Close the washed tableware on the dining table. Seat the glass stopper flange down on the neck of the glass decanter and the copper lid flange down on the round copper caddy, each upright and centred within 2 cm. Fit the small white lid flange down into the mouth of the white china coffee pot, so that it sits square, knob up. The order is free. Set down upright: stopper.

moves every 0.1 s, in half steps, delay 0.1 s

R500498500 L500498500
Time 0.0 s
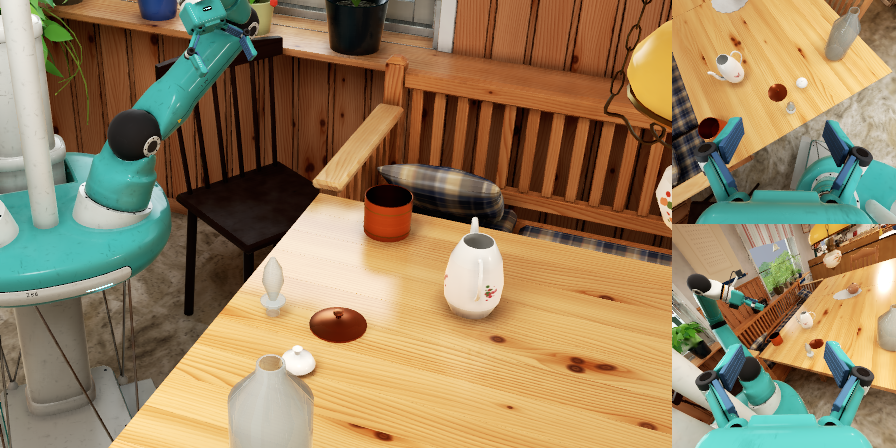C530 R361655616596507525521536409096e282634667 L455663672548573451422510439096e452668749

L501504490500498500500
L503514472500492500500
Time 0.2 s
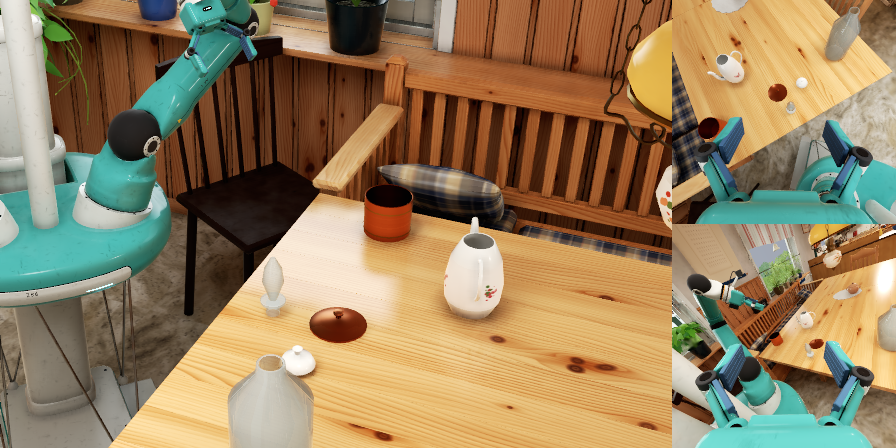C530 R361655616596507525521536409096e282634667 L455663672548573451422510439096e452668749

L506530462498486500500
L508550458498482500496
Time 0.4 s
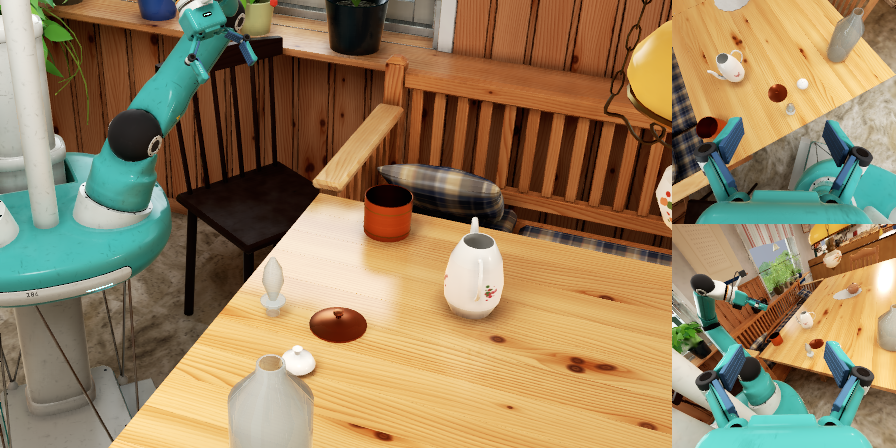C530 R361655616596507525521536409096e282634667 L456666668550573453424510435096e444665752

L510558464498476498500
L507554472496470498500
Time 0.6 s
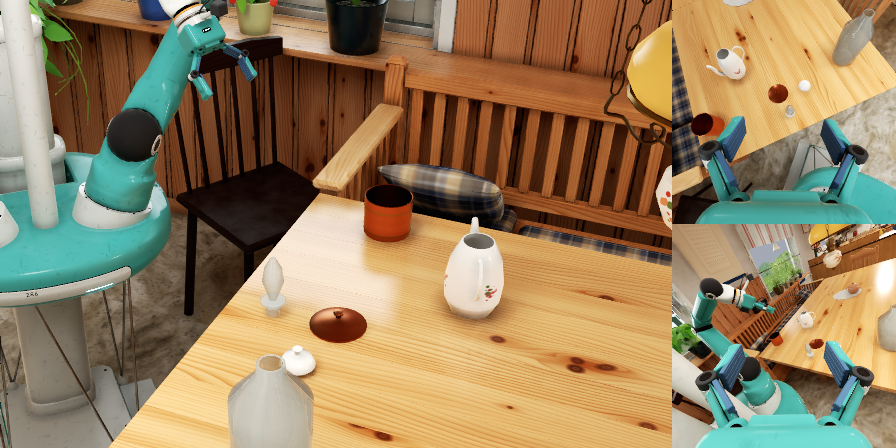C530 R361655616596507525521536409096e282634667 L457672664553573457430510429092e434660754

L503550474496466500500
L503550476496464500496
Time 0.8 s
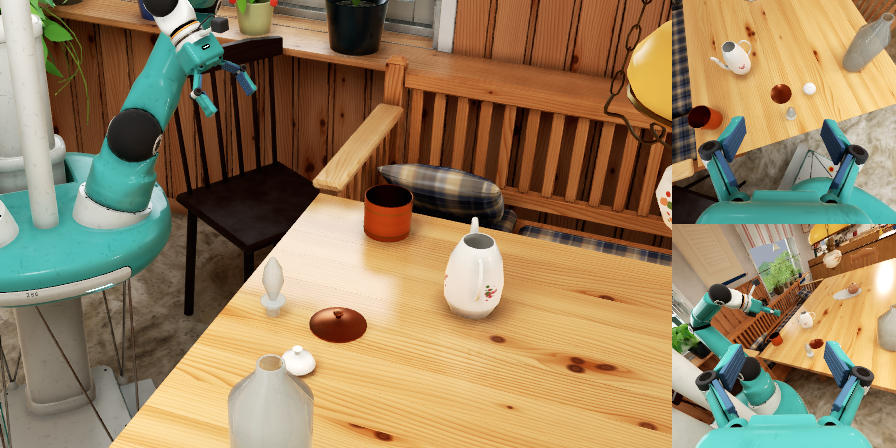C530 R361655616596507525521536409096e282634667 L457678661559572463439509421092e432656752

L505554476496464500500
L505556478496466500500
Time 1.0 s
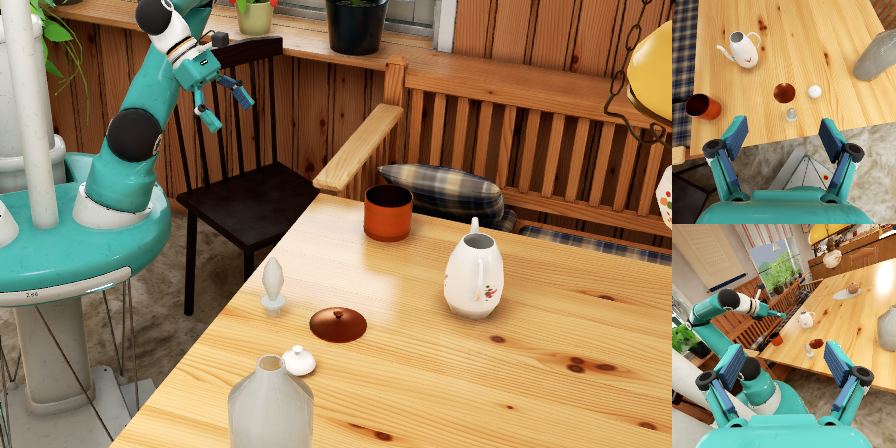C530 R361655616597507525521536409096e282634667 L458684658564571471451508413088e431651747

L503556478498466498500
L503556476498464498497
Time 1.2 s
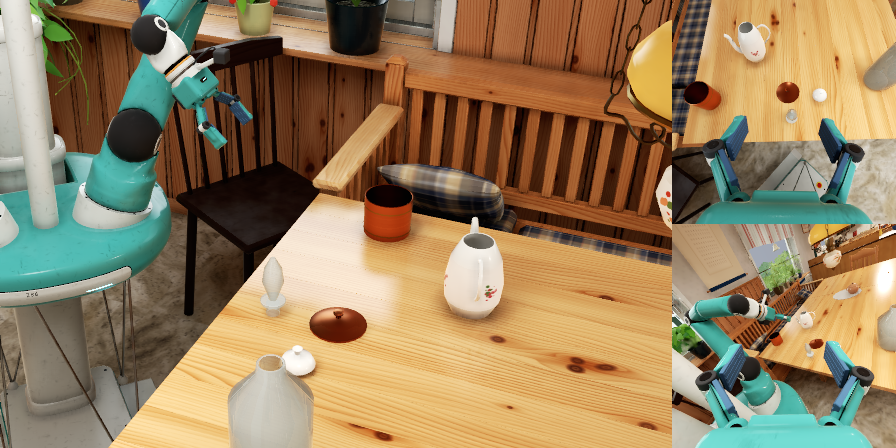C530 R361655616597507525521536409096e282634667 L459691656567571479463507407088e429646741

L505558476496464500500
L505558478496464500500
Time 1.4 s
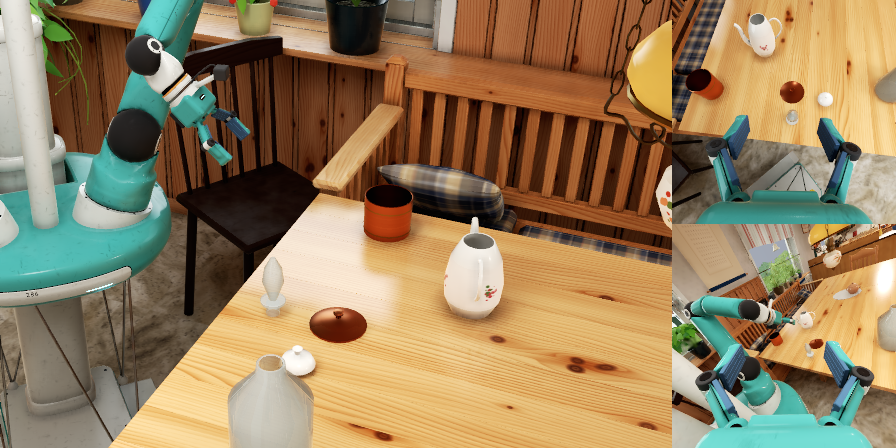C530 R361655616597507525521536409096e282634667 L459696654570570486473507404085e429640731

L503558478496464500500
L503558476496466500497
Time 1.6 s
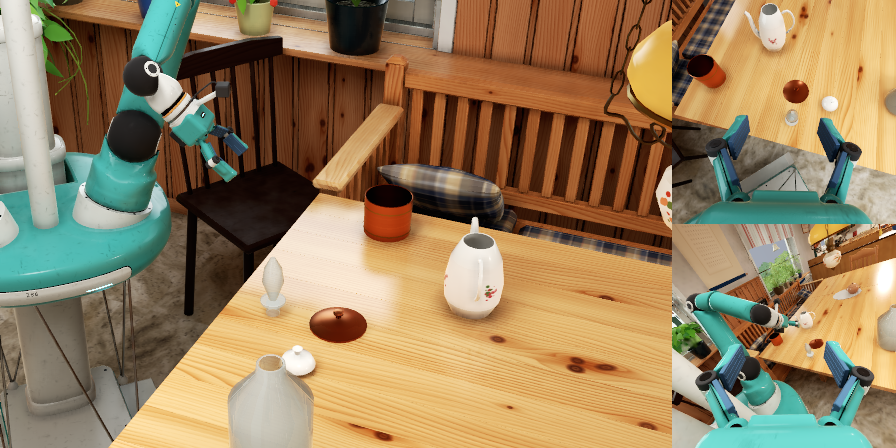C530 R361655616597507525521536409096e282634667 L460705650571570497491506401085e429635720

L503558476496464500500
L503560478498464500500
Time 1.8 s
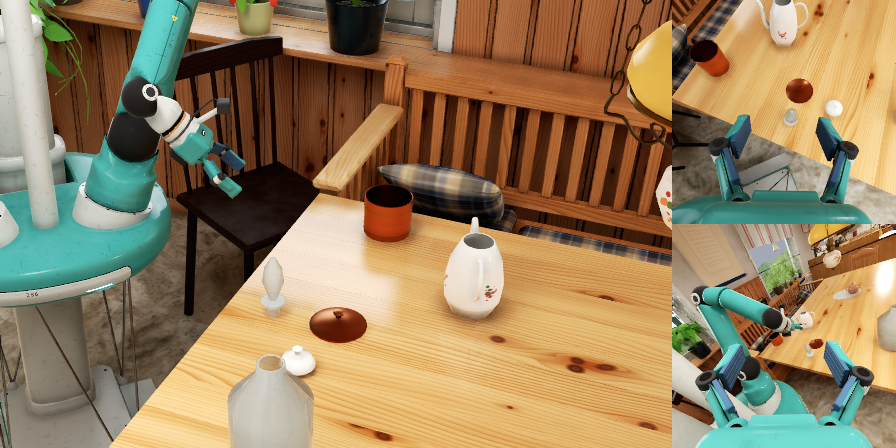C530 R361655616597507525521536409096e282634667 L460711648571570506504505400082e429632707

L503562476498466498500
L503564474496466498497
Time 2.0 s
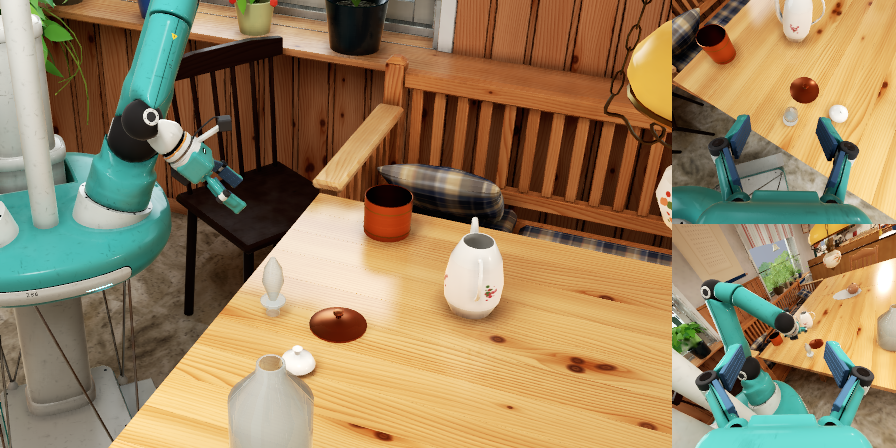C530 R361655616597507525521536409096e282634667 L460717646570570514515504401082e431632694

L503568474496464500500
L503572472496464500500
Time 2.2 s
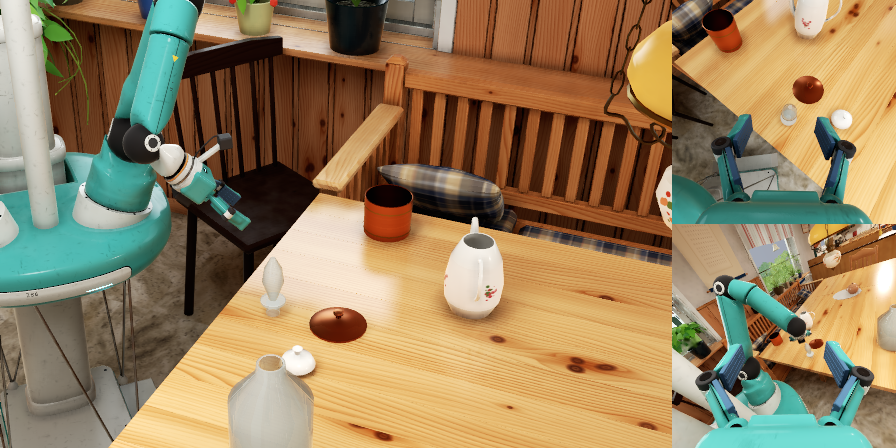C530 R361655616597507525521536409096e282634667 L461726642568570525532503405079e432634681

L504572470496468500500
L503570472496472500497
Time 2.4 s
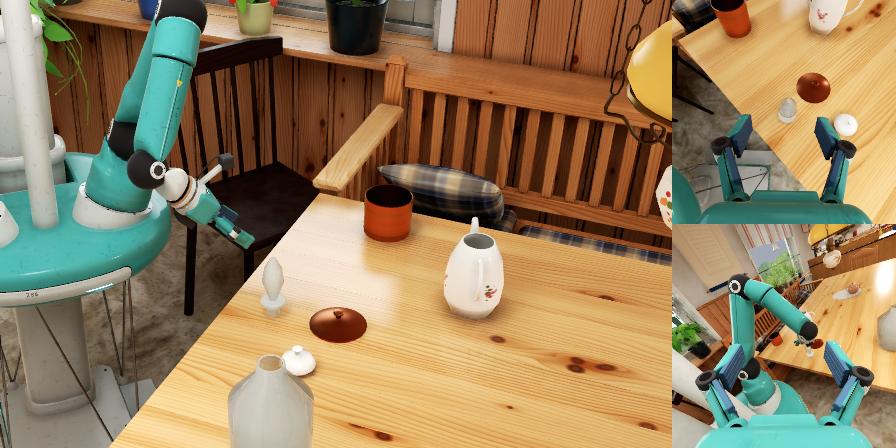C530 R361655616597507525521536409096e282634667 L461735639564570533545501411079e435638668

L501556478498478500500
L501536486498486500500
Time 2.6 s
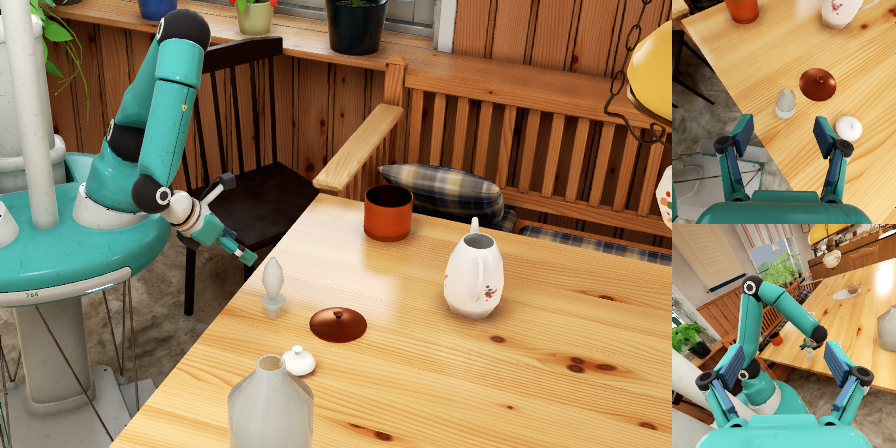C530 R361655615597507525521536409096e282634667 L462741636561570538552501415076e437643658

L500518492498494500500
L500506496
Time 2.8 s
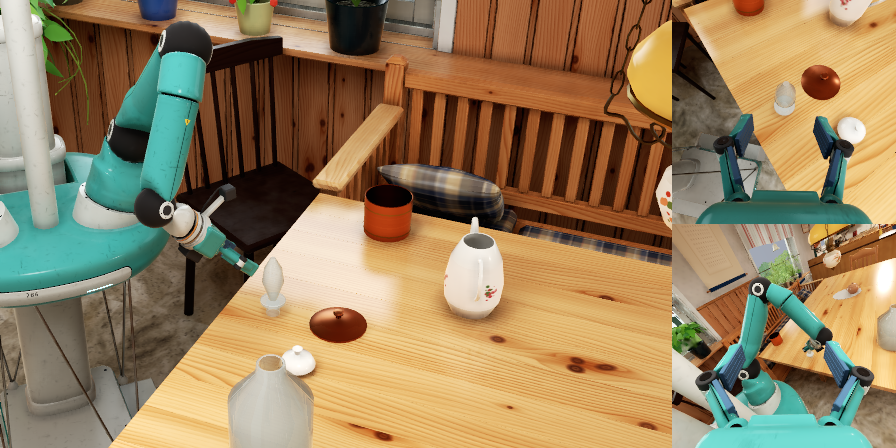C530 R361655615597507525521536409096e282634667 L462746634558570541558500418076e438647653

L500500500500500500500
L500498500
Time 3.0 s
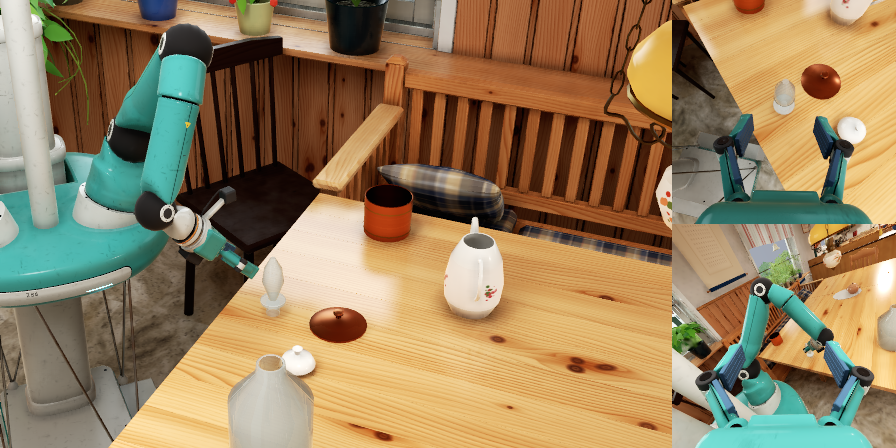C530 R361655616596507525521536409096e282634667 L462747634558570541558500418076e438648652

hold
L500498500
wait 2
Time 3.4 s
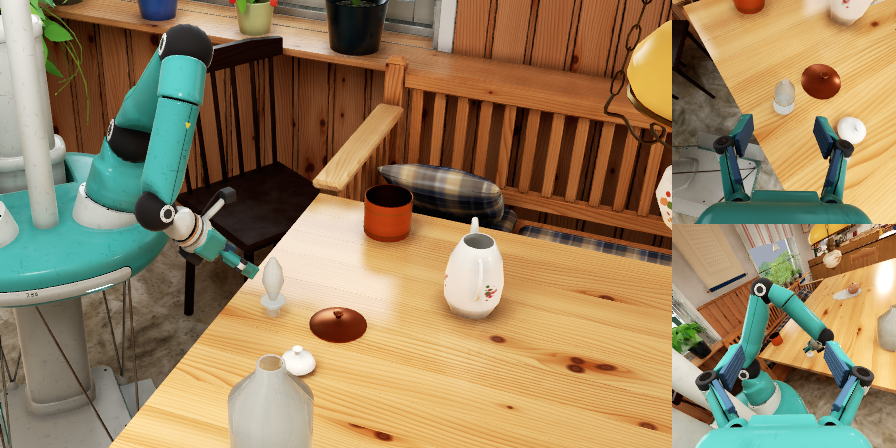C530 R361655616596507525521536409096e282634667 L462747634558570541558500418076e438648652

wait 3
L498496502
hold
L500496500
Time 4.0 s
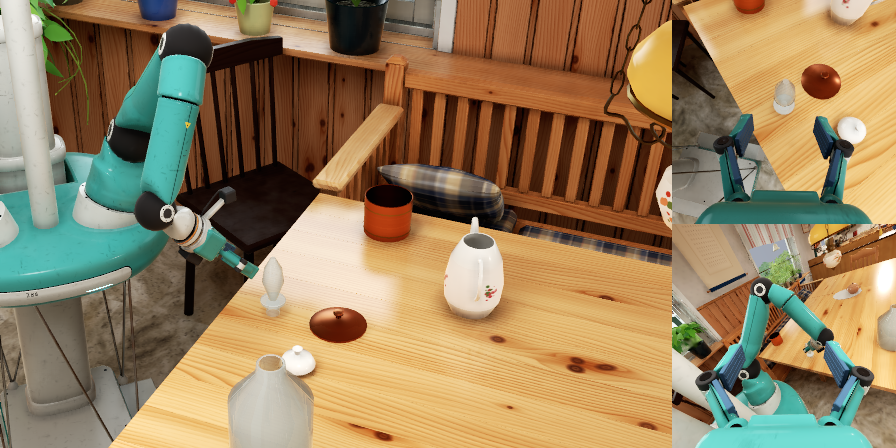C530 R361655616596507525521536409096e282634667 L462747634558570541558500418076e438648652

hold
hold
L508508506
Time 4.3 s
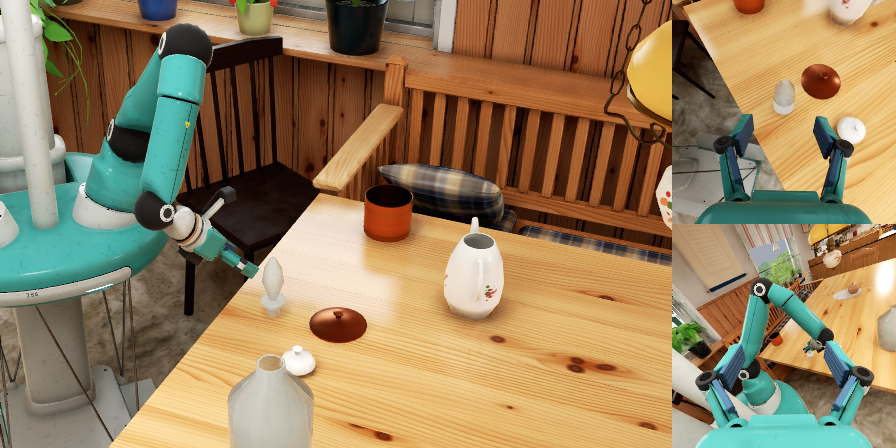C530 R361655616596507525521536409096e282634667 L462746634558570541558500418076e438648652

L521524517
L535540526
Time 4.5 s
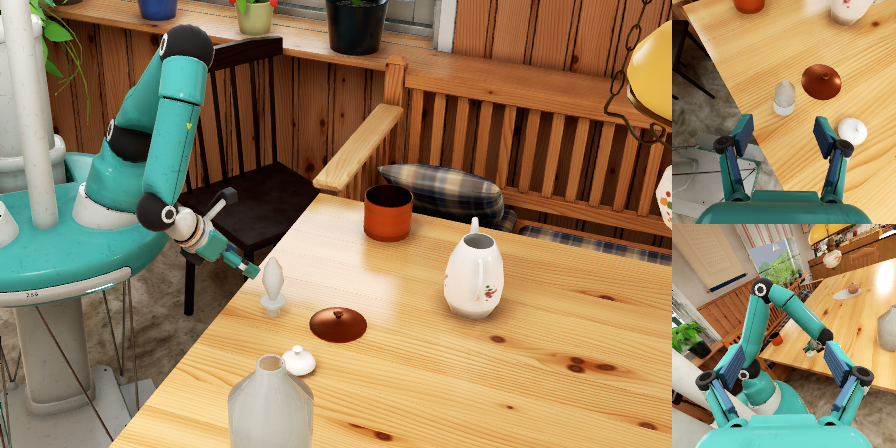C530 R361655616596507525521536409096e282634667 L463748635558570541558500418076e439648652

L544552530
L542552530
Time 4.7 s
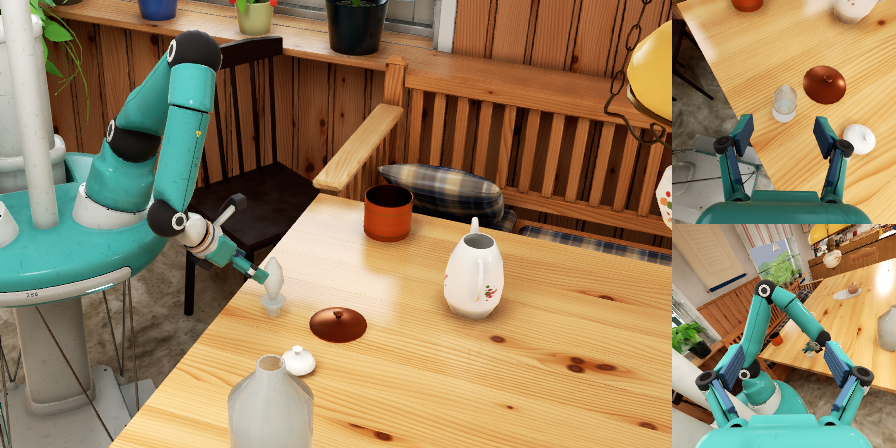C530 R361655616596507525521536409096e282634667 L466752637558570542558500419076e442651652

L537542526500500500487
L527532521
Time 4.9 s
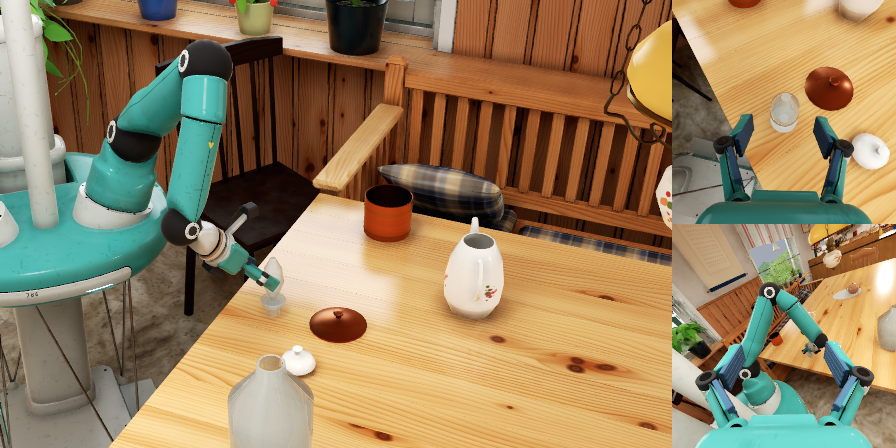C530 R361655616596507525521536409096e282634667 L472759642558570542558500419076e447655651

L519524515
L512512509
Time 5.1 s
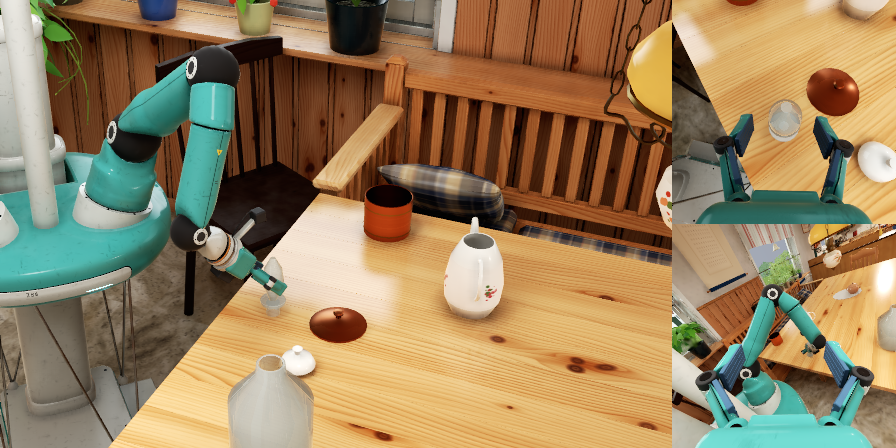C530 R361655616596507525521536409096e282634667 L475763644558570542558500419076e450657651

L506502504
hold
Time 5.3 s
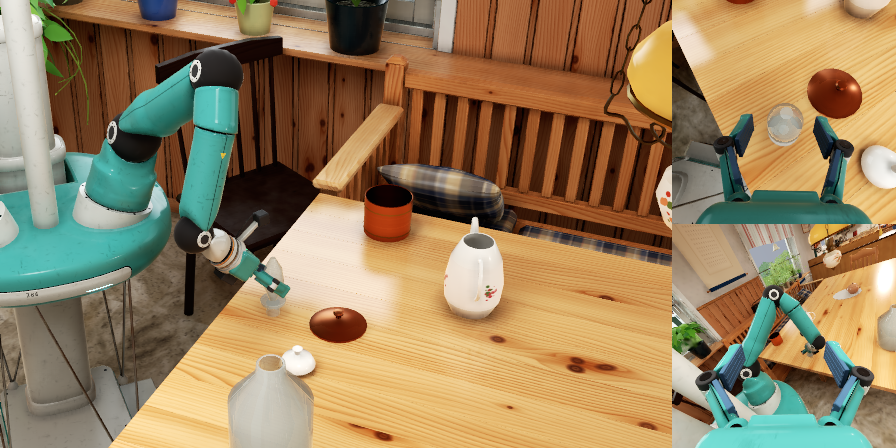C530 R361655616596507525521536409096e282634667 L476764644558570542558500419076e452659651

hold
L500498500500500500460
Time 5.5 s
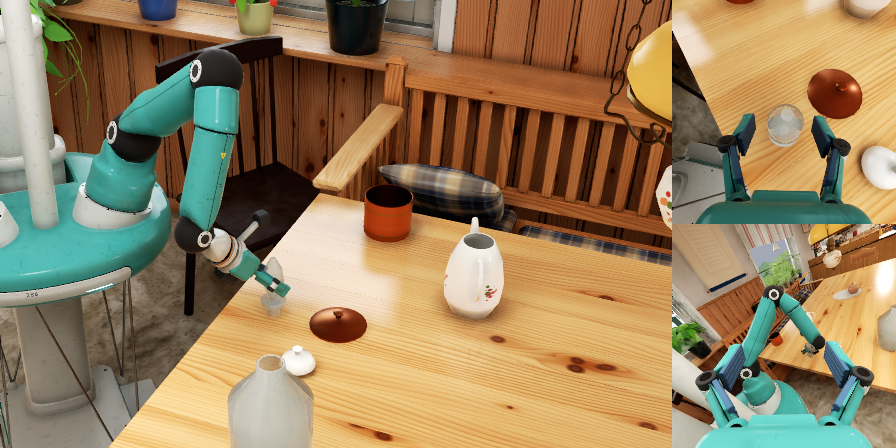C530 R361655616596507525521536409096e282634667 L477764644558570542558500419067e452659651

L500498500500500500460
L500498500500500500460
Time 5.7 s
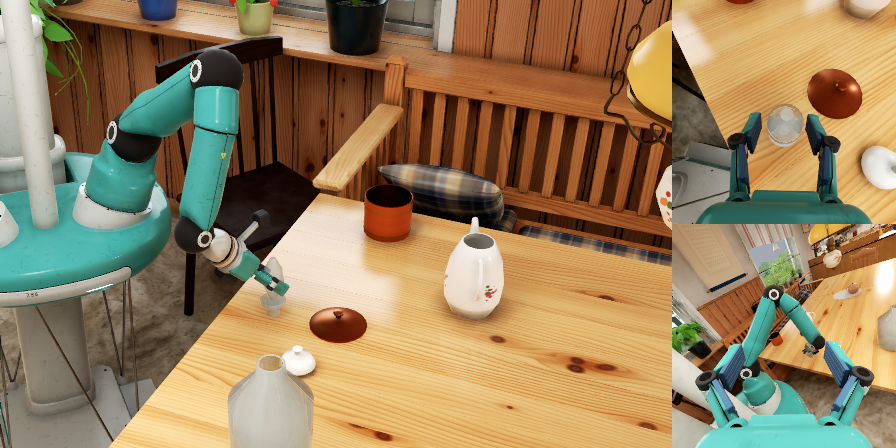C530 R361655616596507525521536409096e282634667 L477764644558570542558500419057e452659651

L498498500500500500460
L498498500498500500490
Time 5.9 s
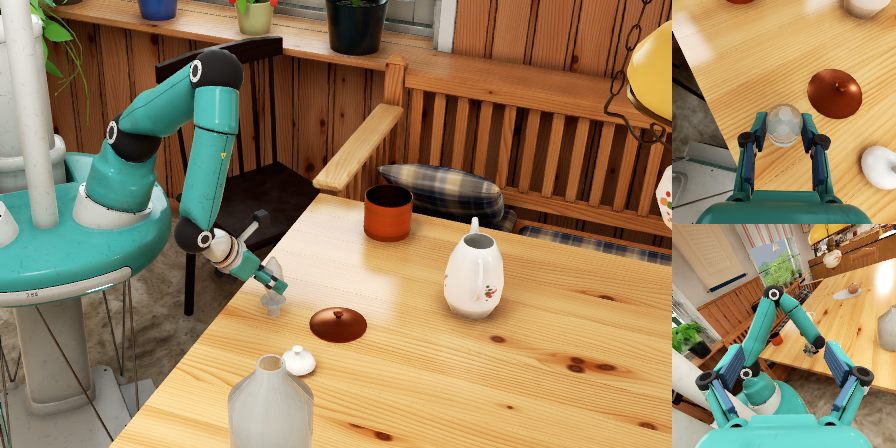C530 R361655616596507525521536409096e282634667 L477764644558570542558500419042e452659651

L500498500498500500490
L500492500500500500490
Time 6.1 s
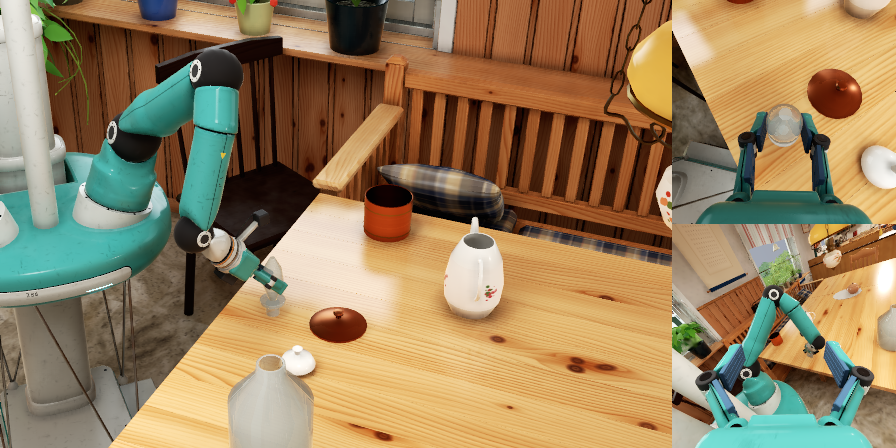C530 R361655616596507525521536409096e282634667 L476764644558570541558500419041e452659651

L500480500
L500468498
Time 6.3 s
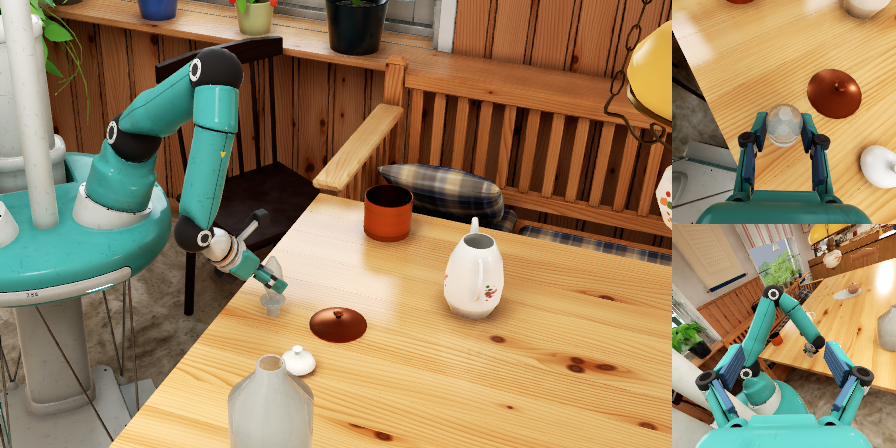C530 R361655616596507525521536409096e282634667 L476763644558570541558500419041e452658651

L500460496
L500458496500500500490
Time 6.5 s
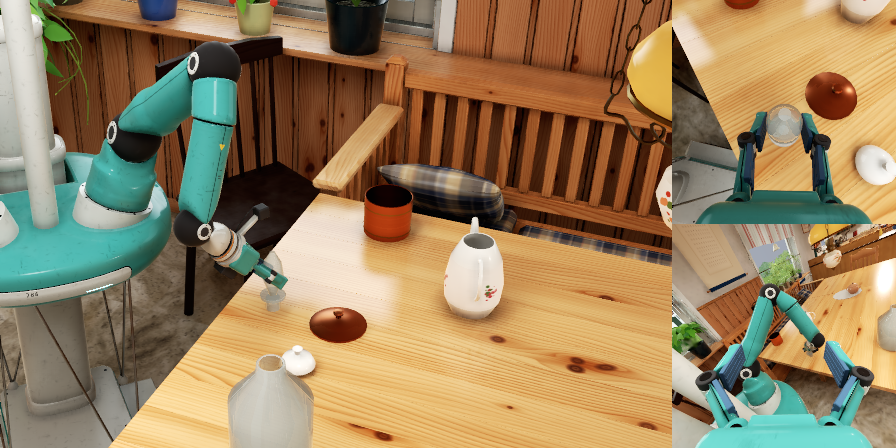C530 R361655616596507525521536409096e282634667 L476761644558570541558500419042e451656653

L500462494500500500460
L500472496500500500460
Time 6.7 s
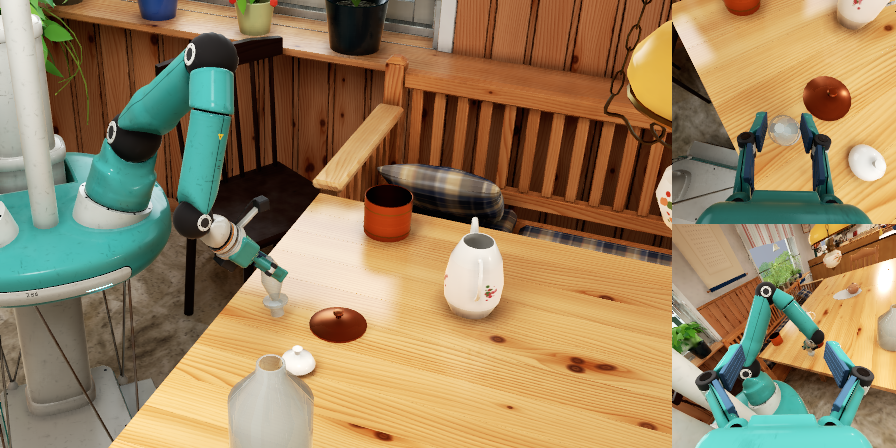C530 R361655616596507525521536409096e282634667 L477755643558570541558500418043e449653655

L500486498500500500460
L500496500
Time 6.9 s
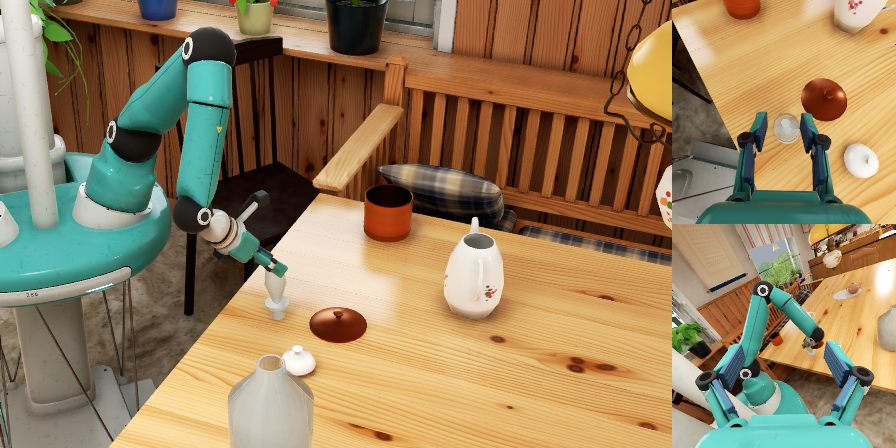C530 R361655616596507525521536409096e282634667 L477753643558570541558500418043e448651657

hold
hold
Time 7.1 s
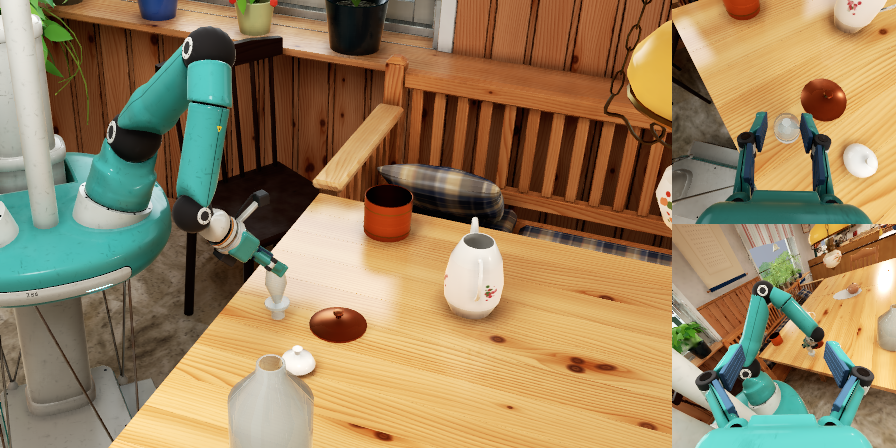C530 R361655616596507525521536409096e282634667 L477753643558570541558500418043e448651657

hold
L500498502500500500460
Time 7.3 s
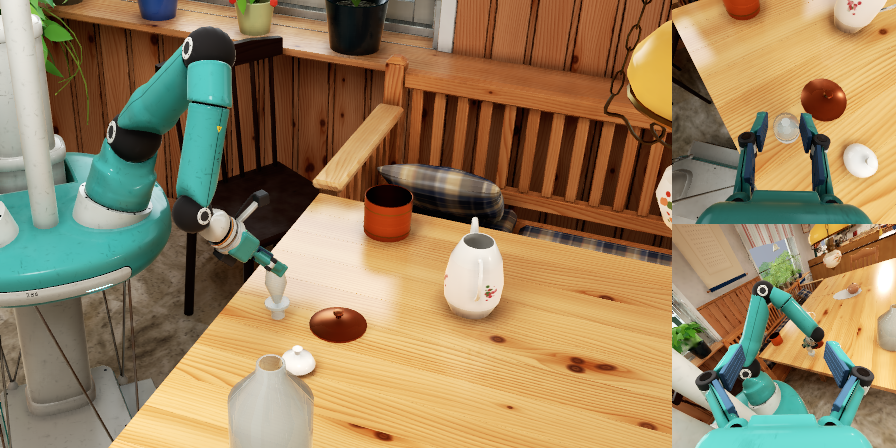C530 R361655616596507525521536409096e282634667 L477753643558570541558500418037e448651657

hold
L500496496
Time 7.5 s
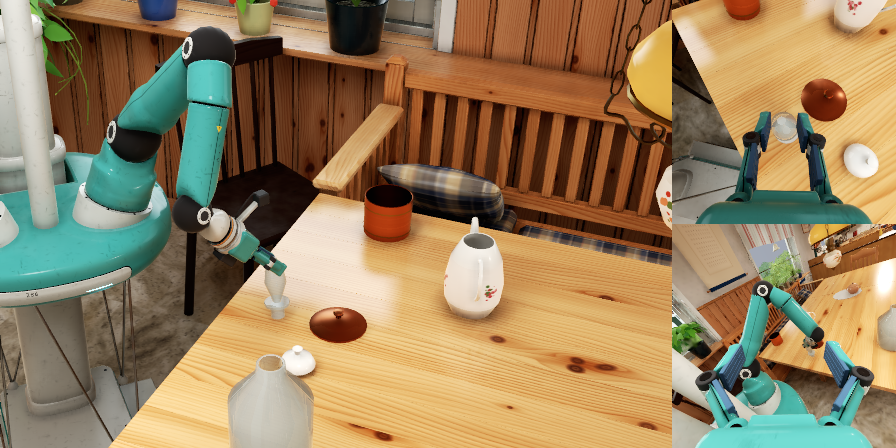C530 R361655616596507525521536409096e282634667 L476753643558570541558500418033e448651657

L501486478500506500500
L502472458500514502500
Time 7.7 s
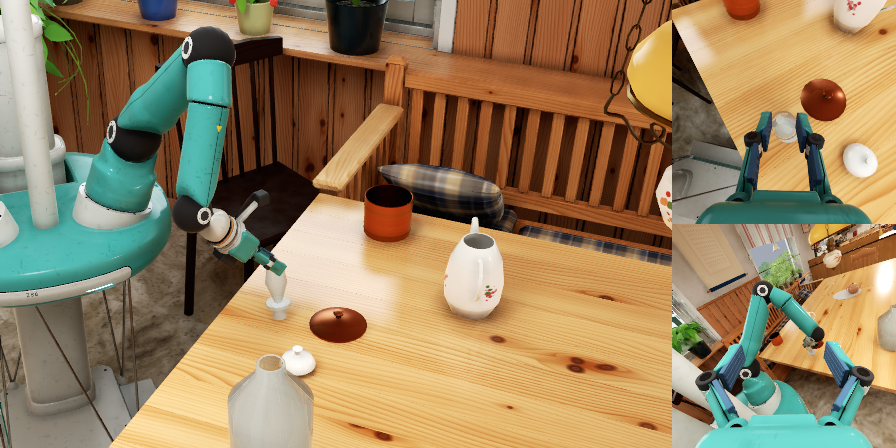C530 R361655616596507525521536409096e282634667 L477752642558570541557500418031e448651657

L501458438500522502500
L502448422500530500500
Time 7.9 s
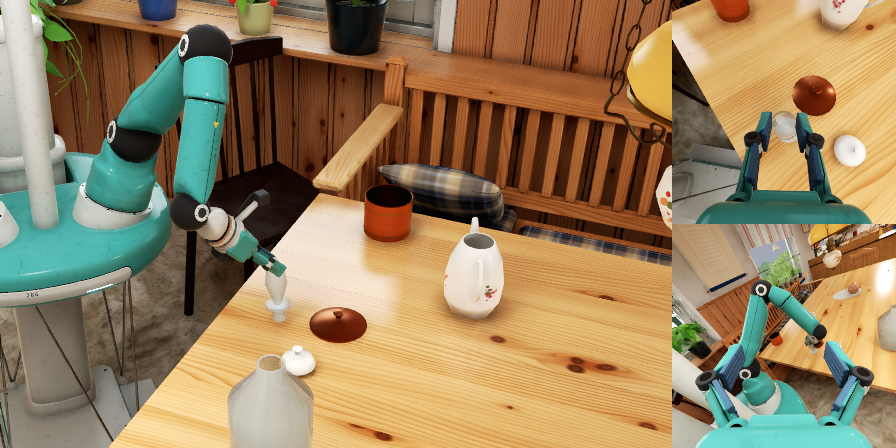C530 R361655615596507525521536409096e282634667 L477749636560571537552501414031e446650657

L504446418500536500500
L504446420500538500500
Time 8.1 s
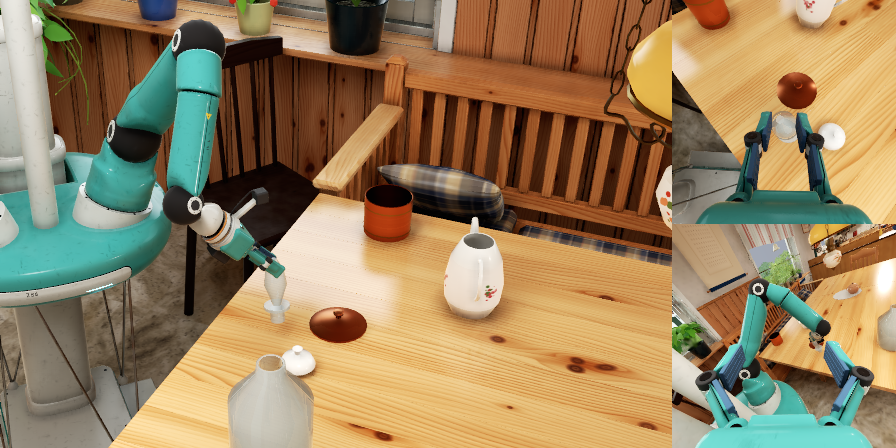C530 R361655616596507525521536409096e282634667 L477743627564571529541501409031e443648657

L504450424500538502500
L502452428500536502500
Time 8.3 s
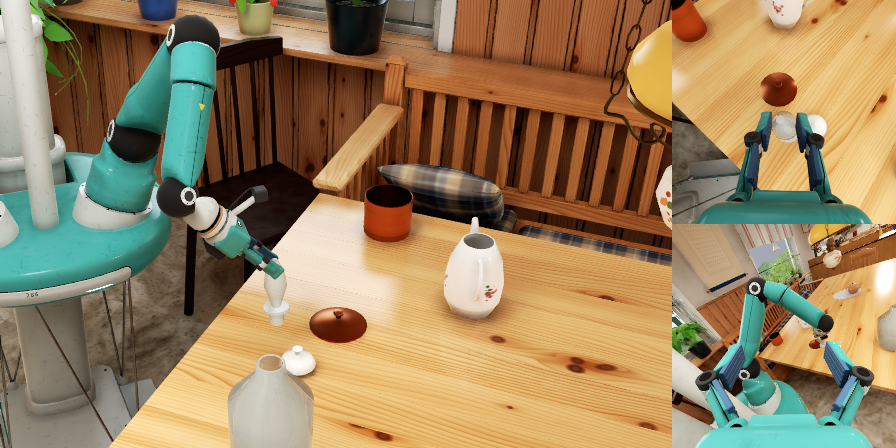C530 R361655616596507525521536409096e282634667 L478737618567571520527501404031e441646658

L502454430500536500500
L502454432500538500500
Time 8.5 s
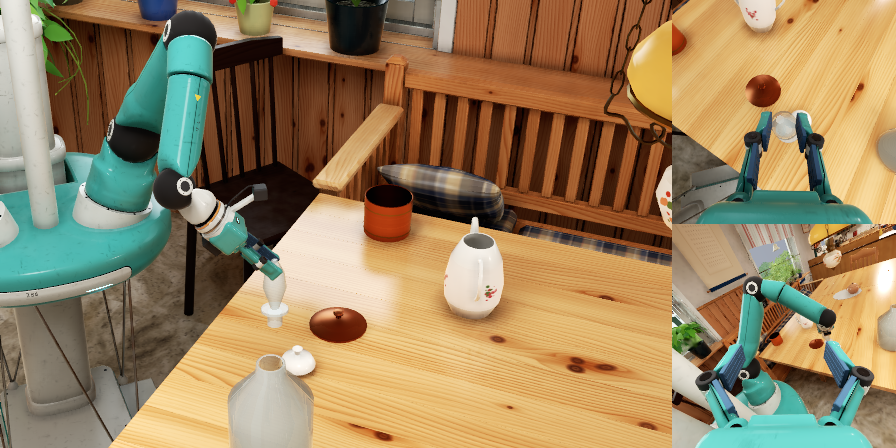C530 R361655616596507525521536409096e282634667 L478733610569572510513502401031e439644659

L503456434500538502500
L503456434500538502500
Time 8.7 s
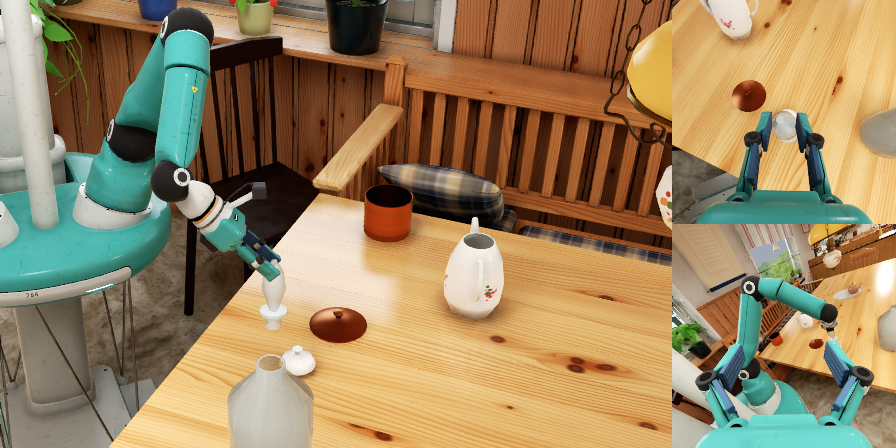C530 R361655615596507525521536409096e282634667 L478728603570572501499502400031e438643660

L501456434500538502500
L501454434500538500500
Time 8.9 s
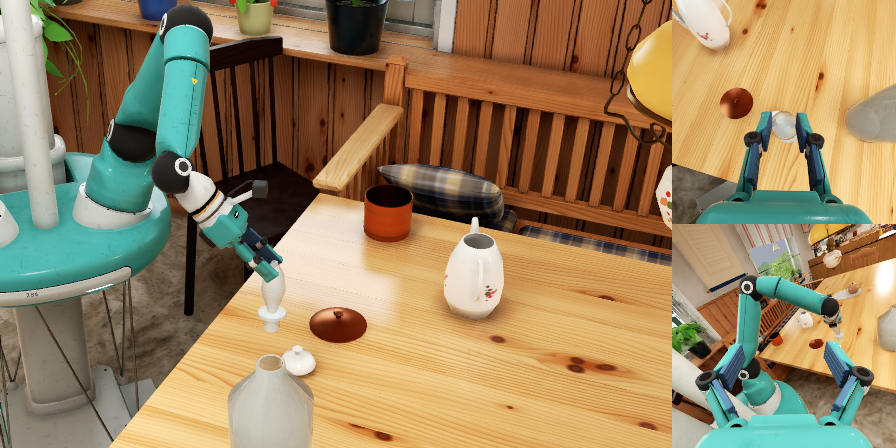C530 R361655616596507525521536409096e282634667 L478724597569572493488502401031e438642661

L501454434500536500500
L502456432500536502500
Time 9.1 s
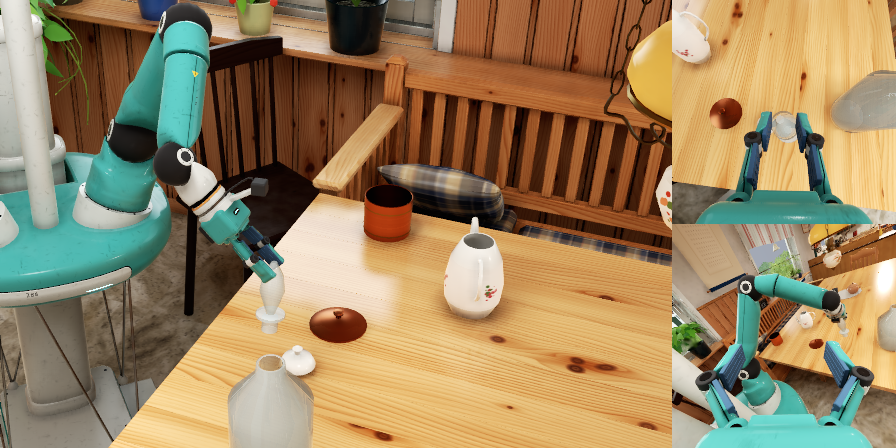C530 R361655616596507525521536409096e282634667 L479720589567573484473503404031e437642662

L500454430500538502500
L500452428500538502500
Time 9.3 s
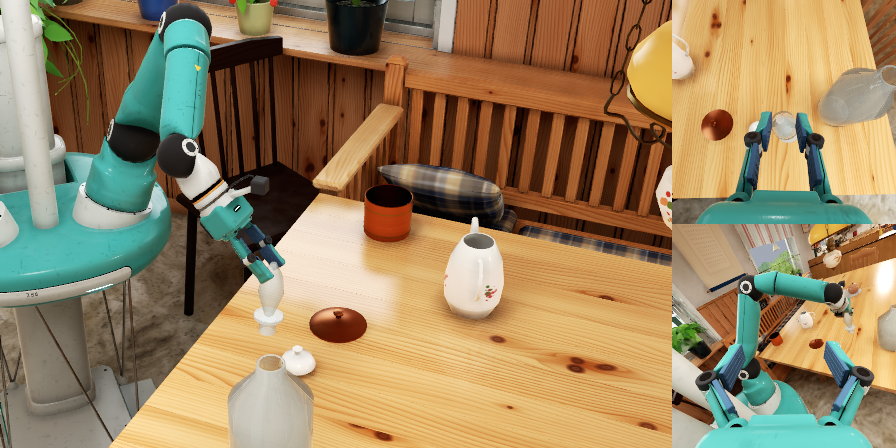C530 R361655616596507525521536409096e282634667 L479714580562574473457503410031e437642662

L500448422500538502500
L502446420500538502500
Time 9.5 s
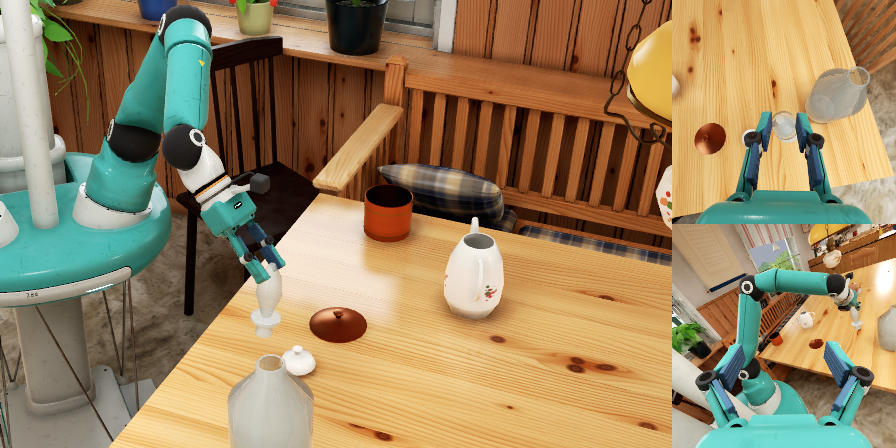C530 R361655616597507525521536409096e282634667 L479708571557574464444503417031e437642661

L502448422498534500500
L502454430498528500500
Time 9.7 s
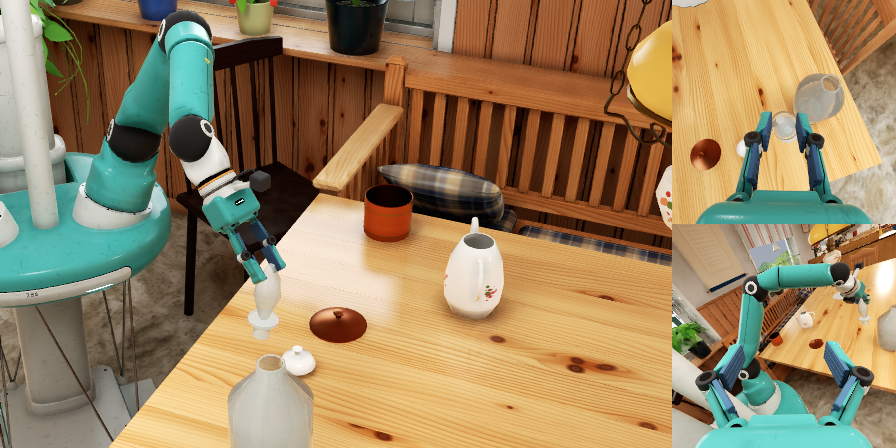C530 R361655616597507525521536409096e282634667 L479703562551575457433502425031e437644658

L501466450500518500500
L499478472500510500500
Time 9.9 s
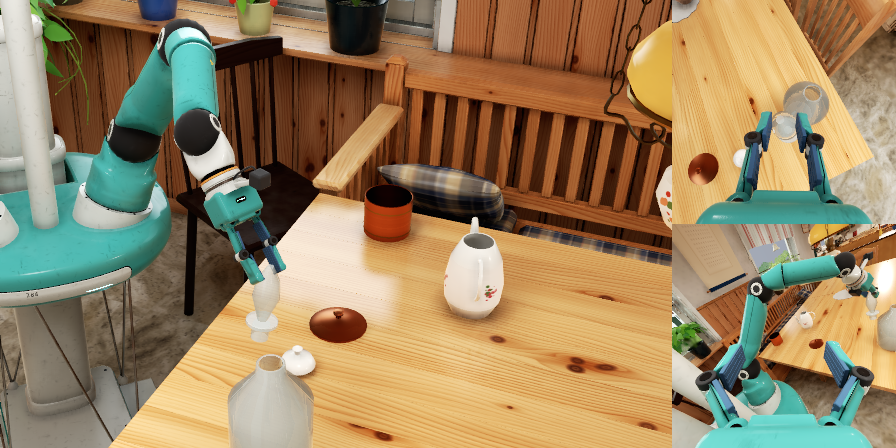C530 R361655616597507525521536409096e282634667 L479698555546575452427502432031e438646654

L499488488
L500492496498502500500
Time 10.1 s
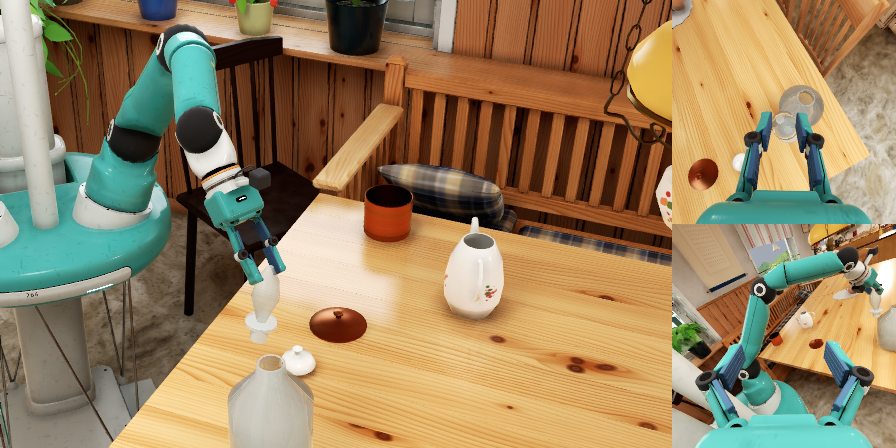C530 R361655615597507525521536409096e282634667 L479697552545575451425502434031e437648651

hold
L500496500
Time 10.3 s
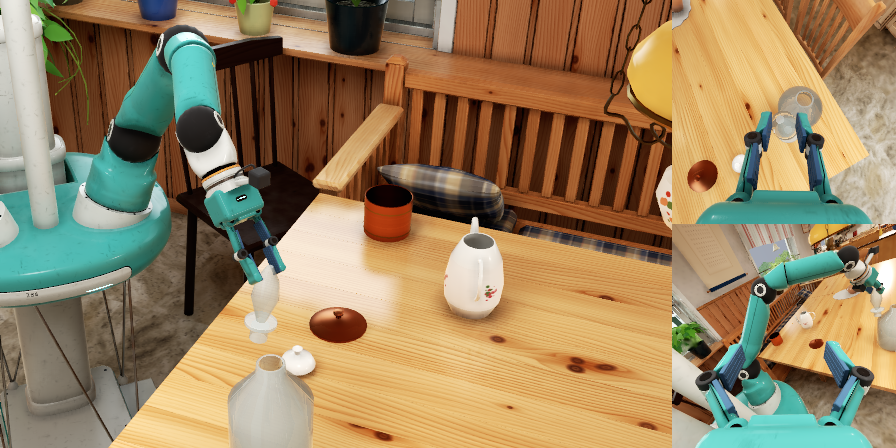C530 R361655616596507525521536409096e282634667 L479696552545574450424502435031e437648651

hold
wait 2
L500484494500502498500
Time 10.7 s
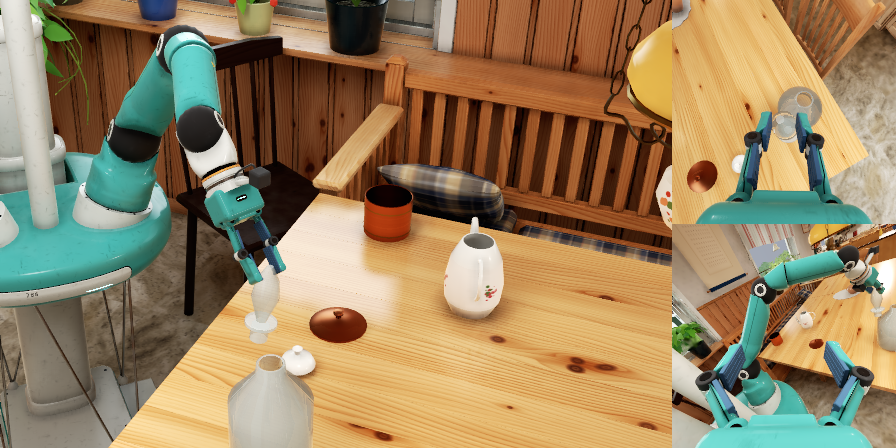C530 R361655615596507525521536409096e282634667 L479696552545574450424502434031e437648651

L501472484502506496500
L501466476502510494500
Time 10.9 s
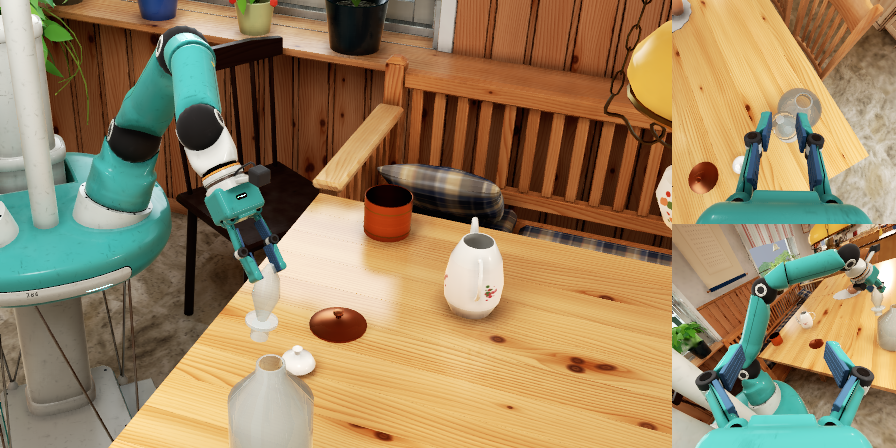C530 R361655616596507525521536409096e282634667 L479695551545574450424502435031e437648650

L502468466501514490500
L502478458501516488500
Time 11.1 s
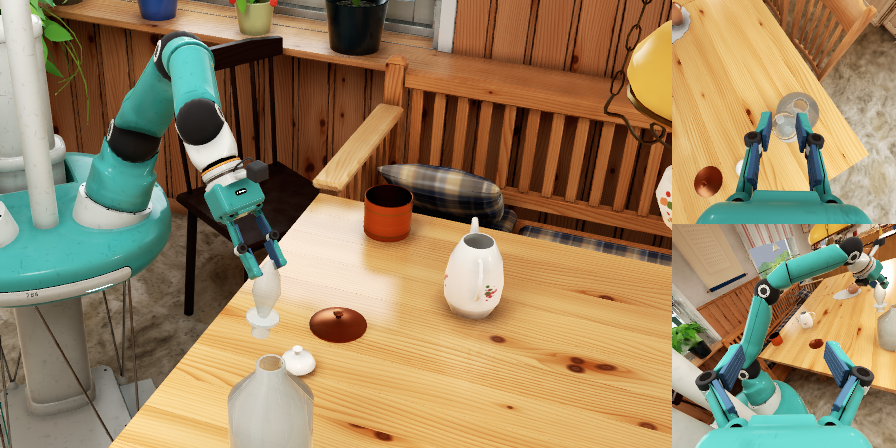C530 R361655615596507525521536409096e282634667 L480691548544573449421505439031e437650648

L504488452503514488500
L505496448503514490500
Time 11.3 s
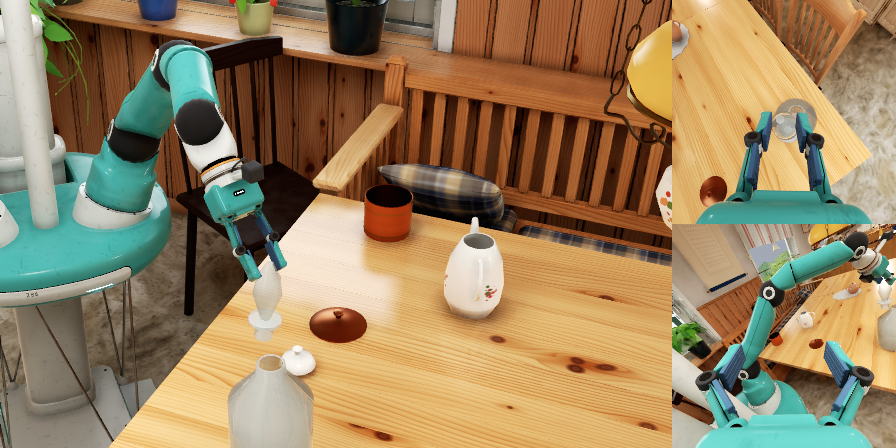C530 R361655616597507525521536409096e282634667 L480689543545572447418510444031e436653644

L505500450501514490500
L506500462
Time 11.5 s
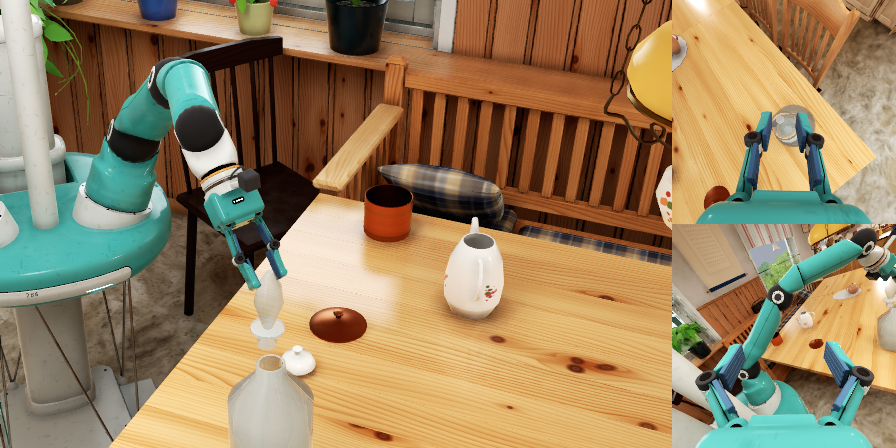C530 R361655615597507525521536409096e282634667 L480689537544571445415513449031e435658638

L503498474500504496500
L501498486
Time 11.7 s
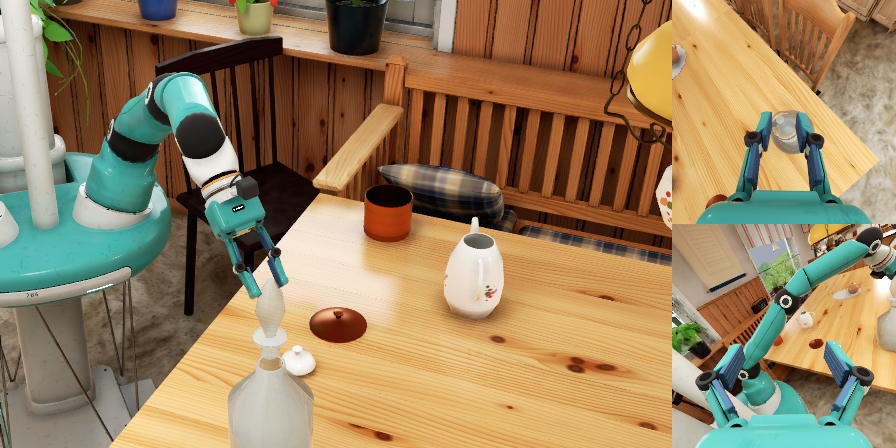C530 R361655615597507525521536409096e282634667 L481690533544570444414515451031e435663633

L498498494498502498500
hold
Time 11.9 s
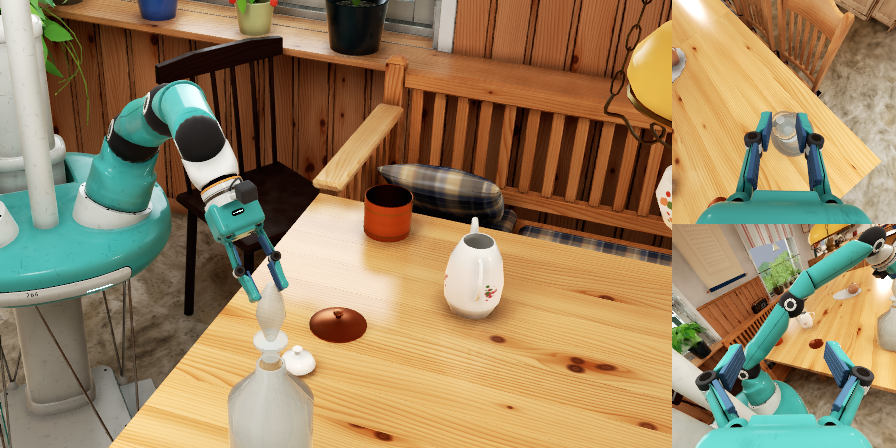C530 R361655615597507525521536409096e282634667 L481690531544570444414516451031e434667630

L500494502500500500500
L500496500
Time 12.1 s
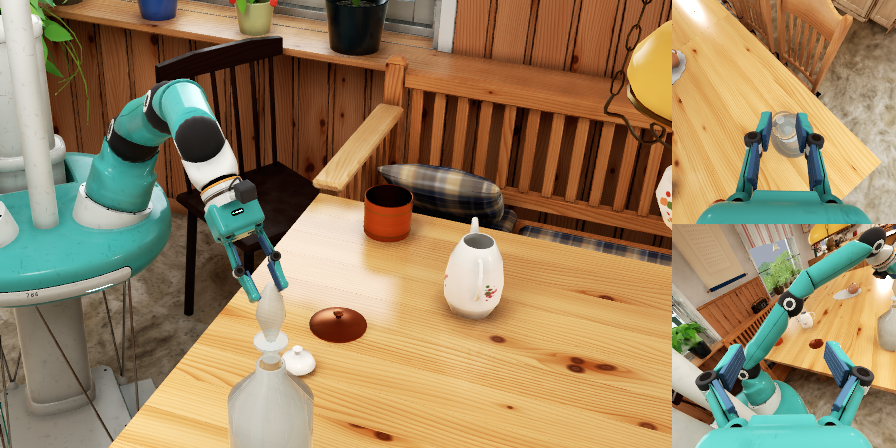C530 R361655616596507525521536409096e282634667 L481690531544570443414516452031e434666631

hold
hold
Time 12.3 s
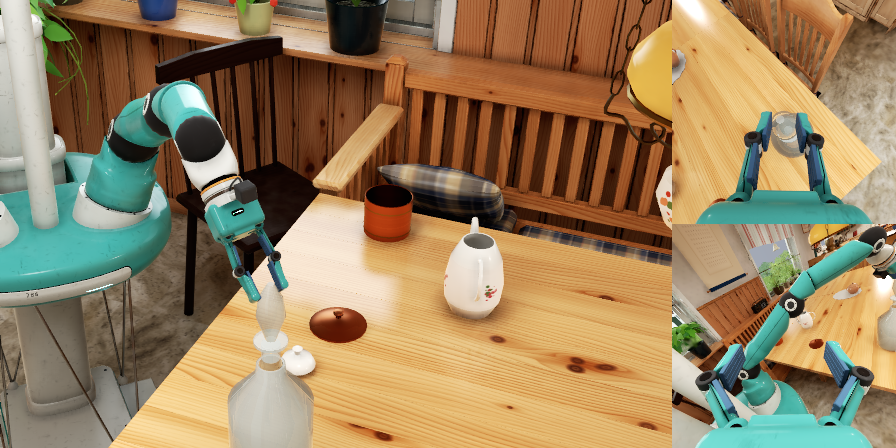C530 R361655615596507525521536409096e282634667 L481690531544570444414516452031e434667630

hold
hold
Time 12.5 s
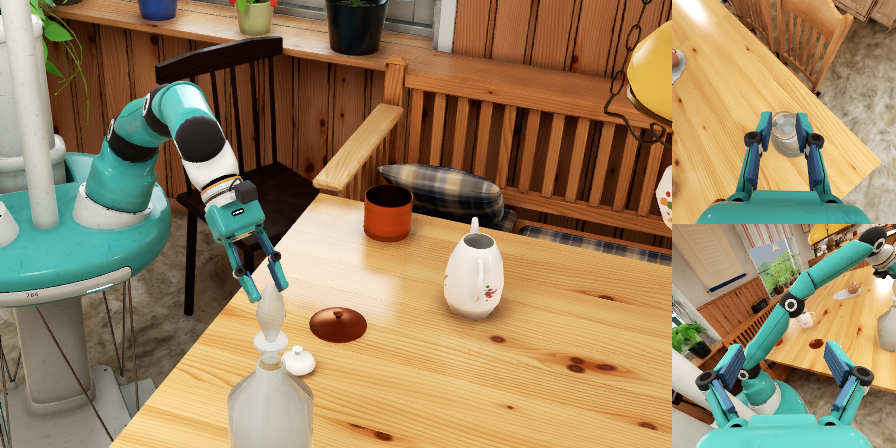C530 R361655616596507525521536409096e282634667 L481690531544570444414516452031e434667630

L500504500
L500514500
L500518502
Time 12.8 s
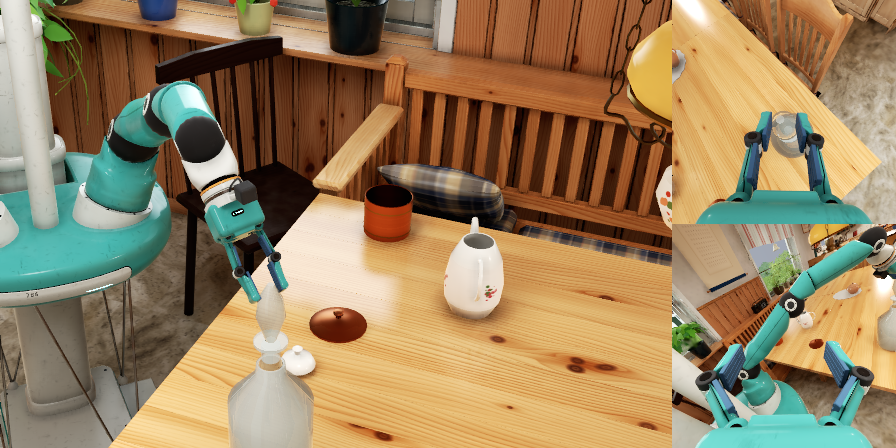C530 R361655615596507525521536409096e282634667 L481690531544570444414516452031e434667630

L498518502
L498522502
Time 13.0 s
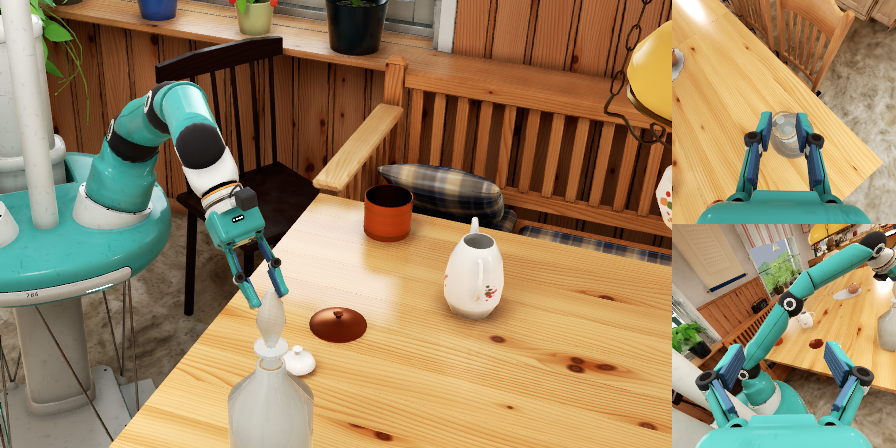C530 R361655615596507525521536409096e282634667 L481692531544570444414516452031e435666631

L500526502
L500520502
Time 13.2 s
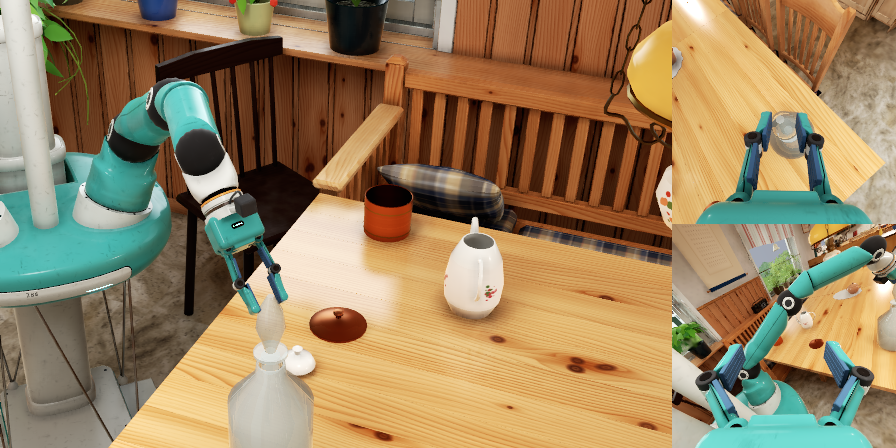C530 R361655616596507525521536409096e282634667 L481695531544570444414516452031e435665632

L498512502
L498504502
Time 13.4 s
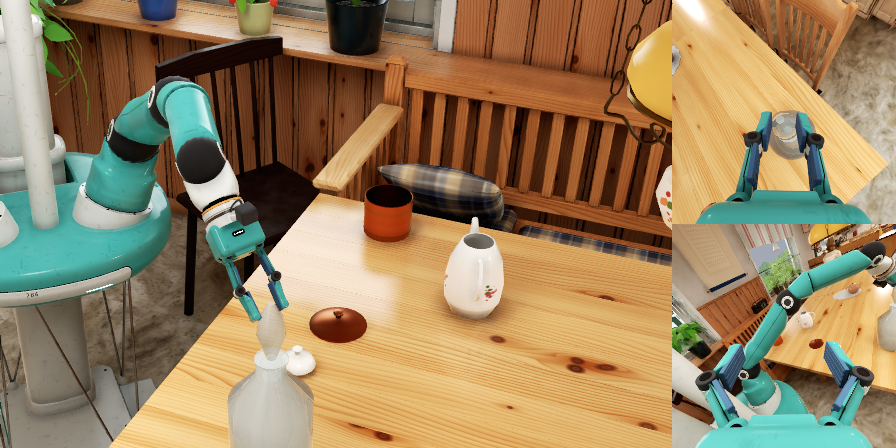C530 R361655615596507525521536409096e282634667 L481699531544570444414516452031e436665633

hold
hold
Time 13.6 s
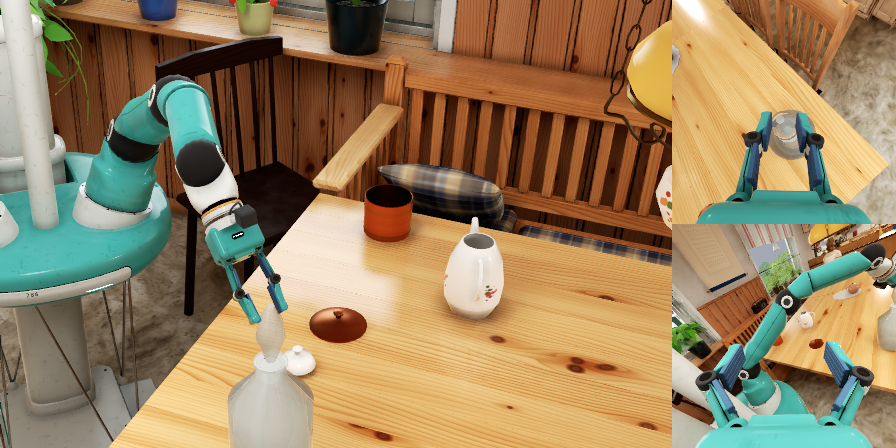C530 R361655615596507525521536409096e282634667 L481700531544570444414516452031e436664633

L500498500500502500540
L500498500500500500540
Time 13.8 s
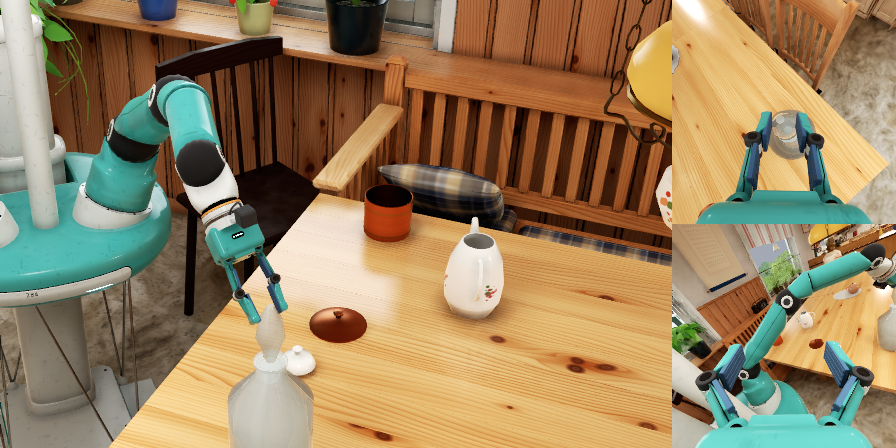C530 R361655616596507525521536409096e282634667 L481700531544570444414516452031e436664633

L500498500500500500540
L500498500500500500540
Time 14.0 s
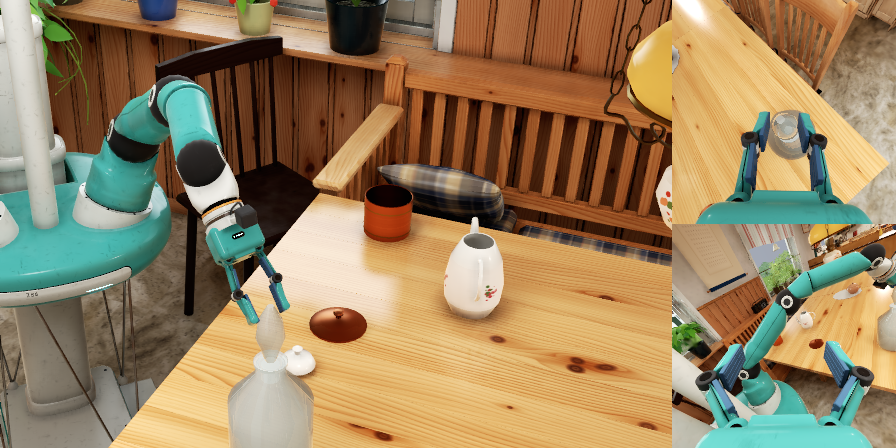C530 R361655616596507525521536409096e282634667 L481700531544570444414516452042e436665633

L500498502
hold
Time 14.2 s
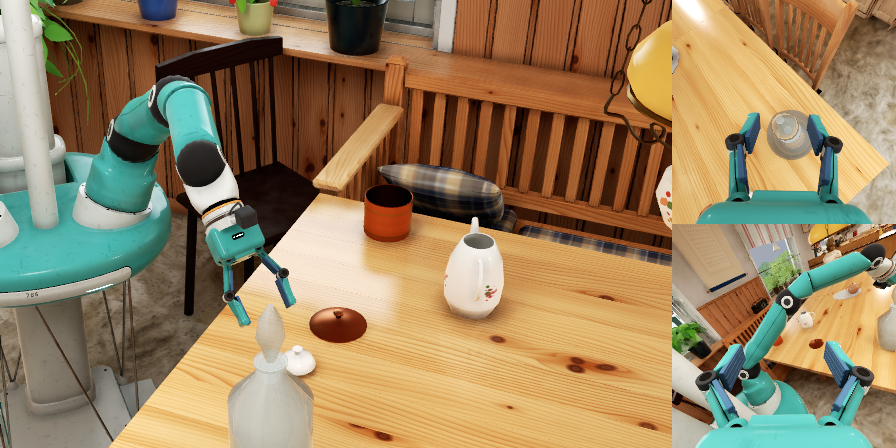C530 R361655615596507525521536409096e282634667 L481700531544570444414516452068e436665633

hold
hold
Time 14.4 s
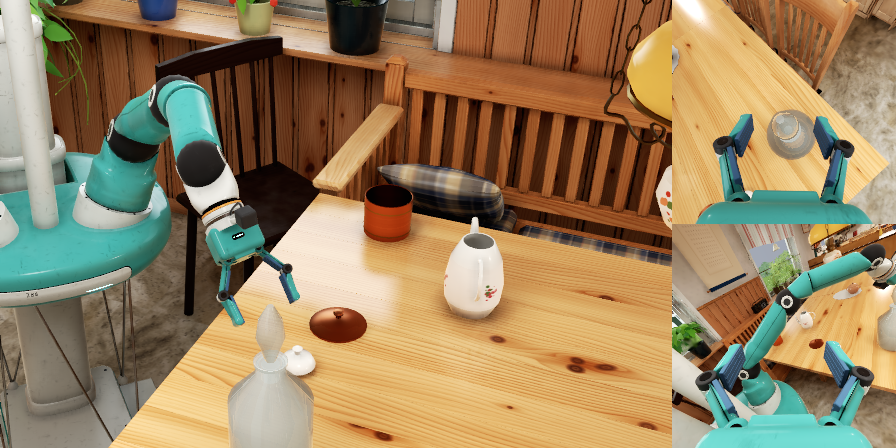C530 R361655616596507525521536409096e282634667 L481700531544570444414516452076e436665633

L498494502
L491480510
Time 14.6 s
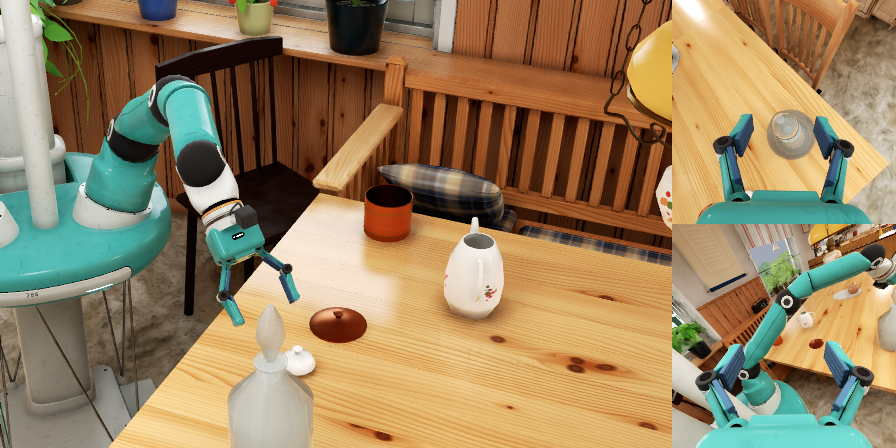C530 R361655615596507525521536409096e282634667 L481700531544570444414516452076e436665633

L485464521
L476444533
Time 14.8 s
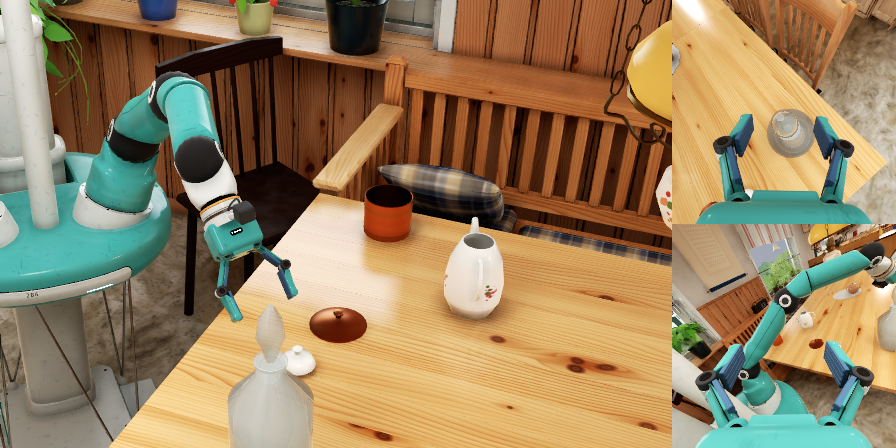C530 R361655615596507525521536409096e282634667 L480697533544570444414516452076e436663634

L470436542500500500497
L473456557502496502500
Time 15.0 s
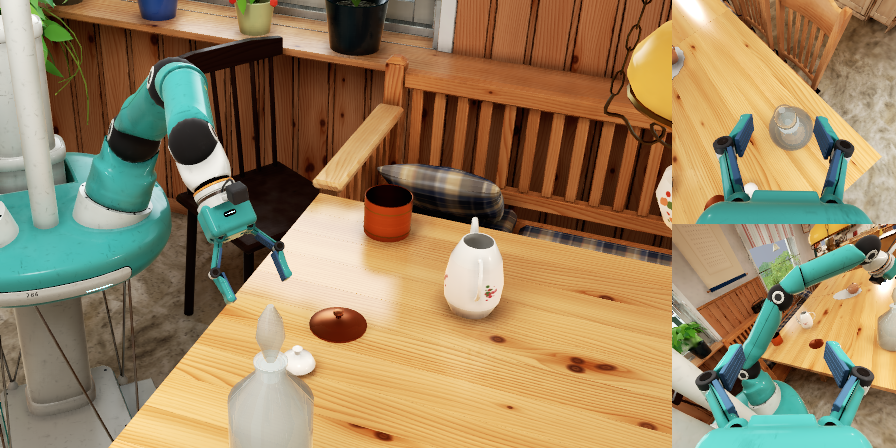C530 R361655615596507525521536409096e282634667 L477691536544569443414516452076e435658638

L478486569502492502495
L492526572500488504500
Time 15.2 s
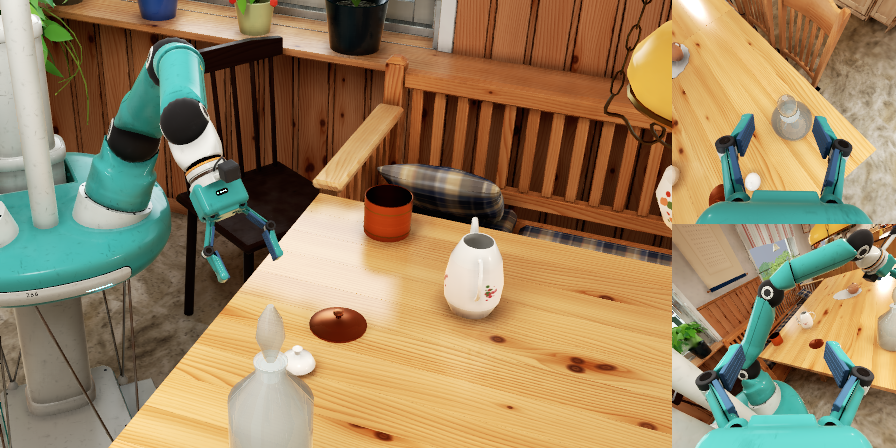C530 R361655616596507525521536409096e282634667 L475687541545570444414516451074e434652644

L504560568500484506497
L511576567502480508500
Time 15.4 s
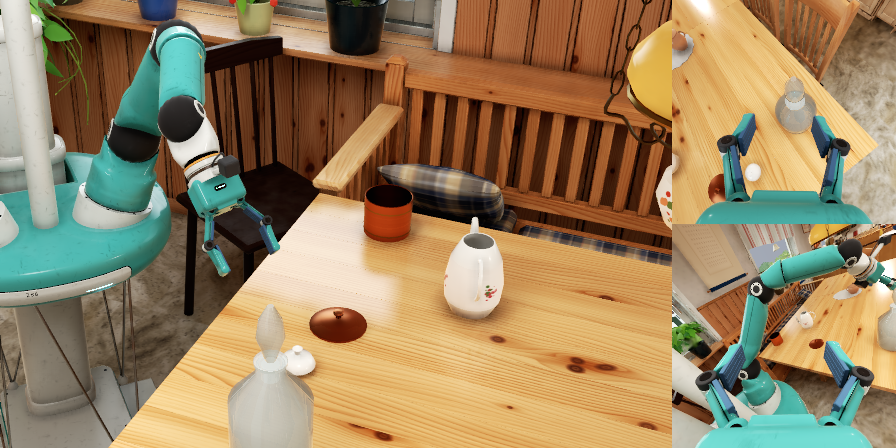C530 R361655616596507525521536409096e282634667 L474692551547570446417514446070e435646652

L511578567502478508497
L509576567500476508500
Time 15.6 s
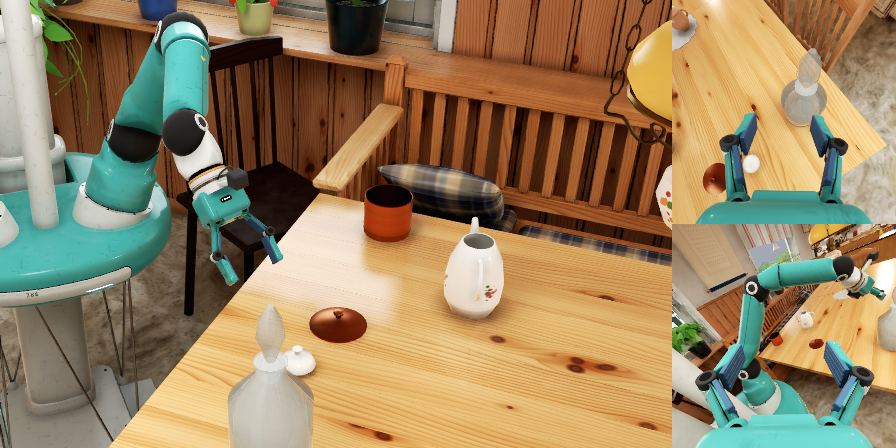C530 R361655616596507525521536409096e282634667 L475699557548572449420512441068e436644656

L509576567500476508497
L509574567502476508500
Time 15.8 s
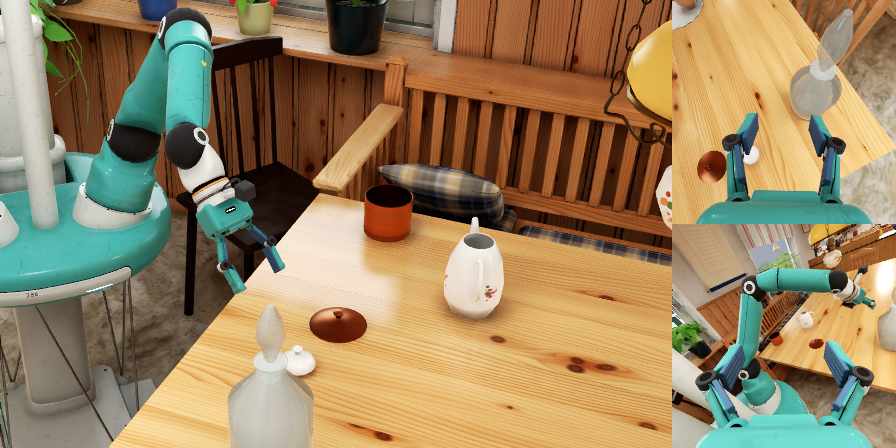C530 R361655616596507525521536409096e282634667 L476710566551573455427509433064e437643659

L509576567501476510500
L509576567499474510497
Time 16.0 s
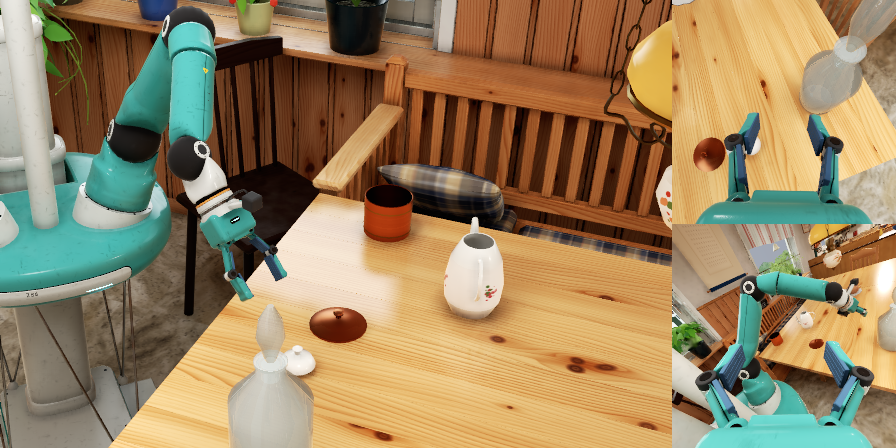C530 R361655616596507525521536409096e282634667 L477716571552574458431508428062e439643661

L509576567500474508494
L509576567500476508500
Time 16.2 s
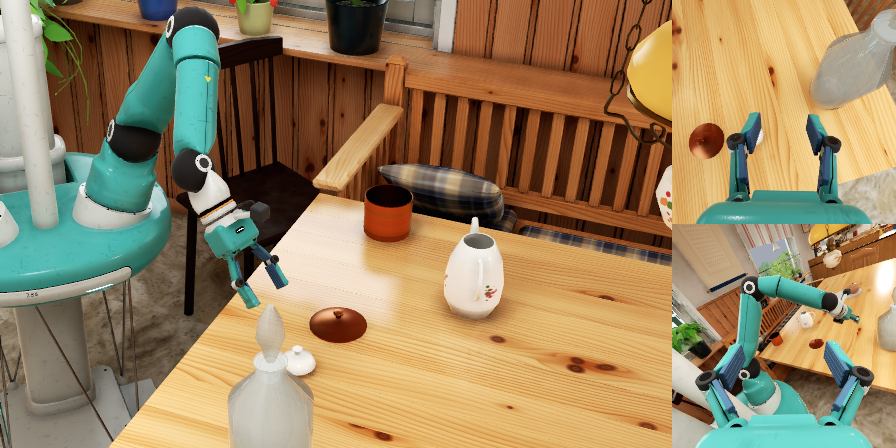C530 R361655616596507525521536409096e282634667 L478727581553577464440504420057e440643662

L509576567500478508497
L509574567502478508500
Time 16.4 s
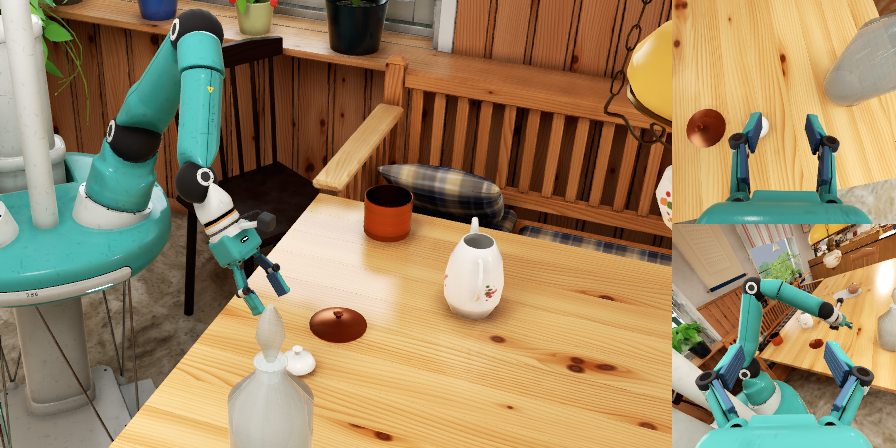C530 R361655616596507525521536409096e282634667 L479736588554578469447502415055e442644662

L509574565502480506500
L507568558500484506500
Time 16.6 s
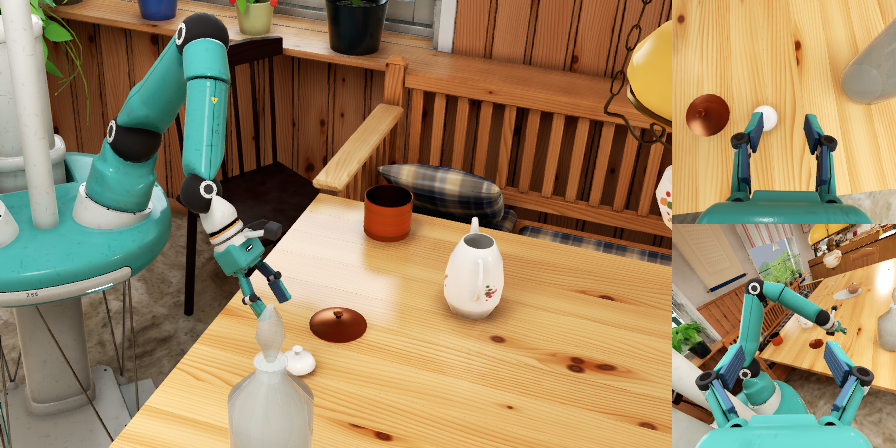C530 R361655616596507525521536409096e282634667 L480742594554579472453502412053e445646661

L505556550500486504497
L504538536500490502500
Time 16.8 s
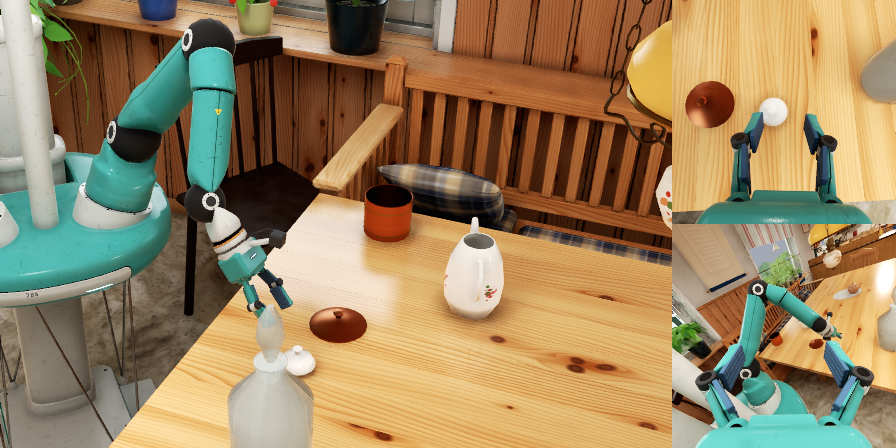C530 R361655615596507525521536409096e282634667 L481750600554581476458500409053e447648661

L501522520500496502500
L501510510502498502500
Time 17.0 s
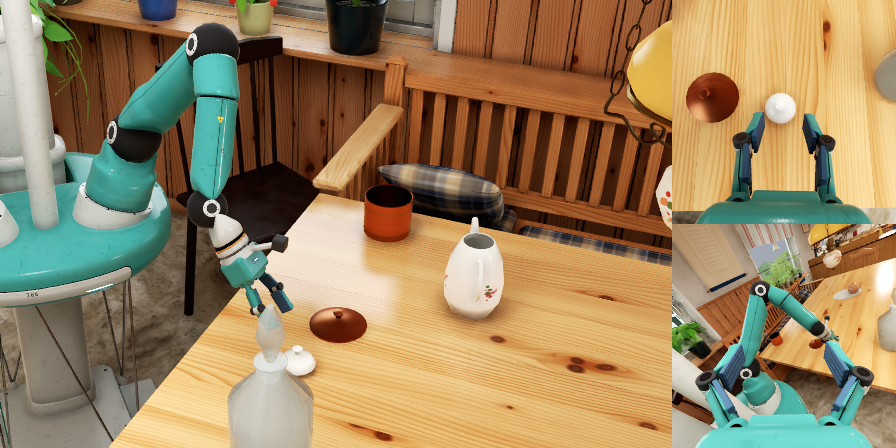C530 R361655616596507525521536409096e282634667 L481756605554581478462500407050e449650660

L500504506
L500500502
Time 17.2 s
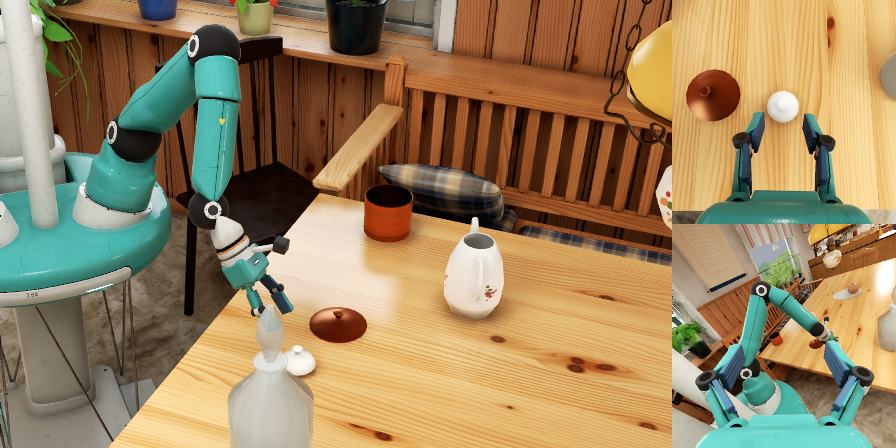C530 R361655616596507525521536409096e282634667 L481757606554582478463500407050e450651660

hold
hold
hold
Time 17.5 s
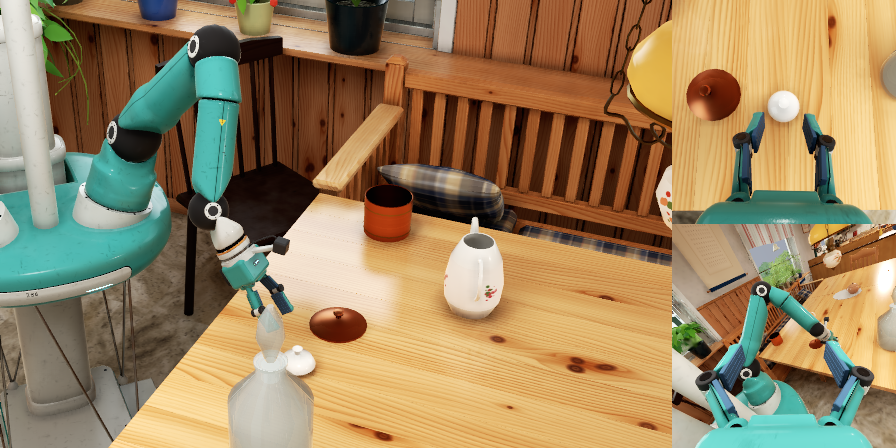C530 R361655616596507525521536409096e282634667 L481757606554582479463500407050e450651660

hold
L508510498
L518524495
L526536491
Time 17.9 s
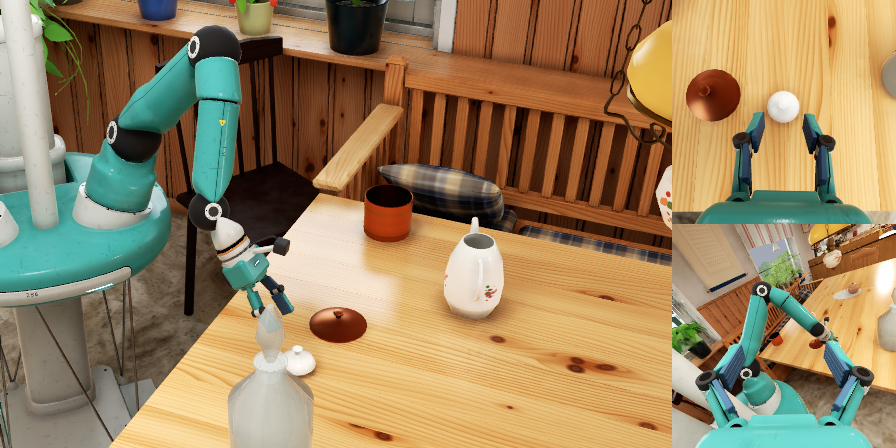C530 R361655616596507525521536409096e282634667 L482758606554582479463500407050e451652659

L527540489498500500496
L522534491
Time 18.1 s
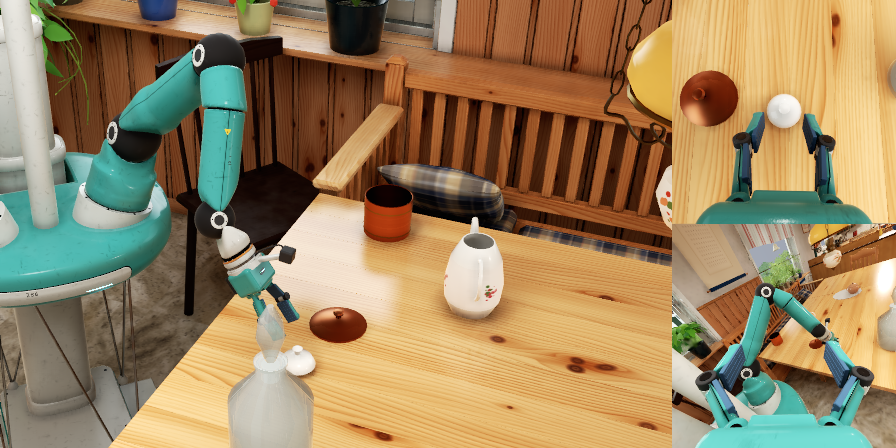C530 R361655616596507525521536409096e282634667 L485762605554582479463500407050e453655657

L518524493500500500489
L516518495
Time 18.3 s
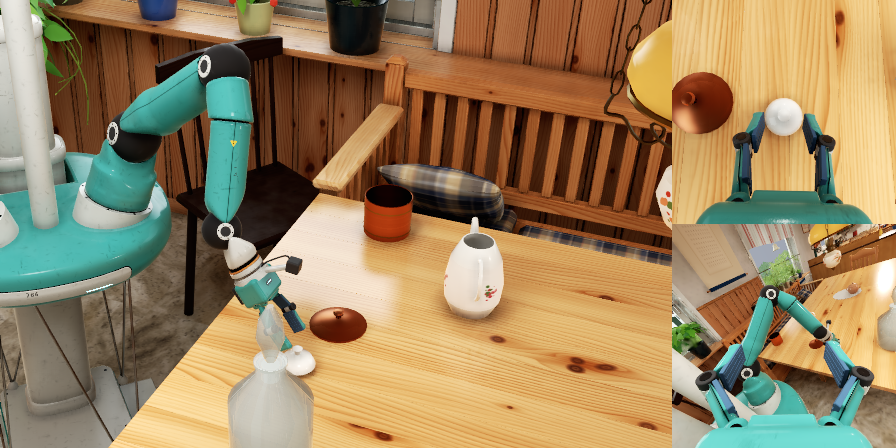C530 R361655615596507525521536409096e282634667 L488767603554582478463500407050e455659655

L510516497
L506506498
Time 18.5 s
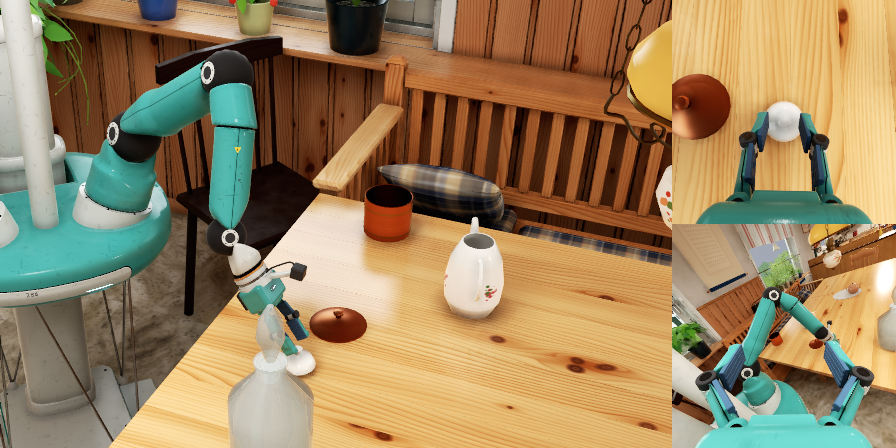C530 R361655616597507525521536409096e282634667 L489769603554582479463500407039e457661654

L502500500
hold
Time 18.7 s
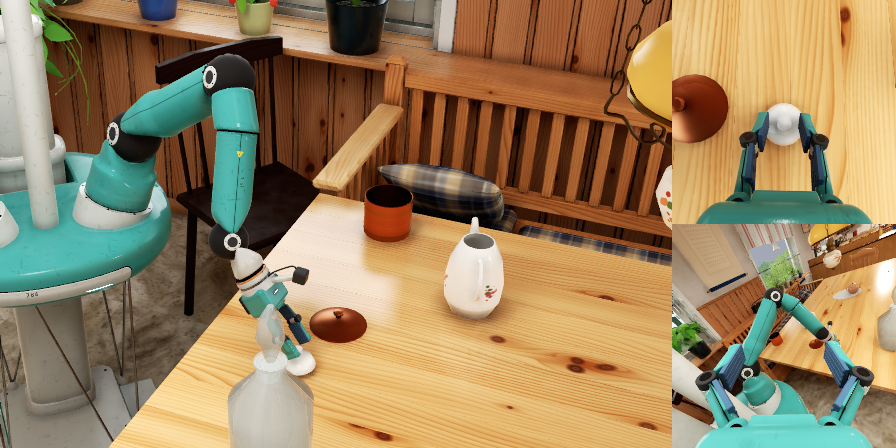C530 R361655615596507525521536409096e282634667 L490771602554582479463500407039e457662653

L500498500500500498461
hold
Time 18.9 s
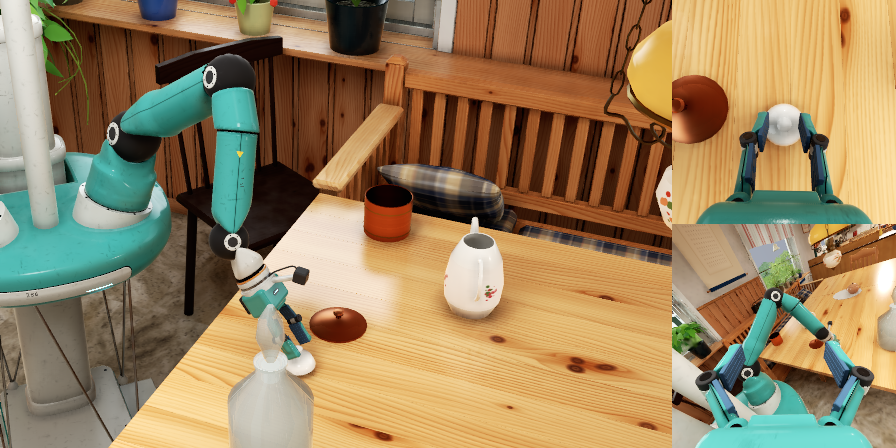C530 R361655616596507525521536409096e282634667 L490771602554582479463500407039e457662653

hold
hold
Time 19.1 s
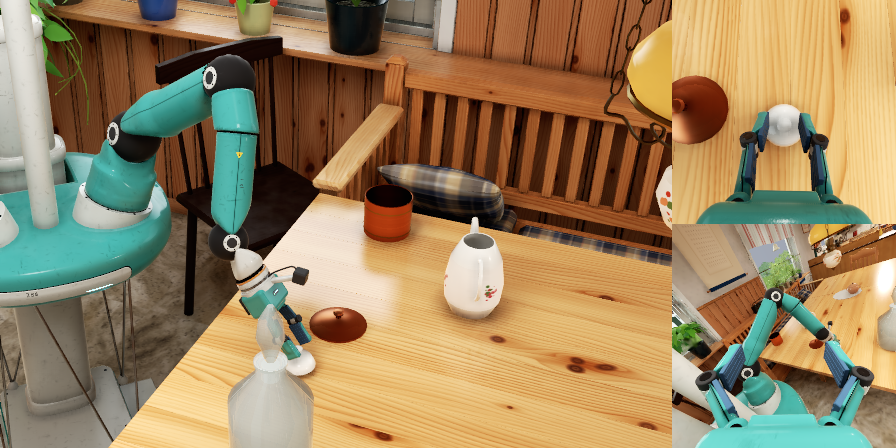C530 R361655616596507525521536409096e282634667 L490771602554581479463500407036e457662653

hold
hold
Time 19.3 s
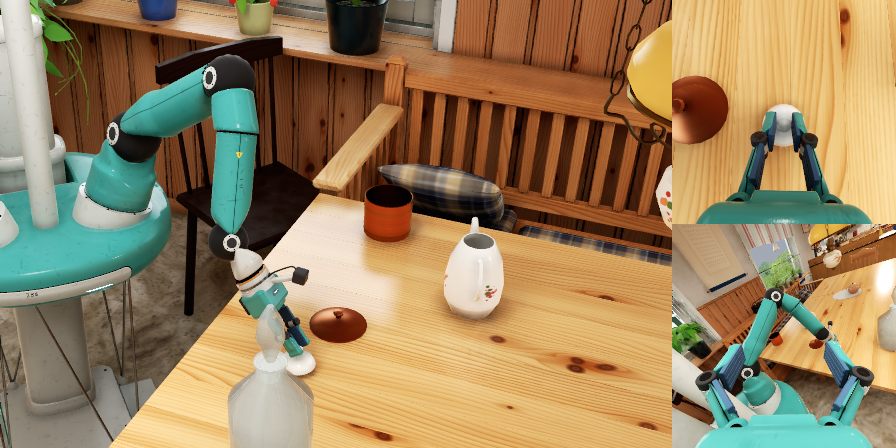C530 R361655616596507525521536409096e282634667 L490771602554581479463500407018e457662653

hold
hold
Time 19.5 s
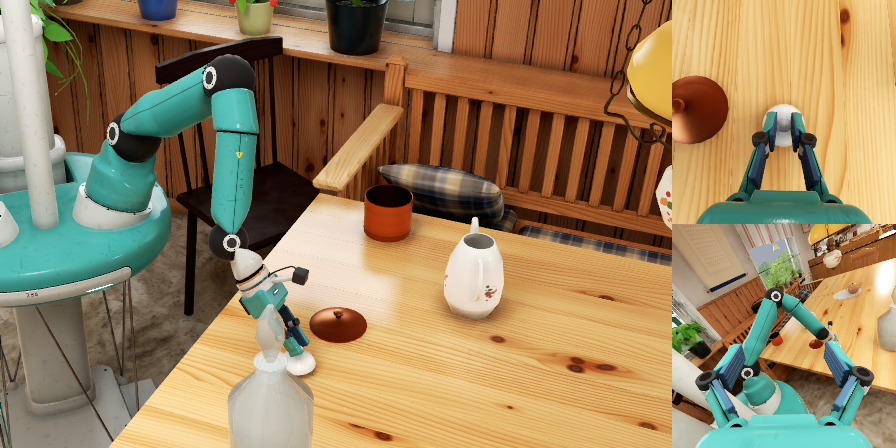C530 R361655616596507525521536409096e282634667 L490771602554581479463501407017e457662653

L500496502
L500486502
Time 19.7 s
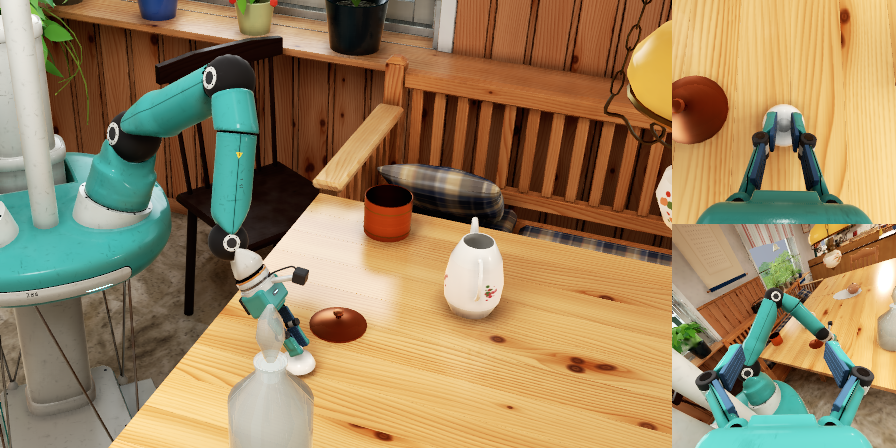C530 R361655616596507525521536409096e282634667 L490771602554581479463501407017e457662653

L500474500
L500464500
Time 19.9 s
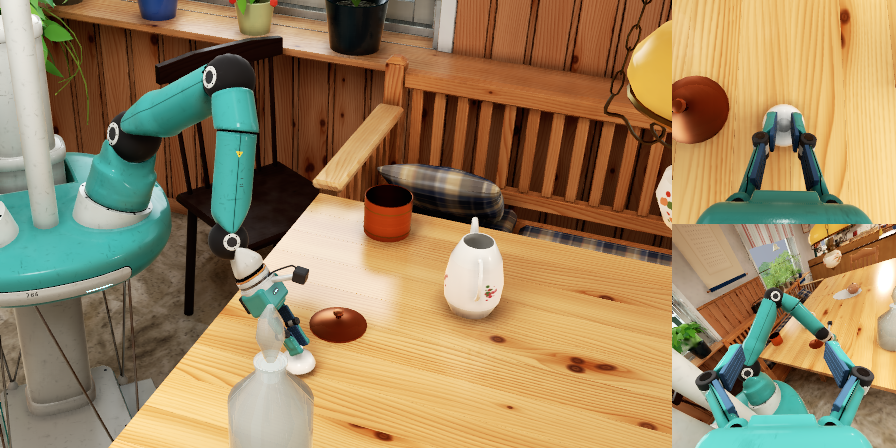C530 R361655615596507525521536409096e282634667 L490770603554581479463500407017e457661654

L504458502
L506458504
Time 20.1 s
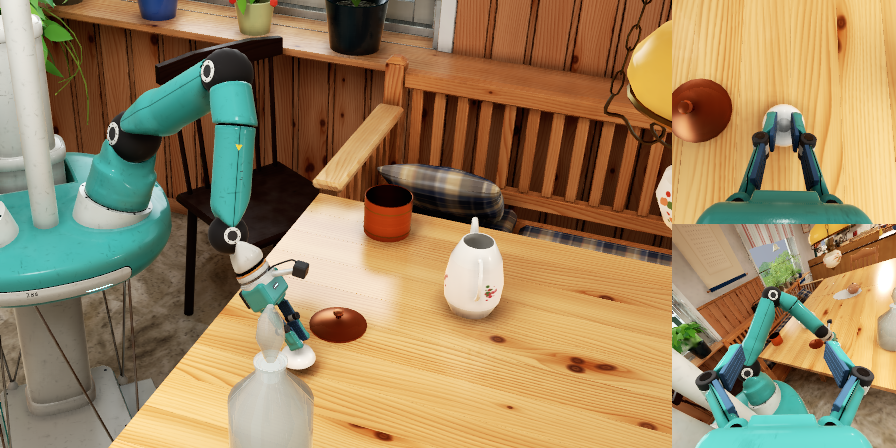C530 R361655616596507525521536409096e282634667 L490767602554581479463500407017e456659655

L506464504
L502478502
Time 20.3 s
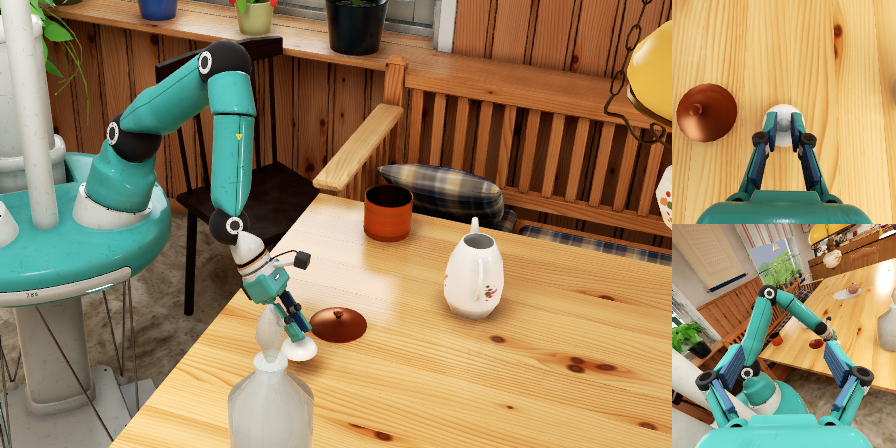C530 R361655616596507525521536409096e282634667 L491762603554581479463500407017e455656658

hold
hold
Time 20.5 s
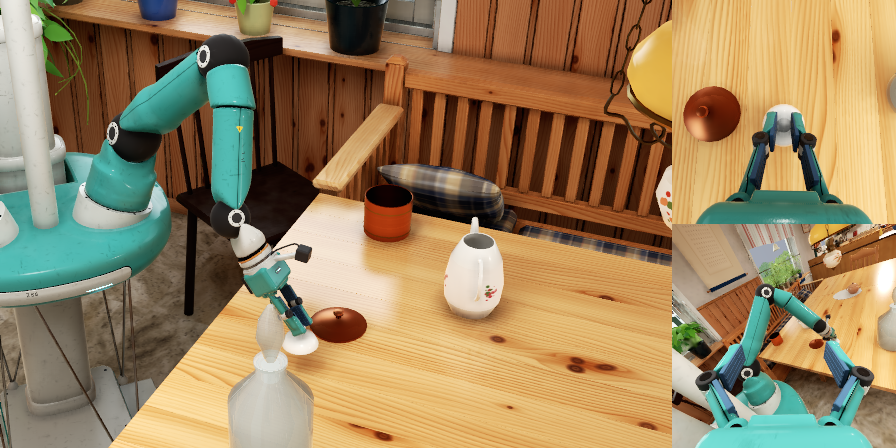C530 R361655616596507525521536409096e282634667 L491759603554581479463500407017e454655659

hold
L517488513498498500500
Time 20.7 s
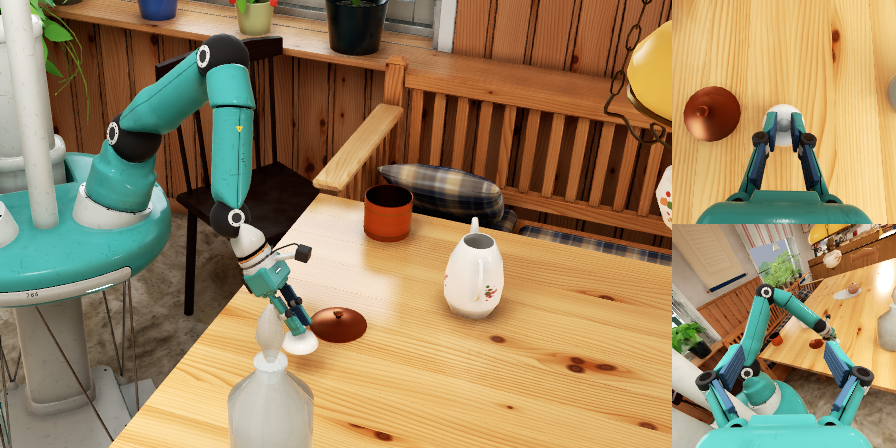C530 R361655615596507525521536409096e282634667 L491759603554581479463500407017e454655659

L539476524500496500500
L558466537500494502500
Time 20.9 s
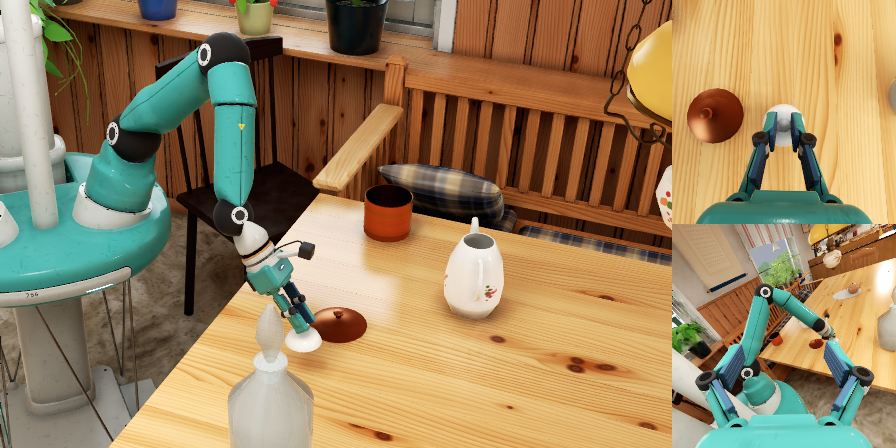C530 R361655615596507525521536409096e282634667 L494758605555581479464500407017e454654660

L570458546500492500500
L578452550500490500500
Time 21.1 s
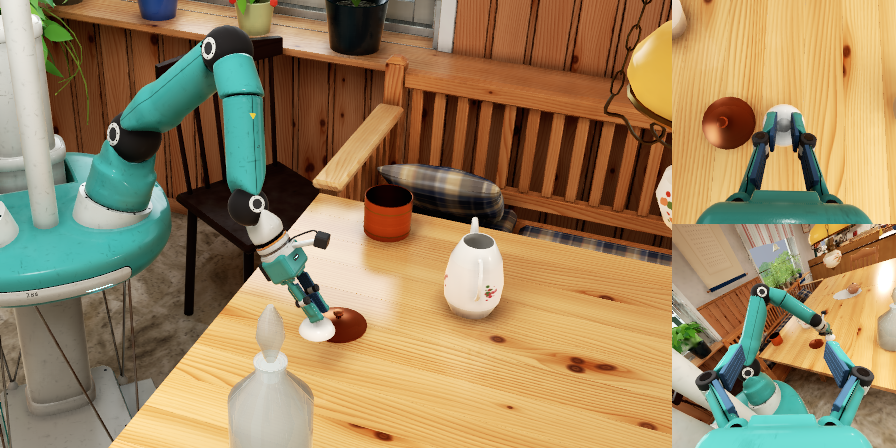C530 R361655616596507525521536409096e282634667 L501754609555581480466500406017e455653665

L581452552500488500500
L583452552500488498500
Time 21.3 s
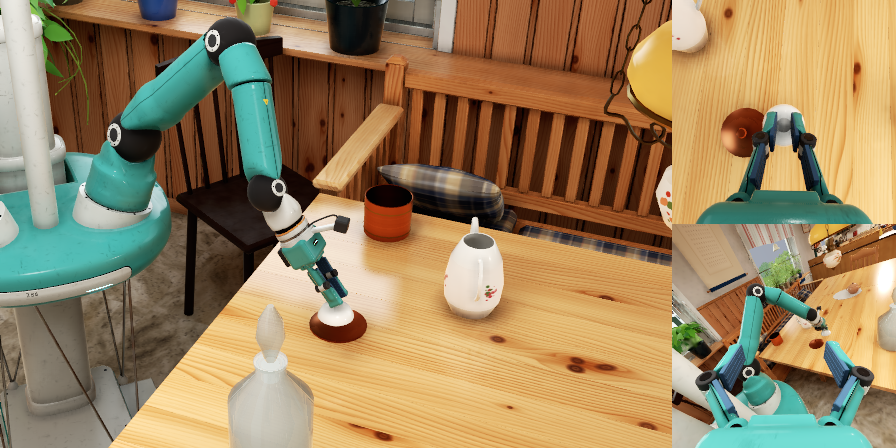C530 R361655616596507525521536409096e282634667 L508750613555582482469500405017e456651670

L583450552502488498500
L581450552502486500500
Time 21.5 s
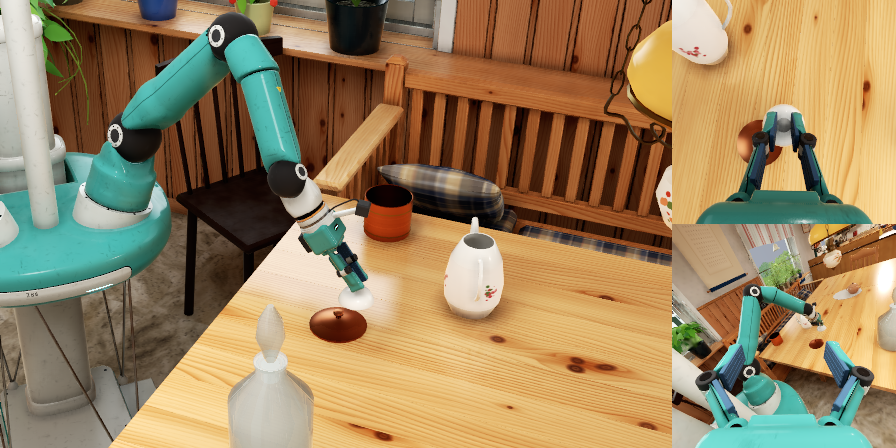C530 R361655616596507525521536409096e282634667 L519744621556581485474500403017e457650675

L581450552500486500500
L583452552500486498500
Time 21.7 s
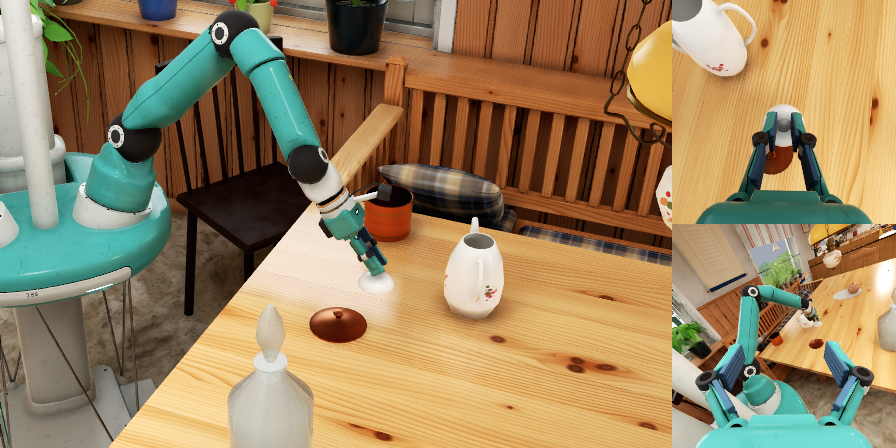C530 R361655616596507525521536409096e282634667 L529739626557582488480500402017e458649678

L583452552500488498500
L581452552500488498500
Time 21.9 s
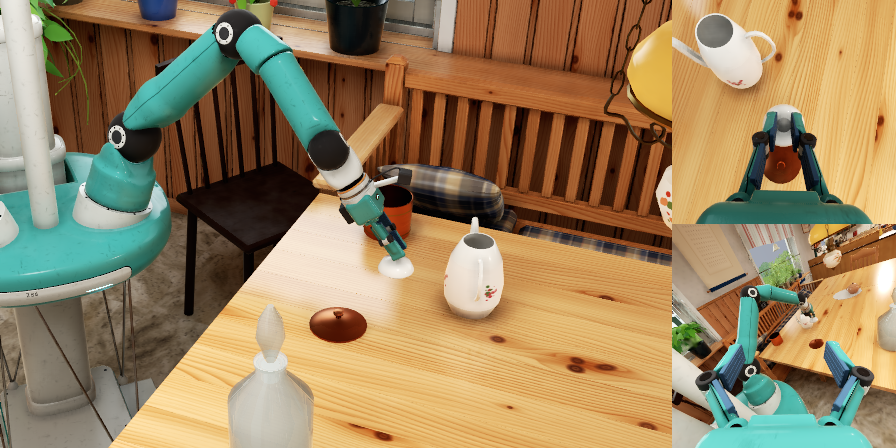C530 R361655616596507525521536409096e282634667 L538733632557581491485500401017e459650680

L581452552502488498500
L576454548502490500500
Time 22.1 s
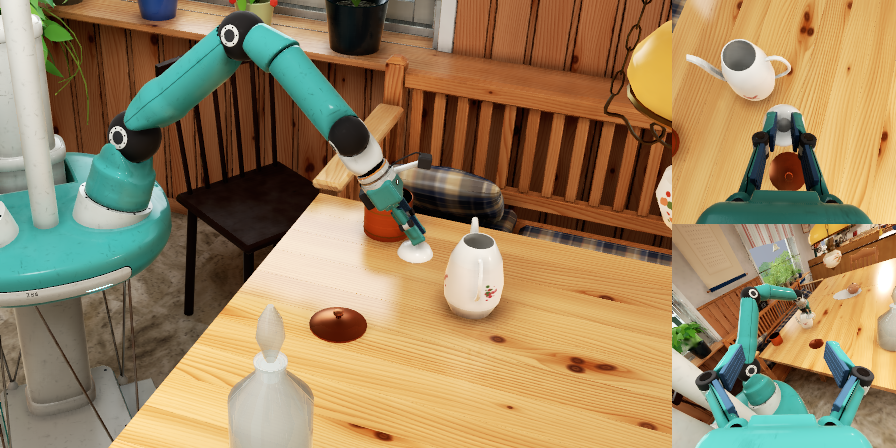C530 R361655616596507525521536409096e282634667 L547728638558581494490500401017e461651682

L566460541500494500500
L546470530500496498500
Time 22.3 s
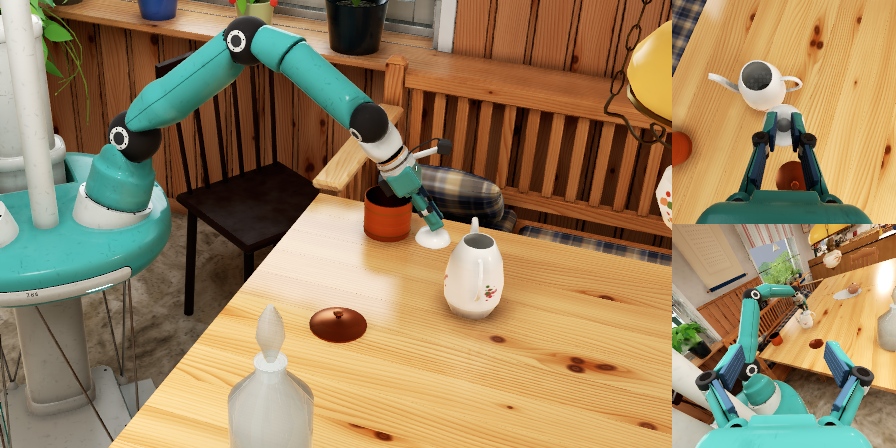C530 R361655616596507525521536409096e282634667 L555724643558582496493501400017e463654682

L527480517
L514490509
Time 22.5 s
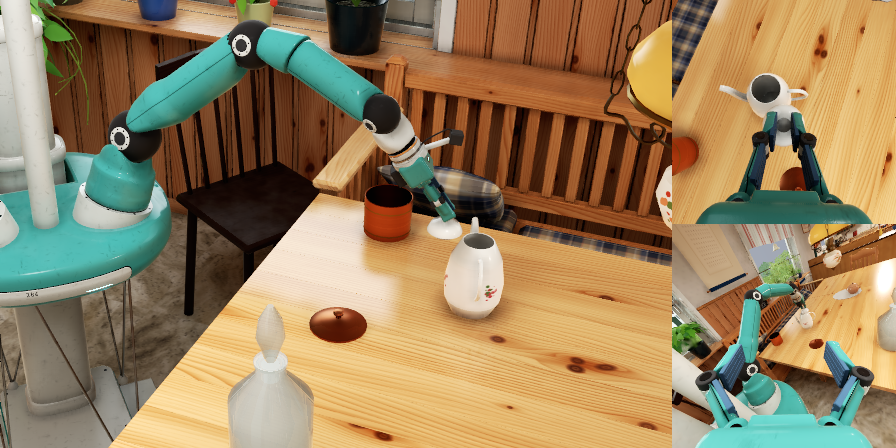C530 R361655616596507525521536409096e282634667 L560721646558581497494501400017e465656683

L508494504
hold
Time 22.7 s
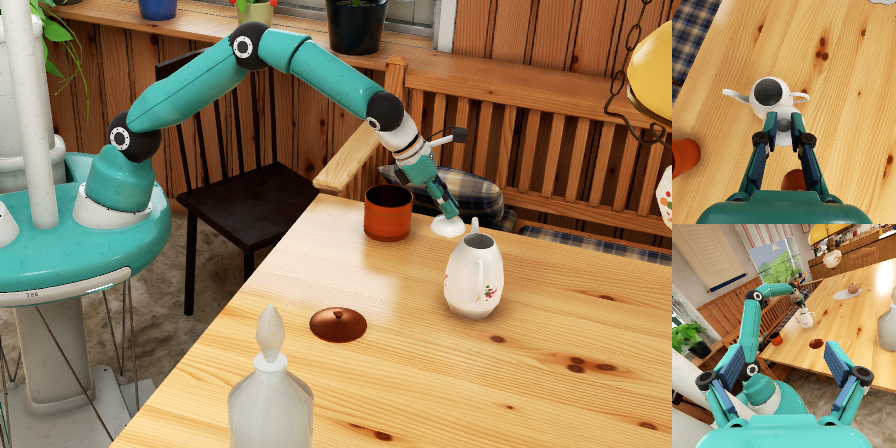C530 R361655616596507525521536409096e282634667 L561721647558581497494501400017e466656683

hold
hold
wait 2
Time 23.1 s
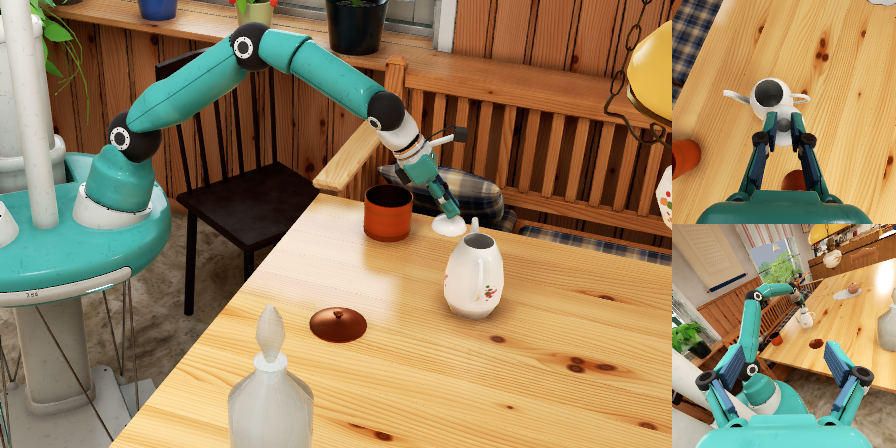C530 R361655616596507525521536409096e282634667 L561720647558581497494501400017e466657683

L519500511
L541502520
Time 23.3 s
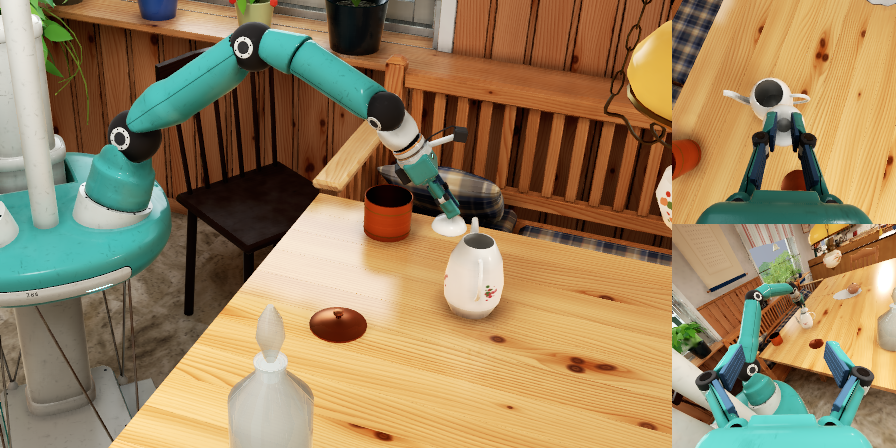C530 R361655616596507525521536409096e282634667 L562720647559581497494501400017e466657683

L559508527
L565510527
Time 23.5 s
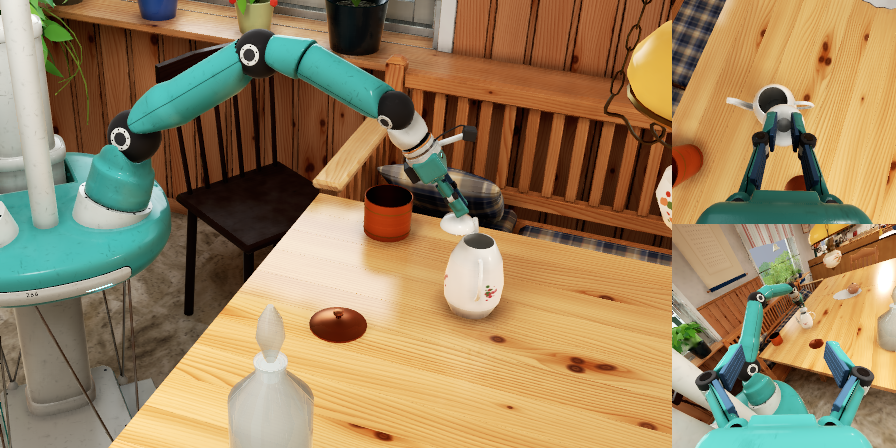C530 R361655616596507525521536409096e282634667 L568721650558581497494501400017e469660682

L553516523
L535522518500498498500
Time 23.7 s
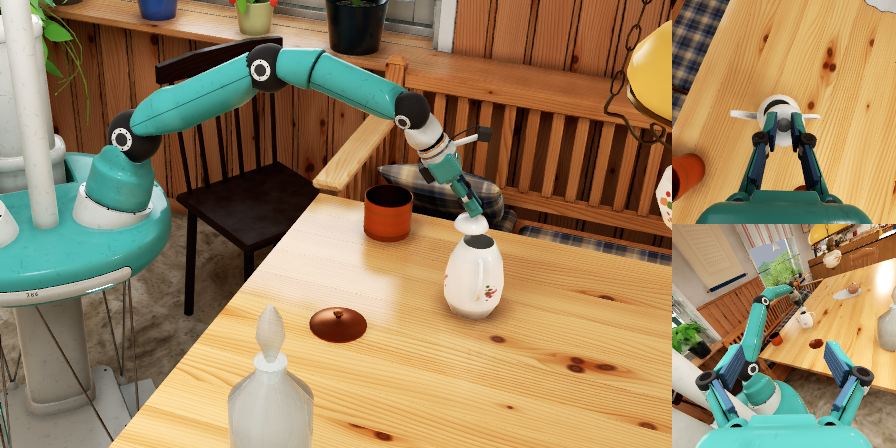C530 R361655616596507525521536409096e282634667 L575723653558581497494501400017e473667681

L518526509
L506526502
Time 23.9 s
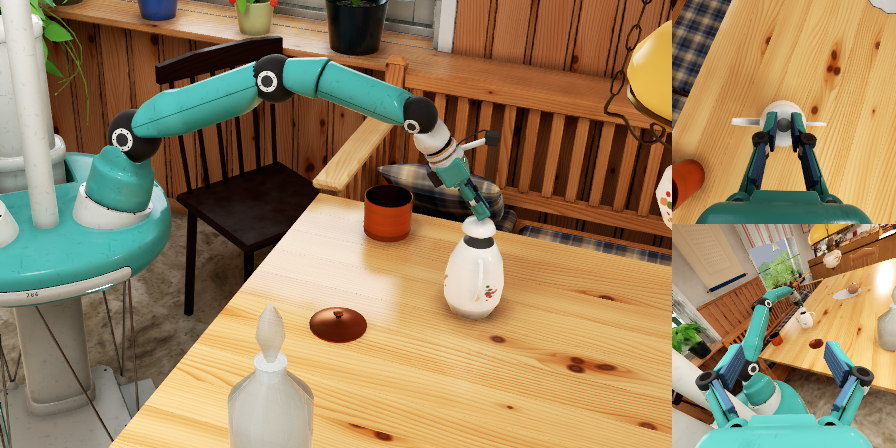C530 R361655616596507525521536409096e282634667 L578726655558581498495501400017e476672681

L500522500
L498516500
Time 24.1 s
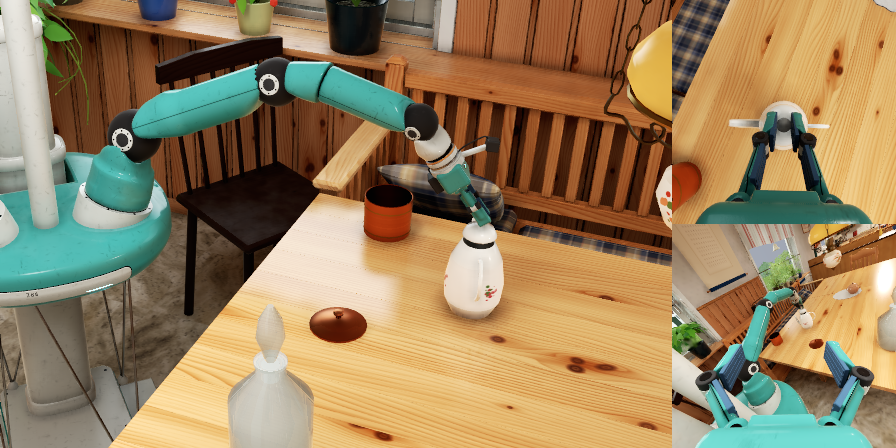C530 R361655616596507525521536409096e282634667 L578729655559581498495501400017e477673680

L498514502
L500512500
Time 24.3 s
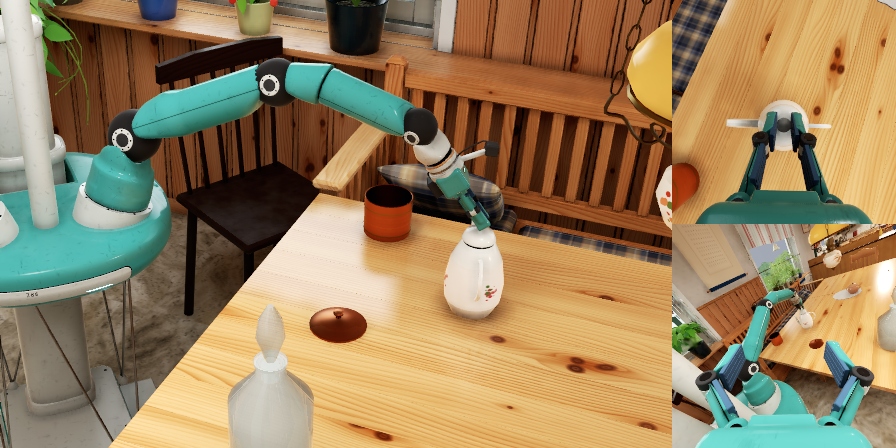C530 R361655616596507525521536409096e282634667 L578731655559581498495501400017e477674681

L500506500
hold
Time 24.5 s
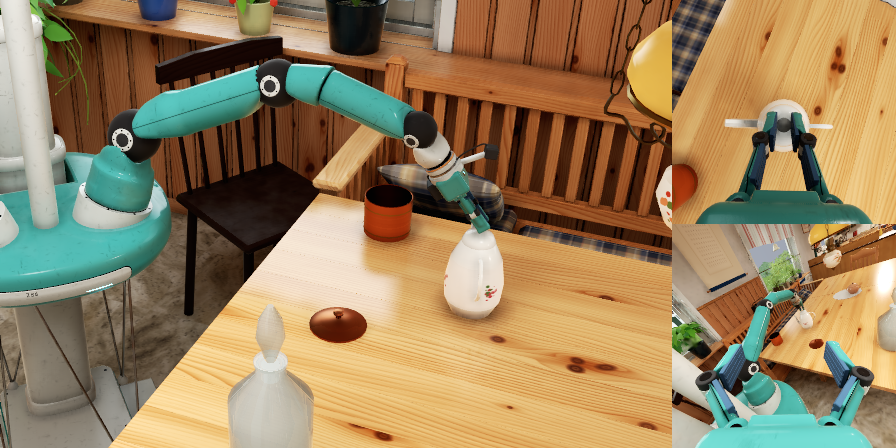C530 R361655616596507525521536409096e282634667 L578732655559581498495501400017e477674681

hold
L498500500500500502533
hold
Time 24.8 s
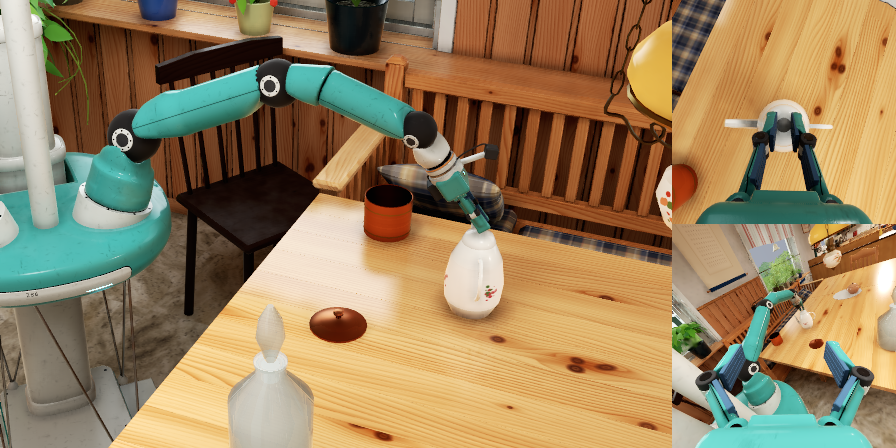C530 R361655616596507525521536409096e282634667 L578732655559581498495501400017e477674681

hold
L500500500
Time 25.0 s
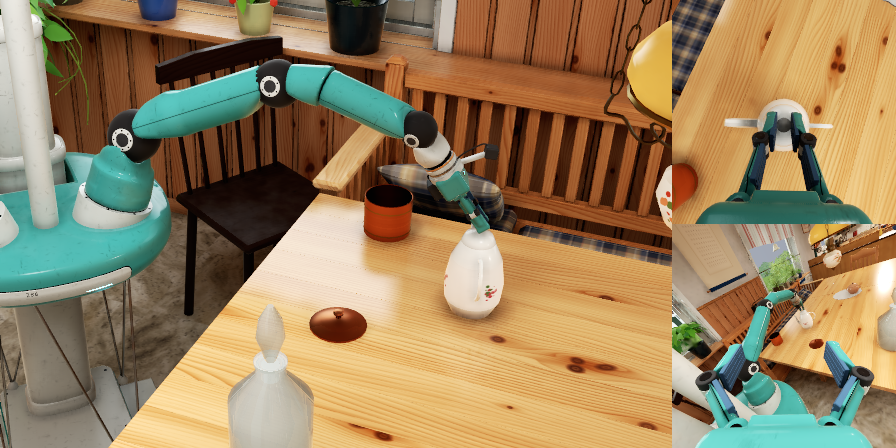C530 R361655616596507525521536409096e282634667 L578733655558581498495501400018e477674681

hold
hold
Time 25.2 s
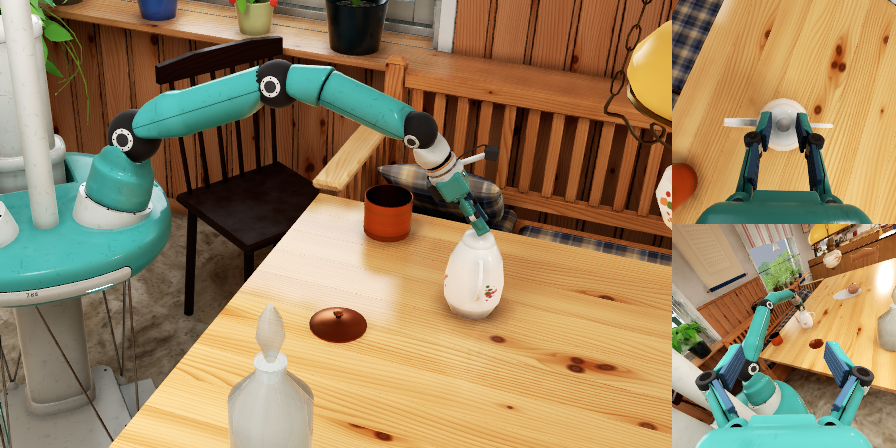C530 R361655616596507525521536409096e282634667 L578733654558581498495501400032e477674681

hold
hold
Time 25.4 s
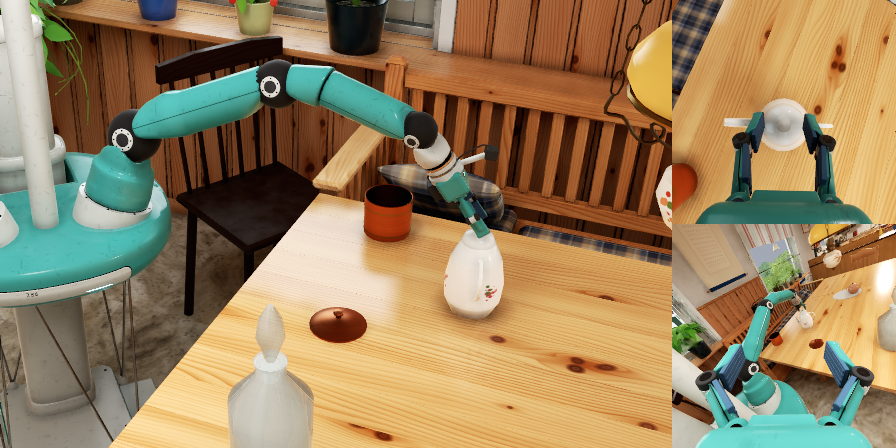C530 R361655616596507525521536409096e282634667 L578733654558581498495501400050e477674681

L496488502
L486472501
L468458500
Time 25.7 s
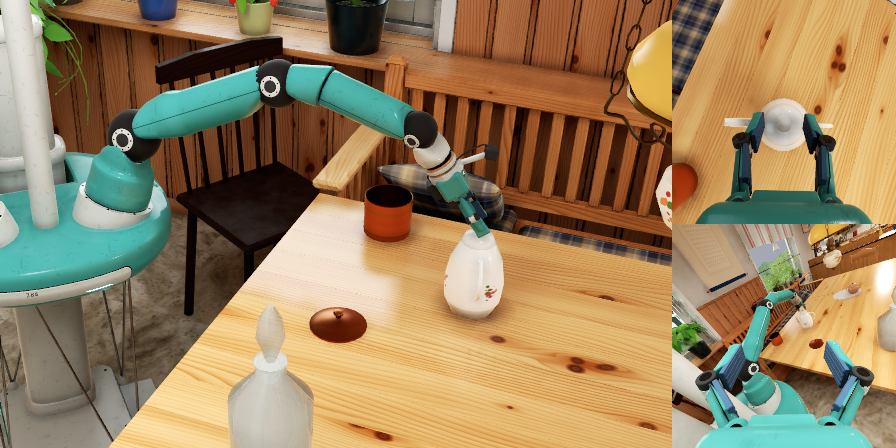C530 R361655616596507525521536409096e282634667 L578732655558581498495501400050e477674681

L450450497
L432468492500502500500
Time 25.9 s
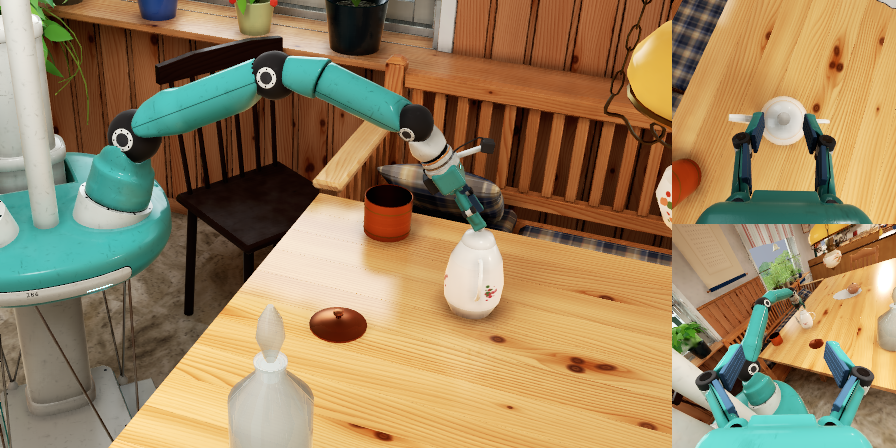C530 R361655616596507525521536409096e282634667 L574728654558581498495501400050e475668682

L421506484500502502500
L415534480500504504500
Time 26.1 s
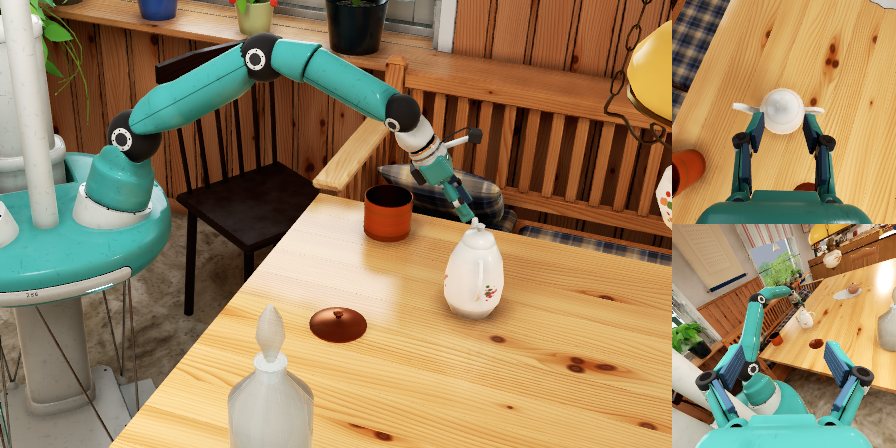C530 R361655616596507525521536409096e282634667 L567724654559581497494501400050e469660684

L415544478500504504500
L415546480500504504500
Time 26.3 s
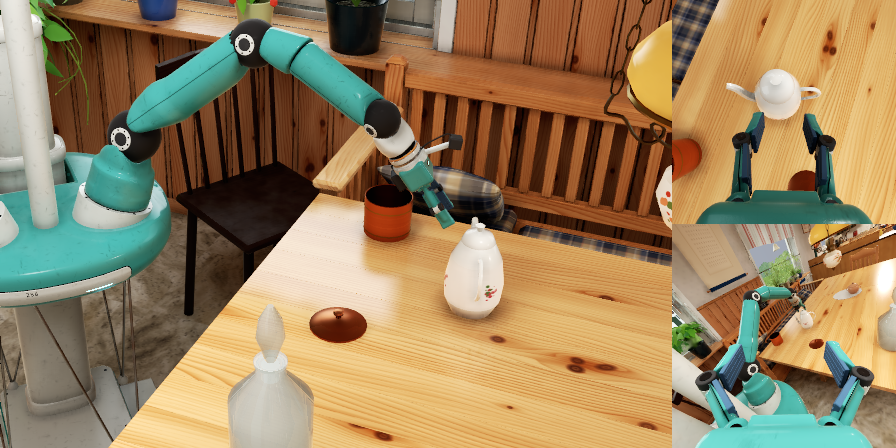C530 R361655616596507525521536409096e282634667 L558728651558582496493501400050e465655686

L415546480500504504500
L415546480500504506500
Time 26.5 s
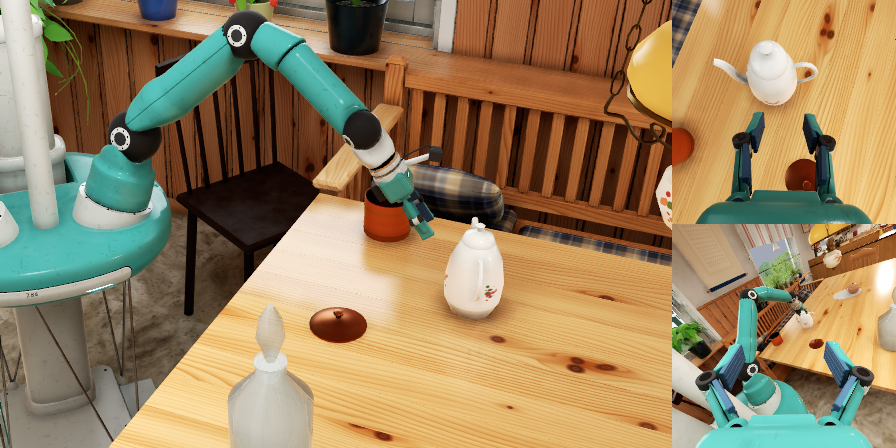C530 R361655616596507525521536409096e282634667 L548733649557582495491500400050e462652686

L415546478500504506500
L415546480500504504500
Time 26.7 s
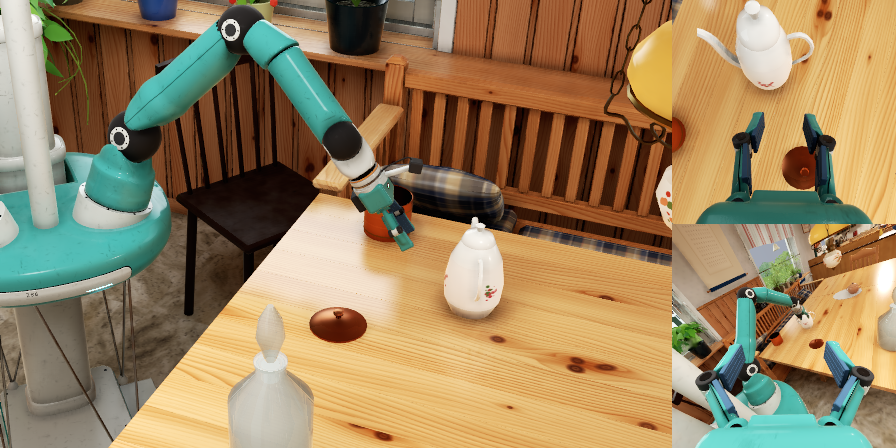C530 R361655616596507525521536409096e282634667 L539739646555583494490500401050e460649686

L415546480500504504500
L415546480500504504500
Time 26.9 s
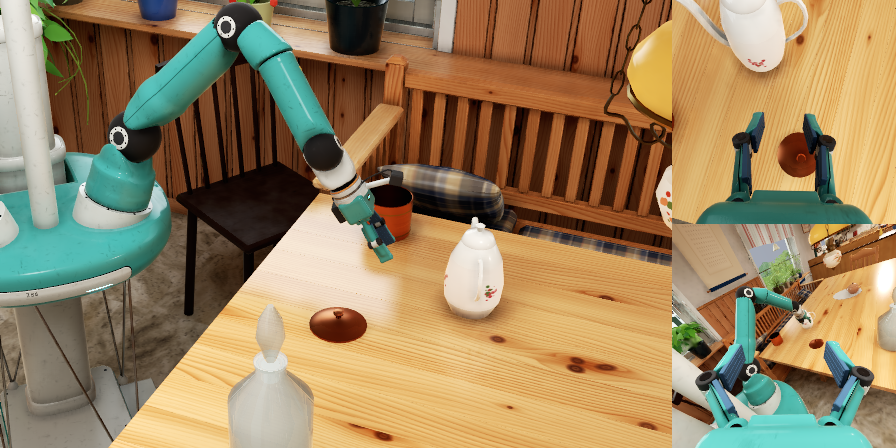C530 R361655616596507525521536409096e282634667 L529744644554584494488500401050e458648686

L417546480500504504500
L421544480500502504500
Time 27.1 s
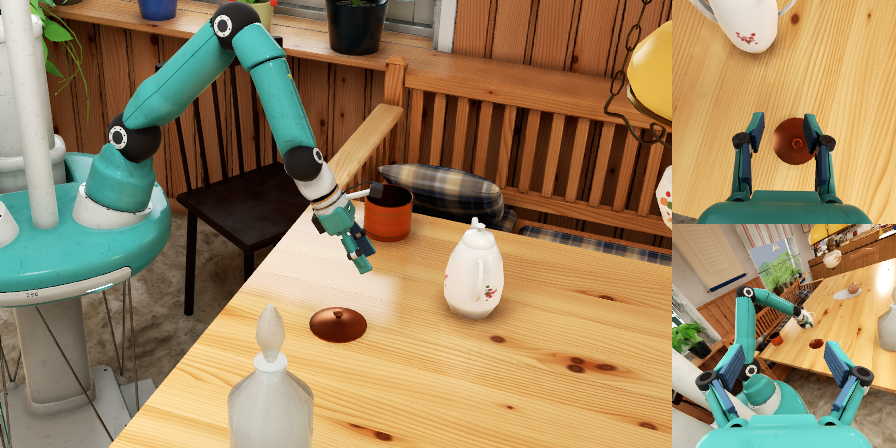C530 R361655616596507525521536409096e282634667 L522748642553584493487500401050e457648684

L429538480500502504500
L445528485
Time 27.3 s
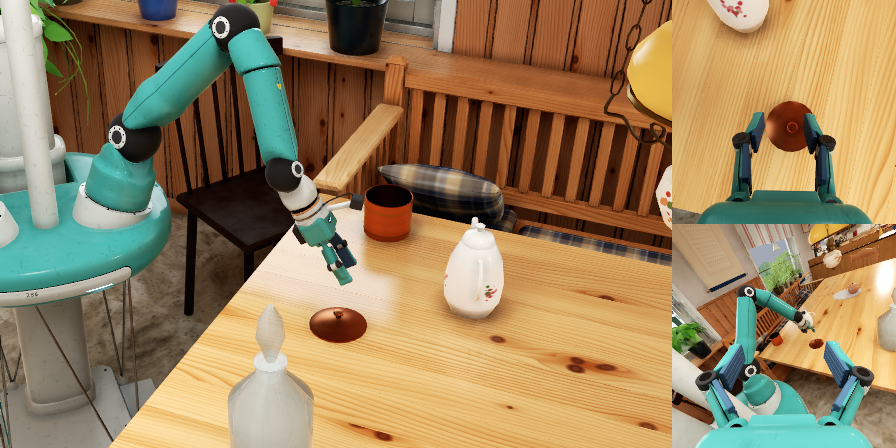C530 R361655616596507525521536409096e282634667 L511754639552585492485500401050e457648682

L464518492
L482510497
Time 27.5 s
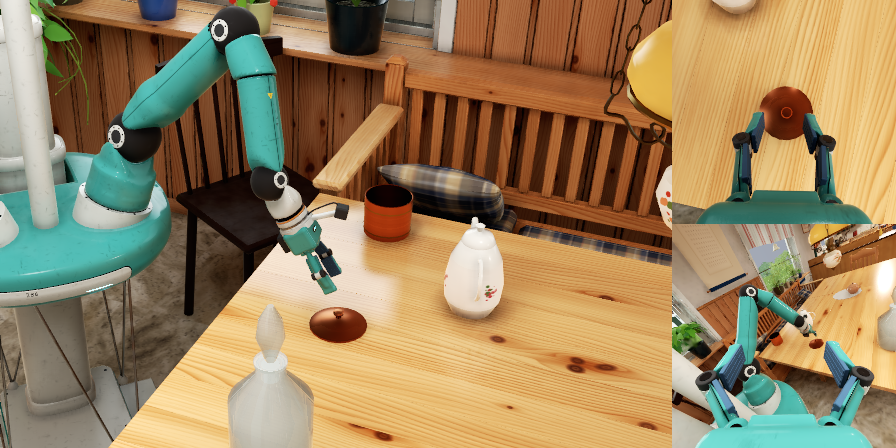C530 R361655616596507525521536409096e282634667 L504758637551585492484500401050e457649679

L492504500
L496500500
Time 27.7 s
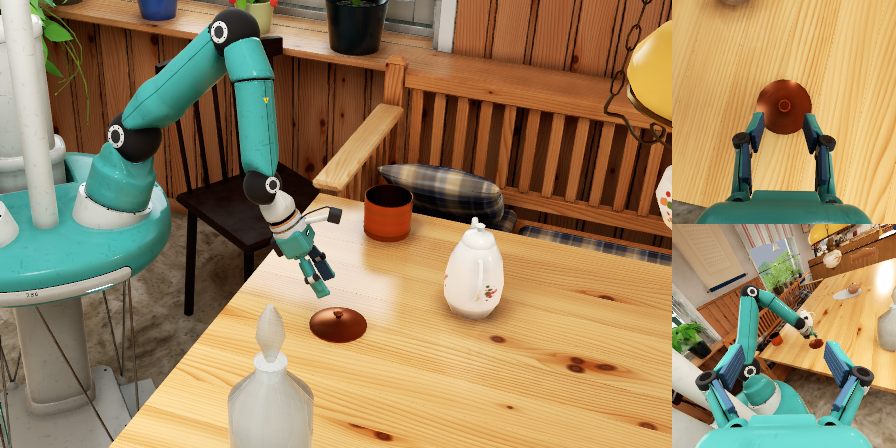C530 R361655616596507525521536409096e282634667 L502759637551586492485500401050e458649678

hold
hold
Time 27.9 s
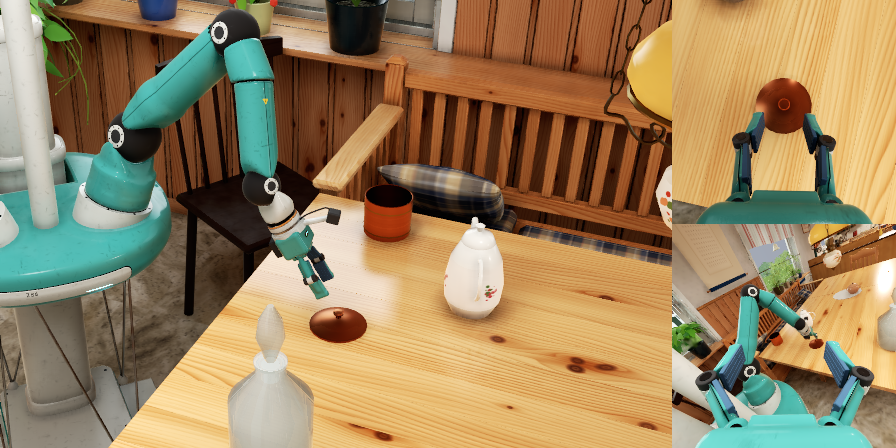C530 R361655616596507525521536409096e282634667 L502760637551586492485500401050e458649678

L500498500
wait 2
L508512498
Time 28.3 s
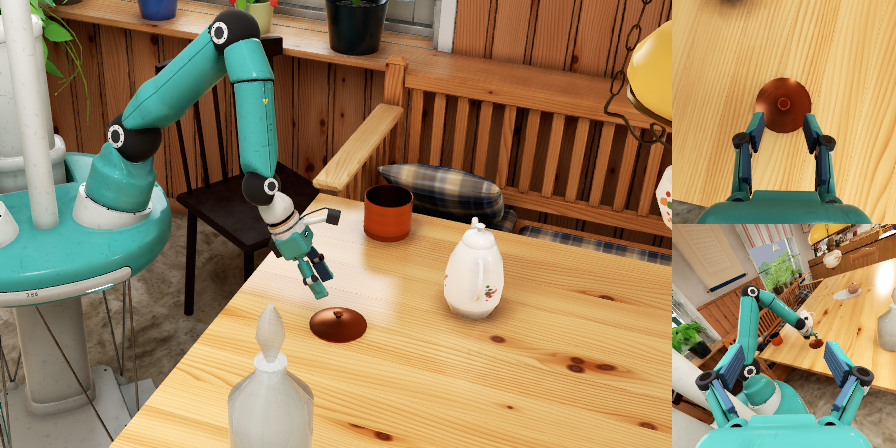C530 R361655616596507525521536409096e282634667 L501760637551586492485500401050e458649678

L516526499
L522536497500502500500
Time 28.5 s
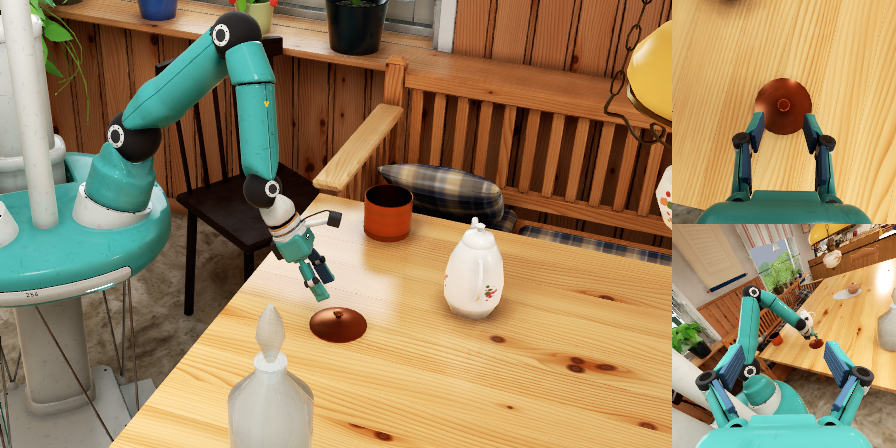C530 R361655616596507525521536409096e282634667 L503762637551586492485500401050e458650677

L524540497500502500497
L522536497
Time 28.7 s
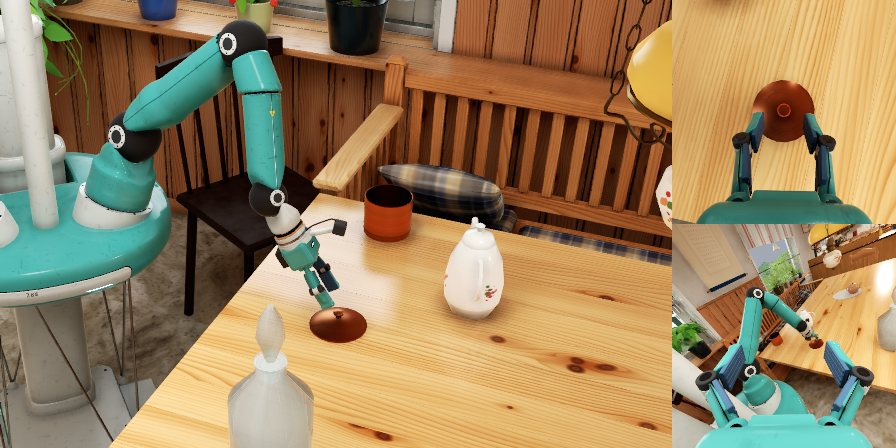C530 R361655616596507525521536409096e282634667 L505766636551586492484500401050e461653676

L518528497500500500491
L514520499
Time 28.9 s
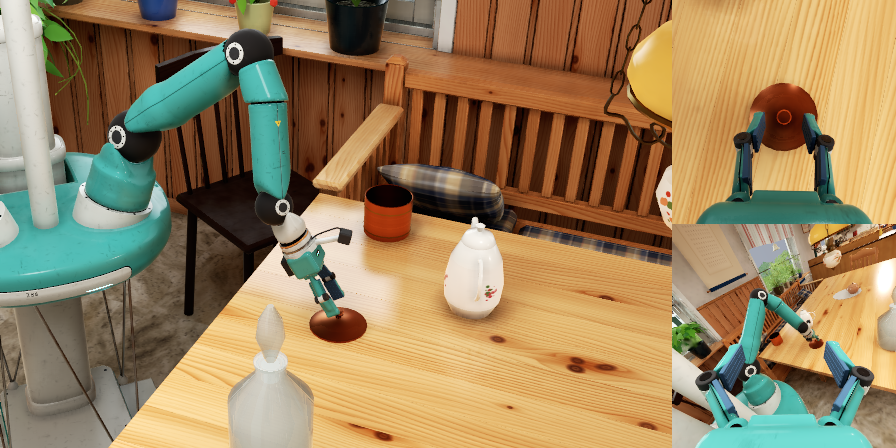C530 R361655616596507525521536409096e282634667 L508771636551586492484500401044e464657674

L510516499
L506508500
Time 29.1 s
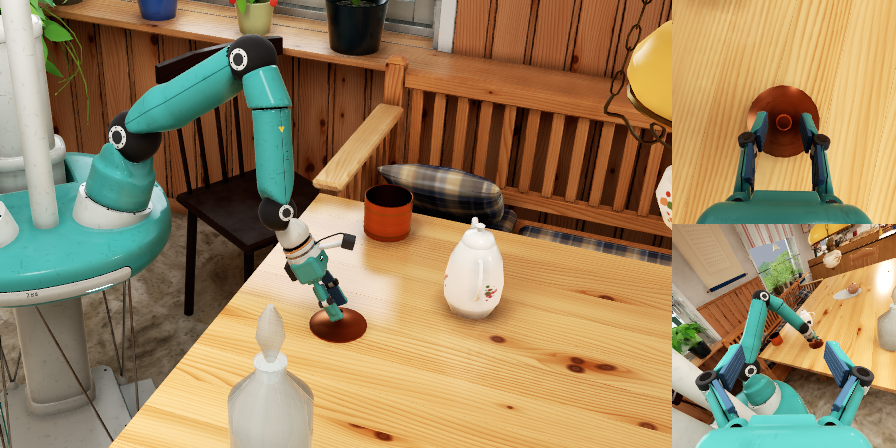C530 R361655616596507525521536409096e282634667 L509773636551586492484500401041e466659673

L502500500
hold
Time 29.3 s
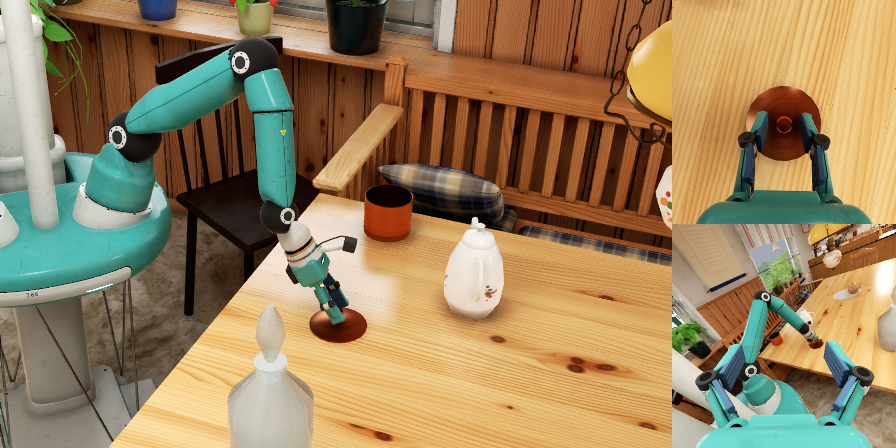C530 R361655616596507525521536409096e282634667 L510774636551586492484500401041e467661673

L500496500500500500460
hold
hold
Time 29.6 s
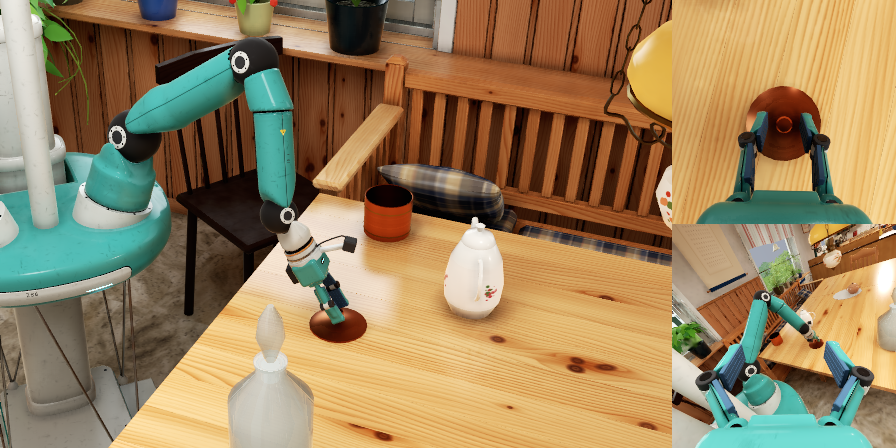C530 R361655616596507525521536409096e282634667 L510774636551586492484500401041e467661673

hold
hold
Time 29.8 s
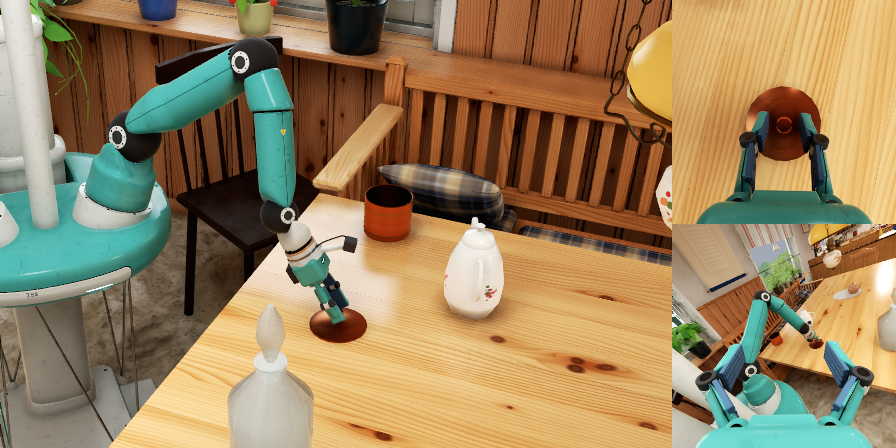C530 R361655616596507525521536409096e282634667 L510774636551586492484500401039e467661673

hold
hold
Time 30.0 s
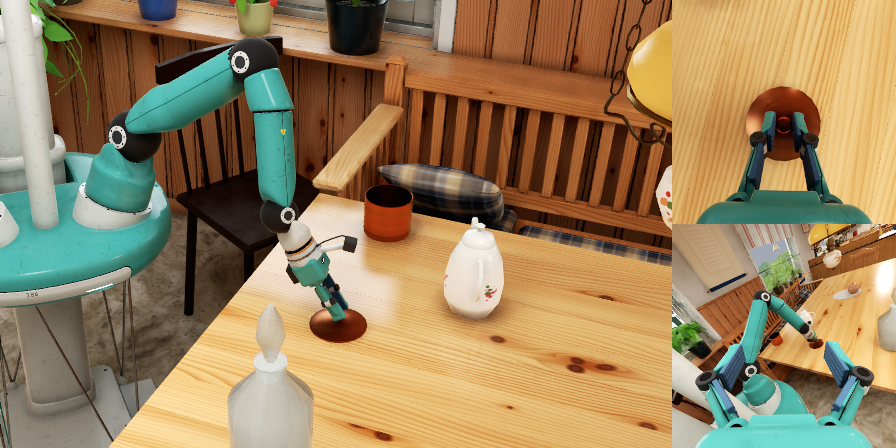C530 R361655616596507525521536409096e282634667 L510774636551586492484500401021e467661673

hold
L500496500
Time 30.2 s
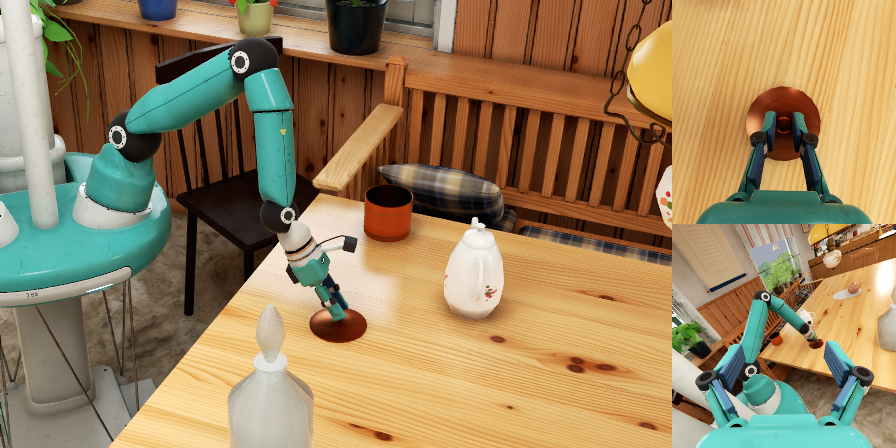C530 R361655616596507525521536409096e282634667 L510774636551586492484500401021e467661673

L500488500
L500476502
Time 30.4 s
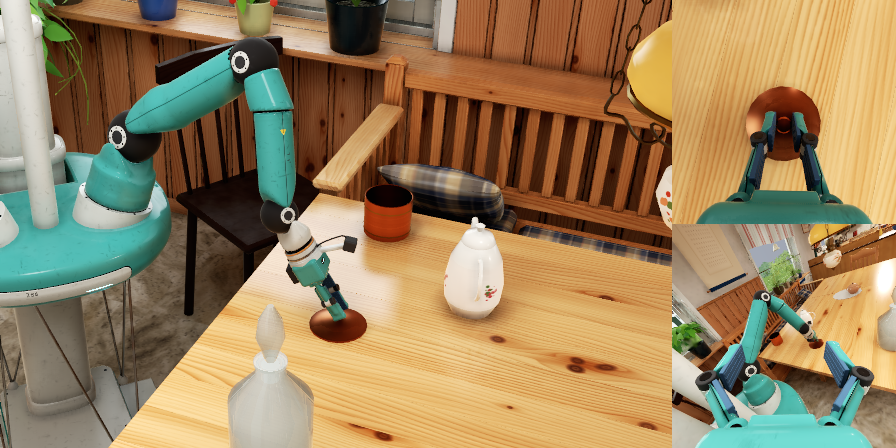C530 R361655616596507525521536409096e282634667 L510774636551586492484500401020e467661673

L500464504
L500458506
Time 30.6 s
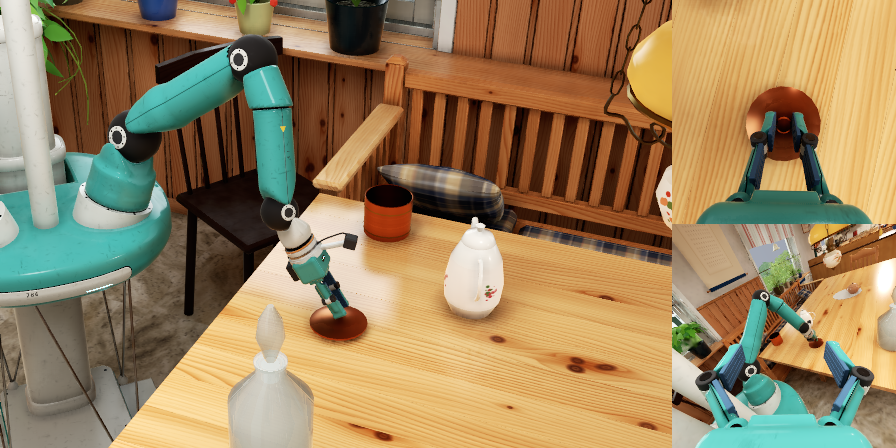C530 R361655616596507525521536409096e282634667 L510771636551586492484500401020e466659673

L500458506
L502464506
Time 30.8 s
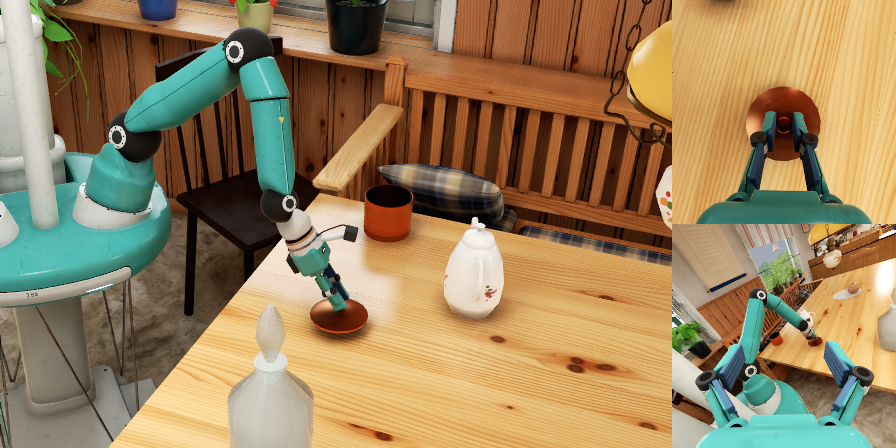C530 R361655616596507525521536409096e282634667 L510767636551586492484500401020e464656675

L502480504
hold
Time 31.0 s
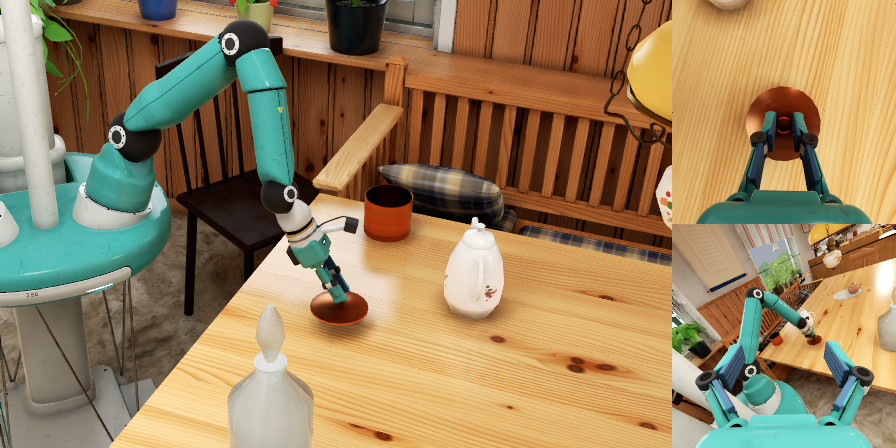C530 R361655616596507525521536409096e282634667 L510764637551586492484500401020e462653677

hold
L507490522500496500500
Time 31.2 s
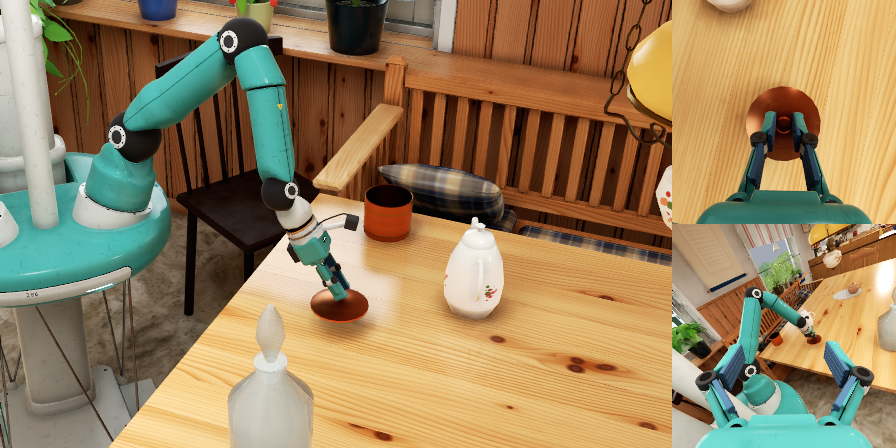C530 R361655616596507525521536409096e282634667 L510763637551586492484500401020e461653678

L514482547500490500500
L520476571500484500500
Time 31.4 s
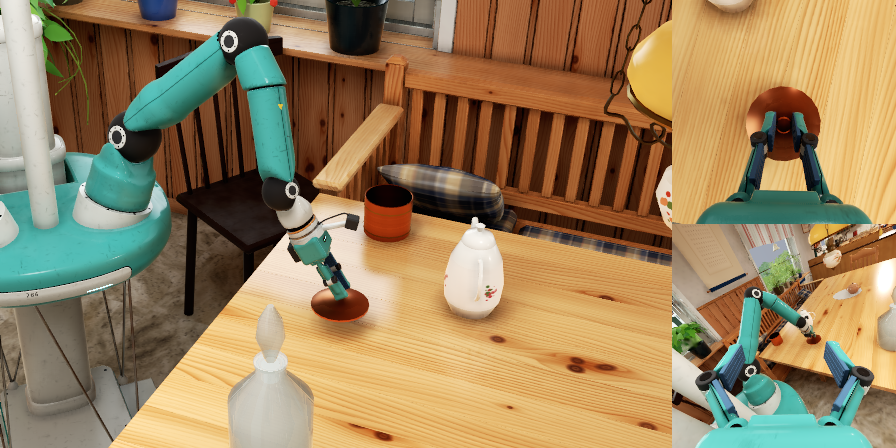C530 R361655615596507525521536409096e282634667 L511762639551586492485500401020e461652679

L525472587500478500500
L527470598500472500500
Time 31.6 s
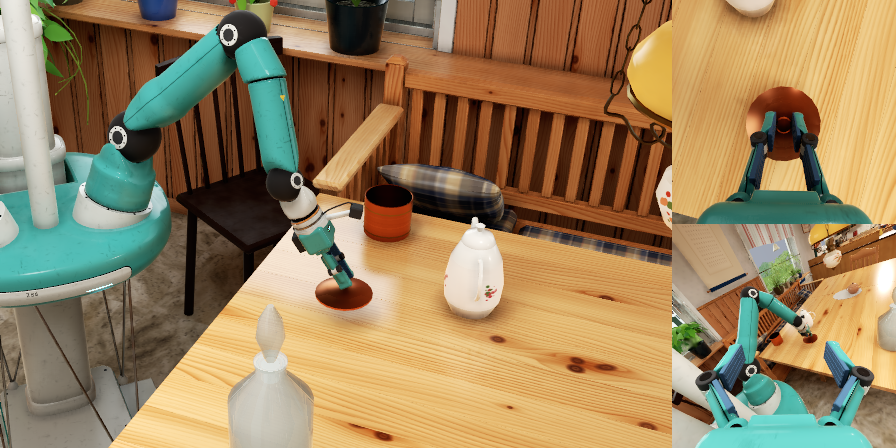C530 R361655616596507525521536409096e282634667 L513760646551586495491500400020e460650683

L529468602502468500500
L529468604502466500500
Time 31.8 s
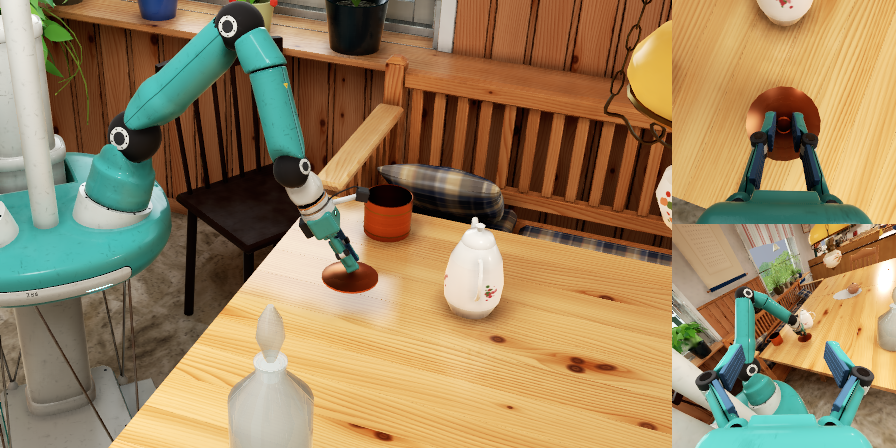C530 R361655616596507525521536409096e282634667 L516757657551586500501499400020e458648689

L531468602502464500500
L531468602502464500500
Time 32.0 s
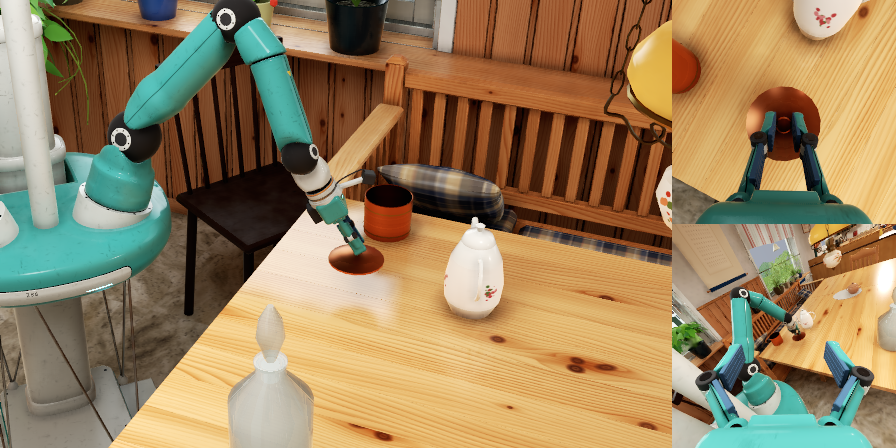C530 R361655616596507525521536409096e282634667 L519753669551586507514500401020e456646693

L529468604502464500500
L529468602500466498500
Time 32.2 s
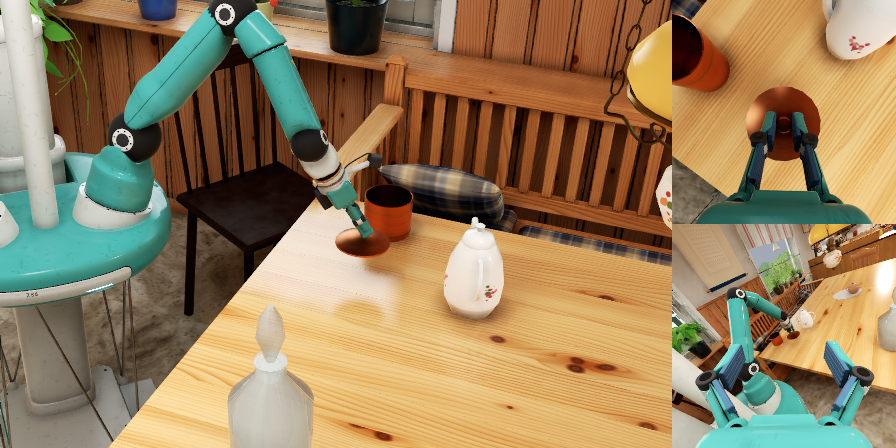C530 R361655616596507525521536409096e282634667 L523750680549586514528500404020e455645697

L529468600500468498500
L527470594502474500500
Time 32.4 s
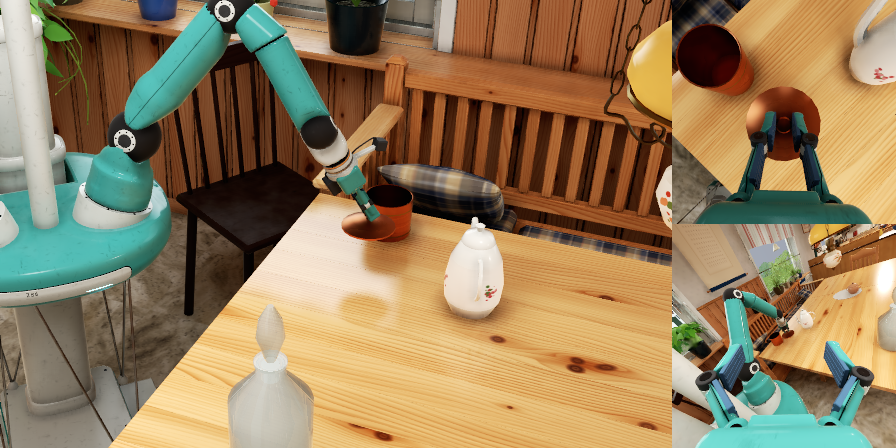C530 R361655616596507525521536409096e282634667 L526747692547586520540500408020e454644700

L524472583502480500500
L517478559502486500500
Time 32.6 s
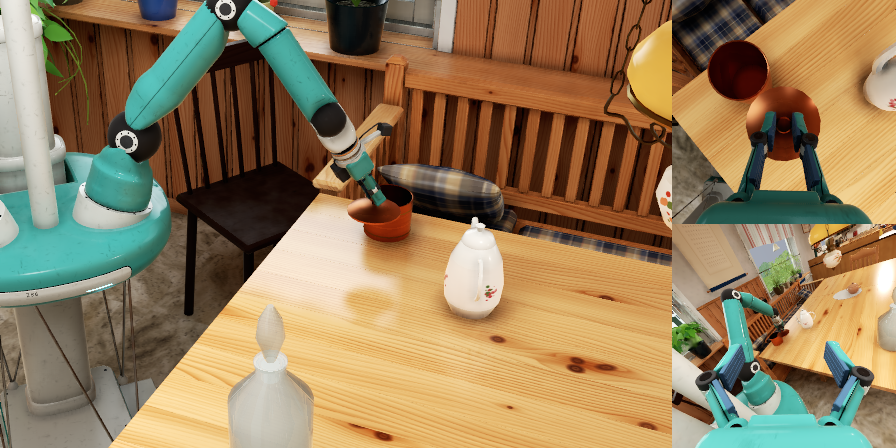C530 R361655616596507525521536409096e282634667 L528744700545586524548500412020e453644702

L510486535502492500500
L505492518500496500500
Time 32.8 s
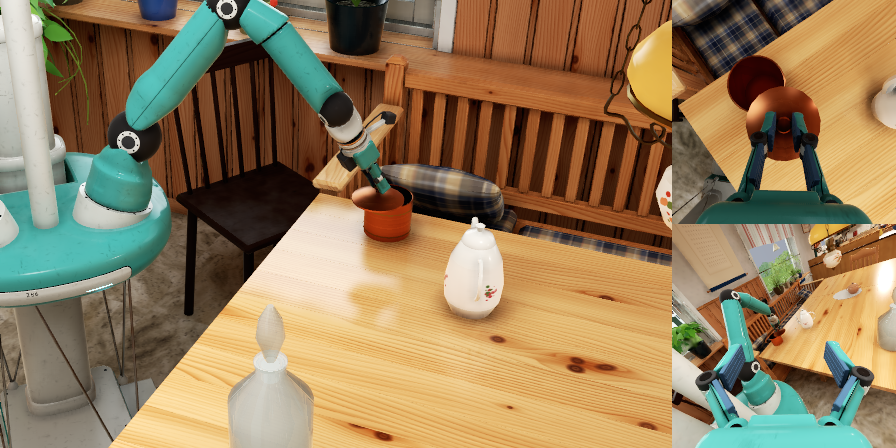C530 R361655616596507525521536409096e282634667 L531742708543586528554500416020e453644704

L502496508500498500500
hold
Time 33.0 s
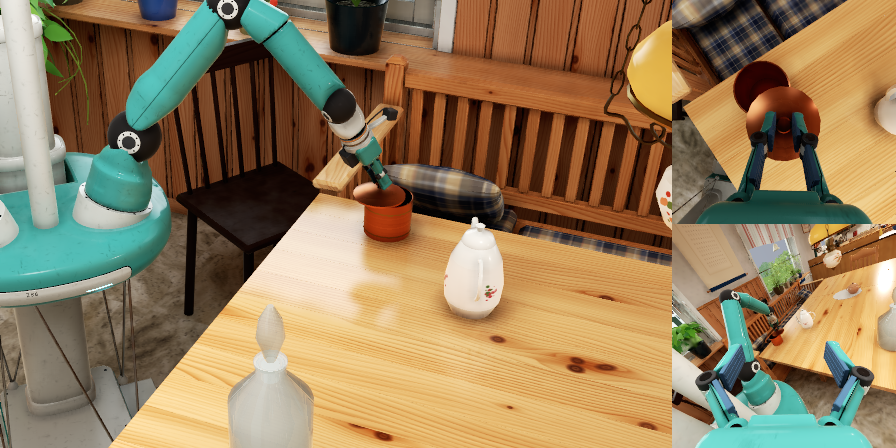C530 R361655616596507525521536409096e282634667 L532741711542586529556501417020e453644704

hold
L500498500
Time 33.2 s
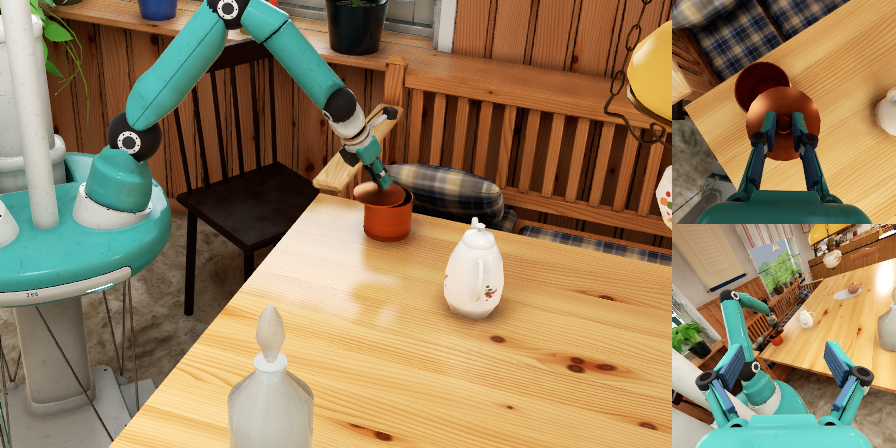C530 R361655616596507525521536409096e282634667 L532741712542586529556501417020e453644704

hold
hold
L509500520
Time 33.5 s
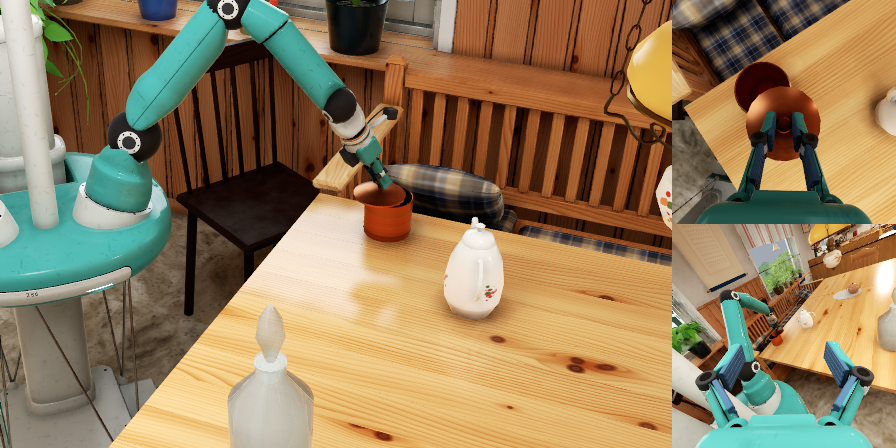C530 R361655616596507525521536409096e282634667 L532741712542586529556501417020e453644704

L516502543500500498500
L523506559
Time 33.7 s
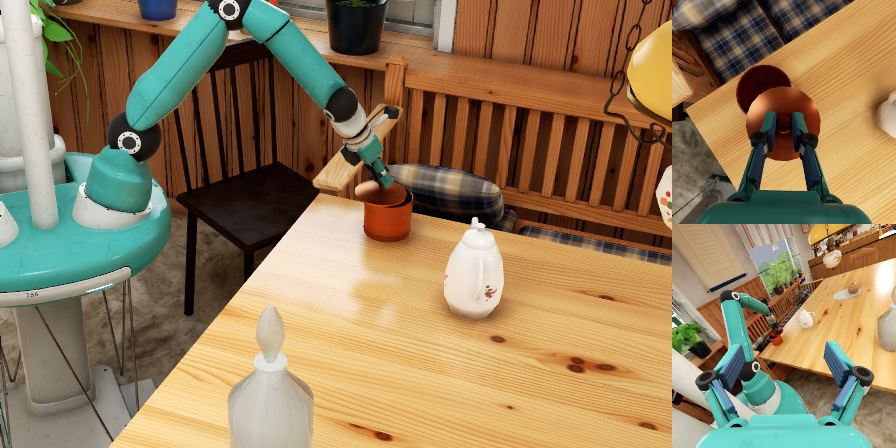C530 R361655615596507525521536409096e282634667 L533741715542586529556501417020e454644705

L525508565
L521514555
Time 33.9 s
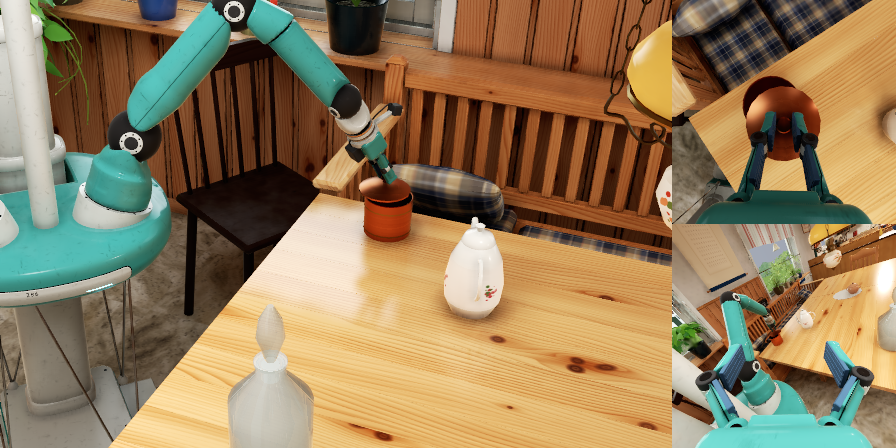C530 R361655616596507525521536409096e282634667 L536742722543586529556500417020e455646707

L514520539
L507524520
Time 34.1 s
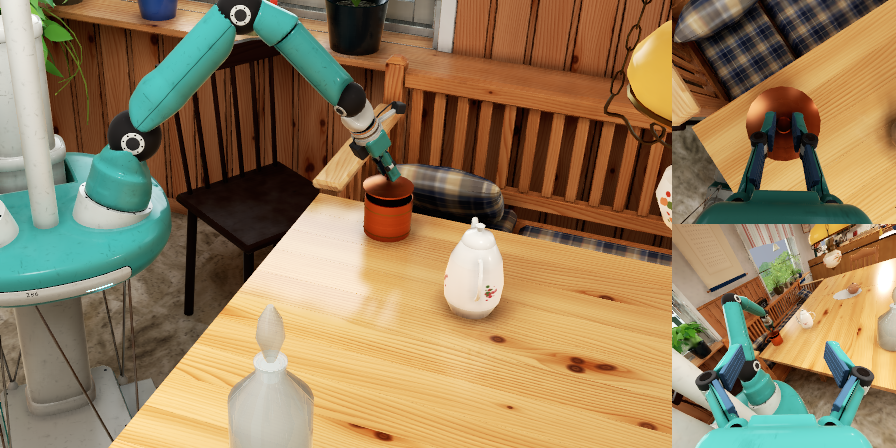C530 R361655616596507525521536409096e282634667 L538745727543586529556500417020e457648709

L502524506
L500522500
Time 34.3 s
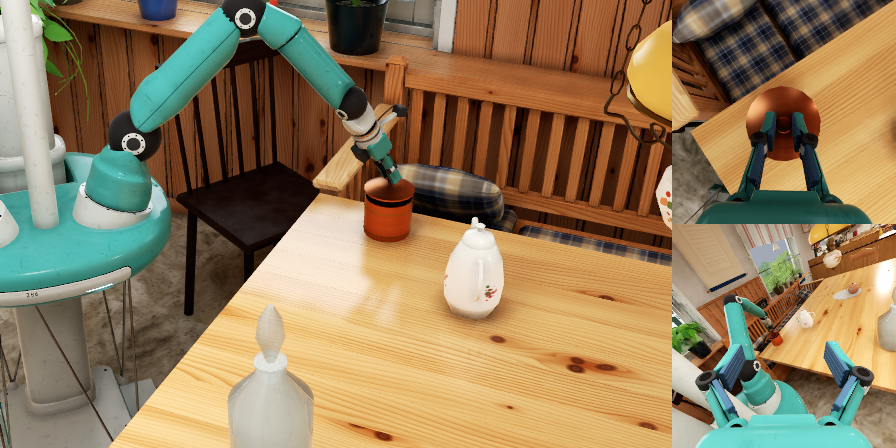C530 R361655616596507525521536409096e282634667 L538748729543585529556500417020e459650709

L500516500
L500508500498500500500
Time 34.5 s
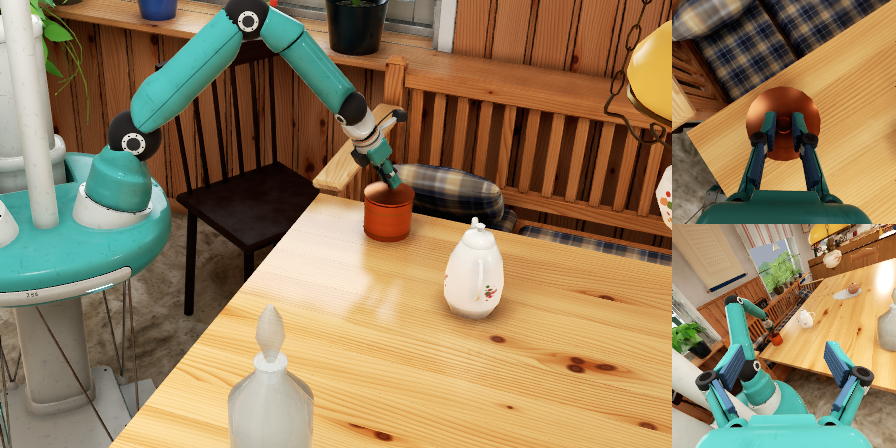C530 R361655616596507525521536409096e282634667 L539750729543585529556500417020e460651710

hold
hold
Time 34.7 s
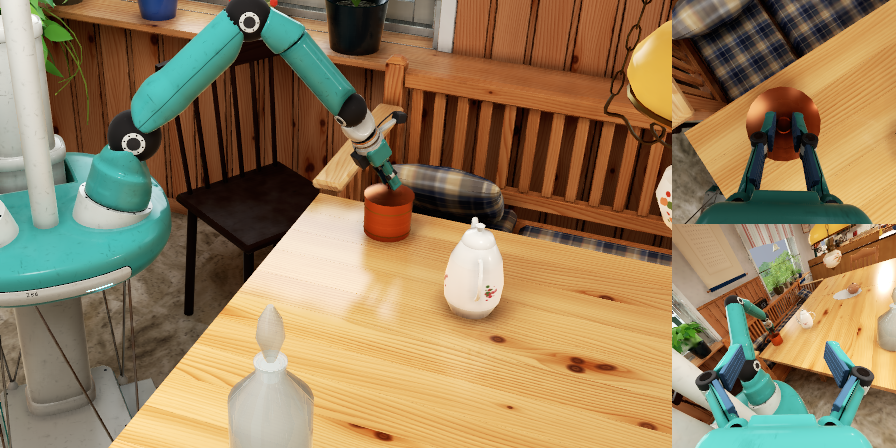C530 R361655616596507525521536409096e282634667 L539751729543585529556500417020e461652710

hold
L500500500500500500532
hold
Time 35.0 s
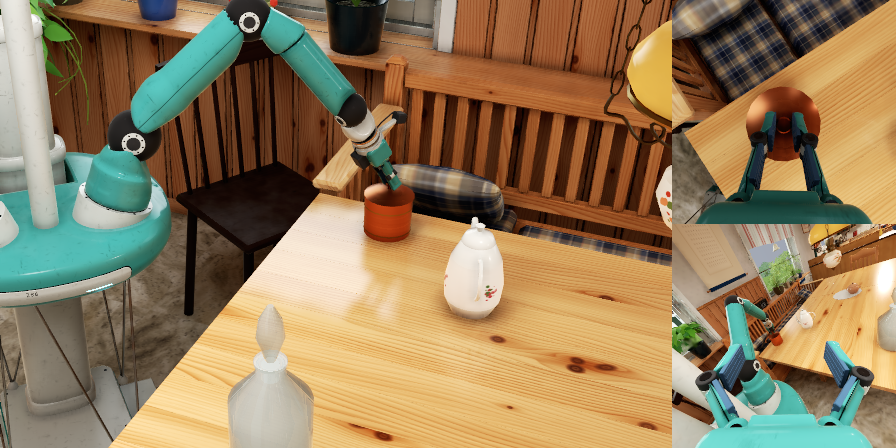C530 R361655616596507525521536409096e282634667 L539751729543585529556500417020e461652710

hold
L500498500
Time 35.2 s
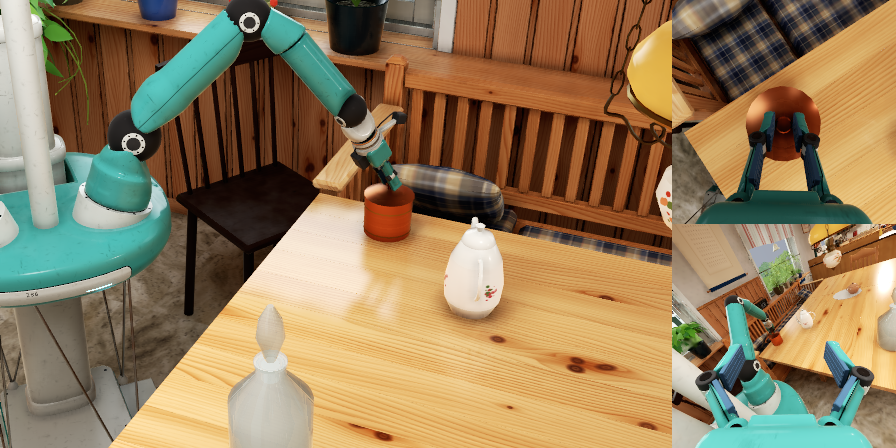C530 R361655616596507525521536409096e282634667 L538751729543586529556500417028e461652710

hold
hold
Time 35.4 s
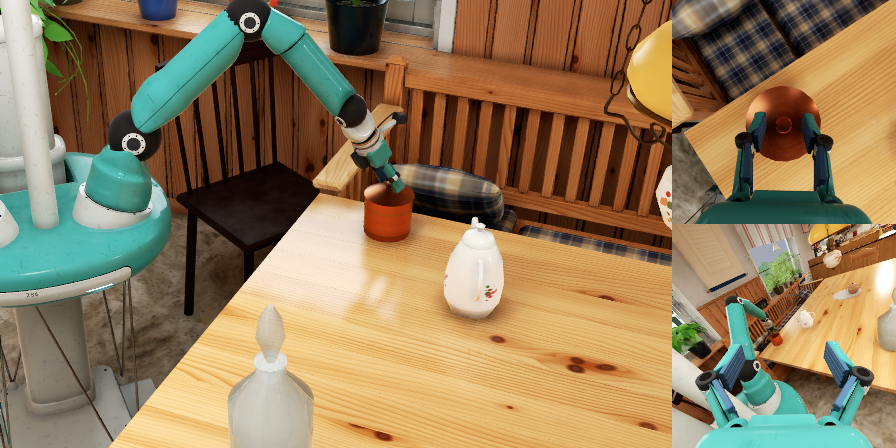C530 R361655616596507525521536409096e282634667 L538751729543586529556500417046e461652710

hold
hold
L496488498
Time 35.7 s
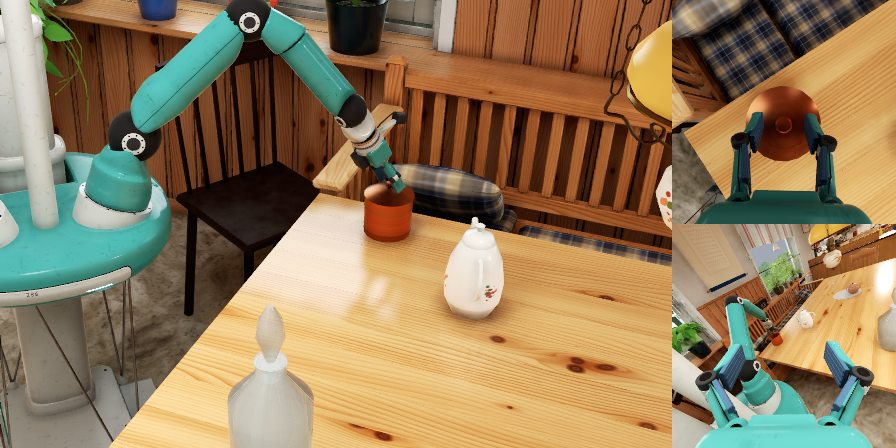C530 R361655616596507525521536409096e282634667 L538751729543586529556500417053e461652710

L488470493
L480448491
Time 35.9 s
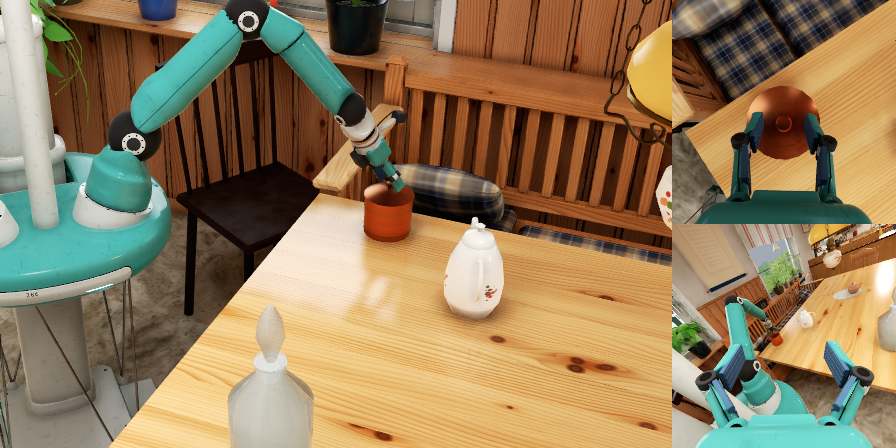C530 R361655616596507525521536409096e282634667 L538750729543585529556500417053e460651710

L472432491
L466424494500500500530
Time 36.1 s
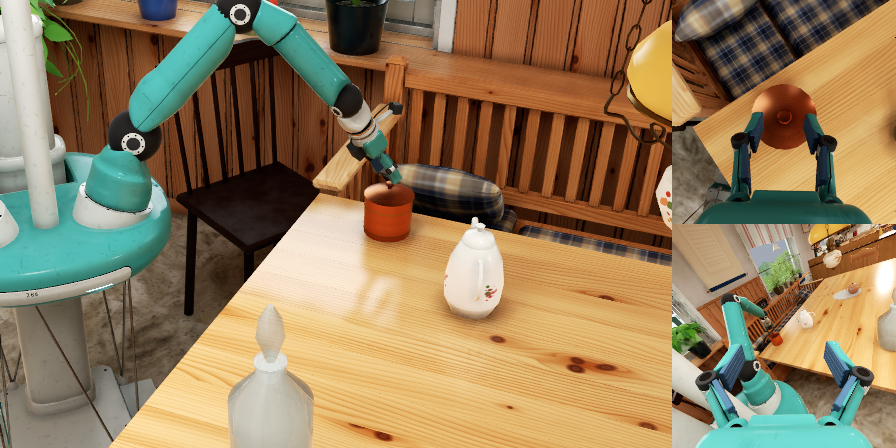C530 R361655616596507525521536409096e282634667 L535743728543585529556500417053e457648709

L464424504
L469434512500500502540
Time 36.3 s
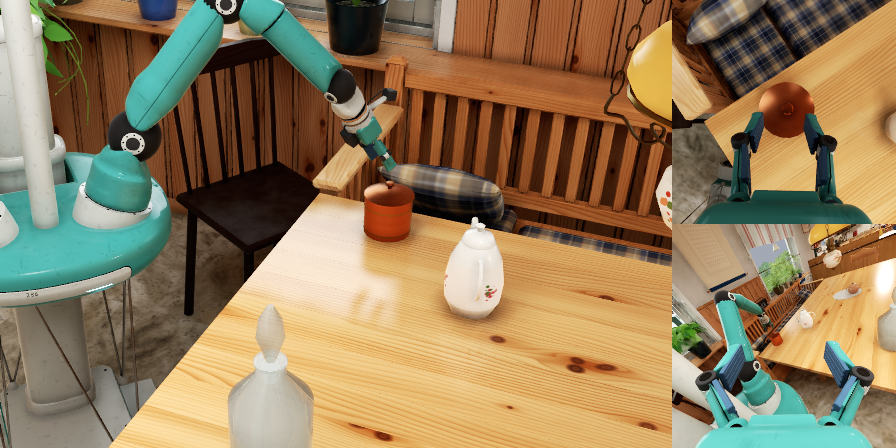C530 R361655616596507525521536409096e282634667 L531734727544585529556500417053e450643708

L475452513500498502540
L485470509500498500537
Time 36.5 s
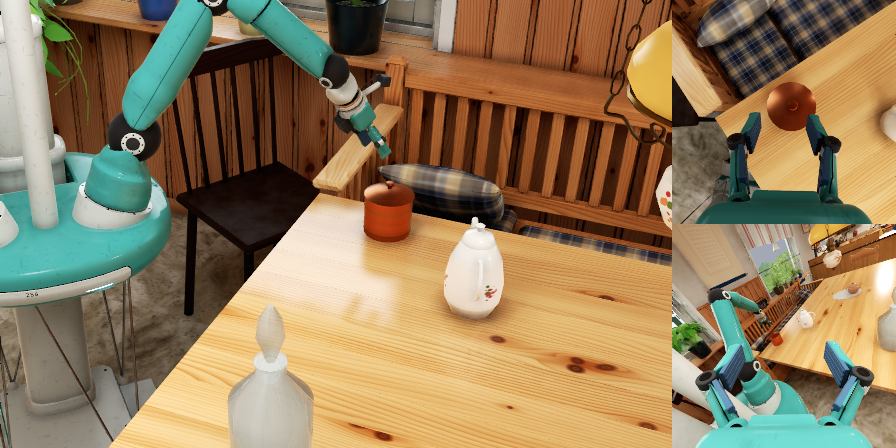C530 R361655616596507525521536409096e282634667 L528728729543585529556500417064e444639708

L496488504500500500500
hold
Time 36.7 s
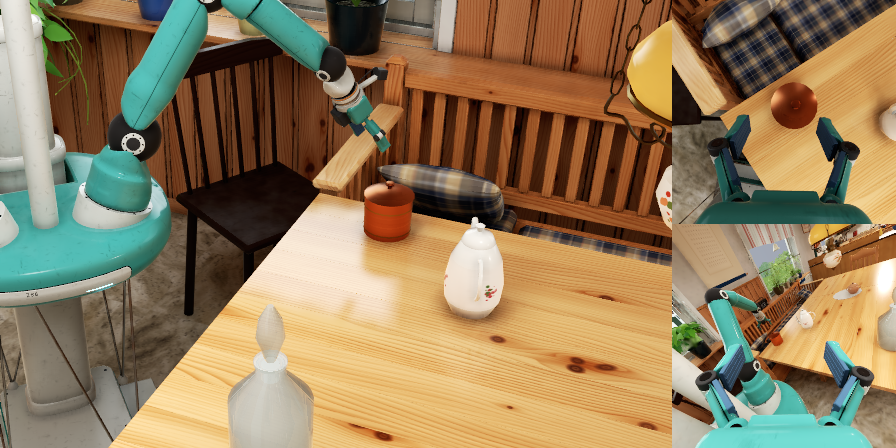C530 R361655616596507525521536409096e282634667 L527725729543585529556500417090e441637708

hold
L500498500
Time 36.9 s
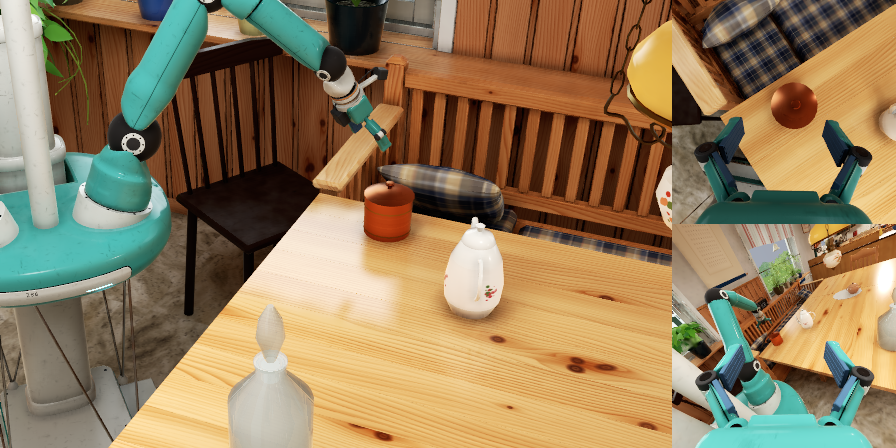C530 R361655616596507525521536409096e282634667 L527726729543585529556500417096e441637708

hold
hold
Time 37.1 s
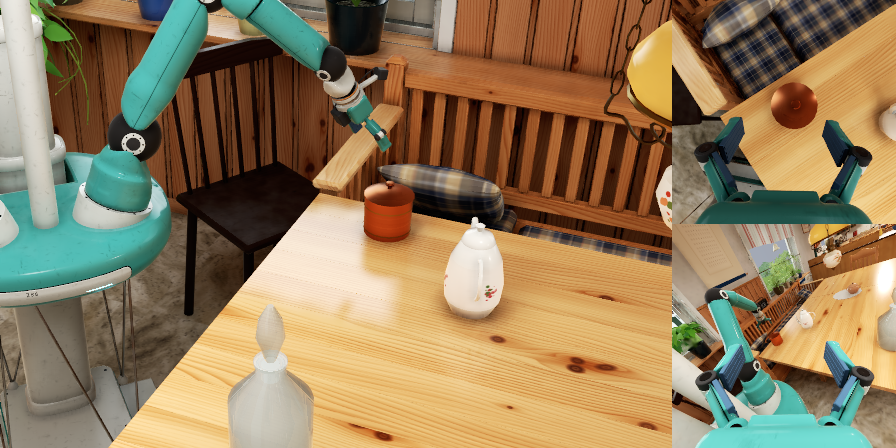C530 R361655616596507525521536409096e282634667 L527726729543585529556500417096e441637708

hold
hold
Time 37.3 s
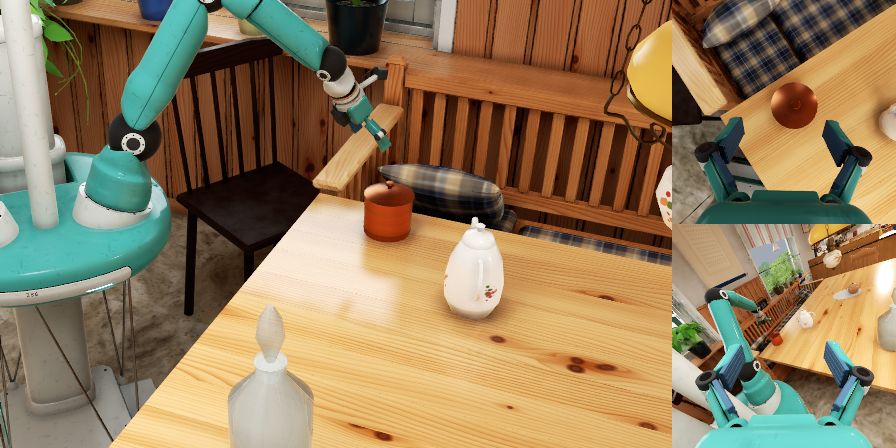C530 R361655616596507525521536409096e282634667 L527726729543585529556500417096e441637708

hold
hold
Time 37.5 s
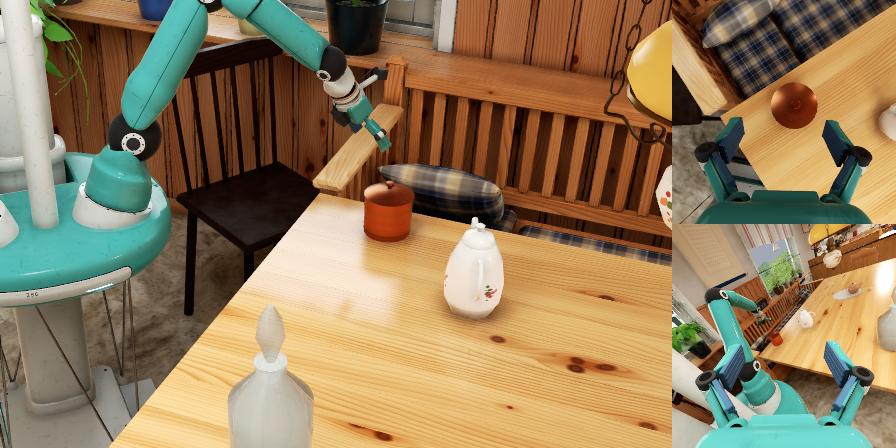C530 R361655616596507525521536409096e282634667 L527726729543585529556500417096e441637708

hold
hold
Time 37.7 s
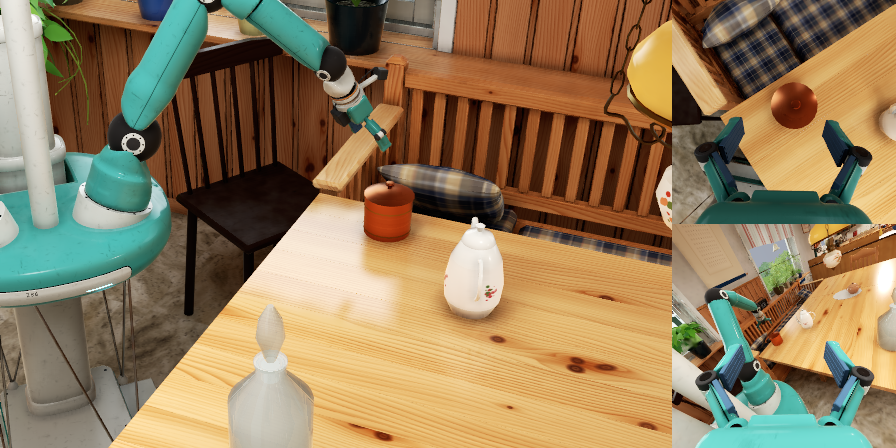C530 R361655616596507525521536409096e282634667 L527725729543585529556500417096e441637708

done
